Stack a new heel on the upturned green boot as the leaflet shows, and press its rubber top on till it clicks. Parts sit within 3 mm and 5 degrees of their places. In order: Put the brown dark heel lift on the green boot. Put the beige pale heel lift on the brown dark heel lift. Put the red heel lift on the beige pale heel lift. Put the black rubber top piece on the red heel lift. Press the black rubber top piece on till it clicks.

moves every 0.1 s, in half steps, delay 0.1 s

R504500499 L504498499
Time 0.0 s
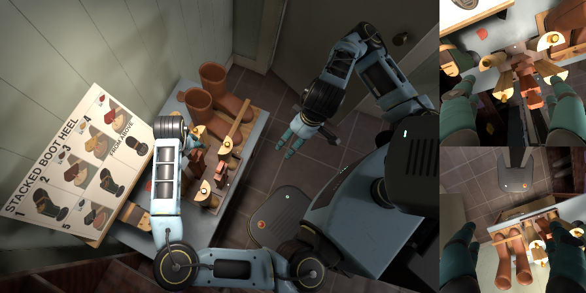C571 R553675320500600500428500431112t519434631i519566631m481566631r481434631e595647377 L465695314500600500572500569112t519566631i519434631m481434631r481566631e473645238

B501498496
B505494484
B510488469
R506500508 B515482454
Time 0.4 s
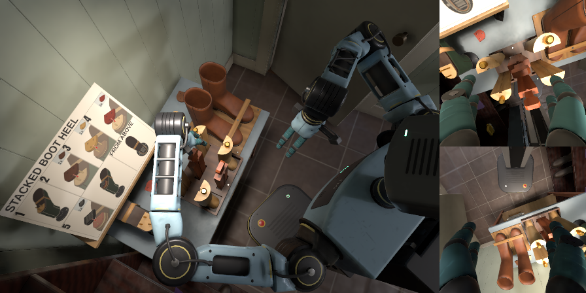C571 R554674322500600501426501433112t519434631i519566631m481566631r481434631e597647379 L467695319500600501574499567112t519566631i519434631m481434631r481566631e473645241

L505500511 B518477442
B521473433
B522471428
B523470426
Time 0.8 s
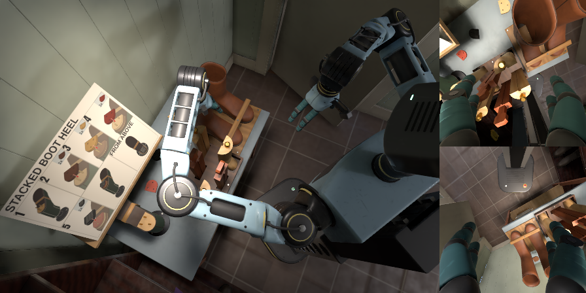C571 R568675343500600500415500447112t519434631i519566631m481566631r481434631e618647388 L481696354500600500585500553112t519566631i519434631m481434631r481566631e473645273

B522471428
B520474434
B517478444
B513483456
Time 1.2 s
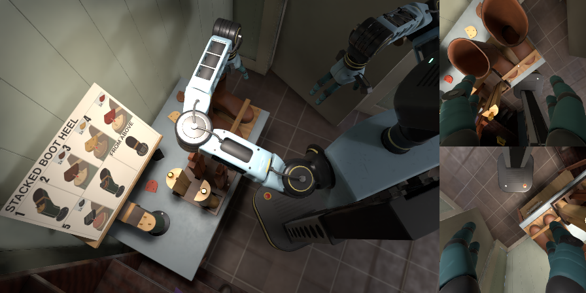C571 R587675361500600500406500465112t519434631i519566631m481566631r481434631e646647396 L505695390500600500594500535112t519566631i519434631m481434631r481566631e480645312

B509489471
B505495486
B505499490
B511501481
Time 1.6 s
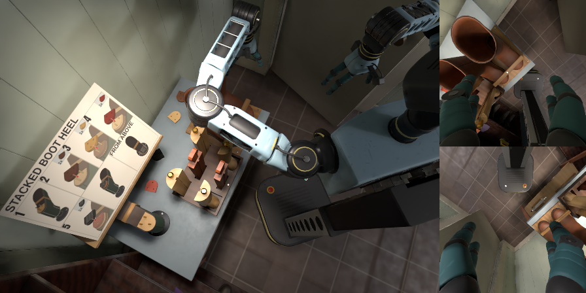C571 R596675366500600500404500472112t519434631i519566631m481566631r481434631e659647397 L515695401500600500596500528112t519566631i519434631m481434631r481566631e486645329

B521502465
R502502510 B530502451
B537501439
B542501431
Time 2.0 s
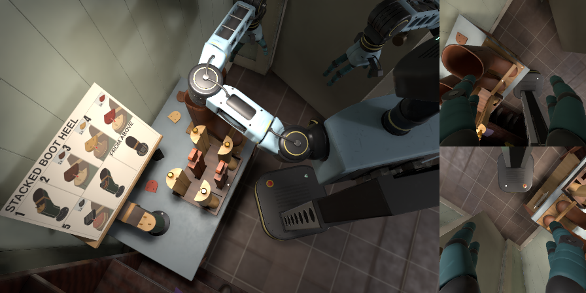C571 R599675375500600500401500483112t519434631i519566631m481566631r481434631e665647399 L523695419500600500599500517112t519566631i519434631m481434631r481566631e487645348

B545501426
B545501426
B543501429
B538501436
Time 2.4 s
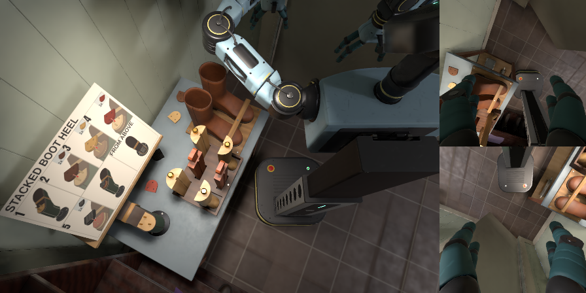C571 R612675394500600500400500504112t519434631i519566631m481566631r481434631e681647402 L547696452500600500600500496112t519566631i519434631m481434631r481566631e496645389

B532501446
B524501459
B516501474
B507500489
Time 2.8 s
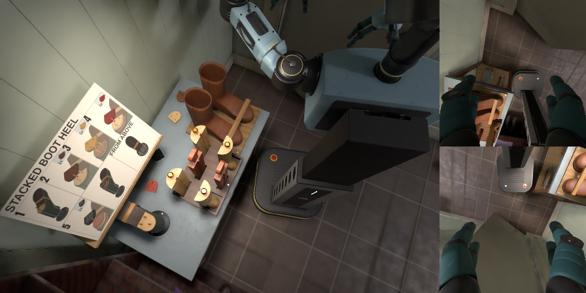C571 R623675404500600500402500519112t519434631i519566631m481566631r481434631e693647402 L567696472500600500598500481112t519566631i519434631m481434631r481566631e508645418

hold
hold
hold
hold
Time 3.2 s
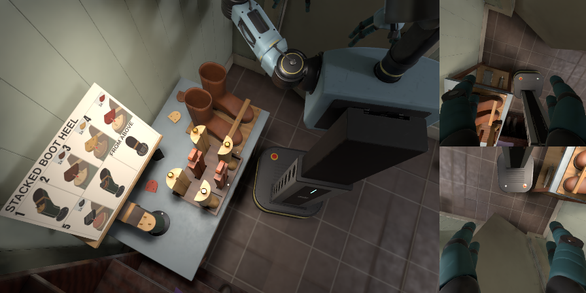C571 R623674404500600500402500520112t519434631i519566631m481566631r481434631e694647402 L568695472500600500598500480112t519566631i519434631m481434631r481566631e510645422

L501502502t500499500i500501500m500501500r500499500
L494504499500492500500t500488500i500512500m500512500r500488500
L483510492500482500500r500488500
L468518488498468500500t500489500i500511500m500511500r500489500
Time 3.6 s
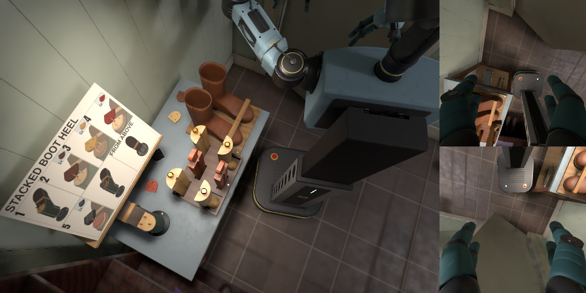C571 R623675405500600500402500520112t519434631i519566631m481566631r481434631e694647402 L568696472500600500598500482103t519559632i519440632m481440632r481560632e510645422

L454528487496456499500t500489500i500511500m500511500r500489500
L440538486494442499500t500489500i500511500m500511500r500489500
L428548485494432499500t500489500i500511500m500511500r500489500
L418554483494422501500t500501500i500500499m500500499r500500499
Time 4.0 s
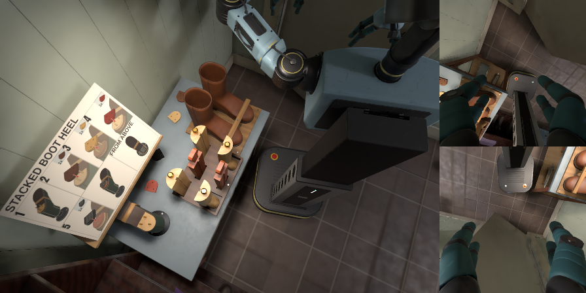C571 R623675404500600500402500520112t519434631i519566631m481566631r481434631e694647402 L560700471501600498600499506076t519545631i519453631m481453631r481547631e505647419

L412556481494418501500t500492500i500512500m500512500r500488500
L410556479491414502500t500496500i500504500m500504500r500496500
L409556478491414502500t500496500i500505500m500505500r500495500
L410556479491414504500t500493499i500512499m500512499r500488499
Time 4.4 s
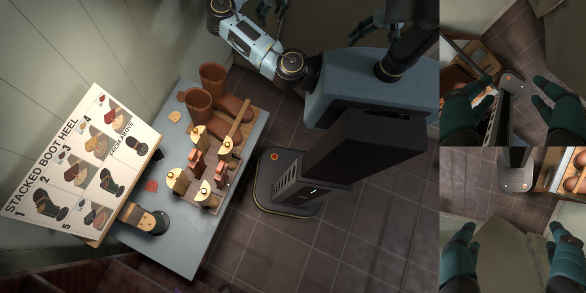C571 R623675404500600500402500520112t519434631i519566631m481566631r481434631e694647402 L547709468503600495588500548063t519539632i519461631m481461631r481539631e497651413

L410558479491414504500t500500499i500501500m500501500r500499500
L410556479490414506500t500501500i500498500m500498500r500502500
L410558479490414506500
L411556477490414506500
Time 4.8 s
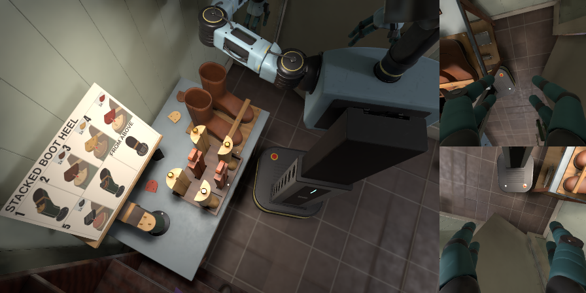C571 R623675404500600500402500520112t519434631i519566631m481566631r481434631e694647402 L533718466504600492556504582059t519538631i519463631m481463631r481537631e491655406

L411556477492414508500
L411554475492414508500
L409554474492416508500
L409554474492416508500
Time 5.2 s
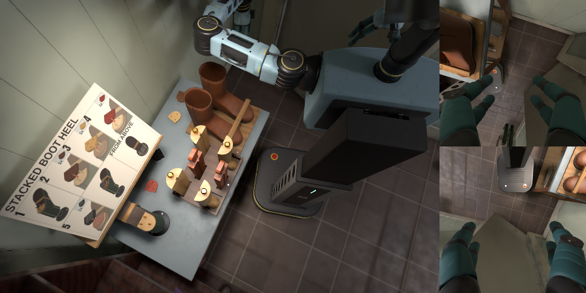C571 R623675404500600500402500520112t519434631i519566631m481566631r481434631e694647402 L518727462506599489513510599062t519539631i519461631m481461631r481539631e487658399

L409554474491414510500
L412554473491414510500
L412554473491414510500
L412552471493414511500
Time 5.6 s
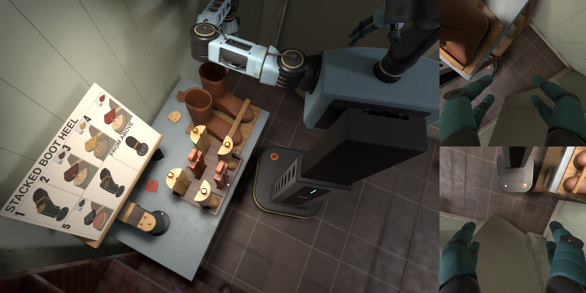C571 R623675404500600500402500520112t519434631i519566631m481566631r481434631e695647402 L504736459507599487467515593062t519539631i519461631m481461631r481539631e485659395

L410552471493416513500
L411552469493416513500
L411552469493414513500
L411550467495414513500
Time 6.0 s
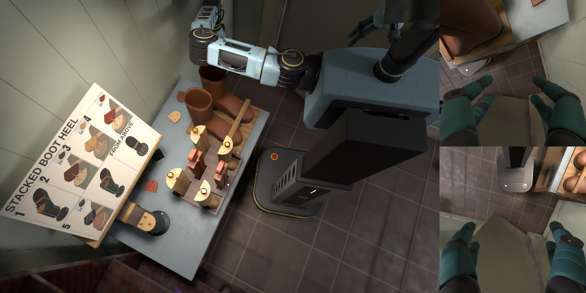C571 R623675404500600500402500520112t519434631i519566631m481566631r481434631e695647402 L490745455508599486429515568062t519539631i519461631m481461631r481539631e483661392

L413548467495414513500
L414548465497416514500
L414548463497414514500
L415548461497414514500
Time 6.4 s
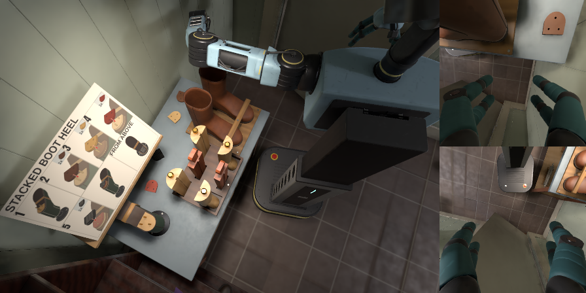C571 R623675404500600500402500520112t519434631i519566631m481566631r481434631e695647402 L477753450508599486405512528062t519539631i519461631m481461631r481539631e483662391

L417546460499414514500e501506506
L419544458501416513500
L422544455501416513500
L425544451503416513500
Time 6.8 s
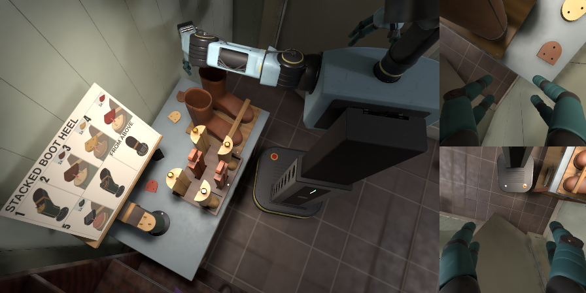C571 R623675404500600500402500520112t519434631i519566631m481566631r481434631e695647402 L464761444508599489402506483062t519539631i519461631m481461631r481539631e483663391

L430546448503416513500
L435546445505416514500
L439546444505418514500
L444544443507418514500
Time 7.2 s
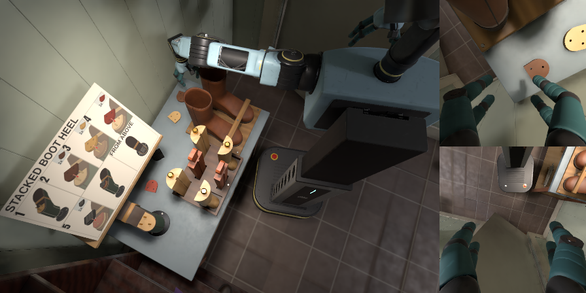C571 R623675404500600500402500520112t519434631i519566631m481566631r481434631e695647402 L453768437506600493419501441062t519539631i519461631m481461631r481539631e483665391

L445544444507422512500
L454546450508432510500
L463550458506446508500
L476546472504464507500
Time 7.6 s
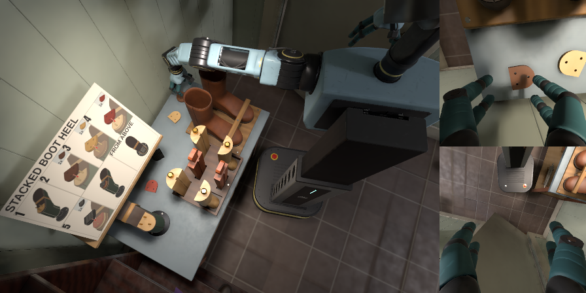C571 R623675404500600500402500520112t519434631i519566631m481566631r481434631e695647402 L444776429502600498449499414062t519539631i519461631m481461631r481539631e484668390

L488540483503478505500
L496526491
hold
hold
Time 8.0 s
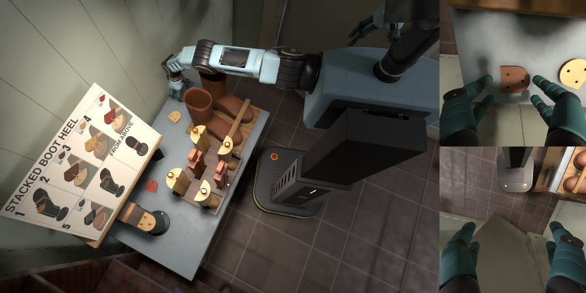C571 R623675404500600500402500520112t519434631i519566631m481566631r481434631e695647402 L442782427500600500461500408062t519539631i519461631m481461631r481539631e486674392

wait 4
L503496497
L505496497
hold
hold
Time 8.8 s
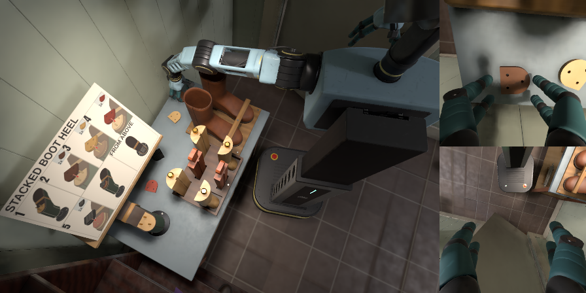C571 R623675404500600500402500520112t519434631i519566631m481566631r481434631e695647402 L442782426500600500461500408062t519539631i519461631m481461631r481539631e486674392

L503496497
hold
hold
hold
L501510494500498500500
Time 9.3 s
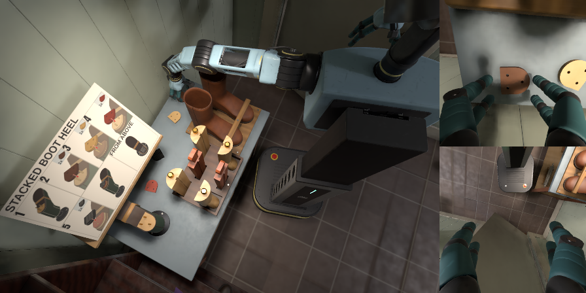C571 R623675404500600500402500520112t519434631i519566631m481566631r481434631e695647402 L442782426500600500461500408062t519539631i519461631m481461631r481539631e486674392

L502522492
L502528492500498498500
L503526495
L503520497
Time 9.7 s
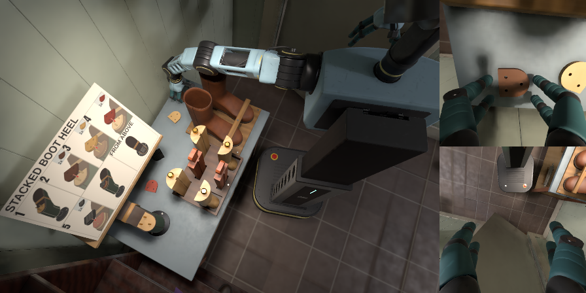C571 R623675404500600500402500520112t519434631i519566631m481566631r481434631e695647402 L442785426500600500462500408062t519539631i519461631m481461631r481539631e487677393

L503516497
L503514497
L500512498
hold
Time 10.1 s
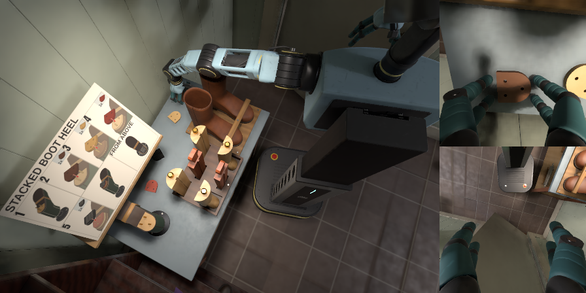C571 R623675404500600500402500520112t519434631i519566631m481566631r481434631e695647402 L442788425501600500462500408062t519539631i519461631m481461631r481539631e489681394

hold
L502502499
hold
hold
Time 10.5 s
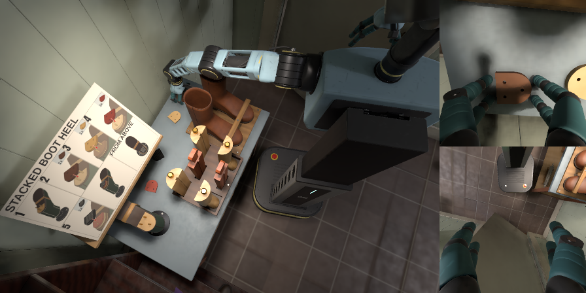C571 R623675404500600500402500520112t519434631i519566631m481566631r481434631e695647402 L442789425500600500462500408062t519539631i519461631m481461631r481539631e490684394

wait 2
Lt500494500i500506500m500506500r500494500
Lt500499500i500502500m500502500r500498500
Lt500497500i500505500m500505500r500495500
Lt500497500i500505500m500505500r500495500
hold
Lm500505499r500495499
Lt500497499i500504499m500505499r500495499
hold
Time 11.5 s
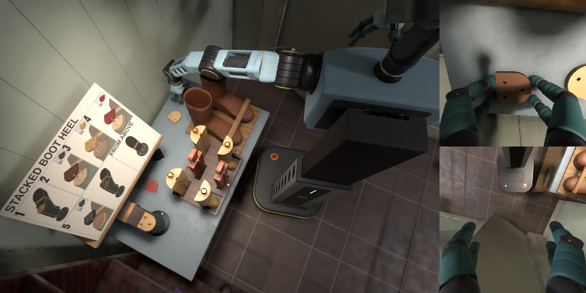C571 R623675404500600500402500520112t519434631i519566631m481566631r481434631e694647402 L442789425500600500462500408054t519535631i519465631m481465631r481534631e490684394

Lt500497500i500505500m500504500r500496500
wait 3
L502498499
L503494497
L502488499
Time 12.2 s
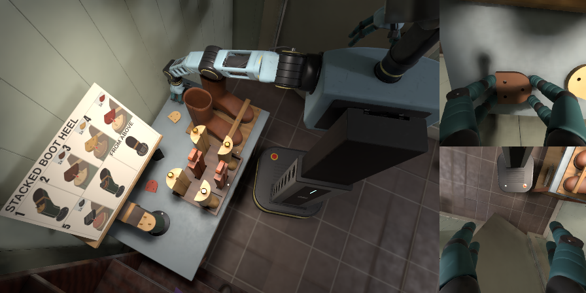C571 R623675404500600500402500520112t519434631i519566631m481566631r481434631e695647402 L442789425501600500462500408051t519533631i519466631m481467631r481533631e490684394

L502482499
L501474496
L503470497
L503468497
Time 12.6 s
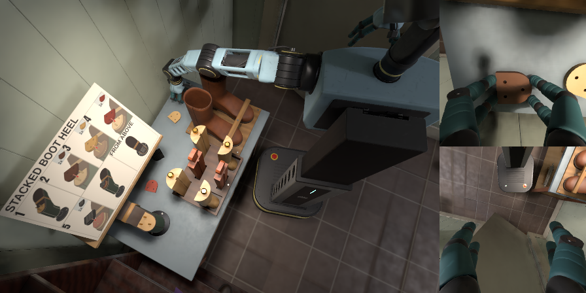C571 R623675404500600500402500520112t519434631i519566631m481566631r481434631e695647402 L442787426501600500462500408051t519533631i519467631m481467631r481533631e488680393

L502470499
L503478497
hold
hold
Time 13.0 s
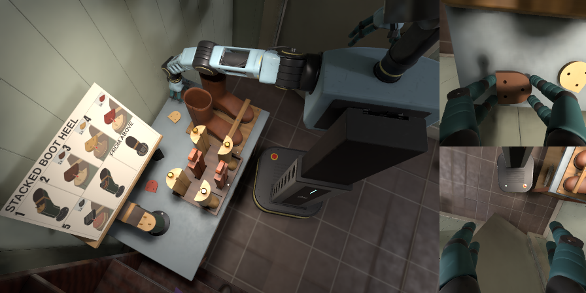C571 R623675404500600500402500520112t519434631i519566631m481566631r481434631e695647402 L442783425500600500462500408051t519533631i519467631m481467631r481533631e486675392

hold
L502496499
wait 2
L501488496
L500476492502498499500
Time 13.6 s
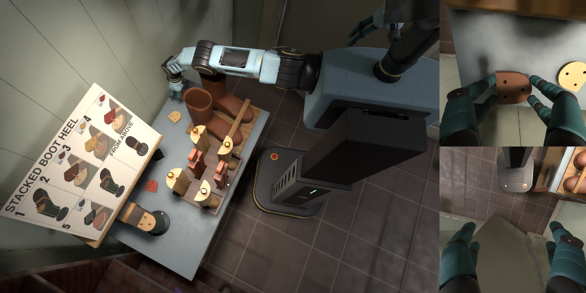C571 R623675404500600500402500520112t519434631i519566631m481566631r481434631e695647402 L442782425501600500462500408051t519533631i519467631m481467631r481533631e486674392

L498462483505498495500
L496450472508496492500
L494436457511494486500
L490422446512492482500
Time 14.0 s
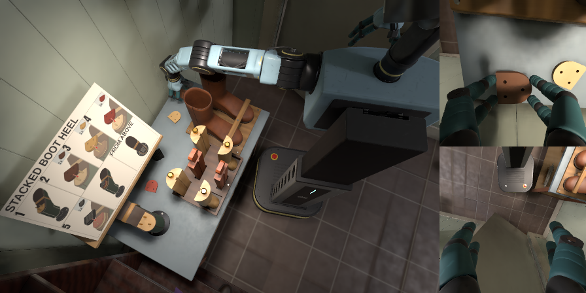C571 R623675404500600500402500520112t519434631i519566631m481566631r481434631e695647402 L441778424502600502463503407051t519533631i519467631m481467631r481533631e483669388

L489408436513490478500
L489394432511490478500
L492386428507488481500e486438402
L497380427502488484500e495432406
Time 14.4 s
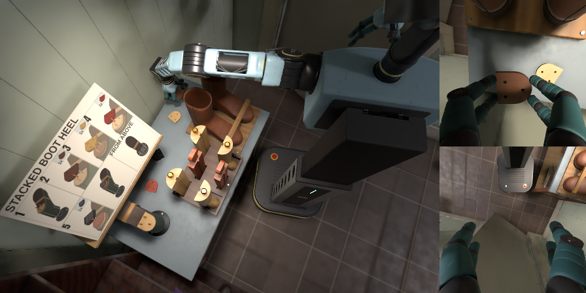C571 R623675404500600500402500520112t519434631i519566631m481566631r481434631e695647402 L439765415511599509468512406051t519533631i519467631m481467631r481533631e479659376

L500376430497488487500e504436406
L504374429493490488500e511432420
L506374430490490491500
L510374431489490493500
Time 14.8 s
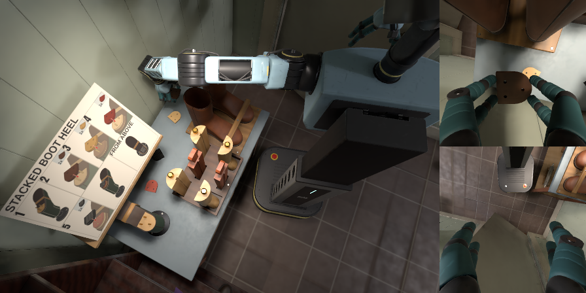C571 R623675404500600500402500520112t519434631i519566631m481566631r481434631e695647402 L439747405518598509475514404051t519533631i519467631m481467631r481533631e479648361

L512376431487490495500
L516376432485490494500
L520376431483490494500e535432455
L524378434483490492500
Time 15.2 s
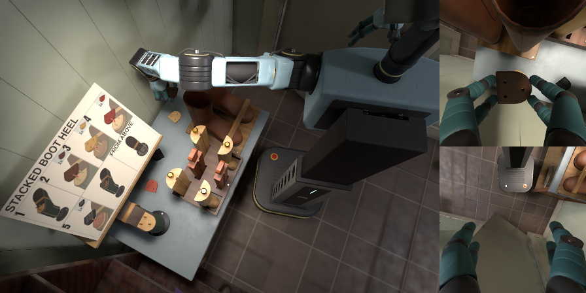C571 R623675404500600500402500520112t519434631i519566631m481566631r481434631e695647402 L440728394520598504481508402051t519533631i519467631m481467631r481533631e483636351

L525386436483490492500
L526394440482490490500
L525408448484492490500
L523422456486492490500
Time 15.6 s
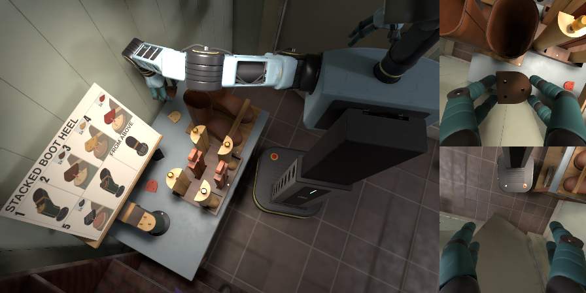C571 R623675404500600500402500520112t519434631i519566631m481566631r481434631e695647402 L444710384523597497486500401051t519533631i519467631m481467631r481533631e489626345

L518438465488494491500
L516452475490496491500
L510470482
hold
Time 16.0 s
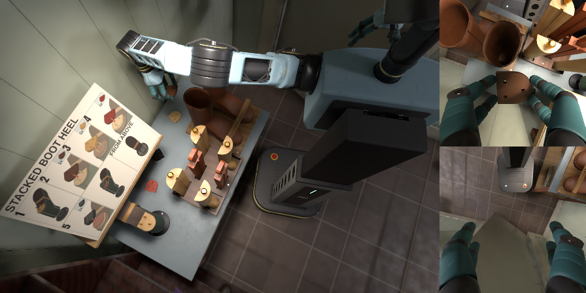C571 R623675404500600500402500520112t519434631i519566631m481566631r481434631e695647402 L447700378527596491489494401051t519533631i519467631m481467631r481533631e493621344

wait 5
L501498496
hold
hold
B496501505
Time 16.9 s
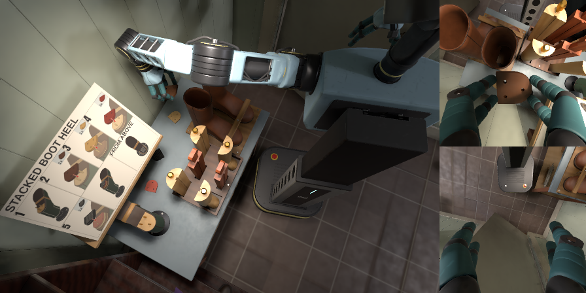C571 R623675404500600500402500520112t519434631i519566631m481566631r481434631e695647402 L447698377529595490490492401051t519533631i519467631m481467631r481533631e493620344

B485502519
L499500494 B473504535
B466504544
B469504540
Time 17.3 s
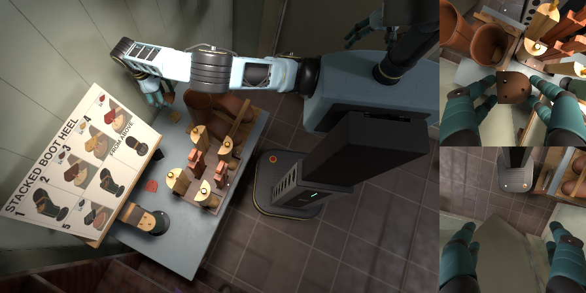C571 R618675402500600499401500515112t519434631i519566631m481566631r481434631e689647401 L444698366529595490495492401051t519533631i519467631m481467631r481533631e491620333

B480503525
B489502515
B484503521
B473506535
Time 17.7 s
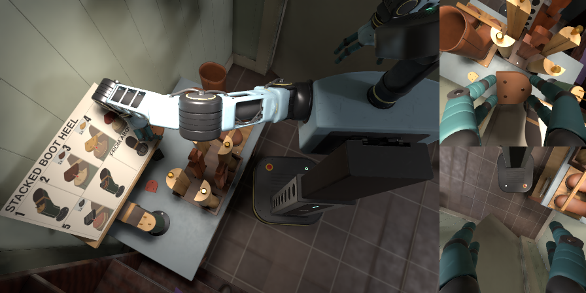C571 R609674390500600501400500506112t519434631i519566631m481566631r481434631e681647399 L438698339530595495503493400051t519533631i519467631m481467631r481533631e489620315

B466507543
B470506539
B481504523
hold
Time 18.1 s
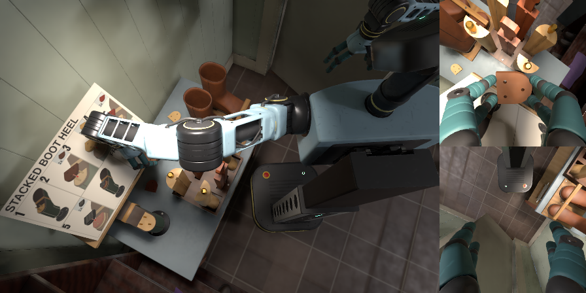C571 R598674380500600500400500495112t519434631i519566631m481566631r481434631e668647396 L434698311530595497514493401051t519533631i519467631m481467631r481533631e487620291

hold
hold
hold
hold
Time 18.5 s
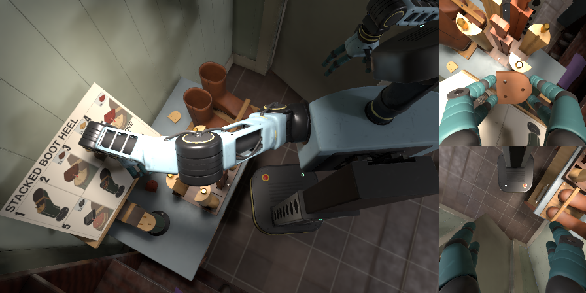C571 R599675381500600499400500494112t519434631i519566631m481566631r481434631e668647395 L435697311530595497515492401051t519533631i519467631m481467631r481533631e487620289

hold
hold
hold
hold
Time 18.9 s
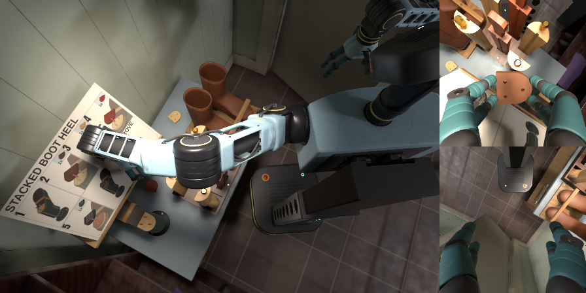C571 R597674378500600500400500494112t519434631i519566631m481566631r481434631e667647396 L434698308530595498515493401051t519533631i519467631m481467631r481533631e487620289

hold
hold
hold
hold
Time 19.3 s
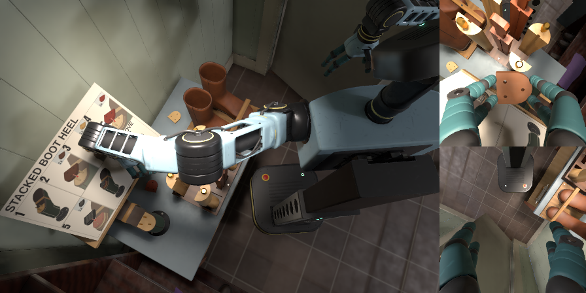C571 R598675380500600500400500494112t519434631i519566631m481566631r481434631e667647396 L434698309530595497515492401051t519533631i519467631m481467631r481533631e487620289

L497500494499498502500
L489500487498494504500
L477504474495490504500
L469506461494484506500
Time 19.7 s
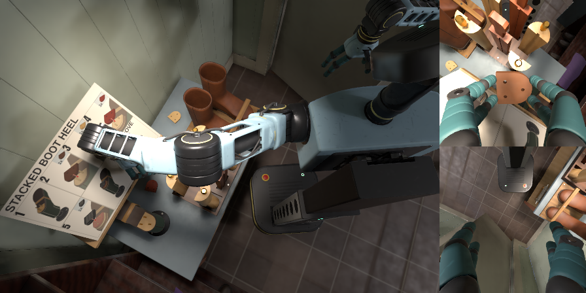C571 R598675380500600500400500494112t519434631i519566631m481566631r481434631e667647396 L434698308530595497516492402051t519533631i519467631m481467631r481533631e487620289

L465508443494478508500
L465510425493470510500
L471516405490460510500
L477522390490450510500
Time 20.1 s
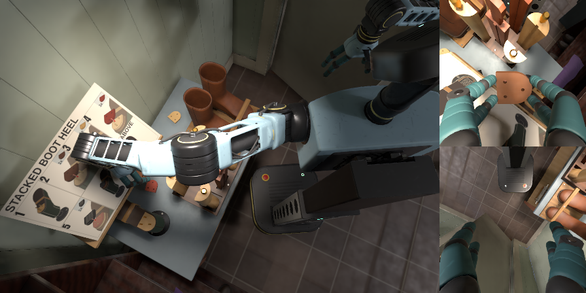C571 R597675380500600500400500494112t519434631i519566631m481566631r481434631e667647396 L428699301527596497527490404051t519533631i519467631m481467631r481533631e485622289

L486532382487442511500e500526475
L491542377487436511500
L495554377486432513500
L497560383486432518500
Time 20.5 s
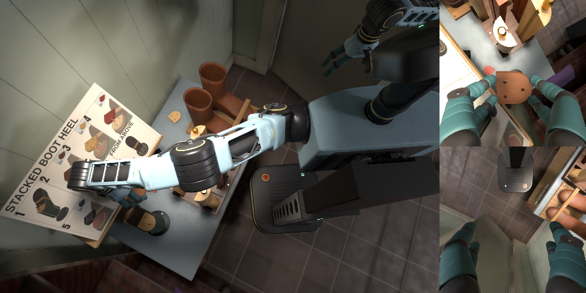C571 R598675380500600500400500494112t519434631i519566631m481566631r481434631e667647396 L424704284523597499553487416051t519533631i519467631m481467631r481533631e485626286

L495564393487436520500
L494564409491444522500
L495562429494454524500
L498558449498464526500
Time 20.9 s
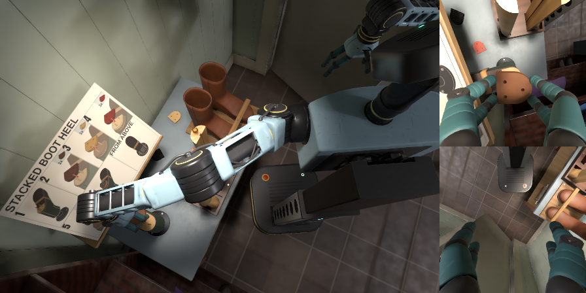C571 R598675379500600500400500494112t519434631i519566631m481566631r481434631e667647396 L423714267514599500580489440051t519533631i519467631m481467631r481533631e485631282

L499550468499476522500
L502542483
L502528492500494509500
hold
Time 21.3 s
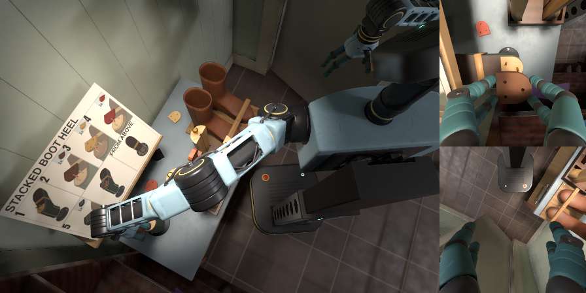C571 R598675379500600500400500494112t519434631i519566631m481566631r481434631e667647396 L422722261503600501589498454051t519533631i519467631m481467631r481533631e487633278

hold
hold
hold
L505512507
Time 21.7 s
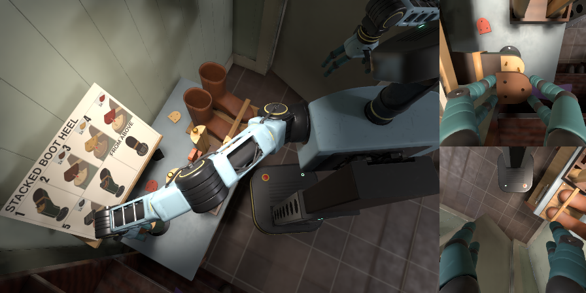C571 R597675380500600500400500494112t519434631i519566631m481566631r481434631e667647396 L422725260501600501589500455051t519533631i519467631m481467631r481533631e487634278

L506526514
L509540521e492516498
L508544523
L507536517
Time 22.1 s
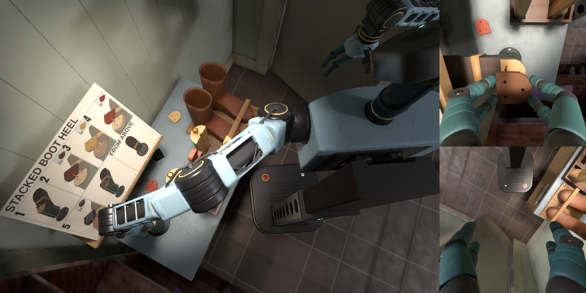C571 R598675380500600500400500494112t519434631i519566631m481566631r481434631e667647396 L422729263501600501589500455051t519533631i519467631m481467631r481533631e487635278

L506524510
L504512505
L504508502
L503506499
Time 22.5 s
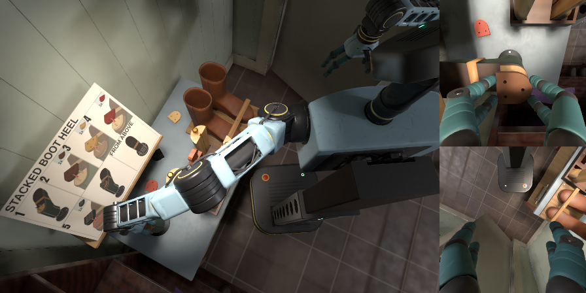C571 R598675380500600500400500494112t519434631i519566631m481566631r481434631e667647396 L423733264501600501589500455051t519533631i519467631m481467631r481533631e486636278

L503506499
L501506498
L503506499
L503506499
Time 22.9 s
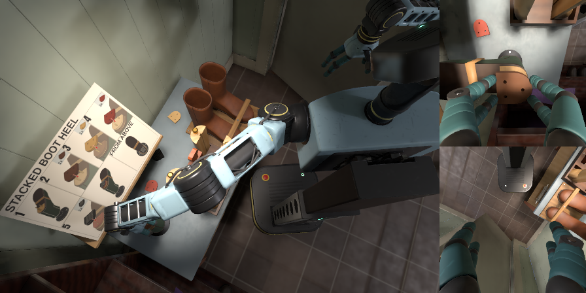C571 R598675380500600500400500494112t519434631i519566631m481566631r481434631e667647396 L423734264501600501589500455051t519533631i519467631m481467631r481533631e486637278

L503506499
hold
hold
hold
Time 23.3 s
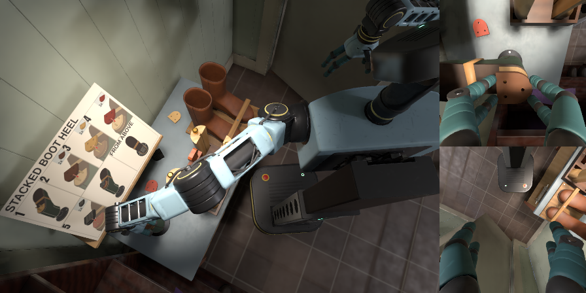C571 R598675380500600500400500494112t519434631i519566631m481566631r481434631e667647396 L423735264501600501589500455051t519533631i519467631m481467631r481533631e485638278

hold
hold
L502500501
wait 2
L502504501t500497500i500505499m500505500r500495500
L502510501
L502516501r500494499
L502520501t500496499
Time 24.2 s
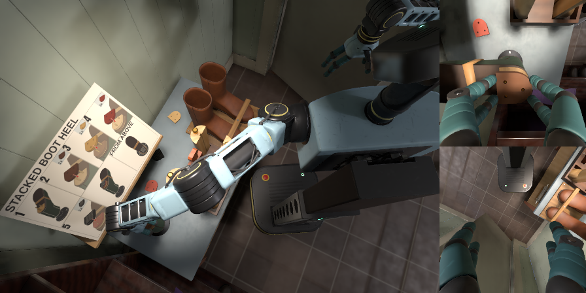C571 R598675379500600500400500494112t519434631i519566631m481566631r481434631e667647396 L423736265501600501589500455050t519533631i519467631m481468631r481533631e485638278

L503522499
L503522499
L503518499
L502514501t500498500i500504500m500504500r500496500
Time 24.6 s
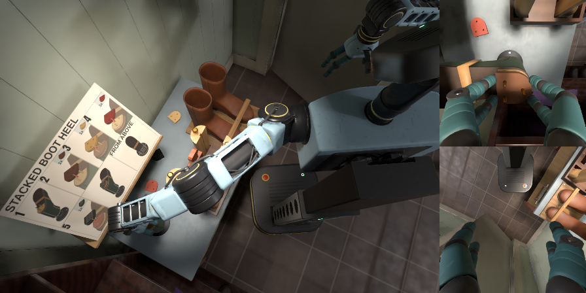C571 R598675379500600500400500494112t519434631i519566631m481566631r481434631e667647396 L423740264501600501589500455050t519533631i519467631m481467631r481532631e484641278

L502508501t500499500i500501500m500501500r500499500
Lt500501500i500499500m500499500r500501500
Lt500503500i500497500m500497500r500503500
Lt500505500i500495500m500495500r500505500
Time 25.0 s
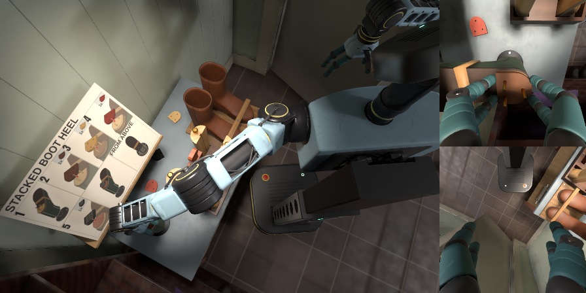C571 R598675379500600500400500494112t519434631i519566631m481566631r481434631e667647396 L423741265501600501589500455052t519534631i519466631m481466631r481534631e484642278

Lt500505500i500495500m500495500r500506500
Lr500504500
Lt500501500r500502500
hold
L503494499
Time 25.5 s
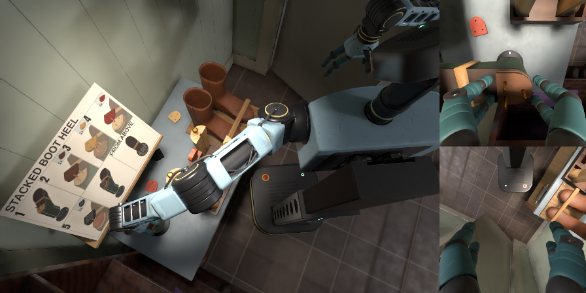C571 R598675380500600500400500494112t519434631i519566631m481566631r481434631e667647396 L423741265501600501589500455062t519539631i519461631m481461631r481539631e484642278

L503488499
L503480499
L503474499
L501468498
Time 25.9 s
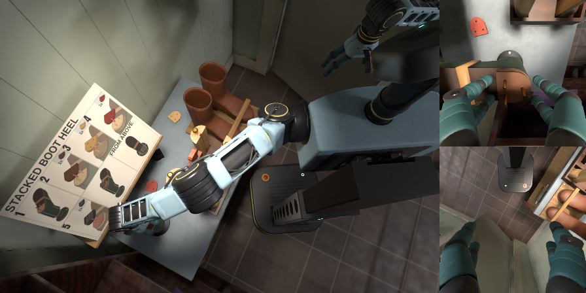C571 R598675380500600500400500494112t519434631i519566631m481566631r481434631e667647396 L423740265501600500589500455062t519539631i519461631m481461631r481539631e484641278

L501464498
L501472498
hold
hold
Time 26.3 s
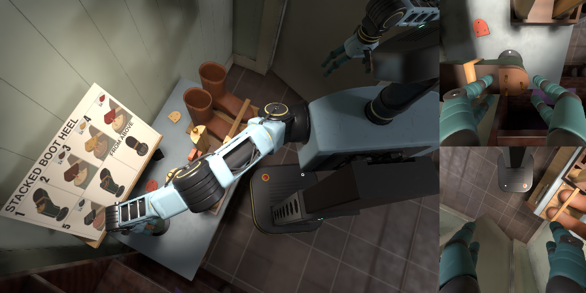C571 R598675380500600500400500494112t519434631i519566631m481566631r481434631e667647396 L423735264501600500589500455062t519539631i519461631m481461631r481539631e485638278

hold
L502498501
hold
L504496502t500499500i500502500m500501500r500498500
L506482501501504498500i500501500r500499500
L511464501501508494500
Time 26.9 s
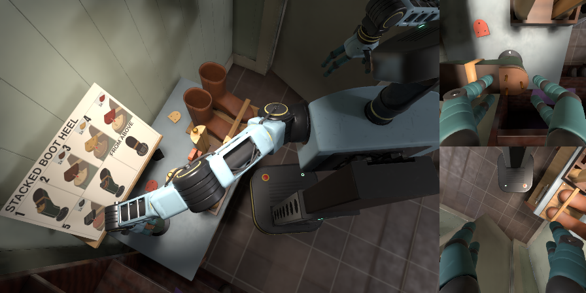C571 R598675380500600500400500494112t519434631i519566631m481566631r481434631e667647396 L423735265501600501589500455061t519539631i519462631m481461631r481539631e485637278

L520444506501520485500e509480500
L532430512502532474500
L542424523507548465500
L547422534512560461500
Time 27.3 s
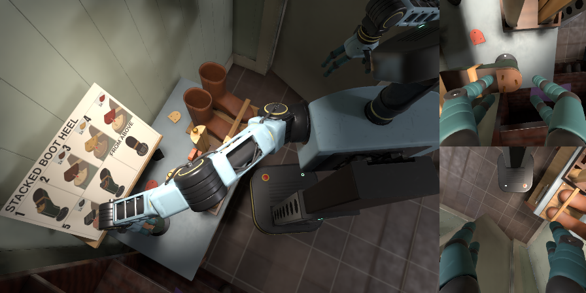C571 R598675379500600500400500494112t519434631i519566631m481566631r481434631e667647396 L426726266509600501583493445060t519538631i519462631m481462631r481538631e487634278

L544428549516570461500
L541436563520574463500
L533446579524578467500
L525456593528580472500
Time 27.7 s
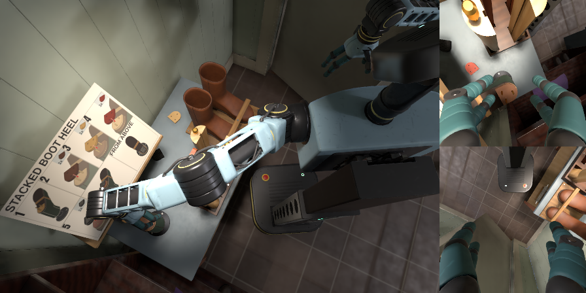C571 R598675379500600500400500494112t519434631i519566631m481566631r481434631e667647396 L433715273529596501556484419060t519538631i519462631m481462631r481538631e486630281

L518464607532582478500e487502516
L513468616534584484500e486504513
L512470618535584489500e493502510
L515468617537582495500e494500508
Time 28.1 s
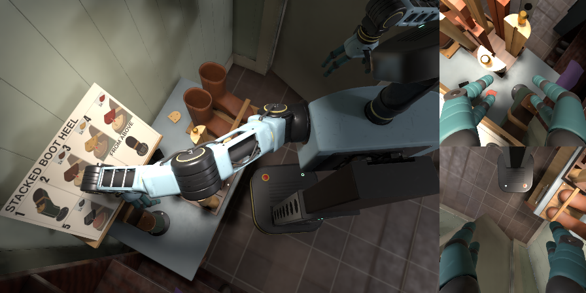C571 R598675380500600500400500494112t519434631i519566631m481566631r481434631e667647396 L436710290539592500514494401060t519538631i519462631m481462631r481538631e485629283

L520466615538580497500e495500504
L525464611539580498500e499500502
L530460606538580500500e501500498
L533458604539580503500e503502495
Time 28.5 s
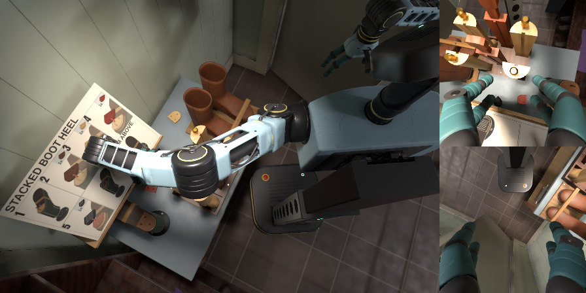C571 R598675380500600500400500494112t519434631i519566631m481566631r481434631e667647396 L439705308541591500471514405060t519538631i519462631m481462631r481538631e484629284

L537456601538580505500e504504493
L540454599538580505500e502506492
L543454598539580507500e502508492
L545454594538580509500e499510493
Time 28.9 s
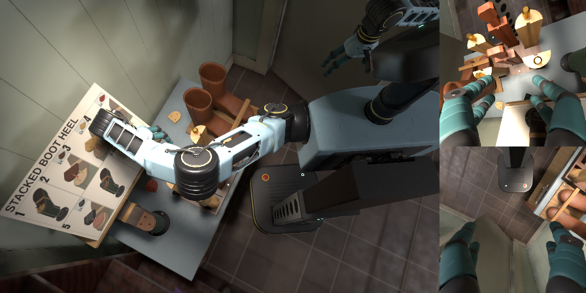C571 R598675380500600500400500494112t519434631i519566631m481566631r481434631e667647396 L444698324539592501434529431060t519538631i519462631m481462631r481538631e485629283

L547456591536578513500e499512493
L547456586535576514500e499514493
L544460575531568514500e499514493
L539464564526560514500
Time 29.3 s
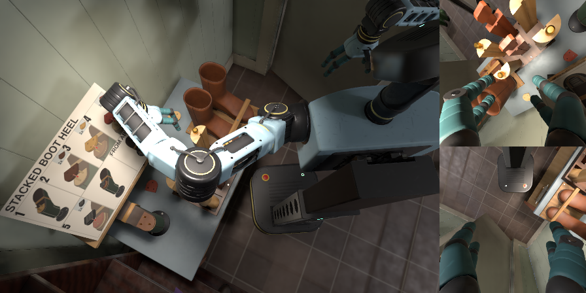C571 R598675380500600500400500494112t519434631i519566631m481566631r481434631e667647396 L451691338534594503410533471060t519538631i519462631m481462631r481538631e485630282

L534472547520546513500
L525478534515534510500
L517486520511520506500
hold
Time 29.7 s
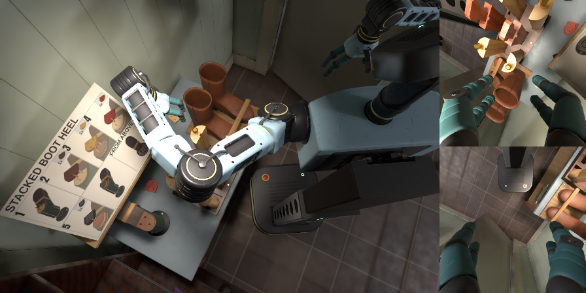C571 R598675380500600500400500494112t519434631i519566631m481566631r481434631e667647396 L455687346528596505404528498060t519538631i519462631m481462631r481538631e485631282

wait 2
L504498497
hold
L504500497
R504508497e500508500 L504508497e498510499
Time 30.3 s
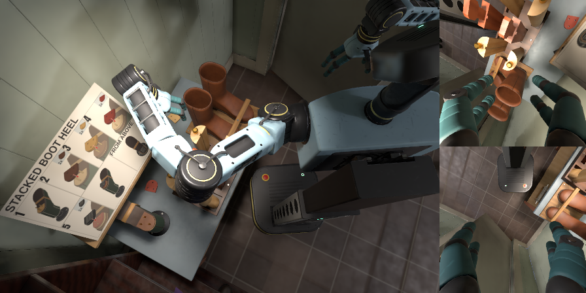C571 R598675380500600500400500494112t519434631i519566631m481566631r481434631e667647396 L456687347528596506404528501060t519538631i519462631m481462631r481538631e485632281

R504524497e500524500 L504522497e498526499
R501542498e500542500 L501542498e498542499
R501560498e500556500 L501558498e499554502
R501566498e500562500 L501566498e499560502
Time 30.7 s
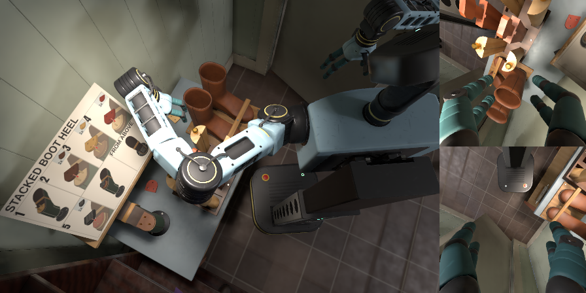C571 R598679380500600500400500494112t519434631i519566631m481566631r481434631e667650396 L456691347528596506404528501060t519538631i519462631m481462631r481538631e485635281

R504568497e500566500 L503568499e500562500
R504564497e500564500 L504562497e500562500
R504562497e500562500 L504560497e500562500
R504558497e498560499 L502558496e500562500
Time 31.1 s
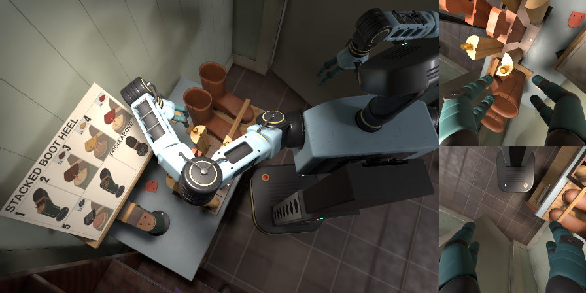C571 R598689380500600500400500494112t519434631i519566631m481566631r481434631e667660396 L456701347528596506404528501060t519538631i519462631m481462631r481538631e485644281

R504550497e496556500 L501548498e500562500
R501534498 L501532498e500546500
hold
hold
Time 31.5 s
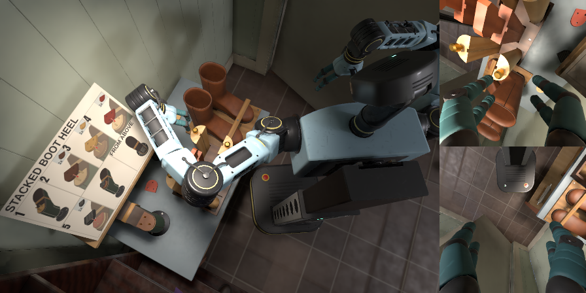C571 R598697380500600500400500494112t519434631i519566631m481566631r481434631e667669396 L456709347528596506404528501060t519538631i519462631m481462631r481538631e485653281

R504502497
hold
hold
hold
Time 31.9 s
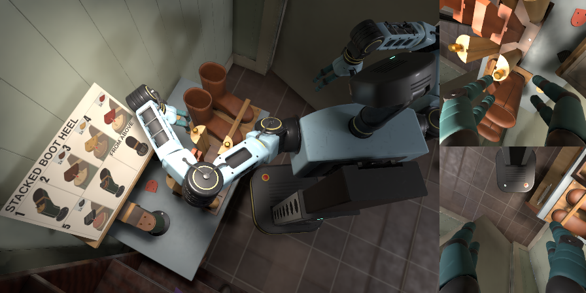C571 R598697380500600500400500494112t519434631i519566631m481566631r481434631e667670396 L456709347528596506404528501060t519538631i519462631m481462631r481538631e485654281

L502500505503508504500
L501502512506518506500
L499504524510530510500
L495510536513542514500
L488518548516556517500
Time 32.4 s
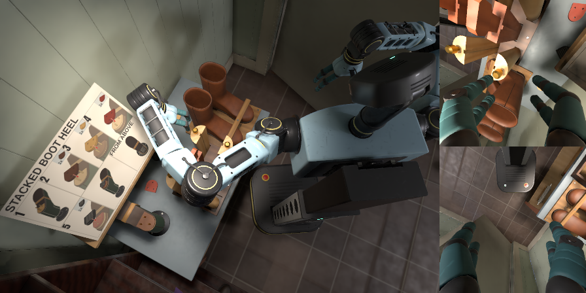C571 R598697380500600500400500494112t519434631i519566631m481566631r481434631e667670396 L455709349526596506404526508060t519538631i519462631m481462631r481538631e484655282

L482526556517566520500
L481538562517574523500
L480548564516578525500
L481558562516580525500
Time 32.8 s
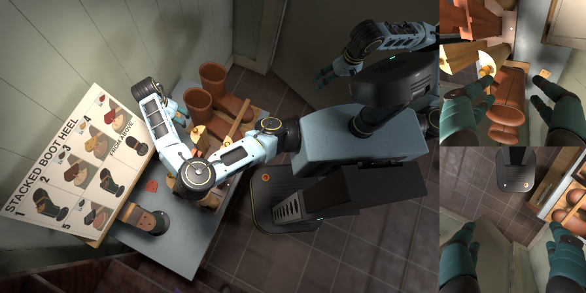C571 R598697380500600500400500494112t519434631i519566631m481566631r481434631e667670396 L453713357519598507410515541060t519538631i519462631m481462631r481538631e479658286

L481564558516578522500
L477570551517574518500
L474576545518572517500e475534530
L469588540520574513500e477540526
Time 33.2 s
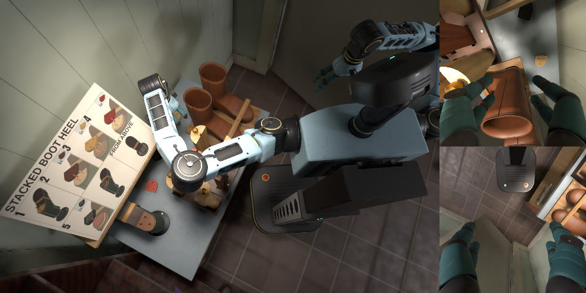C571 R598697380500600500400500494112t519434631i519566631m481566631r481434631e667670396 L449723367511599508434501575060t519538631i519462631m481462631r481538631e475662292

L468598539522578514500e477540531
L467606541522582514500
L468610544521584516500
L470612548516586517500
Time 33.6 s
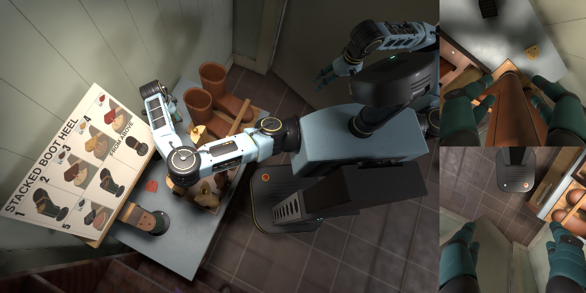C571 R598697380500600500400500494112t519434631i519566631m481566631r481434631e667670396 L444737374510598515469489594060t519538631i519462631m481462631r481538631e471668297

L474612549510586519500
L478610554505586521500
L481608558497586523500
L481606562490584524500
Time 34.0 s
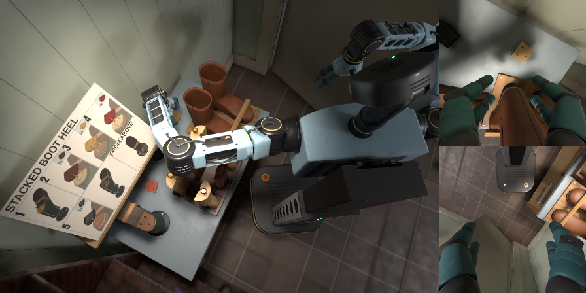C571 R598697380500600500400500494112t519434631i519566631m481566631r481434631e667670396 L440755382510598517516482597060t519538631i519462631m481462631r481538631e467674308

L481602565484578526500
L479596561483566520500
L476588553483550516500
L480576537485532510500
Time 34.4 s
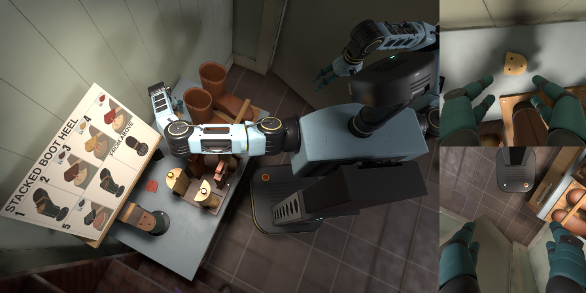C571 R598697380500600500400500494112t519434631i519566631m481566631r481434631e667670396 L436771392504600507556492582060t519538631i519462631m481462631r481538631e465683325

L487562520490518506500
L494540508
hold
hold
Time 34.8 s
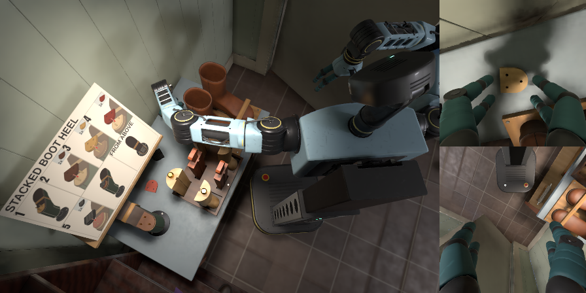C571 R598697380500600500400500494112t519434631i519566631m481566631r481434631e667670396 L433782396501600500568499574060t519538631i519462631m481462631r481538631e467691337

hold
hold
L504510497
L504522497501498503500
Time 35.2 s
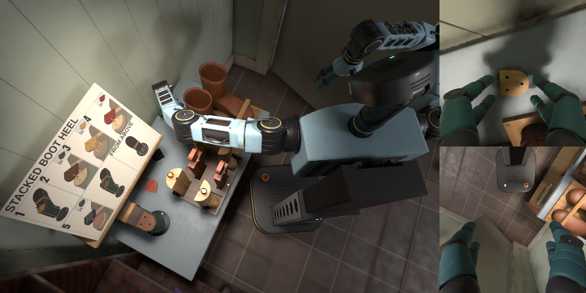C571 R598697380500600500400500494112t519434631i519566631m481566631r481434631e667670396 L433783397500600500568500573060t519538631i519462631m481462631r481538631e468691338

L502526496
L502524496
L502520496
L503516499
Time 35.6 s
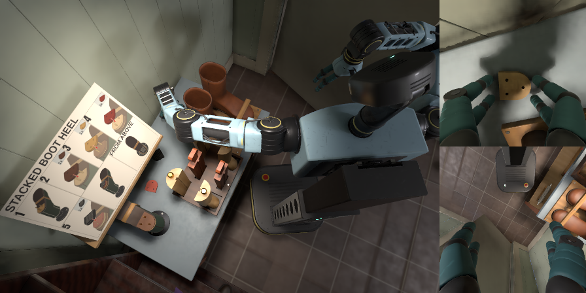C571 R598697380500600500400500494112t519434631i519566631m481566631r481434631e667670396 L433787396499600500567500574060t519538631i519462631m481462631r481538631e468693339

L503514499
L501512498
hold
hold
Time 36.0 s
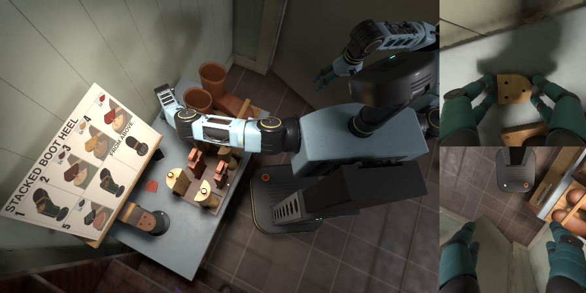C571 R598697380500600500400500494112t519434631i519566631m481566631r481434631e667670396 L433789396499600500567500574060t519538631i519462631m481462631r481538631e469694340

Lm500499500
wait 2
Lm500499500
Lt500494500i500506500m500506500r500494500
Lt500499500i500502500m500502500r500498500
Lt500497500i500505500m500505500r500495500
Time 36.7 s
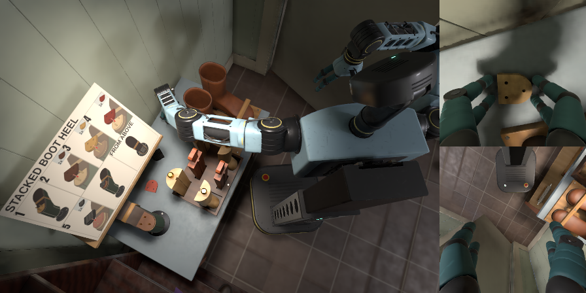C571 R598697380500600500400500494112t519434631i519566631m481566631r481434631e667670396 L433789396499600500567500574059t519537631i519462631m481462631r481538631e469695341

Lt500497500i500505500m500506500r500494500
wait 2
Lt500497500i500504500m500505500r500494500
hold
Lt500497500i500504500m500505500
hold
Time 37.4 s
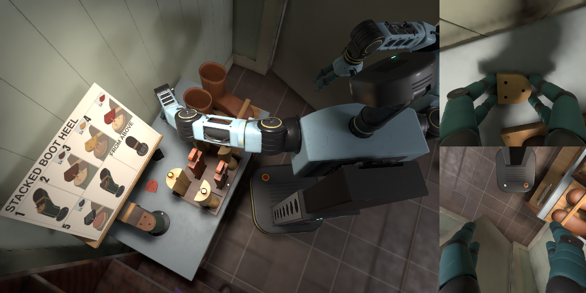C571 R598697380500600500400500494112t519434631i519566631m481566631r481434631e667670396 L433789396499600500567500574049t519532631i519468631m481467631r481534631e469695341

Lt500497499i500504499m500505499r500494499
hold
L503502499
L503496499
L503490499
L504482497
L504476497
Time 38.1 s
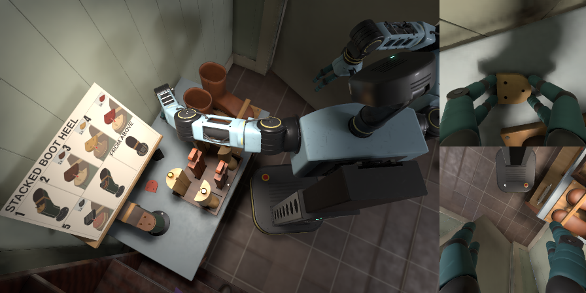C571 R597697380500600500400500494112t519434631i519566631m481566631r481434631e667670396 L433789396499600500567500574048t519531630i519468631m481467631r481533630e469694340

L504470497
L504470497
L501470498
L501478498
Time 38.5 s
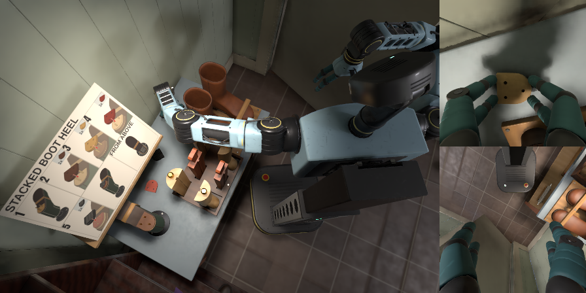C571 R598697380500600500400500494112t519434631i519566631m481566631r481434631e667670396 L434785396499600500567500574048t519531630i519468631m481467631r481533630e468692338

hold
hold
L503496499
hold
hold
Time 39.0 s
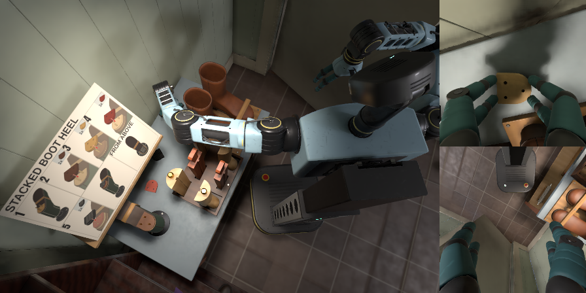C571 R598697380500600500400500494112t519434631i519566631m481566631r481434631e667670396 L433782396499600500567500574048t519531630i519468631m481467631r481533630e467691337

L503488495500498500500
L504476493500494500500
L506462485501486498500
L510448476501476498500
L513434466501464498500
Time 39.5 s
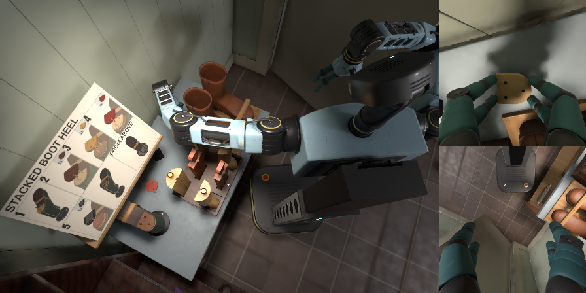C571 R598697380500600500400500494112t519434631i519566631m481566631r481434631e667670396 L434779395500600501564500577048t519531630i519468631m481467631r481533630e467689335

L518422458502452496500
L520412450500442496500
L521404443500432496500
L522398441498426495500
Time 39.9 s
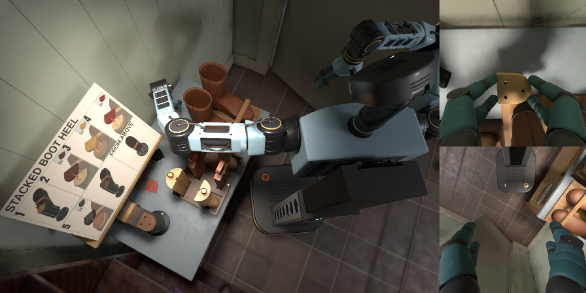C571 R598697380500600500400500494112t519434631i519566631m481566631r481434631e667670396 L436767389500600502543498590048t519531630i519468631m481467631r481533630e465683325

L522396441497422494500e505464426
L524396442494422494500e509474432
L525398445494422494500
L525400448491422495500
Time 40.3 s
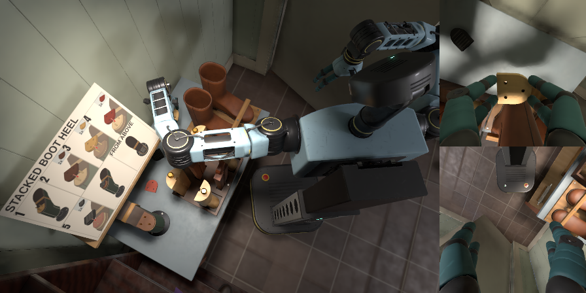C571 R598697380500600500400500494112t519434631i519566631m481566631r481434631e667670396 L439752380502600501504499600048t519531630i519468631m481467631r481533630e466676313

L525402448490422497500
L528402447489422499500
L532402444488422501500
L533404443490422502500
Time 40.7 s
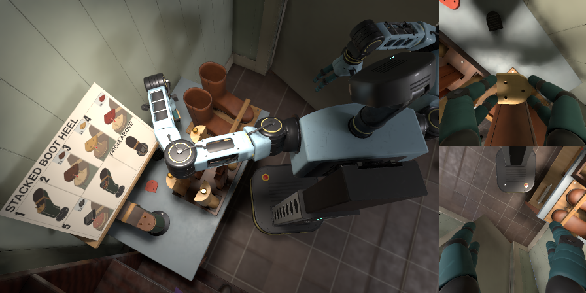C571 R598697380500600500400500494112t519434631i519566631m481566631r481434631e667670396 L443737373503600498463503593048t519531630i519468631m481467631r481533630e468672303

L534406441490420502500e522484450
L531410437492420502500e524486451
L528414434492420502500e526486451
L524420429492422502500e528484451
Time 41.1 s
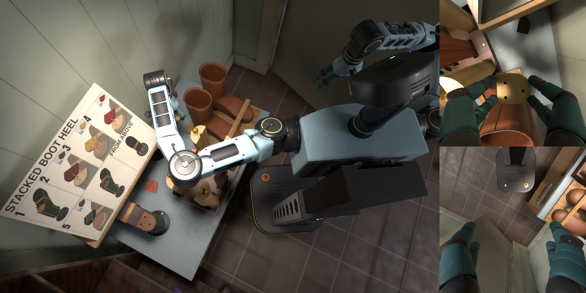C571 R598697380500600500400500494112t519434631i519566631m481566631r481434631e667670396 L448723363503600495428505569048t519531630i519468631m481467631r481533630e472669295

L519424426491422500500e532476453
L512430422491422500500e536466453
L506434420492422498500e541456456
L501440421492426498500
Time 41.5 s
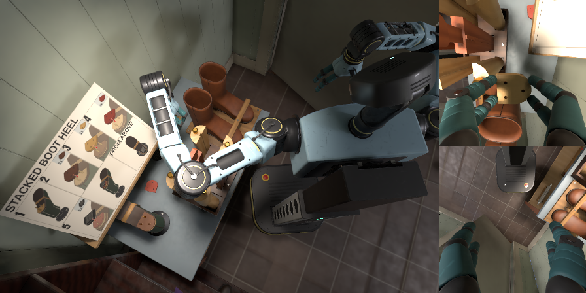C571 R598697380500600500400500494112t519434631i519566631m481566631r481434631e667670396 L450711352504600493406506534048t519531630i519468631m481467631r481533630e477666287

L496448426492432498500
L494458435494442499500
L492468443494450499500
L492476455494460499500
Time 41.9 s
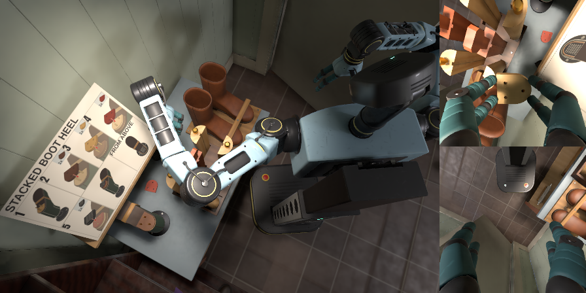C571 R598697380500600500400500494112t519434631i519566631m481566631r481434631e667670396 L449704341508599492400508498048t519531630i519468631m481467631r481533630e483660281

L494482465496470500500
L496488478
L499492486498490499500
hold
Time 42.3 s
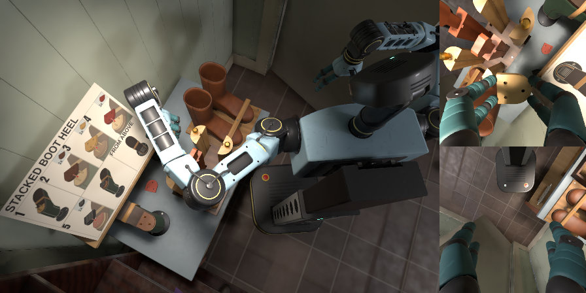C571 R598697380500600500400500494112t519434631i519566631m481566631r481434631e667670396 L448701336509599491402508482048t519531630i519468631m481467631r481533630e486658279

hold
hold
hold
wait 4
B504498500
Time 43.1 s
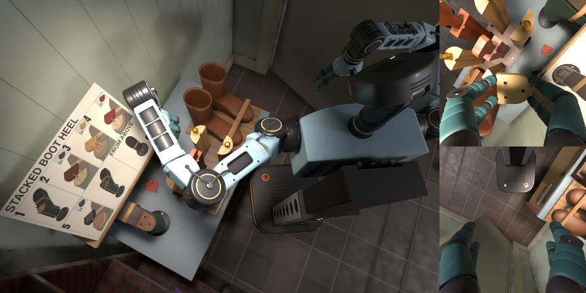C571 R598697380500600500400500494112t519434631i519566631m481566631r481434631e667670396 L448701336510599491402508481048t519531630i519468631m481467631r481533630e486658279

B515492500
B529485501
L507498508499500502500 B538480502
B539479502
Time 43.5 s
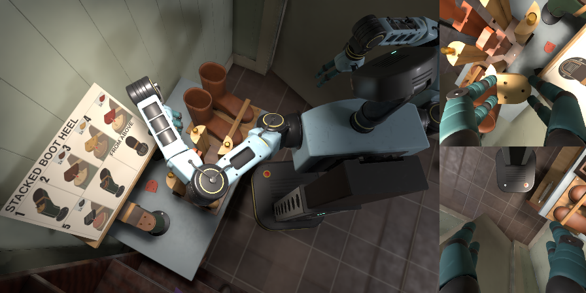C571 R601697386500600501400500494112t519434631i519566631m481566631r481434631e670670402 L451701342510599492402509481048t519531630i519468631m481467631r481533630e489658284

B531483501
B516491500
hold
L494500481
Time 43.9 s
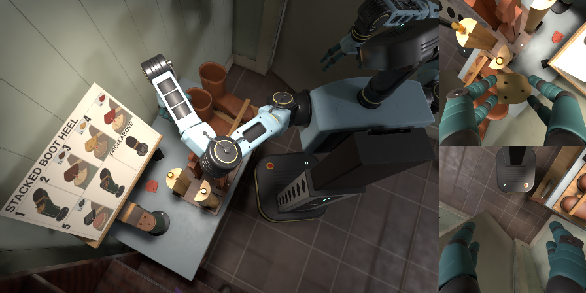C571 R607698401500600499400500494112t519434631i519566631m481566631r481434631e675670415 L457701356509599490402507481048t519531630i519468631m481467631r481533630e495658297

L498500492
hold
hold
hold
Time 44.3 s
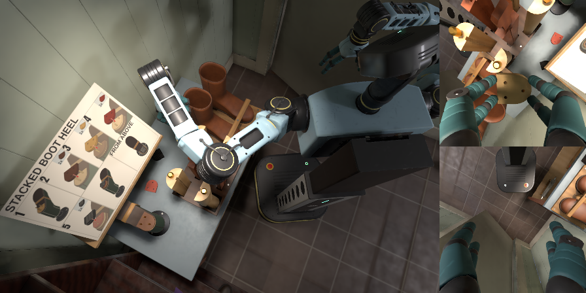C571 R606697398500600500400500494112t519434631i519566631m481566631r481434631e675670415 L456701353510599491402508481048t519531630i519468631m481467631r481533630e495658297

hold
hold
L496498491500494500500
L492496489498488499500
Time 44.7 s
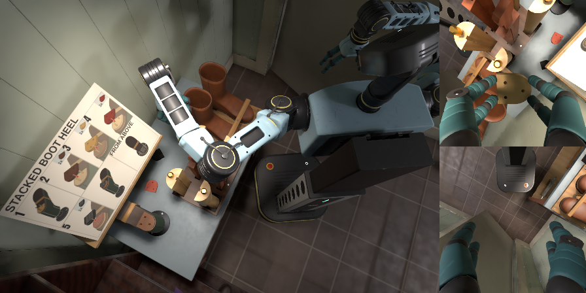C571 R606697398500600500400500494112t519434631i519566631m481566631r481434631e675670415 L456701353510599491402508481048t519531630i519468631m481467631r481533630e495658297

L484496480496478498500
L474496468495470497500
L463496455492460498500
L455496444492450498500
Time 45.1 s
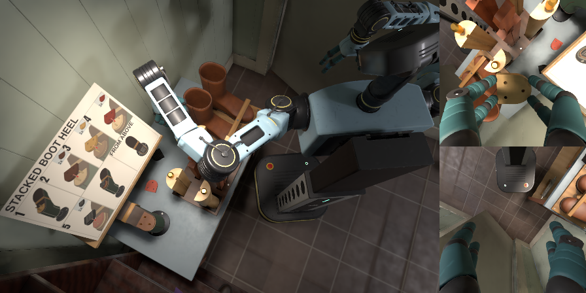C571 R606697399500600500400500494112t519434631i519566631m481566631r481434631e676670415 L453701350512599490405509469048t519531630i519468631m481467631r481533630e495657297

L447496430489440499500
L441496420488432501500
L438498408487426502500e497494505
L439500399487424502500
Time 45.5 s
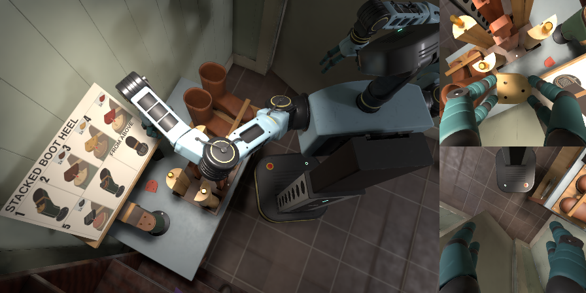C571 R606697398500600500400500494112t519434631i519566631m481566631r481434631e676670415 L445700340517598490420508440048t519531630i519468631m481467631r481533630e495655298

L441504391489422503500
L444506384489422503500
L452506379488422505500
L459508374488422505500
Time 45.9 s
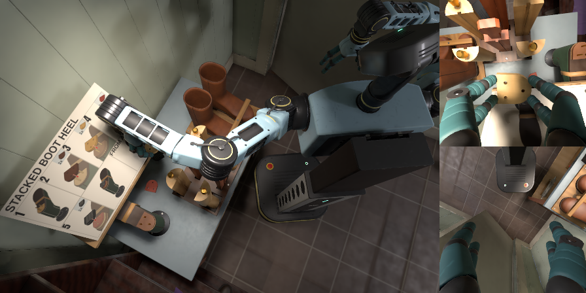C571 R606697398500600500400500494112t519434631i519566631m481566631r481434631e676670415 L435701324520598493451503413048t519531630i519468631m481467631r481533630e494655298

L469510372488422505500
L476514371487422507500
L481518374486422509500e497518494
L487524377486422509500
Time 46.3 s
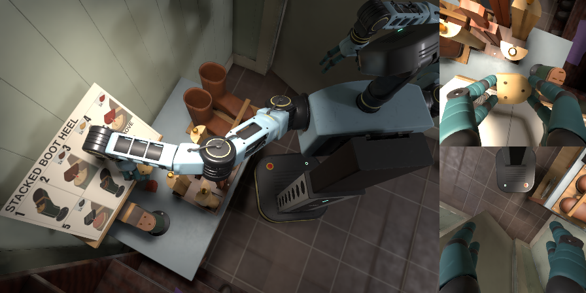C571 R606697398500600500400500494112t519434631i519566631m481566631r481434631e676670415 L429703305521598496491497400048t519531630i519468631m481467631r481533630e494655299

L489528381485422510500
L492534384487422511500
L492538389488422514500
L492544392489422517500
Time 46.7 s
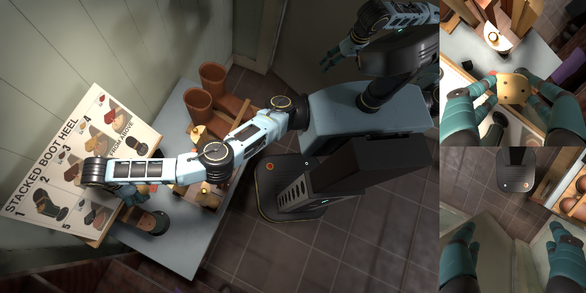C571 R606697398500600500400500494112t519434631i519566631m481566631r481434631e676670415 L427708287518598498533492406048t519531630i519468631m481467631r481533630e494659297

L494550397488424518500
L496556402490426519500
L496560410492430519500
L497564417497434519500
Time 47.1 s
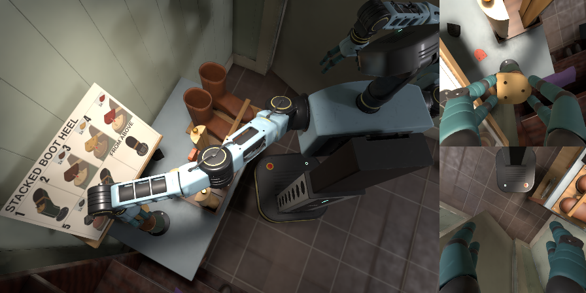C571 R606697398500600500400500494112t519434631i519566631m481566631r481434631e676670415 L426716271510600498568492427048t519531630i519468631m481467631r481533630e493664296

L497564430499444515500
L496562444500454513500
L497554460500468509500
L498544474499480506500
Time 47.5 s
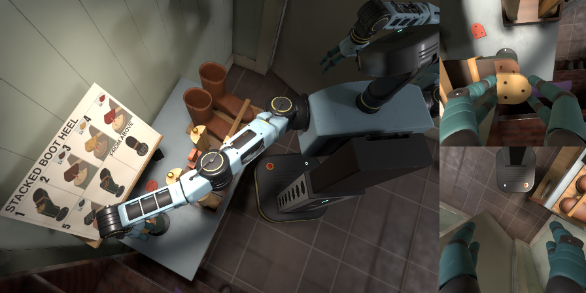C571 R606697398500600500400500494112t519434631i519566631m481566631r481434631e676670415 L425725260502600500587498451048t519531630i519468631m481467631r481533630e492671295

L499530488
L501516494499496502500
hold
L503500499
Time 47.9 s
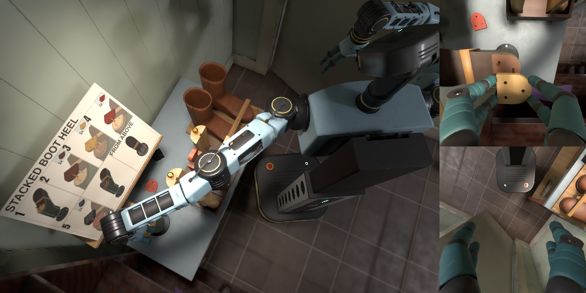C571 R606697398500600500400500494112t519434631i519566631m481566631r481434631e676670415 L424730258500600500590500456048t519531630i519468631m481467631r481533630e491675296

hold
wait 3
L504498502
hold
hold
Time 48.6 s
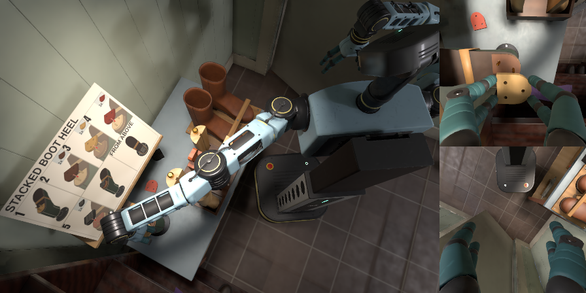C571 R606697398500600500400500494112t519434631i519566631m481566631r481434631e676670415 L424730258500600500590500456048t519531630i519468631m481467631r481533630e490675296

hold
hold
L501502514502498501500
L498506529
L497510539
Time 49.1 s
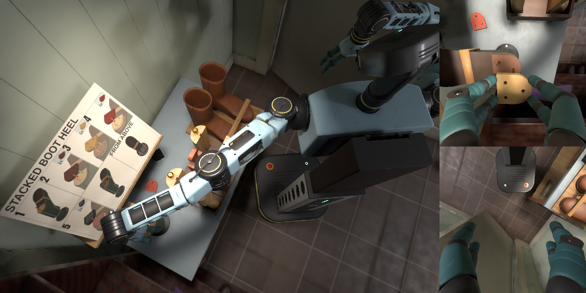C571 R606697398500600500400500494112t519434631i519566631m481566631r481434631e676670415 L424731258500600500590500456048t519531630i519468631m481467631r481533630e491675295

L497510544
L498510533502500501500
L500508521
L502508508
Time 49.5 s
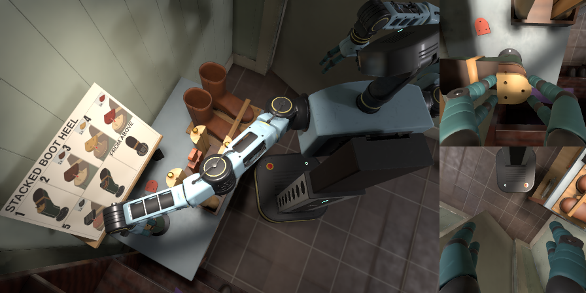C571 R606697398500600500400500494112t519434631i519566631m481566631r481434631e676670415 L423732264500600500590500457048t519531630i519468631m481467631r481533630e495673292

L503508504
L502508501
L503506499
L503506499
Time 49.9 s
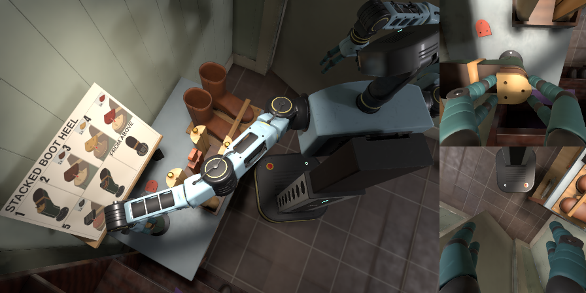C571 R606697398500600500400500494112t519434631i519566631m481566631r481434631e676670415 L423734265500600501590501457048t519531630i519468631m481467631r481533630e495673292

L503506499
L503506499
L502506501
L502506501
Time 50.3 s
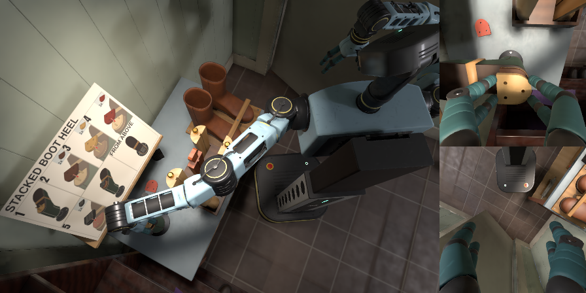C571 R606697398500600500400500494112t519434631i519566631m481566631r481434631e676670415 L423735265500600501590501457048t519531630i519468631m481467631r481533630e495674292

hold
hold
hold
L504504502i500506500m500506500r500495500
L504510502t500498500i500506499m500507499
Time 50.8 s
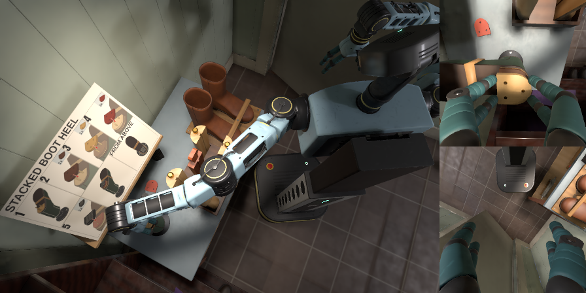C571 R606697398500600500400500494112t519434631i519566631m481566631r481434631e676670415 L423736265500600501590501457048t519531630i519468631m481467631r481533630e495674292

L504516502t500497500r500494499
L504518502r500493499
L504518502
L504514502t500498500i500504500m500504500r500495500
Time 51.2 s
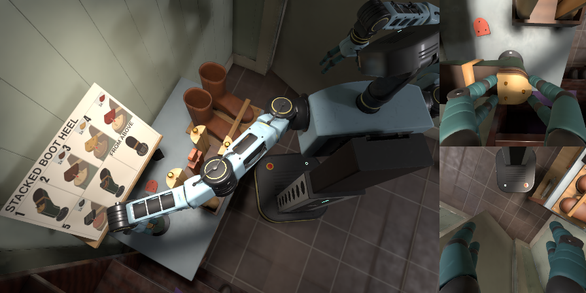C571 R606697398500600500400500494112t519434631i519566631m481566631r481434631e676670415 L423738265500600501590501457047t519531631i519469631m481468631r481533631e495675291

Lt500499500i500501500m500501500r500498500
L502504501t500501500i500499500m500499500r500501500
Lt500503500i500497500m500497500r500503500
Lt500506500i500495500m500495500r500505500
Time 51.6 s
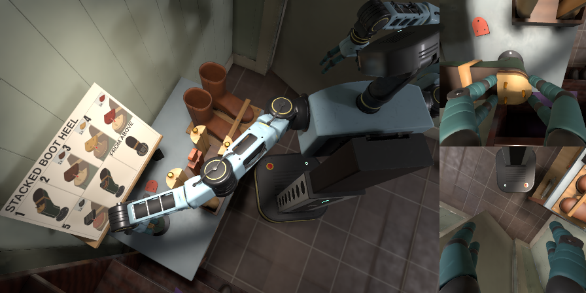C571 R606697398500600500400500494112t519434631i519566631m481566631r481434631e676670415 L423740265500600501590501457048t519532631i519468631m481467631r481534631e495676291

L502500501t500506500i500494500m500495500r500505500
Lt500504500i500496500r500504500
Lr500501500
hold
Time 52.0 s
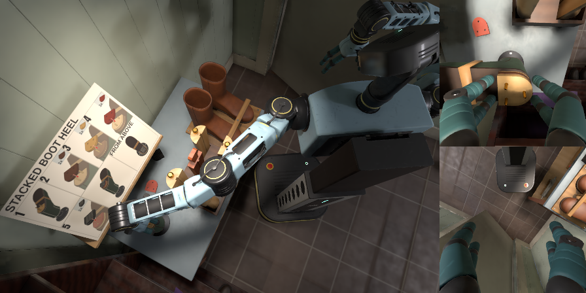C571 R606697398500600500400500494112t519434631i519566631m481566631r481434631e676670415 L423740265500600501590501457060t519538631i519463631m481462631r481539631e495676292

L503492499r500499500
L503488499
L503480499
L503474499
L502468501
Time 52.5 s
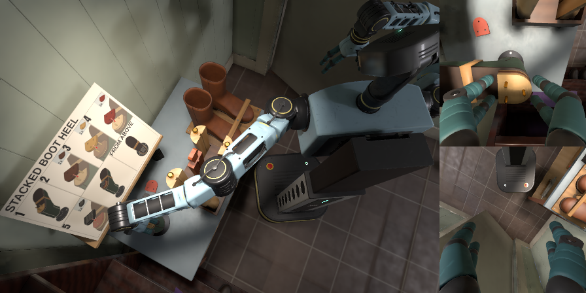C571 R606697398500600500400500494112t519434631i519566631m481566631r481434631e676670415 L423739265500600501590501457060t519538631i519462631m481462631r481539631e495676292

L502464501
L502472501
hold
hold
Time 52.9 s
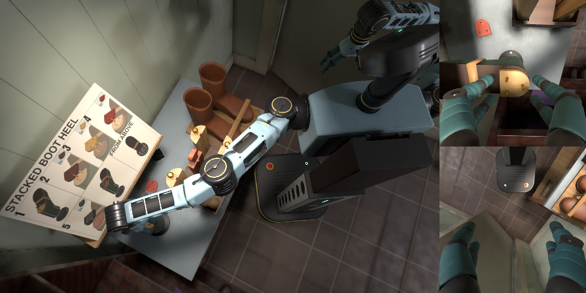C571 R606697398500600500400500494112t519434631i519566631m481566631r481434631e676670415 L423734265500600501590501457060t519538631i519462631m481462631r481539631e495673292

hold
hold
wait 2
Le495482509
Le489468517
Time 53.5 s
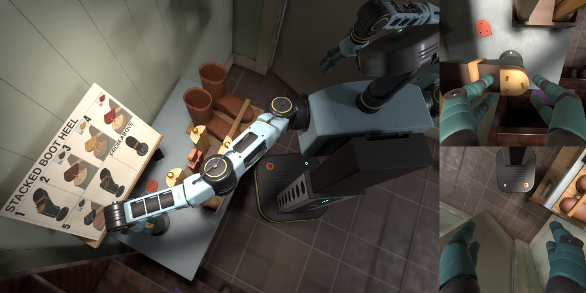C571 R606697398500600500400500494112t519434631i519566631m481566631r481434631e676670415 L423733265500600501590501457060t519538631i519462631m481462631r481538631e495673292

Le485460524
Le484464525
Le482468529
Le482474529
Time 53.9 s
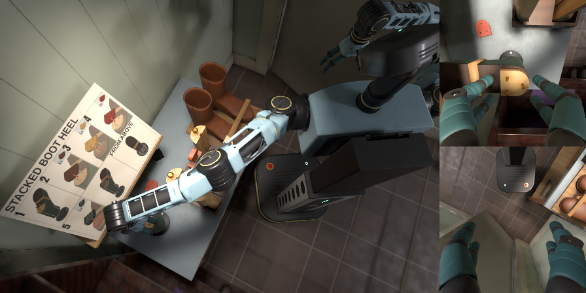C571 R606697398500600500400500494112t519434631i519566631m481566631r481434631e676670415 L423733265500600501590500457060t519538631i519462631m481462631r481538631e493668294

L504496497
hold
hold
hold
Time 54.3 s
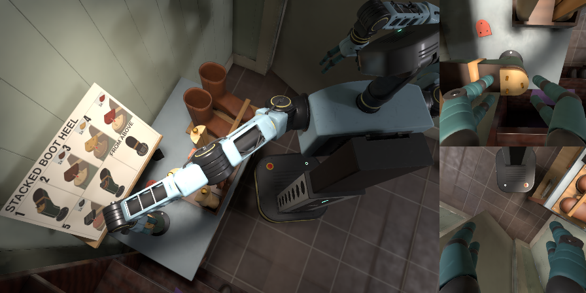C571 R606697398500600500400500494112t519434631i519566631m481566631r481434631e676670415 L423733265500600501590501457060t519538631i519462631m481462631r481538631e491664298

hold
hold
L504484502t500488500i500512500m500512500r500488500
L504466505501502498500
L509440514502506496500t500488500i500512500m500512500r500488500
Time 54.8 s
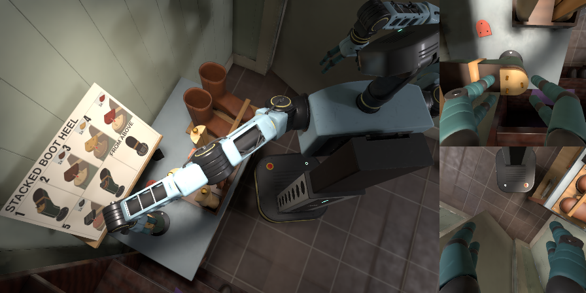C571 R606697398500600500400500494112t519434631i519566631m481566631r481434631e676670415 L423732265500600501590501457049t519532631i519467631m481467631r481533631e491664298

L514418528505512491500t500488500i500512500m500512500r500488500
L524402553508518486500t500488500i500512500m500512500r500488500
L532396581509524480500t500498499i500503499m500503499r500497499
L540406612510526473500t500497499i500507498m500507498r500493498
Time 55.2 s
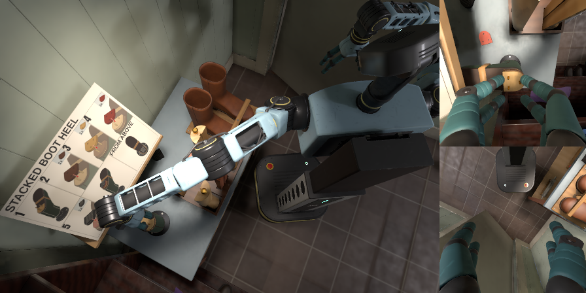C571 R606697398500600500400500494112t519434631i519566631m481566631r481434631e676670415 L425720270505600503587497451021t519518631i519481631m481481631r481520631e492658300

L543420636511526467500t500499500i500501500m500501500r500498500
L545440649512522465500t500495500i500506499m500506499r500494499
L543458652512516465500
L539474639513512468500t500499501i500501501m500501501r500499501
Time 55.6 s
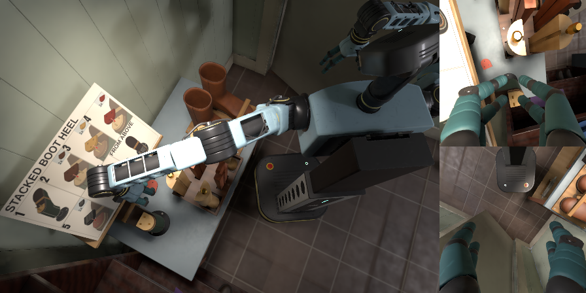C571 R606697398500600500400500494112t519434631i519566631m481566631r481434631e676670415 L431708290520598505579487440015t519515630i519485630m481485630r481516630e494646306

L535486621512508473500t500499500i500502500m500502500r500498500
L530494593510504481500t500501500i500498501m500498501r500502501
L524498570508502486500i500499501m500499501r500501501
L516500543
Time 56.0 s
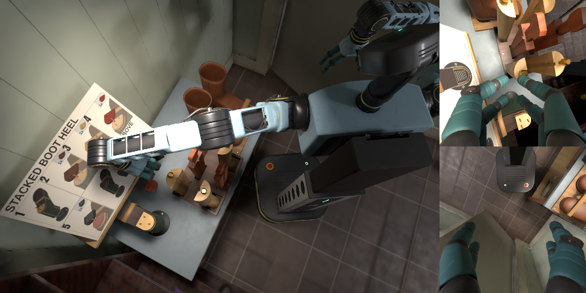C571 R606697398500600500400500494112t519434631i519566631m481566631r481434631e676670415 L437706309534594509574479436013t519515631i519486631m481486630r481515631e493641313

hold
hold
L504498502503500499500
hold
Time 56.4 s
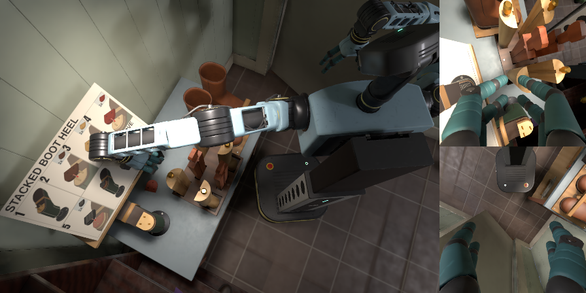C571 R606697398500600500400500494112t519434631i519566631m481566631r481434631e676670415 L438706313536593510573478435015t519515631i519485631m481484631r481516631e493640314

hold
hold
hold
L502500496
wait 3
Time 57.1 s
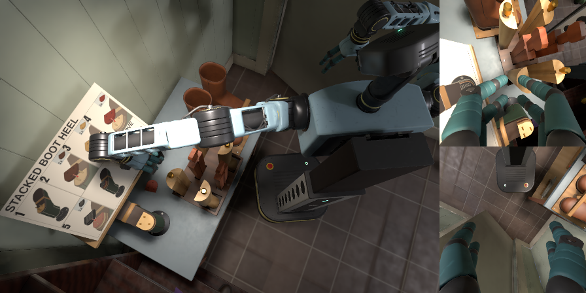C571 R606697398500600500400500494112t519434631i519566631m481566631r481434631e676670415 L438706313536593510573479435015t519515631i519485631m481484631r481516631e493640314

B499500501
B495503511
B487506528
B480509542
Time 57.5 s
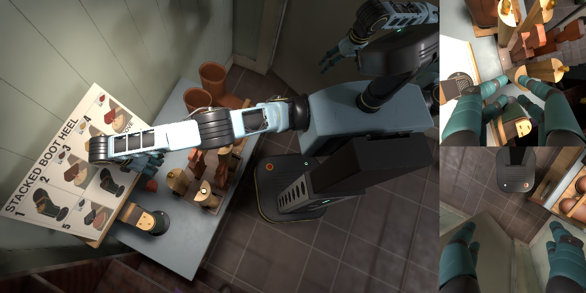C571 R604697398500600500400500492112t519434631i519566631m481566631r481434631e674670415 L438705309536593511574478437015t519515631i519485631m481484631r481516631e493640312

B478510545
B483508534
B491504518
B493504515
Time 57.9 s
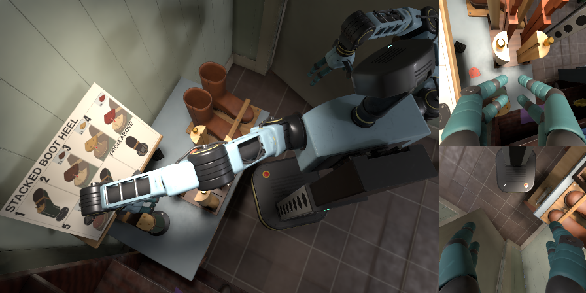C571 R592697387501600501402501481112t519434631i519566631m481566631r481434631e661670414 L437707280535592516581479445015t519515631i519485631m481485631r481516631e492640291

B488507528
B481510542
B479511544
B484509533
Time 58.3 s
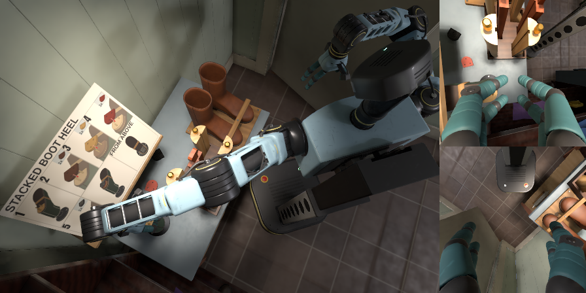C571 R586697383500600499404500472112t519434631i519566631m481566631r481434631e652670413 L440705263533593518585478453015t519515631i519485631m481484631r481516631e493640278

B493505516
hold
hold
L503496508
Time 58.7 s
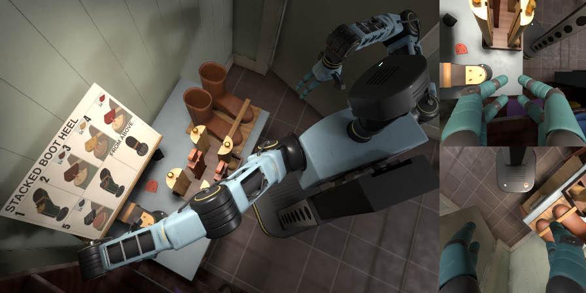C571 R582697378500600500405500468112t519434631i519566631m481566631r481434631e645670412 L442705251532593520588479457015t519515631i519485631m481485631r481516631e495640267

hold
hold
hold
hold
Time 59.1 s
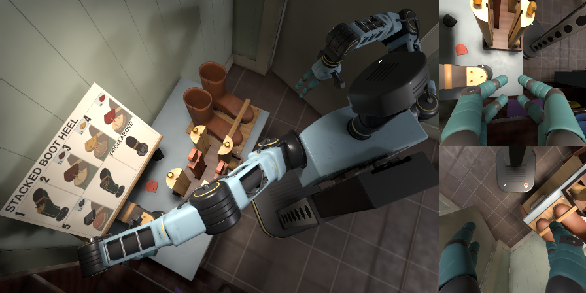C571 R581697377500600500405500468112t519434631i519566631m481566631r481434631e644670412 L441706251533592520587479456015t519516631i519485631m481485631r481516631e494641267

hold
hold
hold
hold
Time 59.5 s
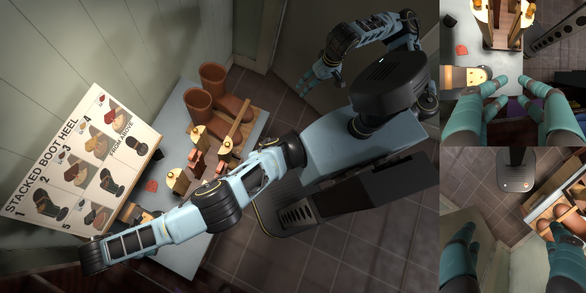C571 R581697378500600500405500468112t519434631i519566631m481566631r481434631e644670412 L441705252532593519587479456015t519515631i519485631m481485631r481516631e494640267

hold
hold
L500506514501500501500
L495518528506500503500
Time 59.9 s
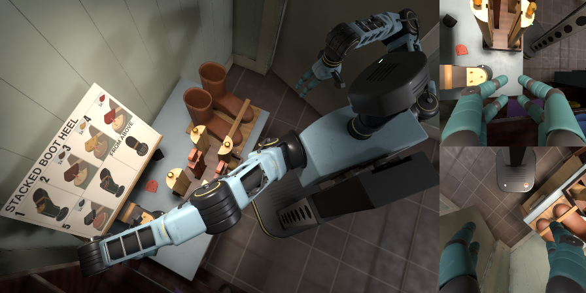C571 R581697378500600500405500468112t519434631i519566631m481566631r481434631e644670412 L441706252532593520587479456015t519516631i519485631m481485631r481516631e494640267

L489536553510498504500
L485552571513498507500
L483572594517496514500
L485592609520496519500
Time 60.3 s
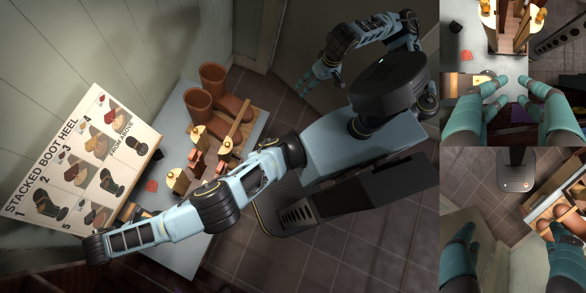C571 R581697378500600500405500468112t519434631i519566631m481566631r481434631e644670412 L439712260530592524588483456015t519516631i519485631m481485631r481516631e494641267

L486610616523494528500
L489622614524492533500e512522470
L485626601521490539500
L477622586515488539500
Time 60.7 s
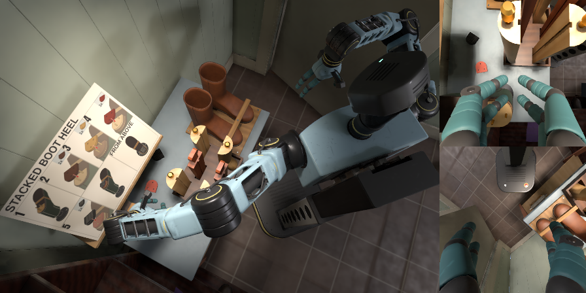C571 R581697378500600500405500468112t519434631i519566631m481566631r481434631e644670412 L436729278517592535590499457015t519516631i519485631m481485631r481516631e494642265

L465610572511488535500
L457598564508488529500
L449586560505488527500
L448582558504486525500
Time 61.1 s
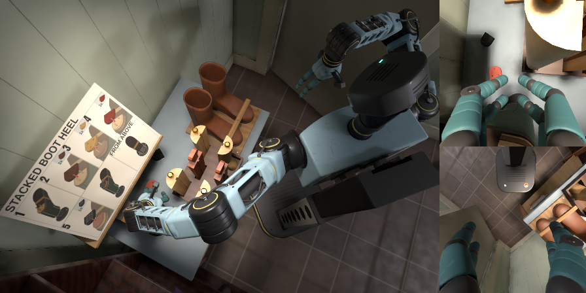C571 R581697378500600500405500468112t519434631i519566631m481566631r481434631e644670412 L430746289499591542591518463015t519516631i519485631m481485631r481516631e492648262

L449576557501486525500
L452576557501484525500
L452580557501482528500
L449584557502478530500
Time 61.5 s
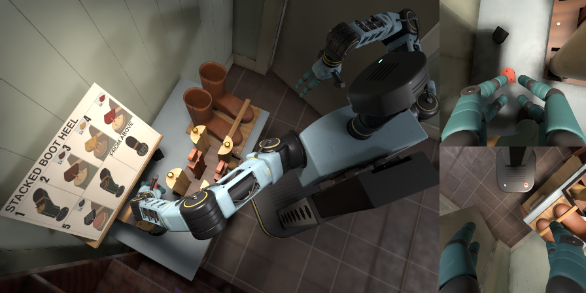C571 R581697378500600500405500468112t519434631i519566631m481566631r481434631e644670412 L422758299485589542591529470015t519516631i519485631m481485631r481516631e486656264

L445586550501476531500
L443582540499474530500
L453572530499480524500
L465556522
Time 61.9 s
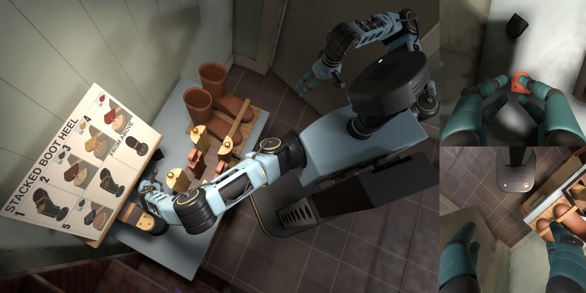C571 R581697378500600500405500468112t519434631i519566631m481566631r481434631e644670412 L413772307467585540588543482015t519516631i519485631m481485631r481516631e480666267

L481536515
hold
hold
L500500500
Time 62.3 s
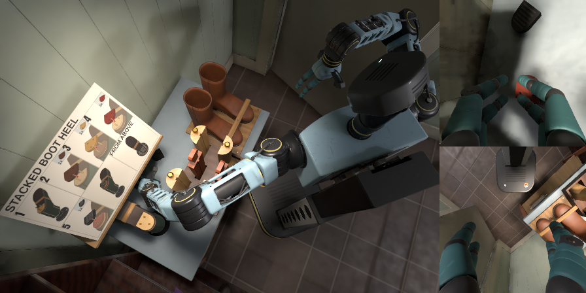C571 R581697378500600500405500468112t519434631i519566631m481566631r481434631e644670412 L409778309462584539587547485015t519516631i519485631m481485631r481516631e477673269

hold
hold
L493514507499500501500
L486528515499502501500
L485534516
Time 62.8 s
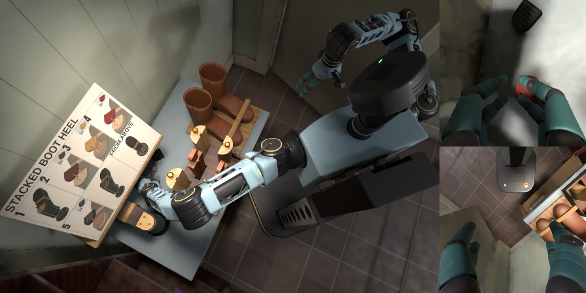C571 R581697378500600500405500468112t519434631i519566631m481566631r481434631e644670412 L408779310461584538587547485015t519516631i519485631m481485631r481516631e476674270

L488530513
L493524507
L499518501
L507512496497500497500
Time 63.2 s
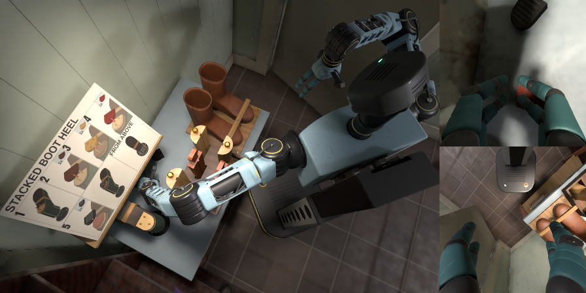C571 R581697378500600500405500468112t519434631i519566631m481566631r481434631e644670412 L406784312461584539587547484015t519516631i519485631m481485631r481515631e474679273

L515508487494498495500
L522506477490496490500
L530506468487494488500r500505502
L533504459484492485500r500508503
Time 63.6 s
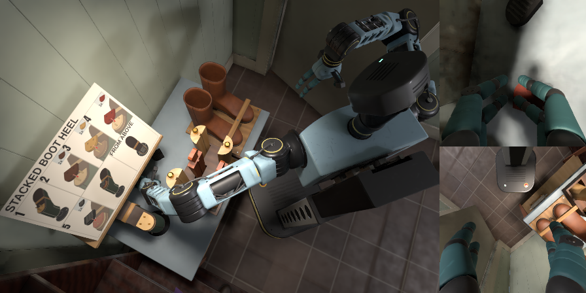C571 R581697378500600500405500468112t519434631i519566631m481566631r481434631e644670412 L408785310463586535588544483015t519516631i519485631m481485631r481509629e474678274

L535504456482492481500r500509503
L534504452481494479500r500511504
L535504454481498477500r500512504
L535506454478504477500r500512504
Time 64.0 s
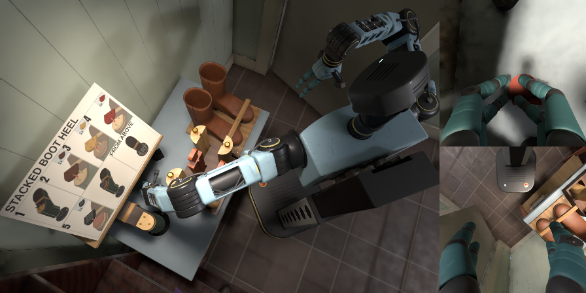C571 R581697378500600500405500468112t519434631i519566631m481566631r481434631e644670412 L413786303470592526592535483015t519516631i519485631m481485631r481510630e473673277

L538506456477510475500r500513504
L543508458475520474500r500514504e490490529
L547510459472528474500
L544510462475532477500r500514504
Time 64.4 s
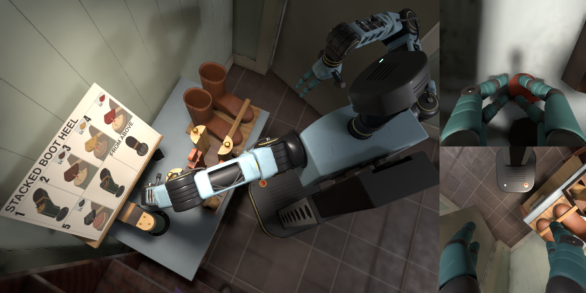C571 R581697378500600500405500468112t519434631i519566631m481566631r481434631e644670412 L419786296483597516594520474015t519516631i519485631m481485631r481512630e472670280

L539510468478532479500r500514503
L529508475485524486500
L519506485r500515504
L510496493t500500501
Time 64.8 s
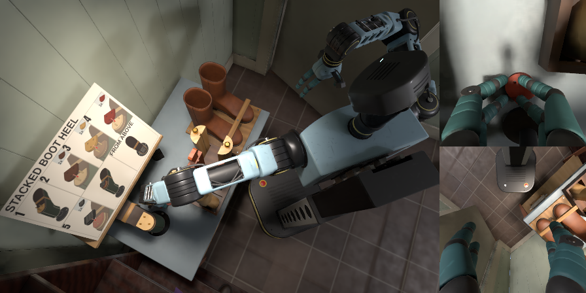C571 R581697378500600500405500468112t519434631i519566631m481566631r481434631e644670412 L424787292494600506590508458015t519515630i519485631m481485631r481514630e471669283

L507484496t500507501i500493500m500493500r500522503
L506476497t500519501i500481500m500482500r500536500
L504472498t500522500i500477500m500478500r500540496
L507478496497498497500r500515497
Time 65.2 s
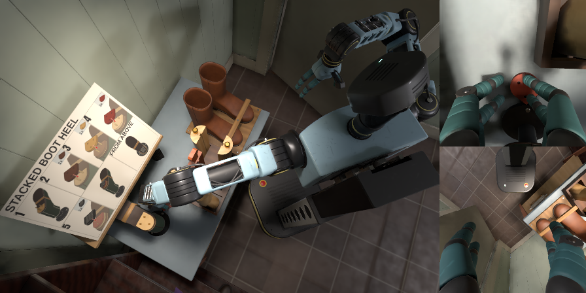C571 R581697378500600500405500468112t519434631i519566631m481566631r481434631e644670412 L425785291496600505590506456037t519527632i519474632m481474632r481538633e471667283

L508486491494496495500r500497499
L511494488490494493500r500488501
L510498487490494493500t500501500m500498500
L508500488
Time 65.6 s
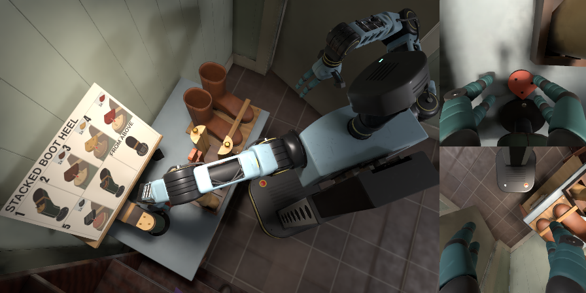C571 R581697378500600500405500468112t519434631i519566631m481566631r481434631e644670412 L426783290498600502591503458061t519539631i519461631m481462631r481543631e471665284

Lm500499500
hold
hold
hold
L514502494500488500500i500501500m500501500r500499500e497498509
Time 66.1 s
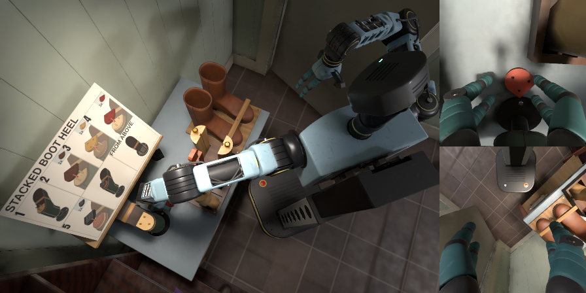C571 R581697378500600500405500468112t519434631i519566631m481566631r481434631e644670412 L426783288500600500591500459062t519539631i519461631m481461631r481540631e471665284

L522508491501478499500t500496499i500506499m500506499r500494499e498496511
L522512491501478499500t499500500i500500499m500500499r500499500e496500513
L514514494t500496500i500506500m500506500r500494500e495508511
L508516497t500501500i500499500m500498500r500501500e493514510
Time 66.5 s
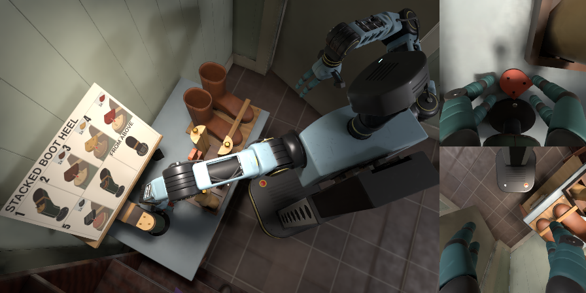C571 R581697378500600500405500468112t519434631i519566631m481566631r481434631e644670412 L429784288500600500595500468058t518537631i519464631m481464631r481537631e471665286

L504518498r500501500e493516510
L503518500t500501500
L501516499i500498500
L501514499
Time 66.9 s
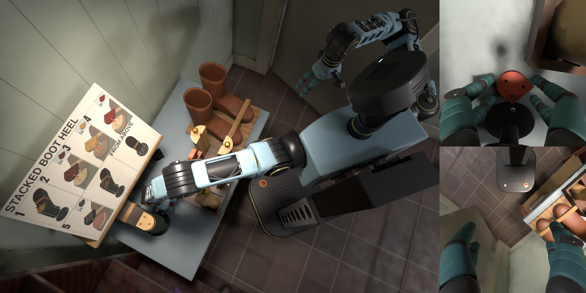C571 R581697378500600500405500468112t519434631i519566631m481566631r481434631e644670412 L429787287500600500595500469058t519537631i519464631m481463631r481537631e470667287

L503512497
L501508499
hold
hold
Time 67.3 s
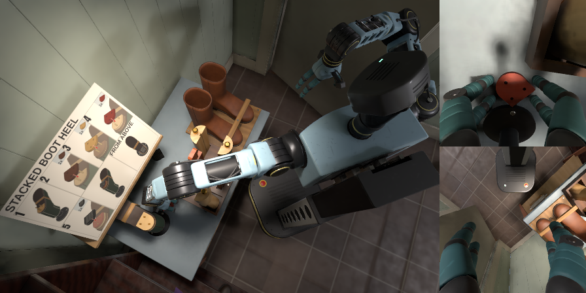C571 R581697378500600500405500468112t519434631i519566631m481566631r481434631e644670412 L429789287500600500595500469058t519537631i519463631m481463631r481537631e469669287

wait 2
L503504500t500494500i500506500m500506500r500494500
Lt500488500i500512500m500512500r500488500
Lt500488500
Lt500488500i500512500m500512500r500488500
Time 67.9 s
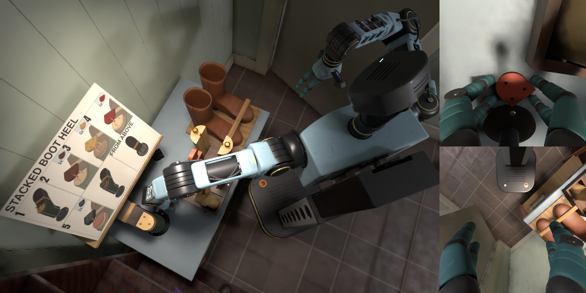C571 R581697378500600500405500468112t519434631i519566631m481566631r481434631e644670412 L429789287500600500595500469051t519533631i519466631m481466631r481534631e469669287

Lt500498500i500503500m500503500r500497500
Li500503499r500498499
Lt500500499r500498499
hold
Lm500500499
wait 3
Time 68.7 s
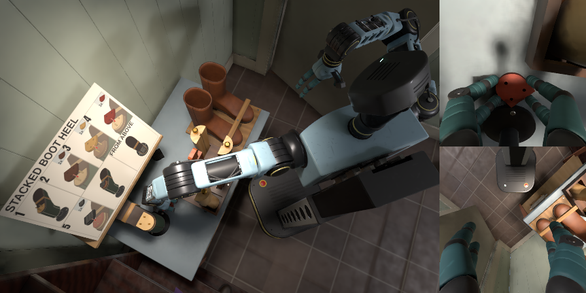C571 R581697378500600500405500468112t519434631i519566631m481566631r481434631e644670412 L429789287500600500595500469042t519528631i519470631m481472630r481529631e469669287

hold
L503500500
L503494500
L501488499e499490510
L501482499
L501476499i500504500m500501501
L503472500
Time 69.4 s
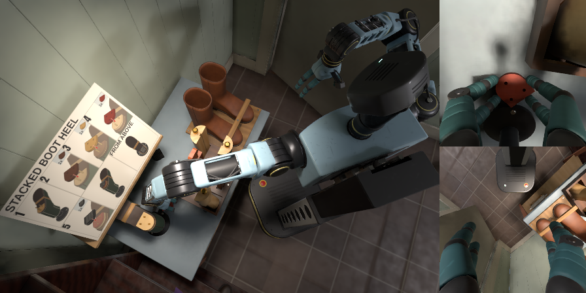C571 R581697378500600500405500468112t519434631i519566631m481566631r481434631e644670412 L429788287500600500595500469042t519528631i519470631m481472630r481529631e469667288

L503470500
L501470499
hold
hold
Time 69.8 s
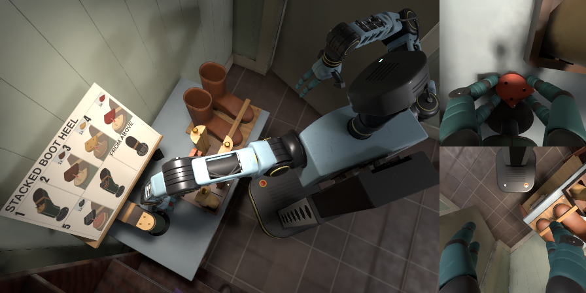C571 R581697378500600500405500468112t519434631i519566631m481566631r481434631e644670412 L429784287500600500595500469042t519528631i519470631m481472631r481529631e470664289

L504494498
hold
hold
hold
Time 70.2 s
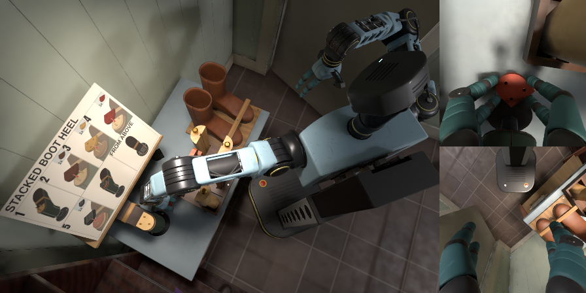C571 R581697378500600500405500468112t519434631i519566631m481566631r481434631e644670412 L429782287500600500595500469042t519528631i519470631m481472631r481529631e470663289

L500488500
L500476503501502499500
L499458504503504497500
L499444507505508494500
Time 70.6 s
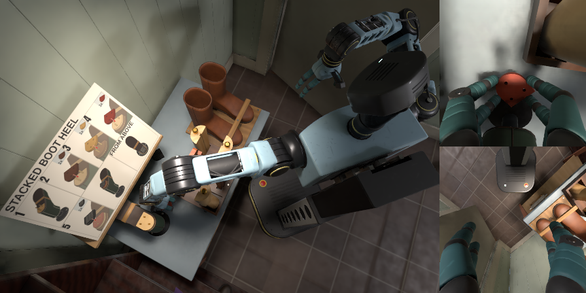C571 R581697378500600500405500468112t519434631i519566631m481566631r481434631e644670412 L429781287501600500595499469042t519528631i519470631m481472631r481529631e471662289

L500430508507510490500
L500420508510514487500
L500414508512514487500
L503410506512516487500
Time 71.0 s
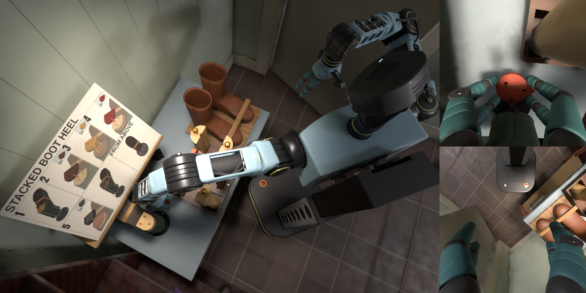C571 R581697378500600500405500468112t519434631i519566631m481566631r481434631e644670412 L429770289506600504593496463042t519528631i519470631m481472631r481529631e473656289

L508406500514516488500
L514404494515518490500
L525404482515518492500
L533402474514518494500
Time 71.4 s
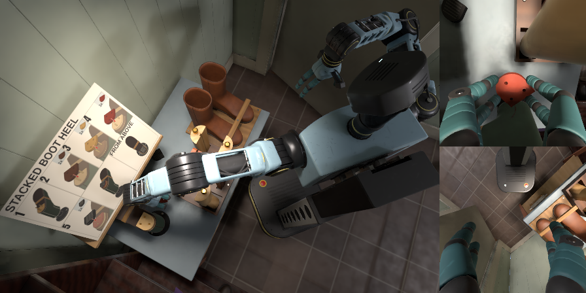C571 R581697378500600500405500468112t519434631i519566631m481566631r481434631e644670412 L430756289512599510589494455042t519528631i519470631m481472631r481529631e477648287

L540402461513520498500
L538398454511524500500
L524392454510534501500
L506386462508546500500
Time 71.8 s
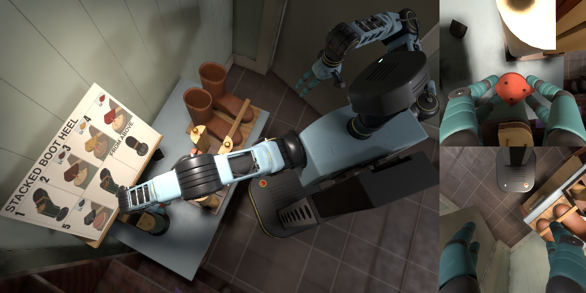C571 R581697378500600500405500468112t519434631i519566631m481566631r481434631e644670412 L435741284514598515583497445042t519528631i519470631m481472631r481529631e485639283

L485390469506558500500
L472398477504568501500
L470416480504574504500
L473434480504578507500
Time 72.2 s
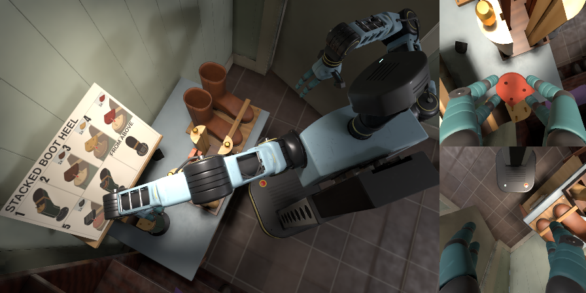C571 R581697378500600500405500468112t519434631i519566631m481566631r481434631e644670412 L433724279518598514563500422042t519528631i519470631m481472631r481529631e490634281

L478454482506578508500
L481466485505578510500
L484478488506578511500
L487486490506578511500
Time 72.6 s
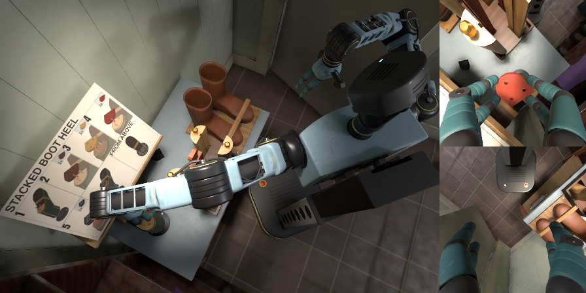C571 R581697378500600500405500468112t519434631i519566631m481566631r481434631e644670412 L429717277518598509526504403042t519528631i519470631m481472631r481529631e491635278

L491494489506578511500
L494498489506578511500
L495502487506576511500
L498504487506576511500
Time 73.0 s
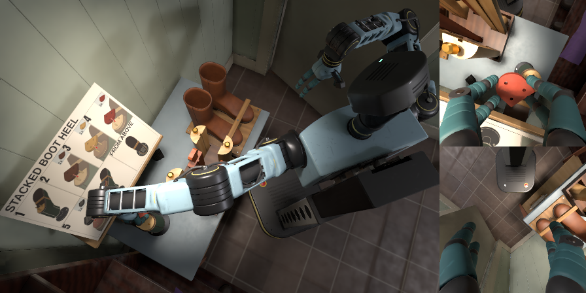C571 R581697378500600500405500468112t519434631i519566631m481566631r481434631e644670412 L427716275515599505484508402042t519528631i519470631m481472631r481529631e491636275

L498508487505576510500
L501512487505578510500
L502518486505578510500e510518469
L504524487505576510500
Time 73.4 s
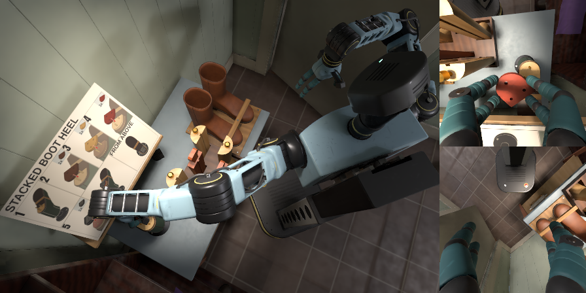C571 R581697378500600500405500468112t519434631i519566631m481566631r481434631e644670412 L426718273512599503445509417042t519528631i519470631m481472631r481529631e493638272

L508530488503572511500
L512534490502566513500
L517536491500558514500
L518538492500548514500
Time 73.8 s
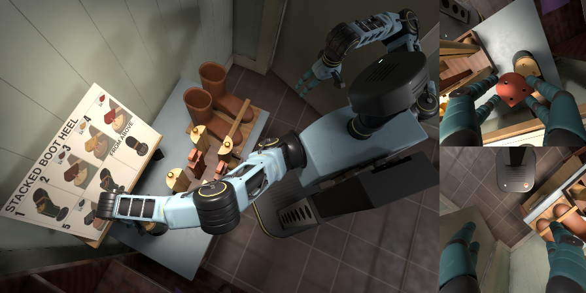C571 R581697378500600500405500468112t519434631i519566631m481566631r481434631e644670412 L427722272506600501417506444042t519528631i519470631m481472631r481529631e495640267

L515538495500536511500
L514536497500524508500
L508526500
hold
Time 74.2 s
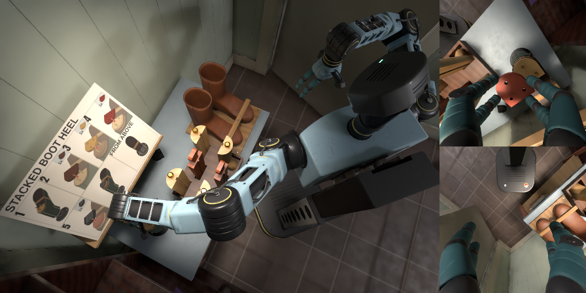C571 R581697378500600500405500468112t519434631i519566631m481566631r481434631e644670412 L429728271501600500408501461042t519528631i519470631m481472631r481529631e498641264

hold
hold
hold
L491502483
L479508472499500499500
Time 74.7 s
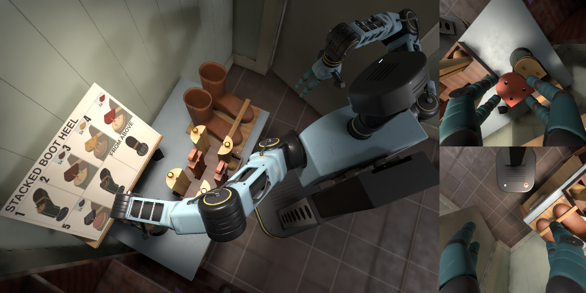C571 R581697378500600500405500468112t519434631i519566631m481566631r481434631e644670412 L429730271500600500407500462042t519528631i519470631m481472631r481529631e498641263

L471512461
L469512460
L476510470499500499500
L487508482
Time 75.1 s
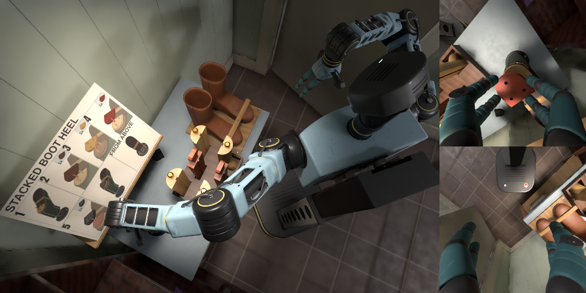C571 R581697378500600500405500468112t519434631i519566631m481566631r481434631e644670412 L425732266501600500407501462042t519528631i519470631m481472631r481529631e495644263

L497508492
L503508497
L503508497
L501506499
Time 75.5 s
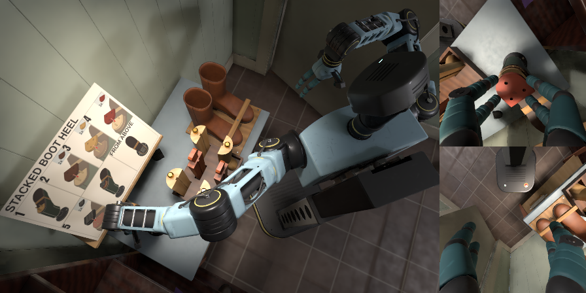C571 R581697378500600500405500468112t519434631i519566631m481566631r481434631e644670412 L423733264502600499407501462042t519528631i519470631m481472631r481529631e493646263

L501506499
L503506500
L503506500
L503506500
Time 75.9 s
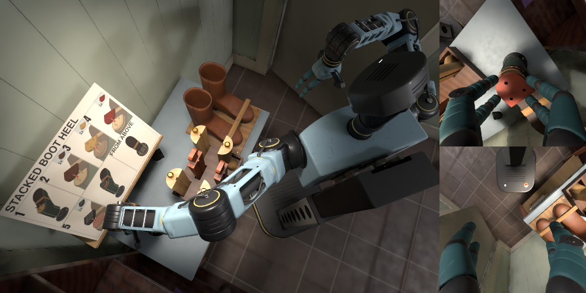C571 R581697378500600500405500468112t519434631i519566631m481566631r481434631e644670412 L423734264501600499407501462042t519528631i519470631m481472631r481529631e492647263

hold
hold
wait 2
L504502498t500498500i500505499m500503499r500497500
L504508498r500496500
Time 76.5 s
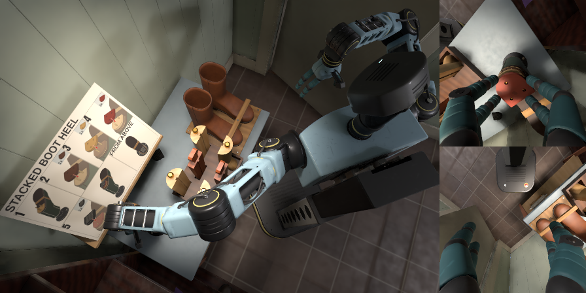C571 R581697378500600500405500468112t519434631i519566631m481566631r481434631e644670412 L423735264501600499407501462042t519528631i519470631m481472631r481529631e492647263

L504510498
L503512497i500504500r500497500
Lt500499500i500501500m500501500r500499500
Lt500501500i500498500m500498500r500501500
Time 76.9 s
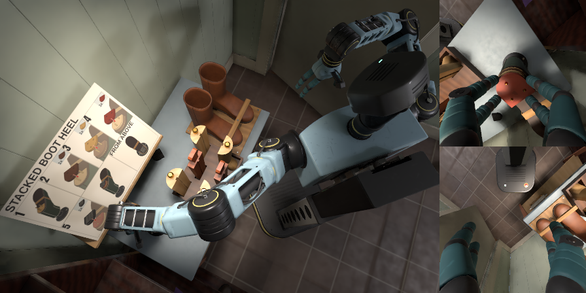C571 R581697378500600500405500468112t519434631i519566631m481566631r481434631e644670412 L423737264501600499407501462041t519528631i519471631m481473631r481530631e492648263

Lt500504500i500496500m500496500r500503500
Lt500506500i500495500m500494500r500505500
Lt500508500i500494500m500491500r500509499
Li500495500
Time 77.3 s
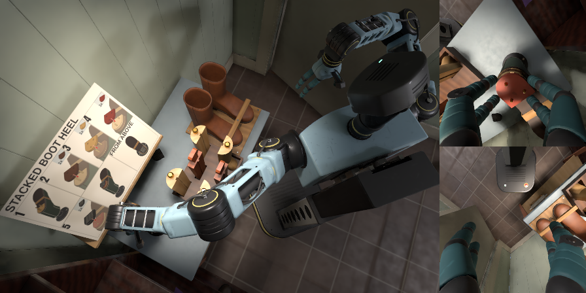C571 R581697378500600500405500468112t519434631i519566631m481566631r481434631e644670412 L423737264501600499407501463048t519532631i519468631m481470631r481532631e491648263

Lr500503500
Lm500498500
L503494500
L503488500
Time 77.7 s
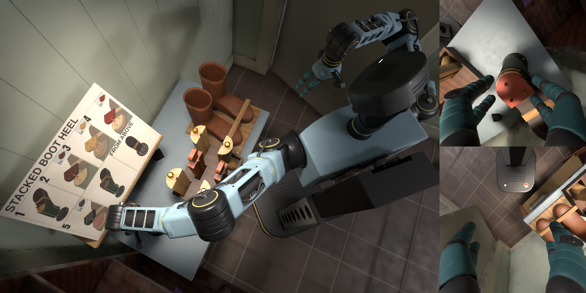C571 R581697378500600500405500468112t519434631i519566631m481566631r481434631e644670412 L423737264501600499407501462058t519537631i519463631m481463631r481538631e491648263

L503480500
L503474500
L503466500
L503464497
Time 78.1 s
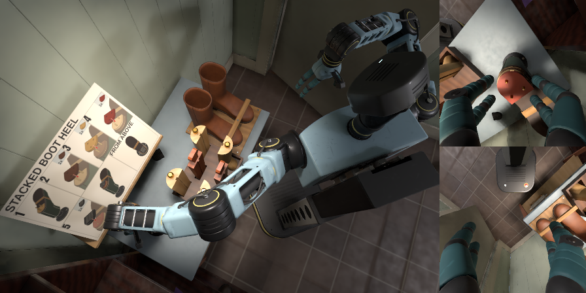C571 R581697378500600500405500468112t519434631i519566631m481566631r481434631e644670412 L423735264501600499407501462058t519537631i519463631m481463631r481538631e492647263

L501470499
hold
hold
hold
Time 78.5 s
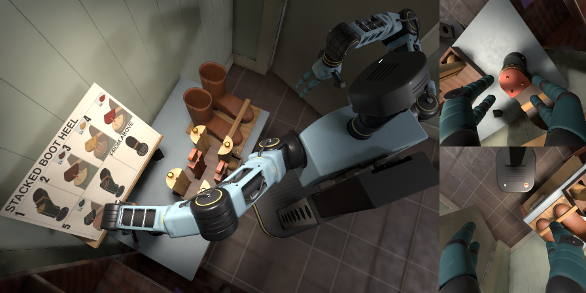C571 R581697378500600500405500468112t519434631i519566631m481566631r481434631e644670412 L423731264501600499407501463058t519537631i519463631m481463631r481538631e493645264

hold
L504484498t500501500i500499500m500499500
L508468500498504496500
L520452508494510489500
L530442517488520481500
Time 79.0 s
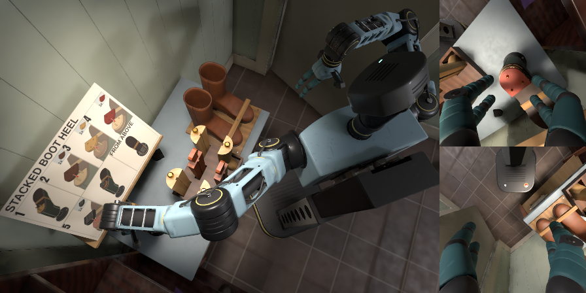C571 R581697378500600500405500468112t519434631i519566631m481566631r481434631e644670412 L423729264502600499407501463059t519538631i519463631m481462631r481538631e494645264

L542440528482530469500e492478526
L551442540480538460500
L559446548477542451500
L567446552477546446500
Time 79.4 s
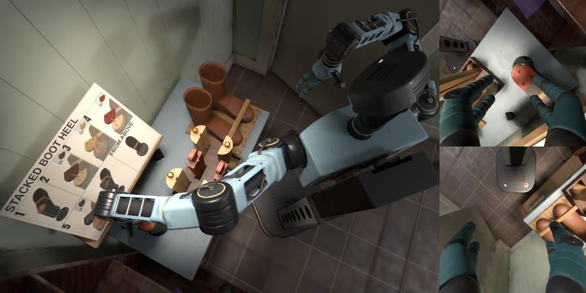C571 R581697378500600500405500468112t519434631i519566631m481566631r481434631e644670412 L429720268514599490404511475060t519538631i519462631m481462631r481538631e494641267

L575444552477546443500
L581440551479544444500
L582440544482538450500
L579442536485532458500
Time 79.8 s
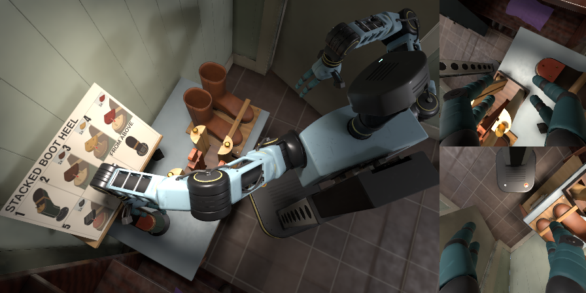C571 R581697378500600500405500468112t519434631i519566631m481566631r481434631e644670412 L440712275536589472407536495060t519538631i519462631m481462631r481538631e491637274

L569450526491524469500
L554462518494518480500
L536476512497510489500
hold
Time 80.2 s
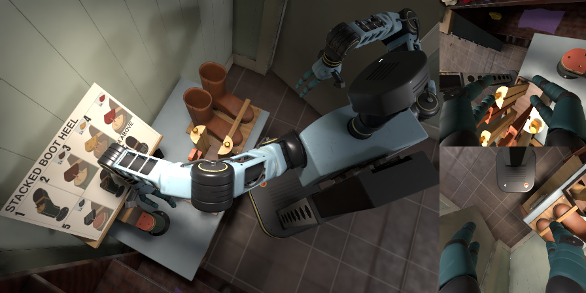C571 R581697378500600500405500468112t519434631i519566631m481566631r481434631e644670412 L451703280546579460415552506060t519538631i519462631m481462631r481538631e493633277

hold
L504496498500500497500
L504498498
hold
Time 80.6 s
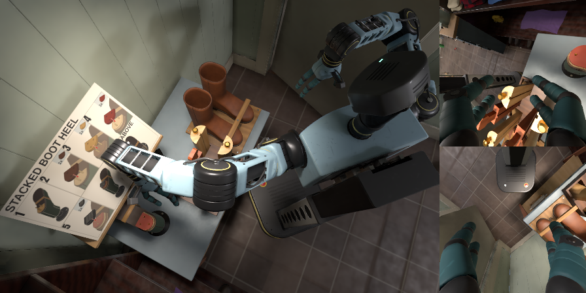C571 R581697378500600500405500468112t519434631i519566631m481566631r481434631e644670412 L453702281547578458416554507060t519538631i519462631m481462631r481538631e494632278

hold
hold
B500500495
B500500482
B500500464
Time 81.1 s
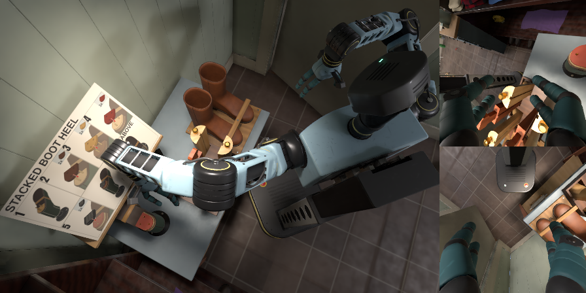C571 R582697378500600500405500468112t519434631i519566631m481566631r481434631e645670412 L453702281547577458417555507060t519538631i519462631m481462631r481538631e494632278

B499500449
B499500440
B499501439
L502498497 B500501445
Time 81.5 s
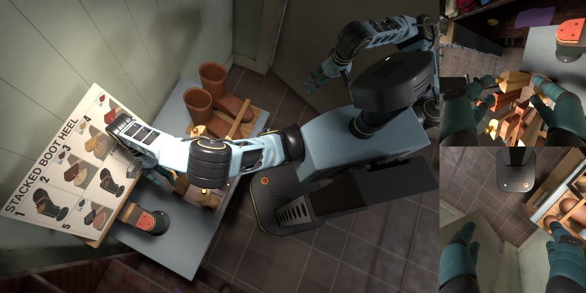C571 R591697379500600500402500481112t519434631i519566631m481566631r481434631e658670404 L451702301541577452418555518060t519538631i519462631m481462631r481538631e491632292

B500500458
B500500477
B501500487
B506501480
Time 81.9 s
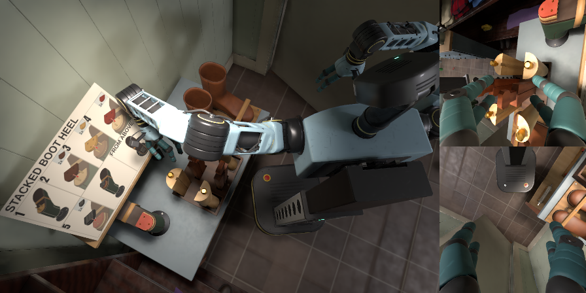C571 R600697379500600500400500494112t519434631i519566631m481566631r481434631e669670396 L451702319535577447421555528060t519538631i519462631m481462631r481538631e489632305

B512503463
B516504448
B519504439
B519503439
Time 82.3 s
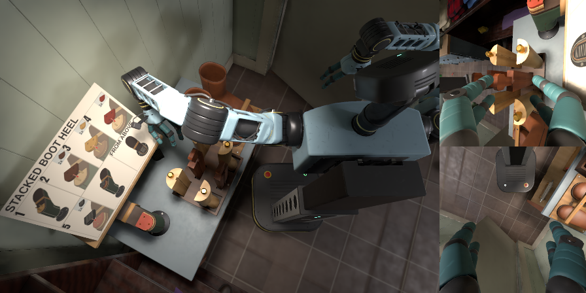C571 R605697382500600500400500503112t519434631i519566631m481566631r481434631e676670392 L451702336530578445424555536060t519538631i519462631m481462631r481538631e488632319

B517503446
B512503460
B506502479
hold
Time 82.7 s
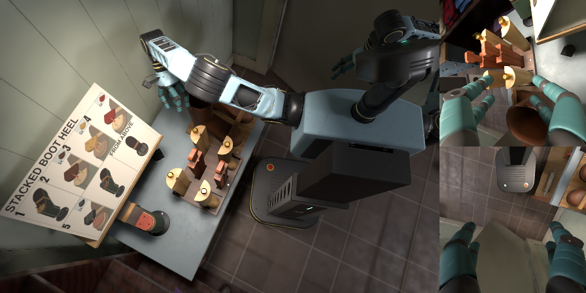C571 R616697388500600500402500519112t519434631i519566631m481566631r481434631e687670386 L456702366521577440431555547060t519538631i519462631m481462631r481538631e490632342

hold
hold
hold
hold
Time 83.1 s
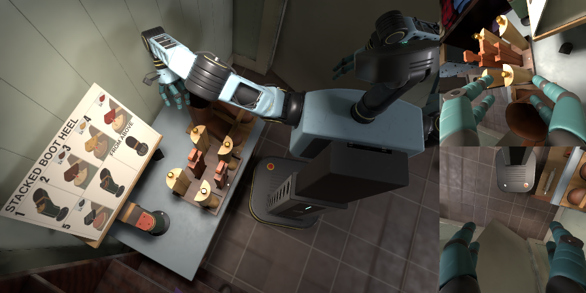C571 R616697387500600500402500520112t519434631i519566631m481566631r481434631e687670385 L456702367520578440431555548060t519538631i519462631m481462631r481538631e490632344

hold
hold
L493510496500502500500
L482524498500504500500
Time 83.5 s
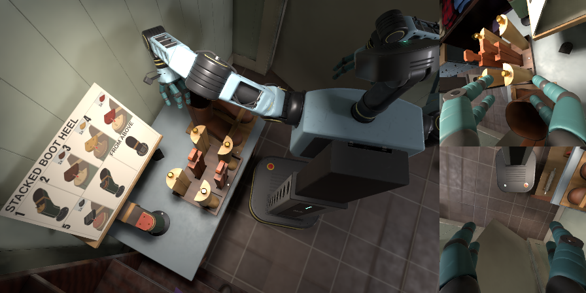C571 R616697387500600500402500520112t519434631i519566631m481566631r481434631e687670385 L456702367520577440431555548060t519538631i519462631m481462631r481538631e490632344

L467548500502506500500
L455570500503510503500
L444596495506514508500
L435616489509518512500
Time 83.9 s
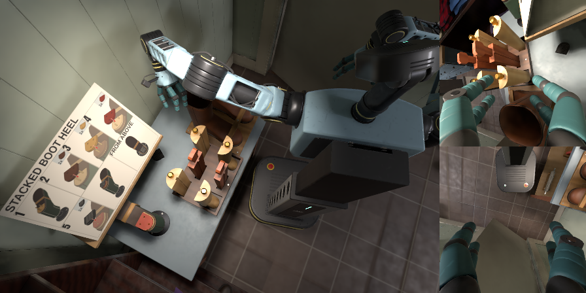C571 R616697387500600500402500520112t519434631i519566631m481566631r481434631e687670385 L452708368519578440433555550060t519538631i519462631m481462631r481538631e487635346

L431632486512522517500
L429644487513524522500
L431650488513526524500
L432656490512526526500
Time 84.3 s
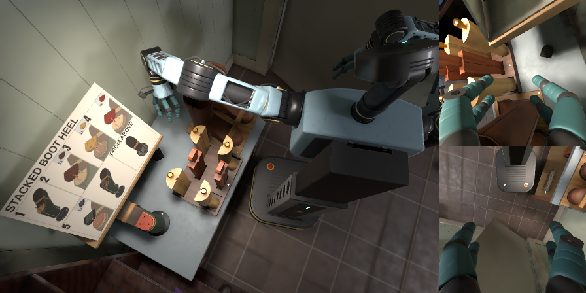C571 R616697387500600500402500520112t519434631i519566631m481566631r481434631e687670385 L441727366508581442434548558060t519538631i519462631m481462631r481538631e481643349

L435658489512526526500
L436656483512526527500
L436646466516526528500
L438630448519524531500
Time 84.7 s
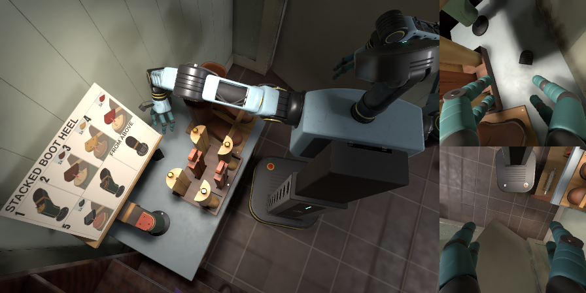C571 R616697387500600500402500520112t519434631i519566631m481566631r481434631e687670385 L430752365491584447437537569060t519538631i519462631m481462631r481538631e476654354

L441604428523522534500
L450578416524520539500
L464552418524518537500e500500500
L480532427521516532500e501496504
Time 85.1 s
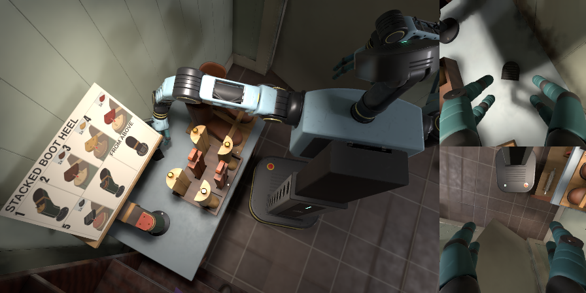C571 R616697387500600500402500520112t519434631i519566631m481566631r481434631e687670385 L419770356471585457441519578060t519538631i519462631m481462631r481538631e474661356

L491526444517514523500
L496530456513510515500
L495536470508506510500
L493538478
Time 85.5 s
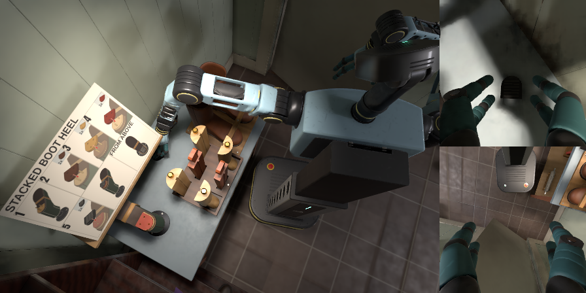C571 R616697387500600500402500520112t519434631i519566631m481566631r481434631e687670385 L416775347455584468446503584060t519538631i519462631m481462631r481538631e474661357

L495530486
hold
hold
hold
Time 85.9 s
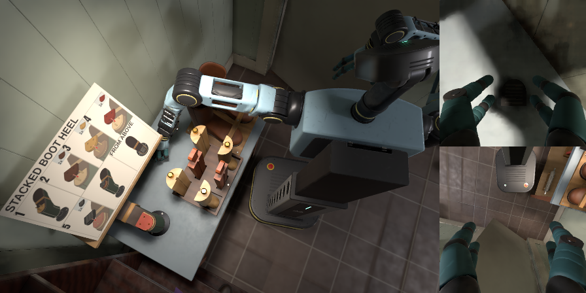C571 R616697387500600500402500520112t519434631i519566631m481566631r481434631e687670385 L415781344453583470447500585060t519538631i519462631m481462631r481538631e473665358

hold
hold
L493508496
L487516495
L485522494500500502500
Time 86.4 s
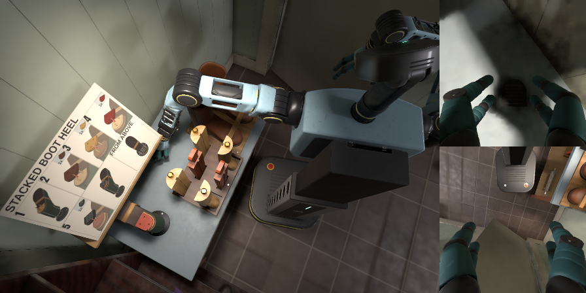C571 R616697387500600500402500520112t519434631i519566631m481566631r481434631e687670385 L415781344453583470447500585060t519538631i519462631m481462631r481538631e473666358

L489522495
L495520497
L499516498
L501514496500500500500
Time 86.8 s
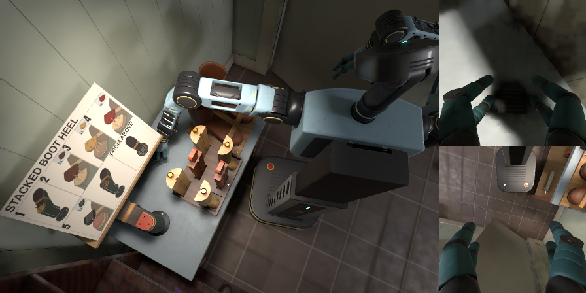C571 R616697387500600500402500520112t519434631i519566631m481566631r481434631e687670385 L412785344453583470447500585060t519538631i519462631m481462631r481538631e472670359

L501512496
hold
Lr500501500
hold
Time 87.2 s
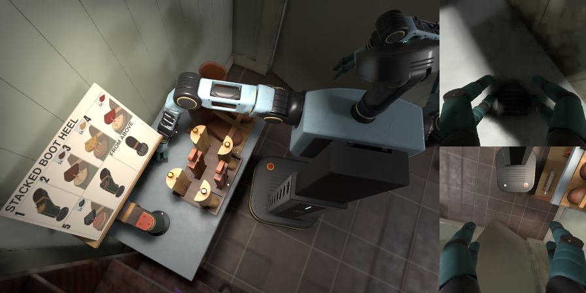C571 R616697387500600500402500520112t519434631i519566631m481566631r481434631e687670385 L412786344452583470447500585060t519538631i519462631m481462631r481538631e472672359

hold
hold
L502502499t500494500i500506500m500506500r500494500
L502500499t500498500i500502500m500502500r500498500
Lt500495500i500507500m500508500r500492500
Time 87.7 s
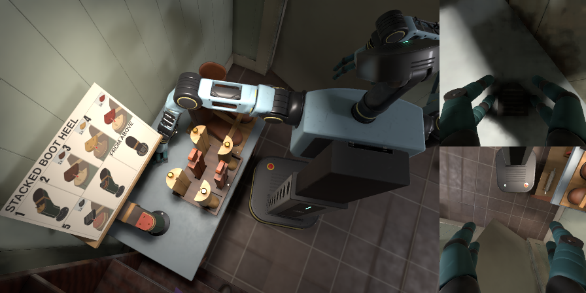C571 R616697387500600500402500520112t519434631i519566631m481566631r481434631e687670385 L412786344452583470447500585055t519535631i519464631m481463631r481537631e472672359

Lt500496499i500507499m500509499r500490499
Li500507499
Lt500495499i500506499m500507499r500491499
Lt500496500i500505500m500507500
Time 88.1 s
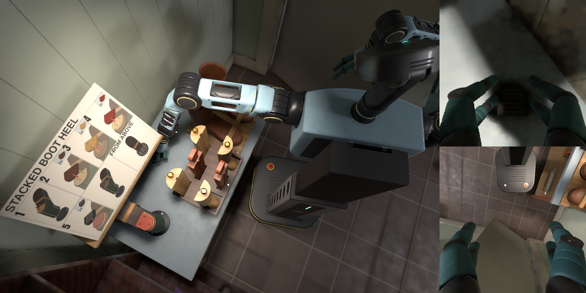C571 R616697387500600500402500520112t519434631i519566631m481566631r481434631e687670385 L412786344453583470447500585044t519531630i519471630m481468630r481533631e472672359

hold
Li500502500
hold
Lm500506499
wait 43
L500498498
L500496498
L500490498
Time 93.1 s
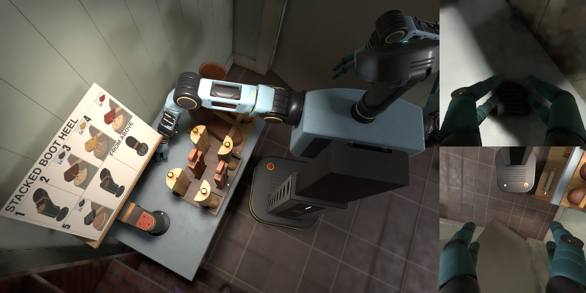C571 R616697387500600500402500520112t519434631i519566631m481566631r481434631e687670385 L412786344453583470447500585037t519528630i519475630m481469631r481532631e472672359

L502484499
L506476501
L510472502
L511470505
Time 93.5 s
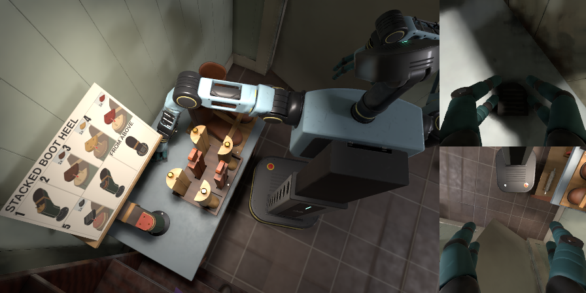C571 R616697387500600500402500520112t519434631i519566631m481566631r481434631e687670385 L413784344453583470447500585037t519528630i519475630m481469631r481532631e472670359

L511472505
hold
L506488501
hold
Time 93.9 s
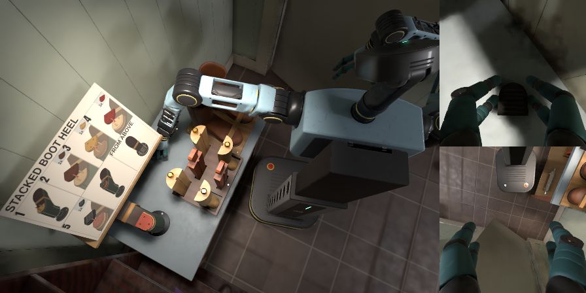C571 R616697387500600500402500520112t519434631i519566631m481566631r481434631e687670385 L414780345452583470447500585037t519528630i519475630m481469631r481532631e473666358

hold
hold
L504494499
L505488503
L508482510499498498500
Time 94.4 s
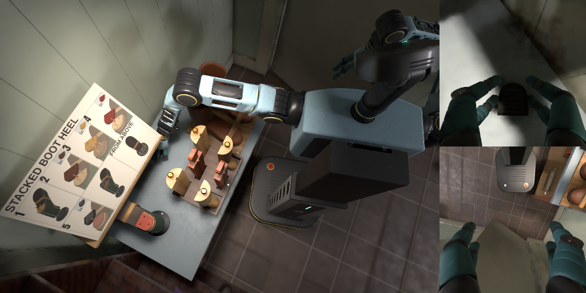C571 R616697387500600500402500520112t519434631i519566631m481566631r481434631e687670385 L414780345453583470447500585037t519528630i519475630m481469631r481532631e473665358

L509476521497498495500
L513468532496496493500
L519462543496494489500
L525450559495490486500
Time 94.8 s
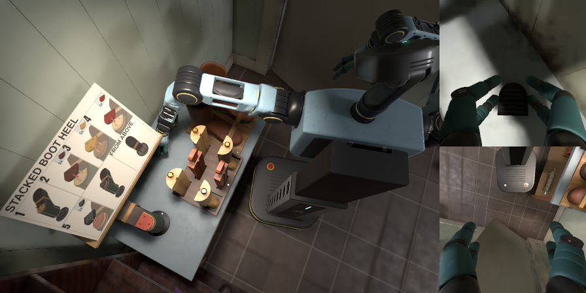C571 R616697387500600500402500520112t519434631i519566631m481566631r481434631e687670385 L415776348455583468446503584037t519528630i519475630m481469631r481532631e474662358

L535440570496488483500
L540430567500486484500
L542424557503486486500
L544418539506486491500
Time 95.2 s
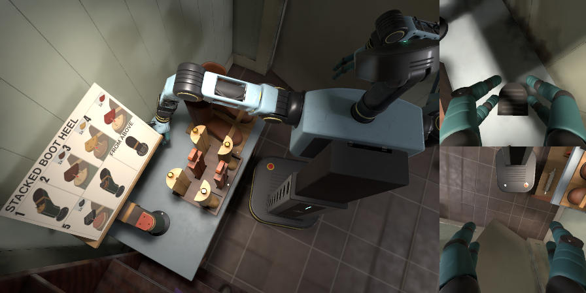C571 R616697387500600500402500520112t519434631i519566631m481566631r481434631e687670385 L420767358463586464441509580037t519528630i519475630m481469631r481532631e475656356

L546414523511486496500
L547406509514486501500e541422456
L550398497518484504500
L552388490519482507500
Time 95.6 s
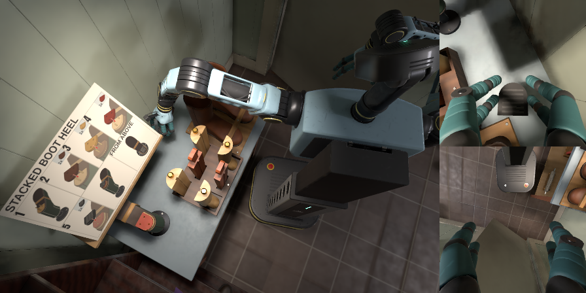C571 R616697387500600500402500520112t519434631i519566631m481566631r481434631e687670385 L427754363467588466435505576037t519528630i519475630m481469631r481532631e480645352

L551386485519480507500
L544402486515482506500
L533424489509484504500e539470429
L526444494504488501500e506526380
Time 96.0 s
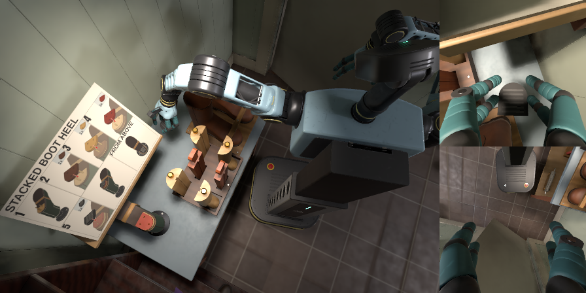C571 R616697387500600500402500520112t519434631i519566631m481566631r481434631e687670385 L435737361467590472429496570037t519528630i519475630m481469631r481532631e490632343

L519456496502488500500e481580344
L515462497500490500500e473606352
L513464497500490502500e478598392
L512464501498490501500e485564441
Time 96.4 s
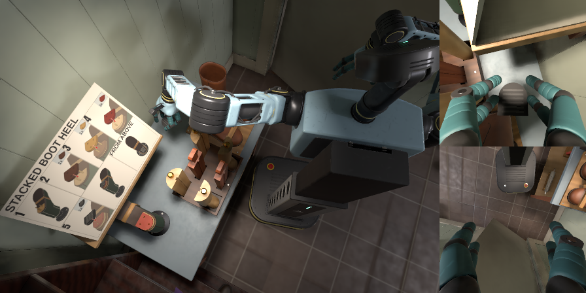C571 R616697387500600500402500520112t519434631i519566631m481566631r481434631e687670385 L438730361468590471425495566037t519528630i519475630m481469631r481532631e490638324

L517454508494484501500e490528483
L524432520488476497500
L530418528482468496500
L531412532479462493500
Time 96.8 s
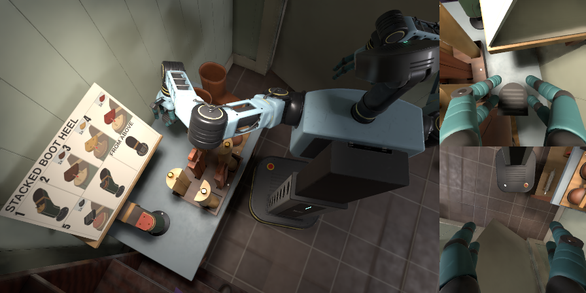C571 R616697387500600500402500520112t519434631i519566631m481566631r481434631e687670385 L440722363471589466419497559037t519528630i519475630m481469631r481532631e489645317

L532418528477460493500
L533426518479458493500
L534434506482456496500
L532444493488458497500
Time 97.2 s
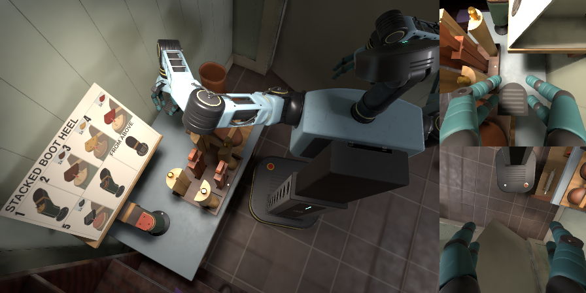C571 R616697387500600500402500520112t519434631i519566631m481566631r481434631e687670385 L446710367483586451409506541037t519528630i519475630m481469631r481532631e486642326

L530452485492460500500
L527460482494466501500e503492503
L523468483496472501500
L518474486496478499500
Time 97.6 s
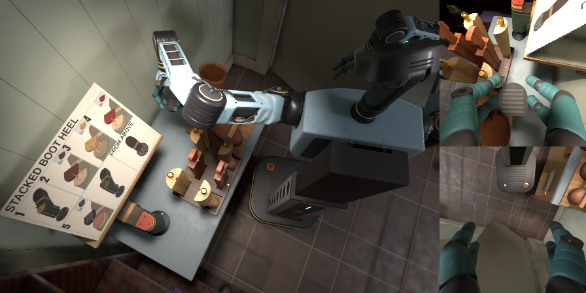C571 R616697387500600500402500520112t519434631i519566631m481566631r481434631e687670385 L450702365494583445403507521037t519528630i519475630m481469631r481532631e487640328

L513482489498484500500
L508488494498490500500
L505494495
hold
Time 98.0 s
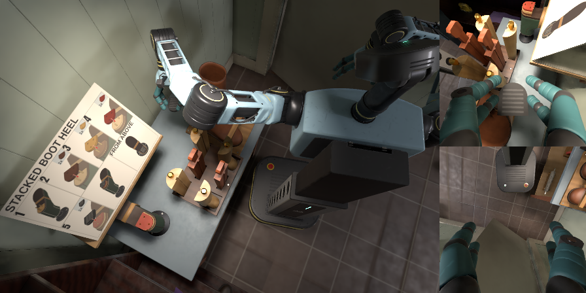C571 R616697387500600500402500520112t519434631i519566631m481566631r481434631e687670385 L452700363499582443401507513037t519528630i519475630m481469631r481532631e488639328

hold
hold
B495501509
B487502525
B478503543
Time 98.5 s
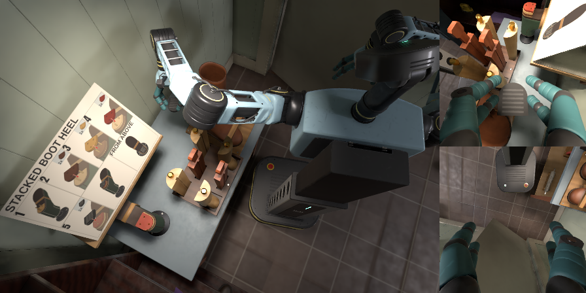C571 R615697387500600500402500519112t519434631i519566631m481566631r481434631e686670385 L452700362500582443401507511037t519528630i519475630m481469631r481532631e487639326

B471503556
B467503562
B468503560
B473503551
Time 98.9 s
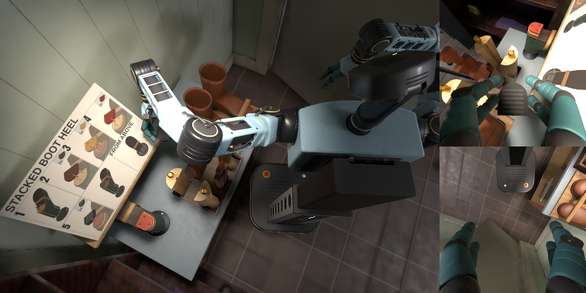C571 R601697378500600500400500504112t519434631i519566631m481566631r481434631e672669388 L443700329508582444400508497037t519528630i519475630m481469631r481532631e485639300

B481502536
B491501518
hold
hold
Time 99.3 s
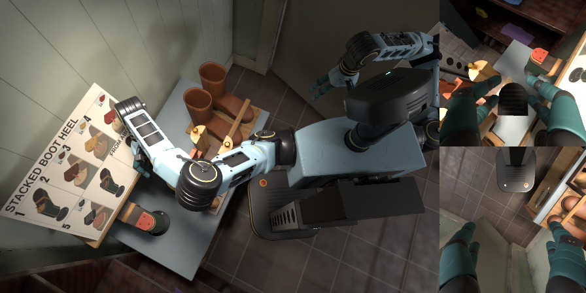C571 R593697370500600500400500493112t519434631i519566631m481566631r481434631e662670388 L441700304514583445401508486037t519528630i519475630m481469631r481532631e485639280

hold
hold
hold
hold
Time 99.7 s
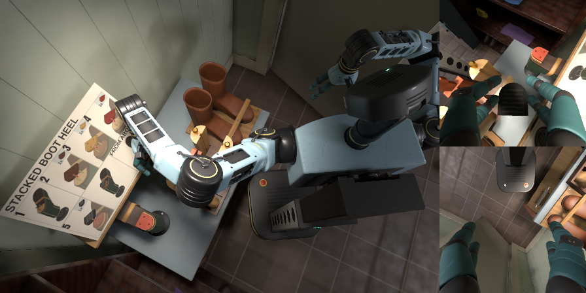C571 R593697372500600500400500493112t519434631i519566631m481566631r481434631e662670388 L441700306514582445401508486037t519528630i519475630m481469631r481532631e485639280

hold
hold
L497504496500498500500
L491510491500494500500
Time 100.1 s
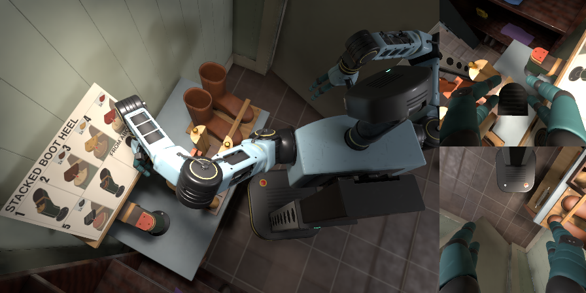C571 R593697371500600500400500493112t519434631i519566631m481566631r481434631e662670388 L441700305514582445401507486037t519528630i519475630m481469631r481532631e485639280

L484518484499488497500
L477524479499482497500
L475528470501476498500
L476530457500470500500
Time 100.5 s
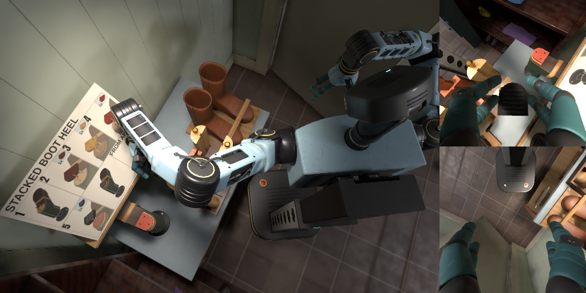C571 R593697371500600500400500493112t519434631i519566631m481566631r481434631e662670388 L439702304518582446402509481037t519528630i519475630m481469631r481532631e483640281

L477526442502464501500
L480524428501460503500
L483524418501458503500
L485526414501456503500
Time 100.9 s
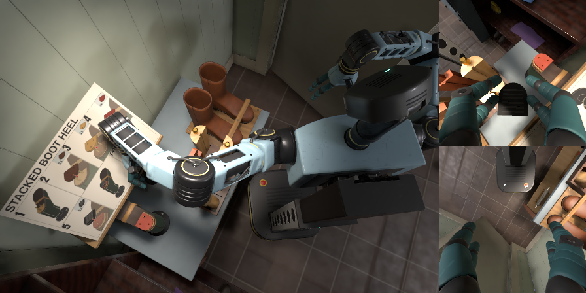C571 R593697371500600500400500493112t519434631i519566631m481566631r481434631e662670388 L435707296528582450407509463037t519528630i519475630m481469631r481532631e481643281

L488526409500454504500
L491528408498454504500
L494528406497454505500e497510494
L499528406497454505500
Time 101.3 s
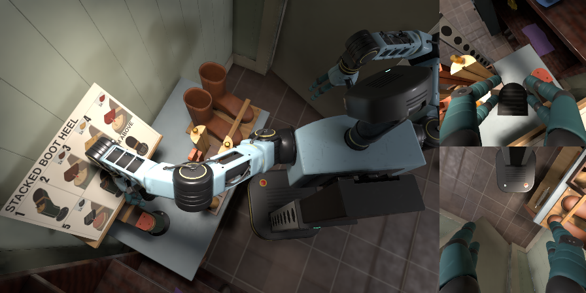C571 R593697371500600500400500493112t519434631i519566631m481566631r481434631e662670388 L433711283538583459419509442037t519528630i519475630m481469631r481532631e481645279

L501528405496454507500
L506528405496454507500
L508532411496458507500
L508534418496462507500
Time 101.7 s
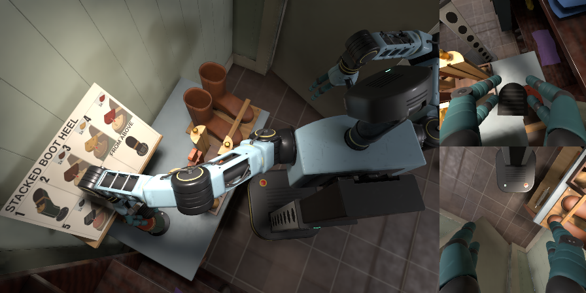C571 R593697371500600500400500493112t519434631i519566631m481566631r481434631e662670388 L433716269546583468436506423037t519528630i519475630m481469631r481532631e480648277

L508540431495468504500
L507542445495474504500
L505542462496482503500
L503538477496488503500
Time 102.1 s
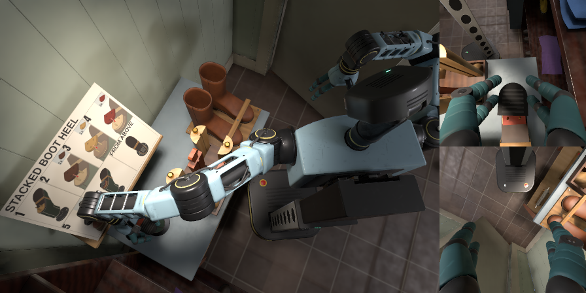C571 R593697371500600500400500493112t519434631i519566631m481566631r481434631e662670388 L434722257549584476452503412037t519528630i519475630m481469631r481532631e480652274

L501526489
L503514495
hold
L503500499
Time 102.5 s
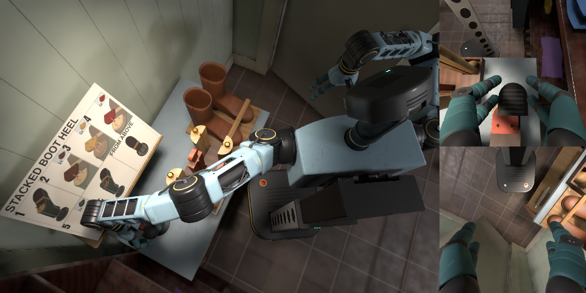C571 R593697371500600500400500493112t519434631i519566631m481566631r481434631e662670388 L434727255550584478457502410037t519528630i519475630m481469631r481532631e479655274

hold
hold
L493502510
L482504520
L472506530499502502500
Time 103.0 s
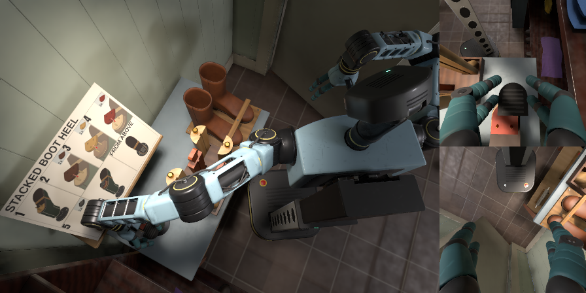C571 R593697371500600500400500493112t519434631i519566631m481566631r481434631e662670388 L433727255549584477456501410037t519528630i519475630m481469631r481532631e478655274

L470508534
L469508536497502501500
L470508534
L479508525
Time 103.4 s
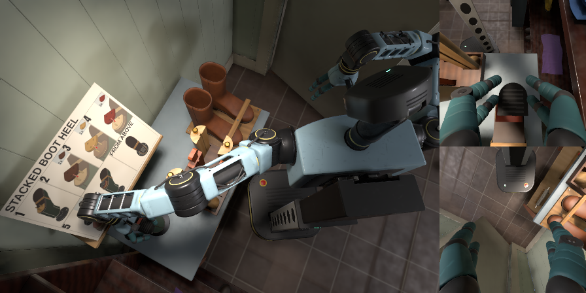C571 R593697371500600500400500493112t519434631i519566631m481566631r481434631e662670388 L429729260549584477456501410037t519528630i519475630m481469631r481532631e475658278

L488508514499500502500
L498508504
L502508501
L503506499
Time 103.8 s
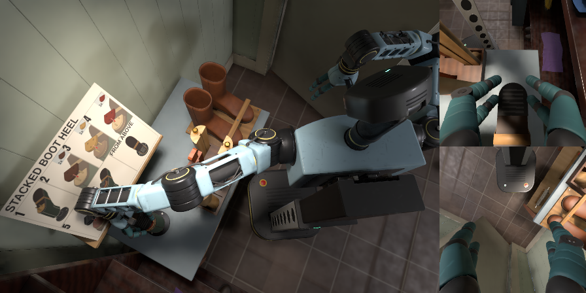C571 R593697371500600500400500493112t519434631i519566631m481566631r481434631e662670388 L426730263549584476456500410037t519528630i519475630m481469631r481532631e472660280

L503506499
L503506499
L503506499
L503506499
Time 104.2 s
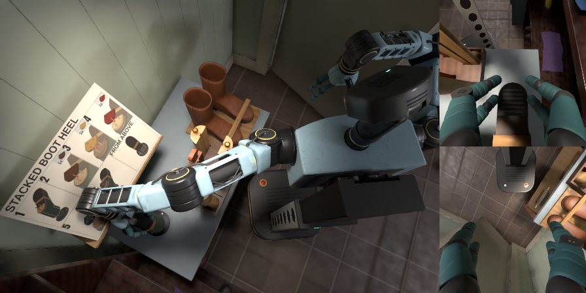C571 R593697371500600500400500493112t519434631i519566631m481566631r481434631e662670388 L426731263549584476456500410037t519528630i519475630m481469631r481532631e472661280

hold
hold
hold
hold
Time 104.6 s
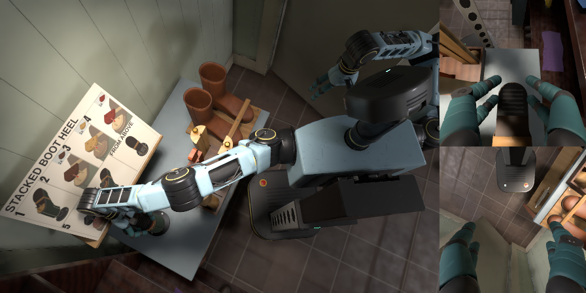C571 R593697371500600500400500493112t519434631i519566631m481566631r481434631e662670388 L426732263548584476456500410037t519528630i519475630m481469631r481532631e472661281

Lt500496499i500507498m500513497r500486497
Lt500493498i500511497m500517496r500482496
Lt500498500i500504499m500512498r500487498
Lt500508501i500490502m500501500r500498500
Lt500515502i500480503m500494501r500506501
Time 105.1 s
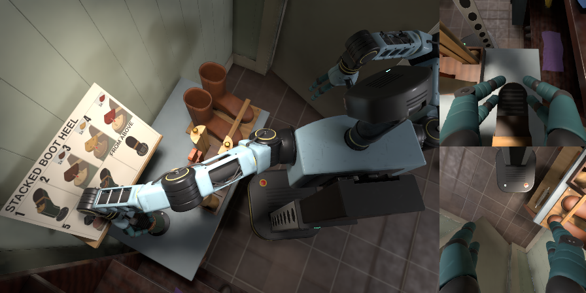C571 R593697371500600500400500493112t519434631i519566631m481566631r481434631e662670388 L426732263548584476456500410025t519523629i519482628m481469631r481531631e472661280

Li500482502m500493500r500507500
Lm500493500r500507500
Lm500496500r500503500
Lt500501500m500499500
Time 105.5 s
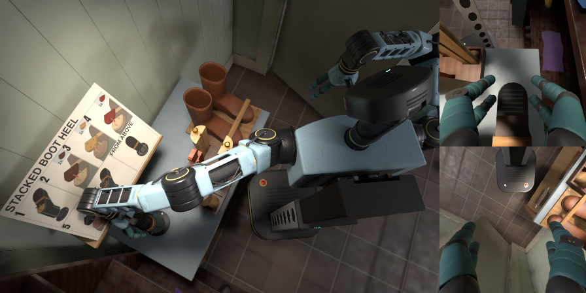C571 R593697371500600500400500493112t519434631i519566631m481566631r481434631e662670388 L426732263548584476456500410057t519537631i519464631m481463631r481537631e472661280

hold
L503492499
L503486499i500501500
L503480499t500494499i500509499m500508499r500492499
L503480499t500497500i500503500m500503500r500497500
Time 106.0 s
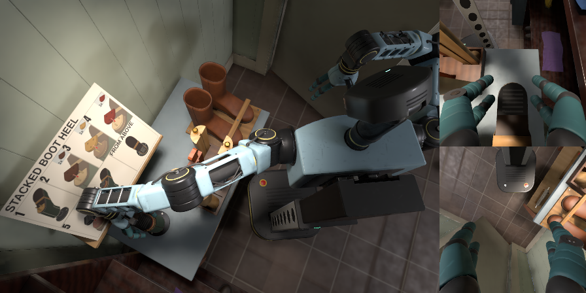C571 R593697371500600500400500493112t519434631i519566631m481566631r481434631e662670388 L426731263548584476456500410059t519538631i519463631m481462631r481538631e472661280

L501484498t500492499i500511499m500511499r500488499
Lt500501500i500498500m500499500r500501500
hold
L503498499t500495501i500505501m500505501r500495501
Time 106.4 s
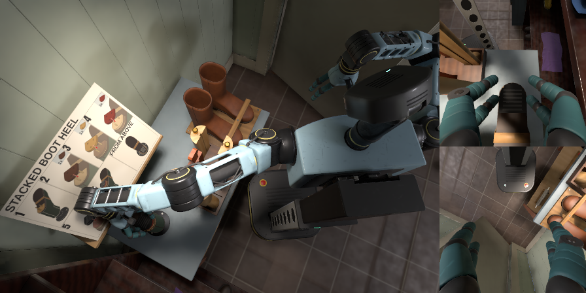C571 R593697371500600500400500493112t519434631i519566631m481566631r481434631e662670388 L426729263548584476456500410048t519533630i519469631m481468631r481532631e472660280

Lt500488500i500512500m500512500r500488500
Lt500488500i500512500m500512500r500488500
Lt500497500i500502500m500502500r500498500
Lt500494498i500510497m500510497r500490497
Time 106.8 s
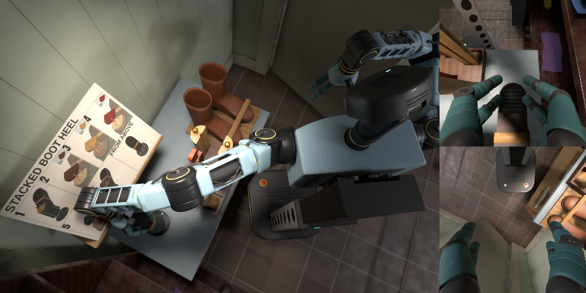C571 R593697371500600500400500493112t519434631i519566631m481566631r481434631e662670388 L426729263548584476456500410030t519523631i519477631m481477631r481523631e472660281

Lt500496500i500505500m500505500r500495500
hold
Lt500499500i500502500m500502500r500498500
Lt500490497i500515495m500515495r500485495
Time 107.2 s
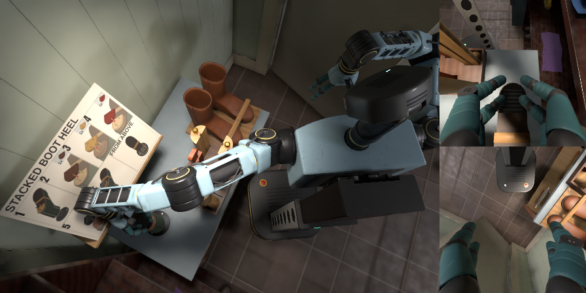C571 R593697371500600500400500493112t519434631i519566631m481566631r481434631e662670388 L426729263548584476456500410021t519519631i519482631m481482631r481518631e472660281

Lt500497500i500505499m500505499r500495499
Lt500493498i500511496m500512496r500489496
L503504499t500505502i500492503m500492503r500508503
L503508499
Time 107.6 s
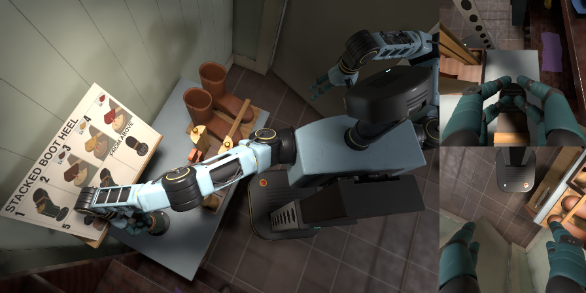C571 R593697371500600500400500493112t519434631i519566631m481566631r481434631e662670388 L426729263548584476456500410005t519512629i519492628m481492628r481509628e472660281

L503512499
L503512499
L503510499
L501512498m500497501
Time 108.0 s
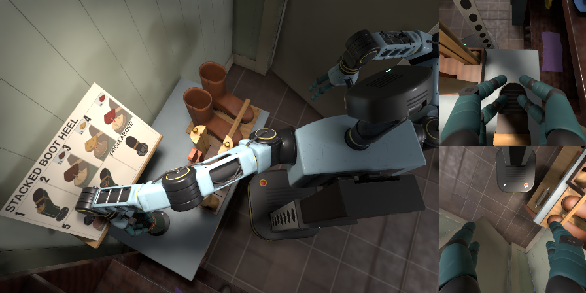C571 R593697371500600500400500493112t519434631i519566631m481566631r481434631e662670388 L426730263548584476456500410019t519518631i519483631m481485630r481516631e472660281

L502512496m500496501r500503501
Lm500495501
Lr500504501
Lm500494502
Lr500505502
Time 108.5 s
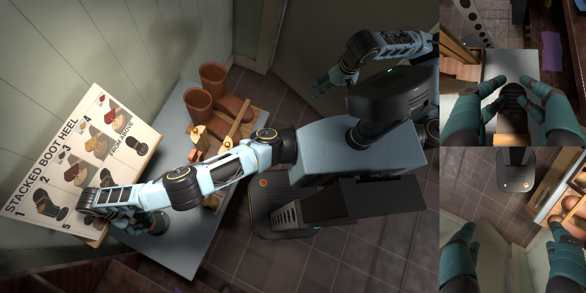C571 R593697371500600500400500493112t519434631i519566631m481566631r481434631e662670388 L426730263548584476456499410020t519518631i519483631m481484630r481516630e472661281

Lm500494503
L501510498m500493503r500506502
L501504498r500506503e500506496
L501500498m500492503
L501496498r500507503
L503492499t500506500i500494500m500485503r500514502
Lt500518500i500482500m500470501r500529501
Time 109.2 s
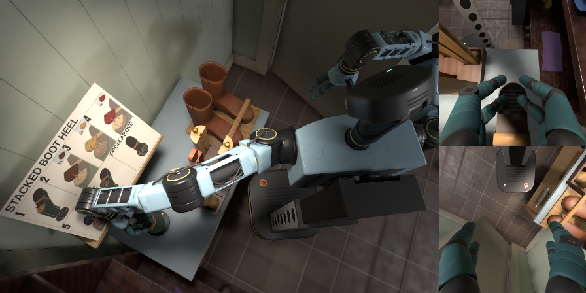C571 R593697371500600500400500493112t519434631i519566631m481566631r481434631e662670388 L426730263548584476456500410020t519518631i519483631m481484631r481516631e472661280

Lt500519500i500480500m500468498r500531498
Lm500482498r500514499
Lm500499499r500500499
Lm500507500
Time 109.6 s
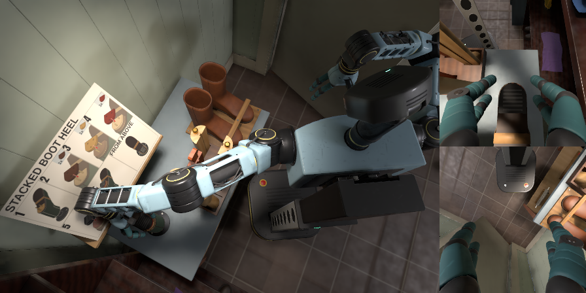C571 R593697371500600500400500493112t519434631i519566631m481566631r481434631e662670388 L426730263548584476456500410056t519536631i519465631m481454631r481544631e473660280

Li500499500m500508500r500495500
L501506498
L503514499
L503520499
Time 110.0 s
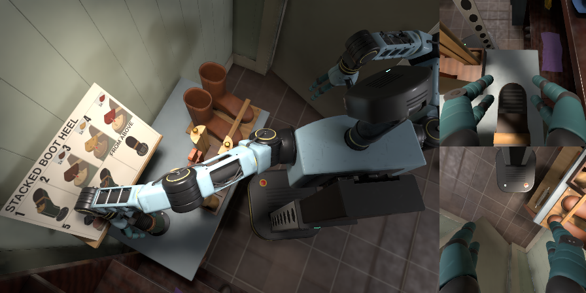C571 R593697371500600500400500493112t519434631i519566631m481566631r481434631e662670388 L426730263548584476456500410060t519538631i519462631m481461631r481539631e472660280

L503520499
hold
hold
hold
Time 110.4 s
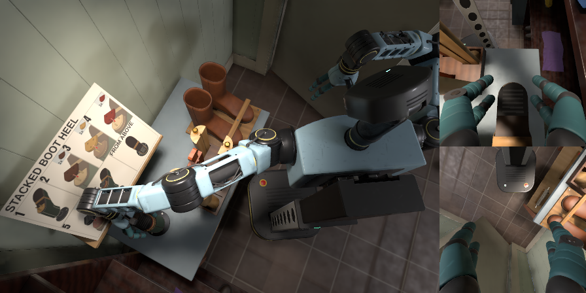C571 R593697371500600500400500493112t519434631i519566631m481566631r481434631e662670388 L426733263549584476456500410060t519538631i519462631m481462631r481538631e472662280

Lt500494500i500506500m500506500r500494500
Lt500499500i500502500m500502500r500498500
Lt500496499i500507499m500507499r500494499
Lt500495500i500505500m500505500r500495500
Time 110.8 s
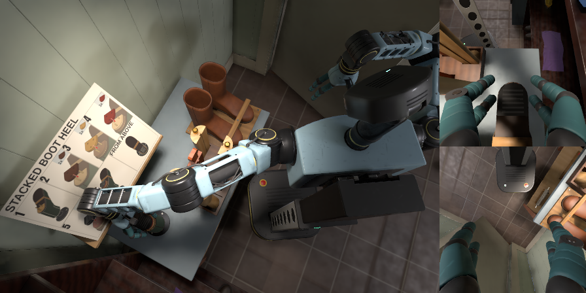C571 R593697371500600500400500493112t519434631i519566631m481566631r481434631e662670388 L426733263548584476456500410054t519535631i519465631m481465631r481536631e472662280

Li500505500m500505500r500495500
Lt500495500i500505500m500501500r500499500
Lt500499500i500501500m500502500r500498500
Lt500497499i500505499m500507499r500493499
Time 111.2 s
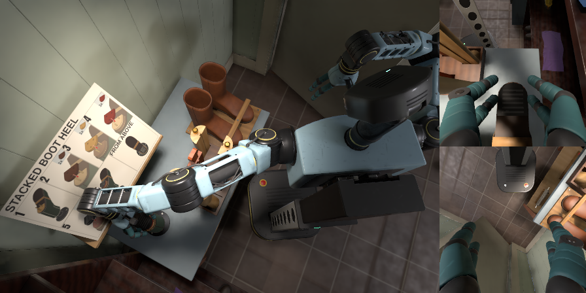C571 R593697371500600500400500493112t519434631i519566631m481566631r481434631e662670388 L426733263548584476456500410043t519530631i519471631m481468631r481533631e472662280

hold
Lt500497500i500505499m500508499r500492499
Lm500507499
hold
hold
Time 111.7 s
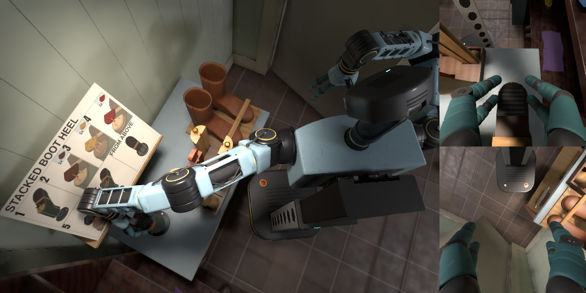C571 R593697371500600500400500493112t519434631i519566631m481566631r481434631e662670388 L426733263548584476456500410035t519526631i519476630m481469631r481532631e472662280

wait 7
L503496499
L503494499
L503492499
hold
hold
hold
hold
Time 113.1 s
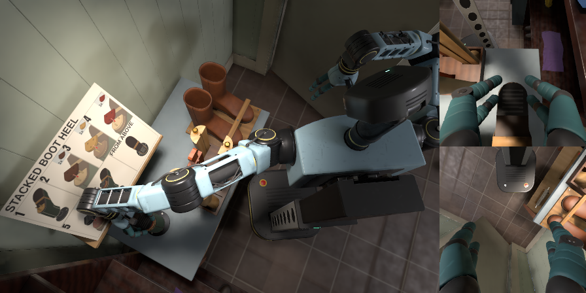C571 R593697371500600500400500493112t519434631i519566631m481566631r481434631e663670388 L426732263549584476456500410034t519526631i519476630m481469631r481532631e472661280

hold
hold
L503494499
L503490499
L503492499
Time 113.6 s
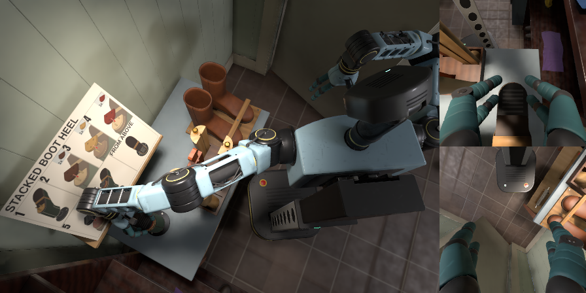C571 R593697371500600500400500493112t519434631i519566631m481566631r481434631e662670388 L426732263549584476456500410034t519526631i519476630m481469631r481532631e472661280

L503500499
L501506498t500501500i500497501m500501500r500498500
L501508498m500499501
hold
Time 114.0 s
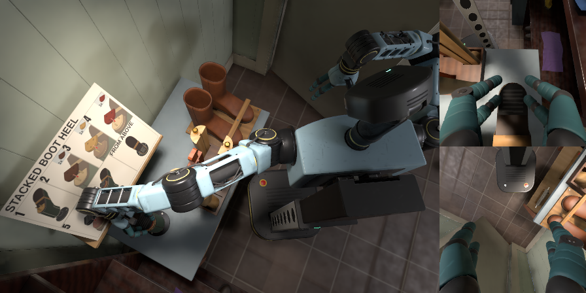C571 R593697371500600500400500493112t519434631i519566631m481566631r481434631e662670388 L426731263548584476456500410035t519526631i519476630m481474630r481527631e472661280

Lr500500501
Lm500499501
hold
Lm500499501
hold
Lm500499501
Lr500501501
Lt500506500i500493500m500492501r500508501
Lt500511500i500489500m500485500r500515500
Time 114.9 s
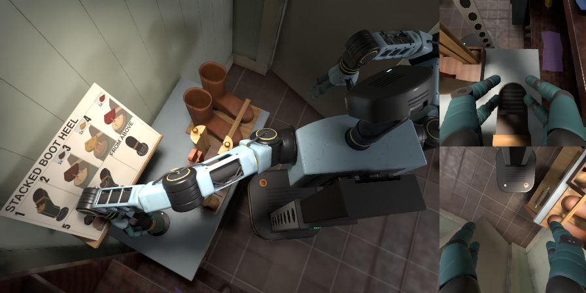C571 R593697371500600500400500493112t519434631i519566631m481566631r481434631e662670388 L426731263548584476456499410038t519527631i519473631m481473631r481527631e472661280

Li500490500m500483500r500516500
Lr500515500
Lm500498500r500503500
Lm500503500r500498500
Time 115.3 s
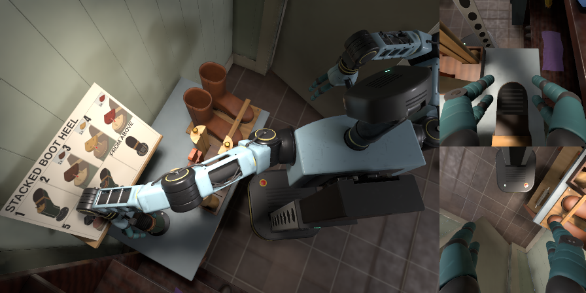C571 R592697371500600500400500493112t519434631i519566631m481566631r481434631e662670388 L425733263549584476456500410059t519538631i519463631m481458631r481542631e472662280

Lr500496500
L503494499r500497500
L503488499t500497501i500502500m500504500r500495500
L503482499t500497500i500504500r500497500
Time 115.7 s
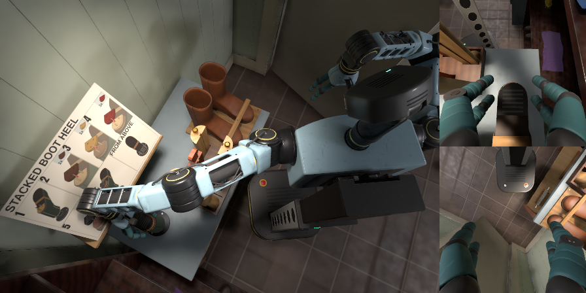C571 R593697371500600500400500493112t519434631i519566631m481566631r481434631e662670388 L426732263548584476456500410059t519538631i519463631m481461631r481539631e472661280

L503480499t500490499i500515498m500514498r500487498
L503484499t500497500i500505500m500505500r500495500
Lt500502500i500498500m500499500r500501500
Lr500504501
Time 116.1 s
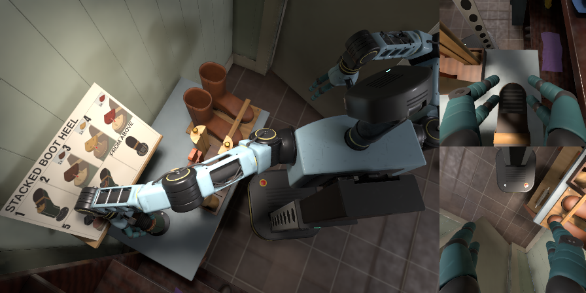C571 R593697371500600500400500493112t519434631i519566631m481566631r481434631e662670388 L426729263548584476456500410044t519531631i519471630m481470631r481531631e472660280

Lt500494500i500506500m500506500r500494500
Lt500488500i500512500m500512500r500488500
Lt500488500m500512500r500488500
Lt500495500i500504500m500505500r500495500
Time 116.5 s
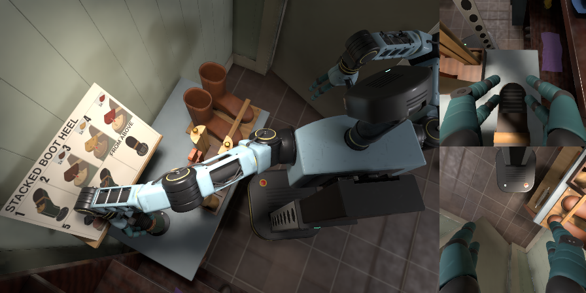C571 R593697371500600500400500493112t519434631i519566631m481566631r481434631e662670388 L426729263548584476456500410035t519526631i519475631m481474631r481526631e472660280

Lt500494499i500509498m500510498r500490498
Lt500496500i500504500m500505500r500495500
Lt500494499i500509498m500509498r500490498
Lt500487496i500519493m500519492r500480492
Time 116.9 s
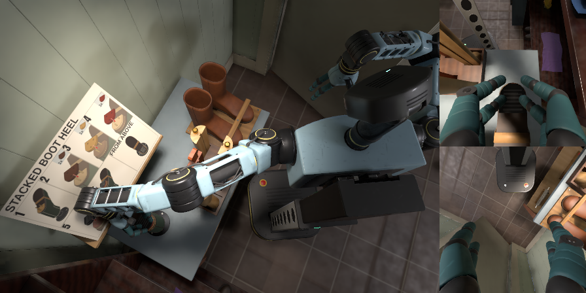C571 R593697371500600500400500493112t519434631i519566631m481566631r481434631e662670388 L426729263548584476456500410021t519519630i519482630m481482631r481518631e472660280

Lt500498500i500503500m500504499r500496499
L504504497t500503501i500494502m500494502r500507502
L504508497t500507503i500489504r500511504
L503514499
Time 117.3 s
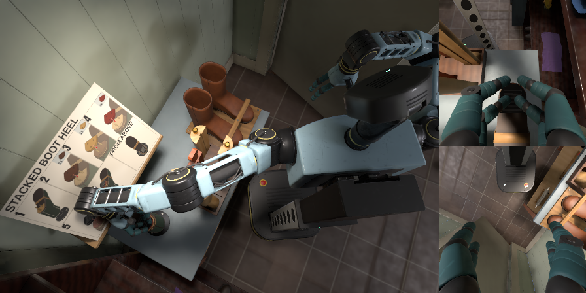C571 R593697371500600500400500493112t519434631i519566631m481566631r481434631e662670388 L426729263548584476456500410013t519516630i519487629m481487629r481513629e472660280

L503516499
L503516499
L501518498m500498501
L501520498
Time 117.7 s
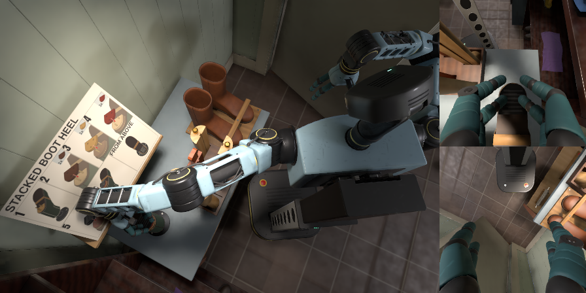C571 R593697371500600500400500493112t519434631i519566631m481566631r481434631e662670388 L426730263548584476456499410020t519518631i519482631m481484630r481517630e472661280

Lm500497502r500501501
hold
Lm500496503r500502502
hold
Lm500495503
L499518497r500502502
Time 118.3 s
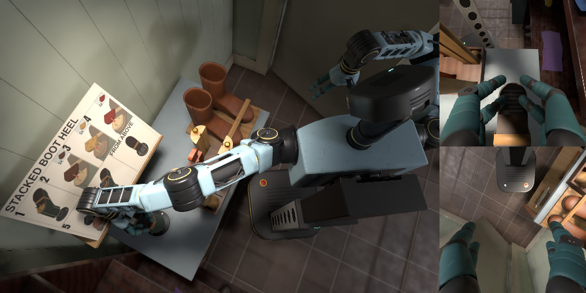C571 R594697371500600500400500493112t519434631i519566631m481566631r481434631e662670388 L426730263547585476456499410020t519518631i519482631m481484630r481518630e472661280

L499510497m500494503
L499500497m500493503
L501496498r500502502
L501494498t500505500i500494500m500487503r500509502
L503494499t500517500i500482500m500473501r500524501
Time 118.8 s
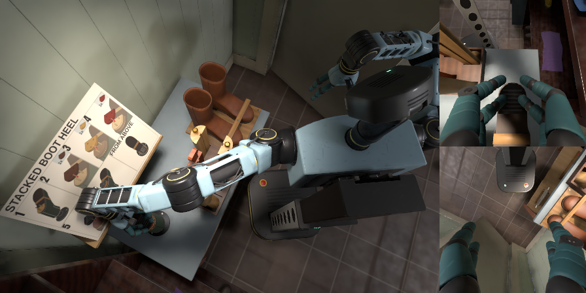C571 R593697371500600500400500493112t519434631i519566631m481566631r481434631e662670388 L426730263548584476456500410021t519519631i519482631m481483631r481517631e472661280

Lt500519500i500481500m500468499r500529499
Lm500476497r500518498
Lm500496498r500504498
Lm500506499r500497499
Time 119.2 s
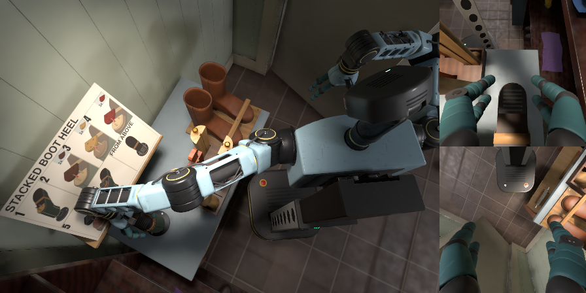C571 R593697371500600500400500493112t519434631i519566631m481566631r481434631e662670388 L426730263548584476456500410057t519537632i519464631m481453631r481542631e472660280

Lm500508500
L503506499
L503514499
L503518499
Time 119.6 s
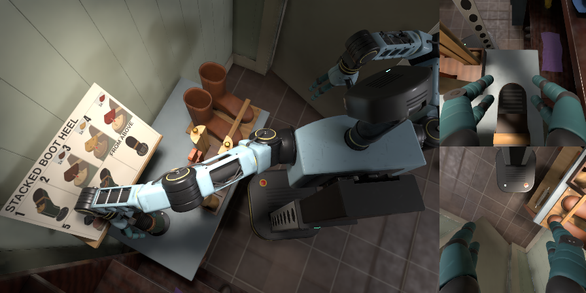C571 R593697371500600500400500493112t519434631i519566631m481566631r481434631e662670388 L426730263548584476456500410060t519538631i519462631m481461631r481539631e472660280

L503520499
hold
hold
hold
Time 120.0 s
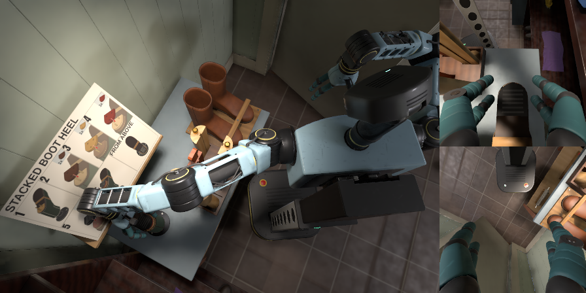C571 R593697371500600500400500493112t519434631i519566631m481566631r481434631e662670388 L426733263549584476456500410060t519538631i519462631m481461631r481539631e472661280

Lt500494499i500506500m500506500r500494500
Lt500499499i500502500m500502500r500497500
Lt500496500i500507500m500507500r500493500
Lt500495500
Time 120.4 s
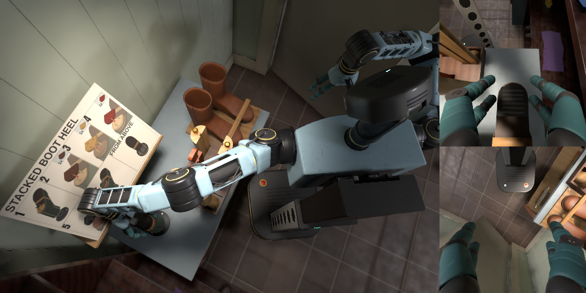C571 R593697371500600500400500493112t519434631i519566631m481566631r481434631e662670388 L426733263548584476456500410054t519535631i519465631m481464631r481536631e472661280

Li500505500m500505500r500495500
Lt500495500i500505500m500505500r500500501
Lt500499500i500501500m500502500r500499500
Lt500497499i500505499m500506499r500493499
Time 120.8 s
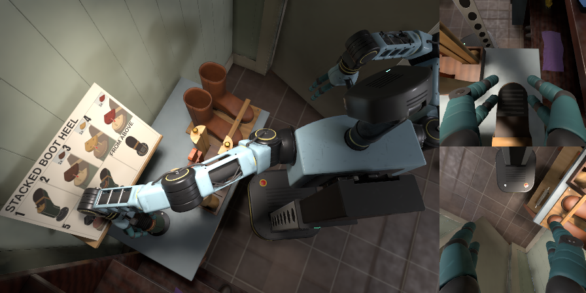C571 R593697371500600500400500493112t519434631i519566631m481566631r481434631e662670388 L426733263548584476456500410043t519530631i519471631m481468631r481533631e472661280

Lr500493499
L501500498t500497500i500505499m500507499r500492499
hold
hold
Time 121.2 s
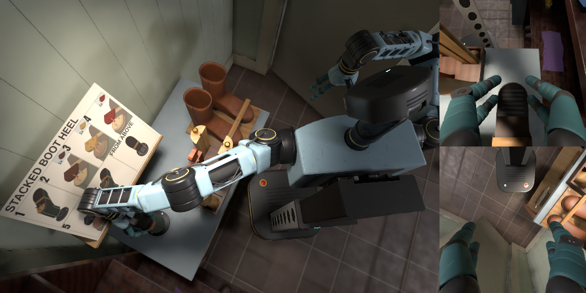C571 R593697371500600500400500493112t519434631i519566631m481566631r481434631e662670388 L426733263548584476456500410036t519527630i519475630m481469631r481532631e472661280

hold
Li500501500
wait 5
L503496499
hold
L503494499
L503492499
hold
hold
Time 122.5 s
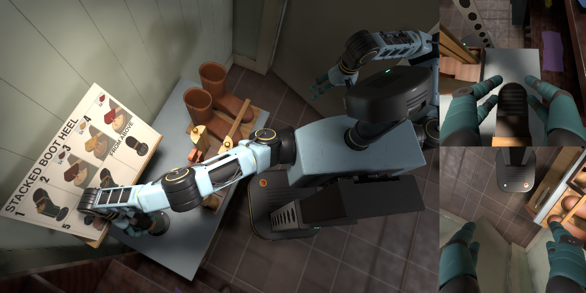C571 R593697371500600500400500493112t519434631i519566631m481566631r481434631e662670388 L426733263549584476456500410034t519526631i519477630m481468631r481532631e472661280

hold
hold
hold
hold
L501494498
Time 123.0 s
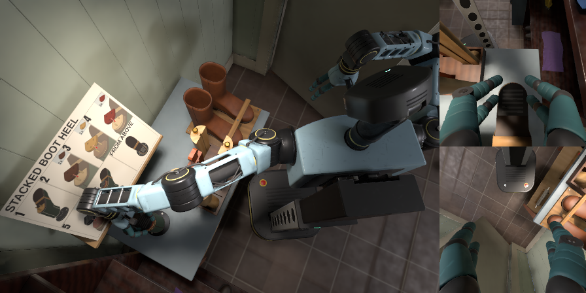C571 R593697371500600500400500493112t519434631i519566631m481566631r481434631e663670388 L426732263548584476456500410034t519526631i519477630m481469631r481532631e472661280

L503490499
L503492499
L503500499
L503506499t500501500i500496501m500501500r500498500
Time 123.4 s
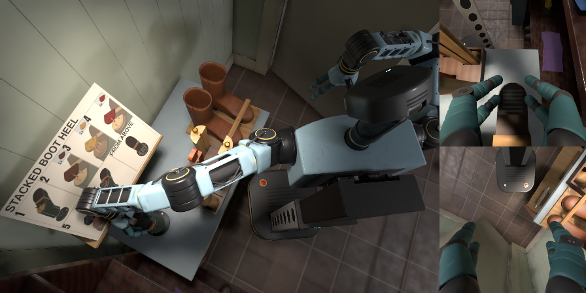C571 R593697371500600500400500493112t519434631i519566631m481566631r481434631e662670388 L426731263548584476456500410033t519526631i519477630m481473630r481527631e472661280

L501508498m500500501r500500501
hold
hold
hold
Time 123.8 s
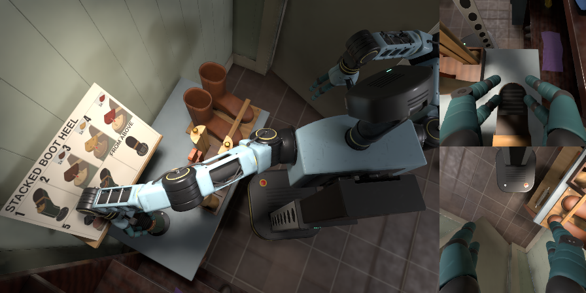C571 R593697371500600500400500493112t519434631i519566631m481566631r481434631e662670388 L426731263548584476456499410038t519527631i519473631m481473631r481527631e472661281

L501502498t500507500i500493500m500493501r500507501
L503496499t500513500i500487500m500484500r500516500
L503490499i500488500m500482500r500518500
L501480498r500515499
L499462502m500497500r500503500
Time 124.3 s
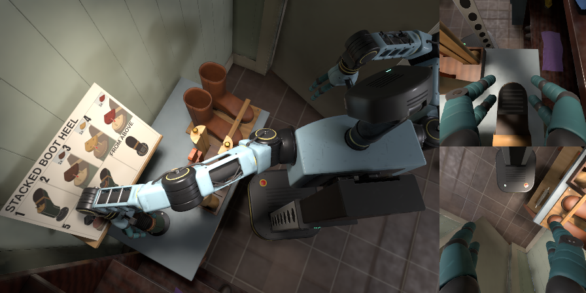C571 R593697371500600500400500493112t519434631i519566631m481566631r481434631e662670388 L426731263548584476456500410058t519538631i519464631m481461631r481538631e472661281

L494448503m500502500r500498500e499494506
L487434507e494496511
L482428508
L481426510
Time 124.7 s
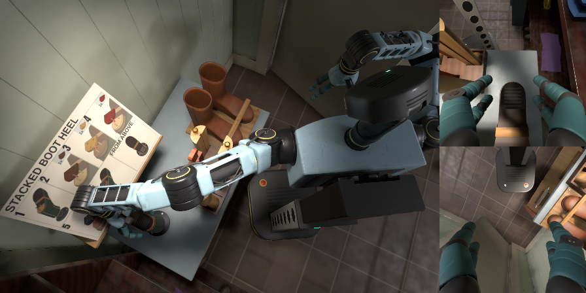C571 R593697371500600500400500493112t519434631i519566631m481566631r481434631e662670388 L425724264548584476456499410063t519540631i519460631m481458631r481542631e472659281

L484430509m500501500r500499500
L486442508
L490454506
hold
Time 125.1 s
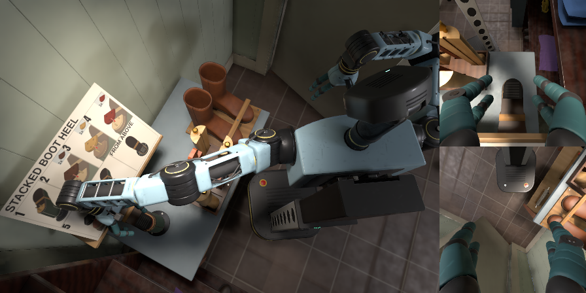C571 R593697371500600500400500493112t519434631i519566631m481566631r481434631e662670388 L421714265548584476456500410064t519540631i519460631m481459631r481541631e471658284

hold
L501494498
hold
hold
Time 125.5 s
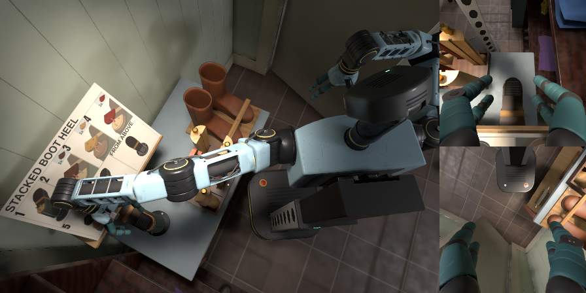C571 R593697371500600500400500493112t519434631i519566631m481566631r481434631e662670388 L420710266548584476456500410064t519540631i519460631m481459631r481541631e470658286

hold
hold
hold
hold
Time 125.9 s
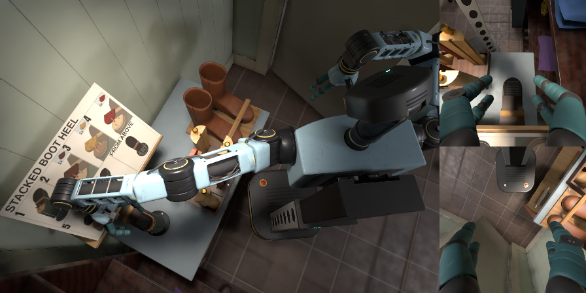C571 R593697371500600500400500493112t519434631i519566631m481566631r481434631e662670388 L420710266548584476456500410064t519540631i519460631m481459631r481541631e470658286

hold
hold
hold
hold
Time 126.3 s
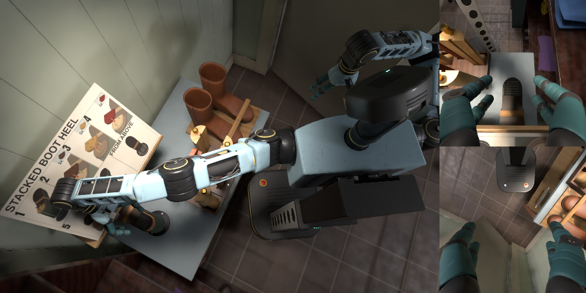C571 R593697371500600500400500493112t519434631i519566631m481566631r481434631e662670388 L420710266548584476456500410064t519540631i519460631m481459631r481541631e470658286

done
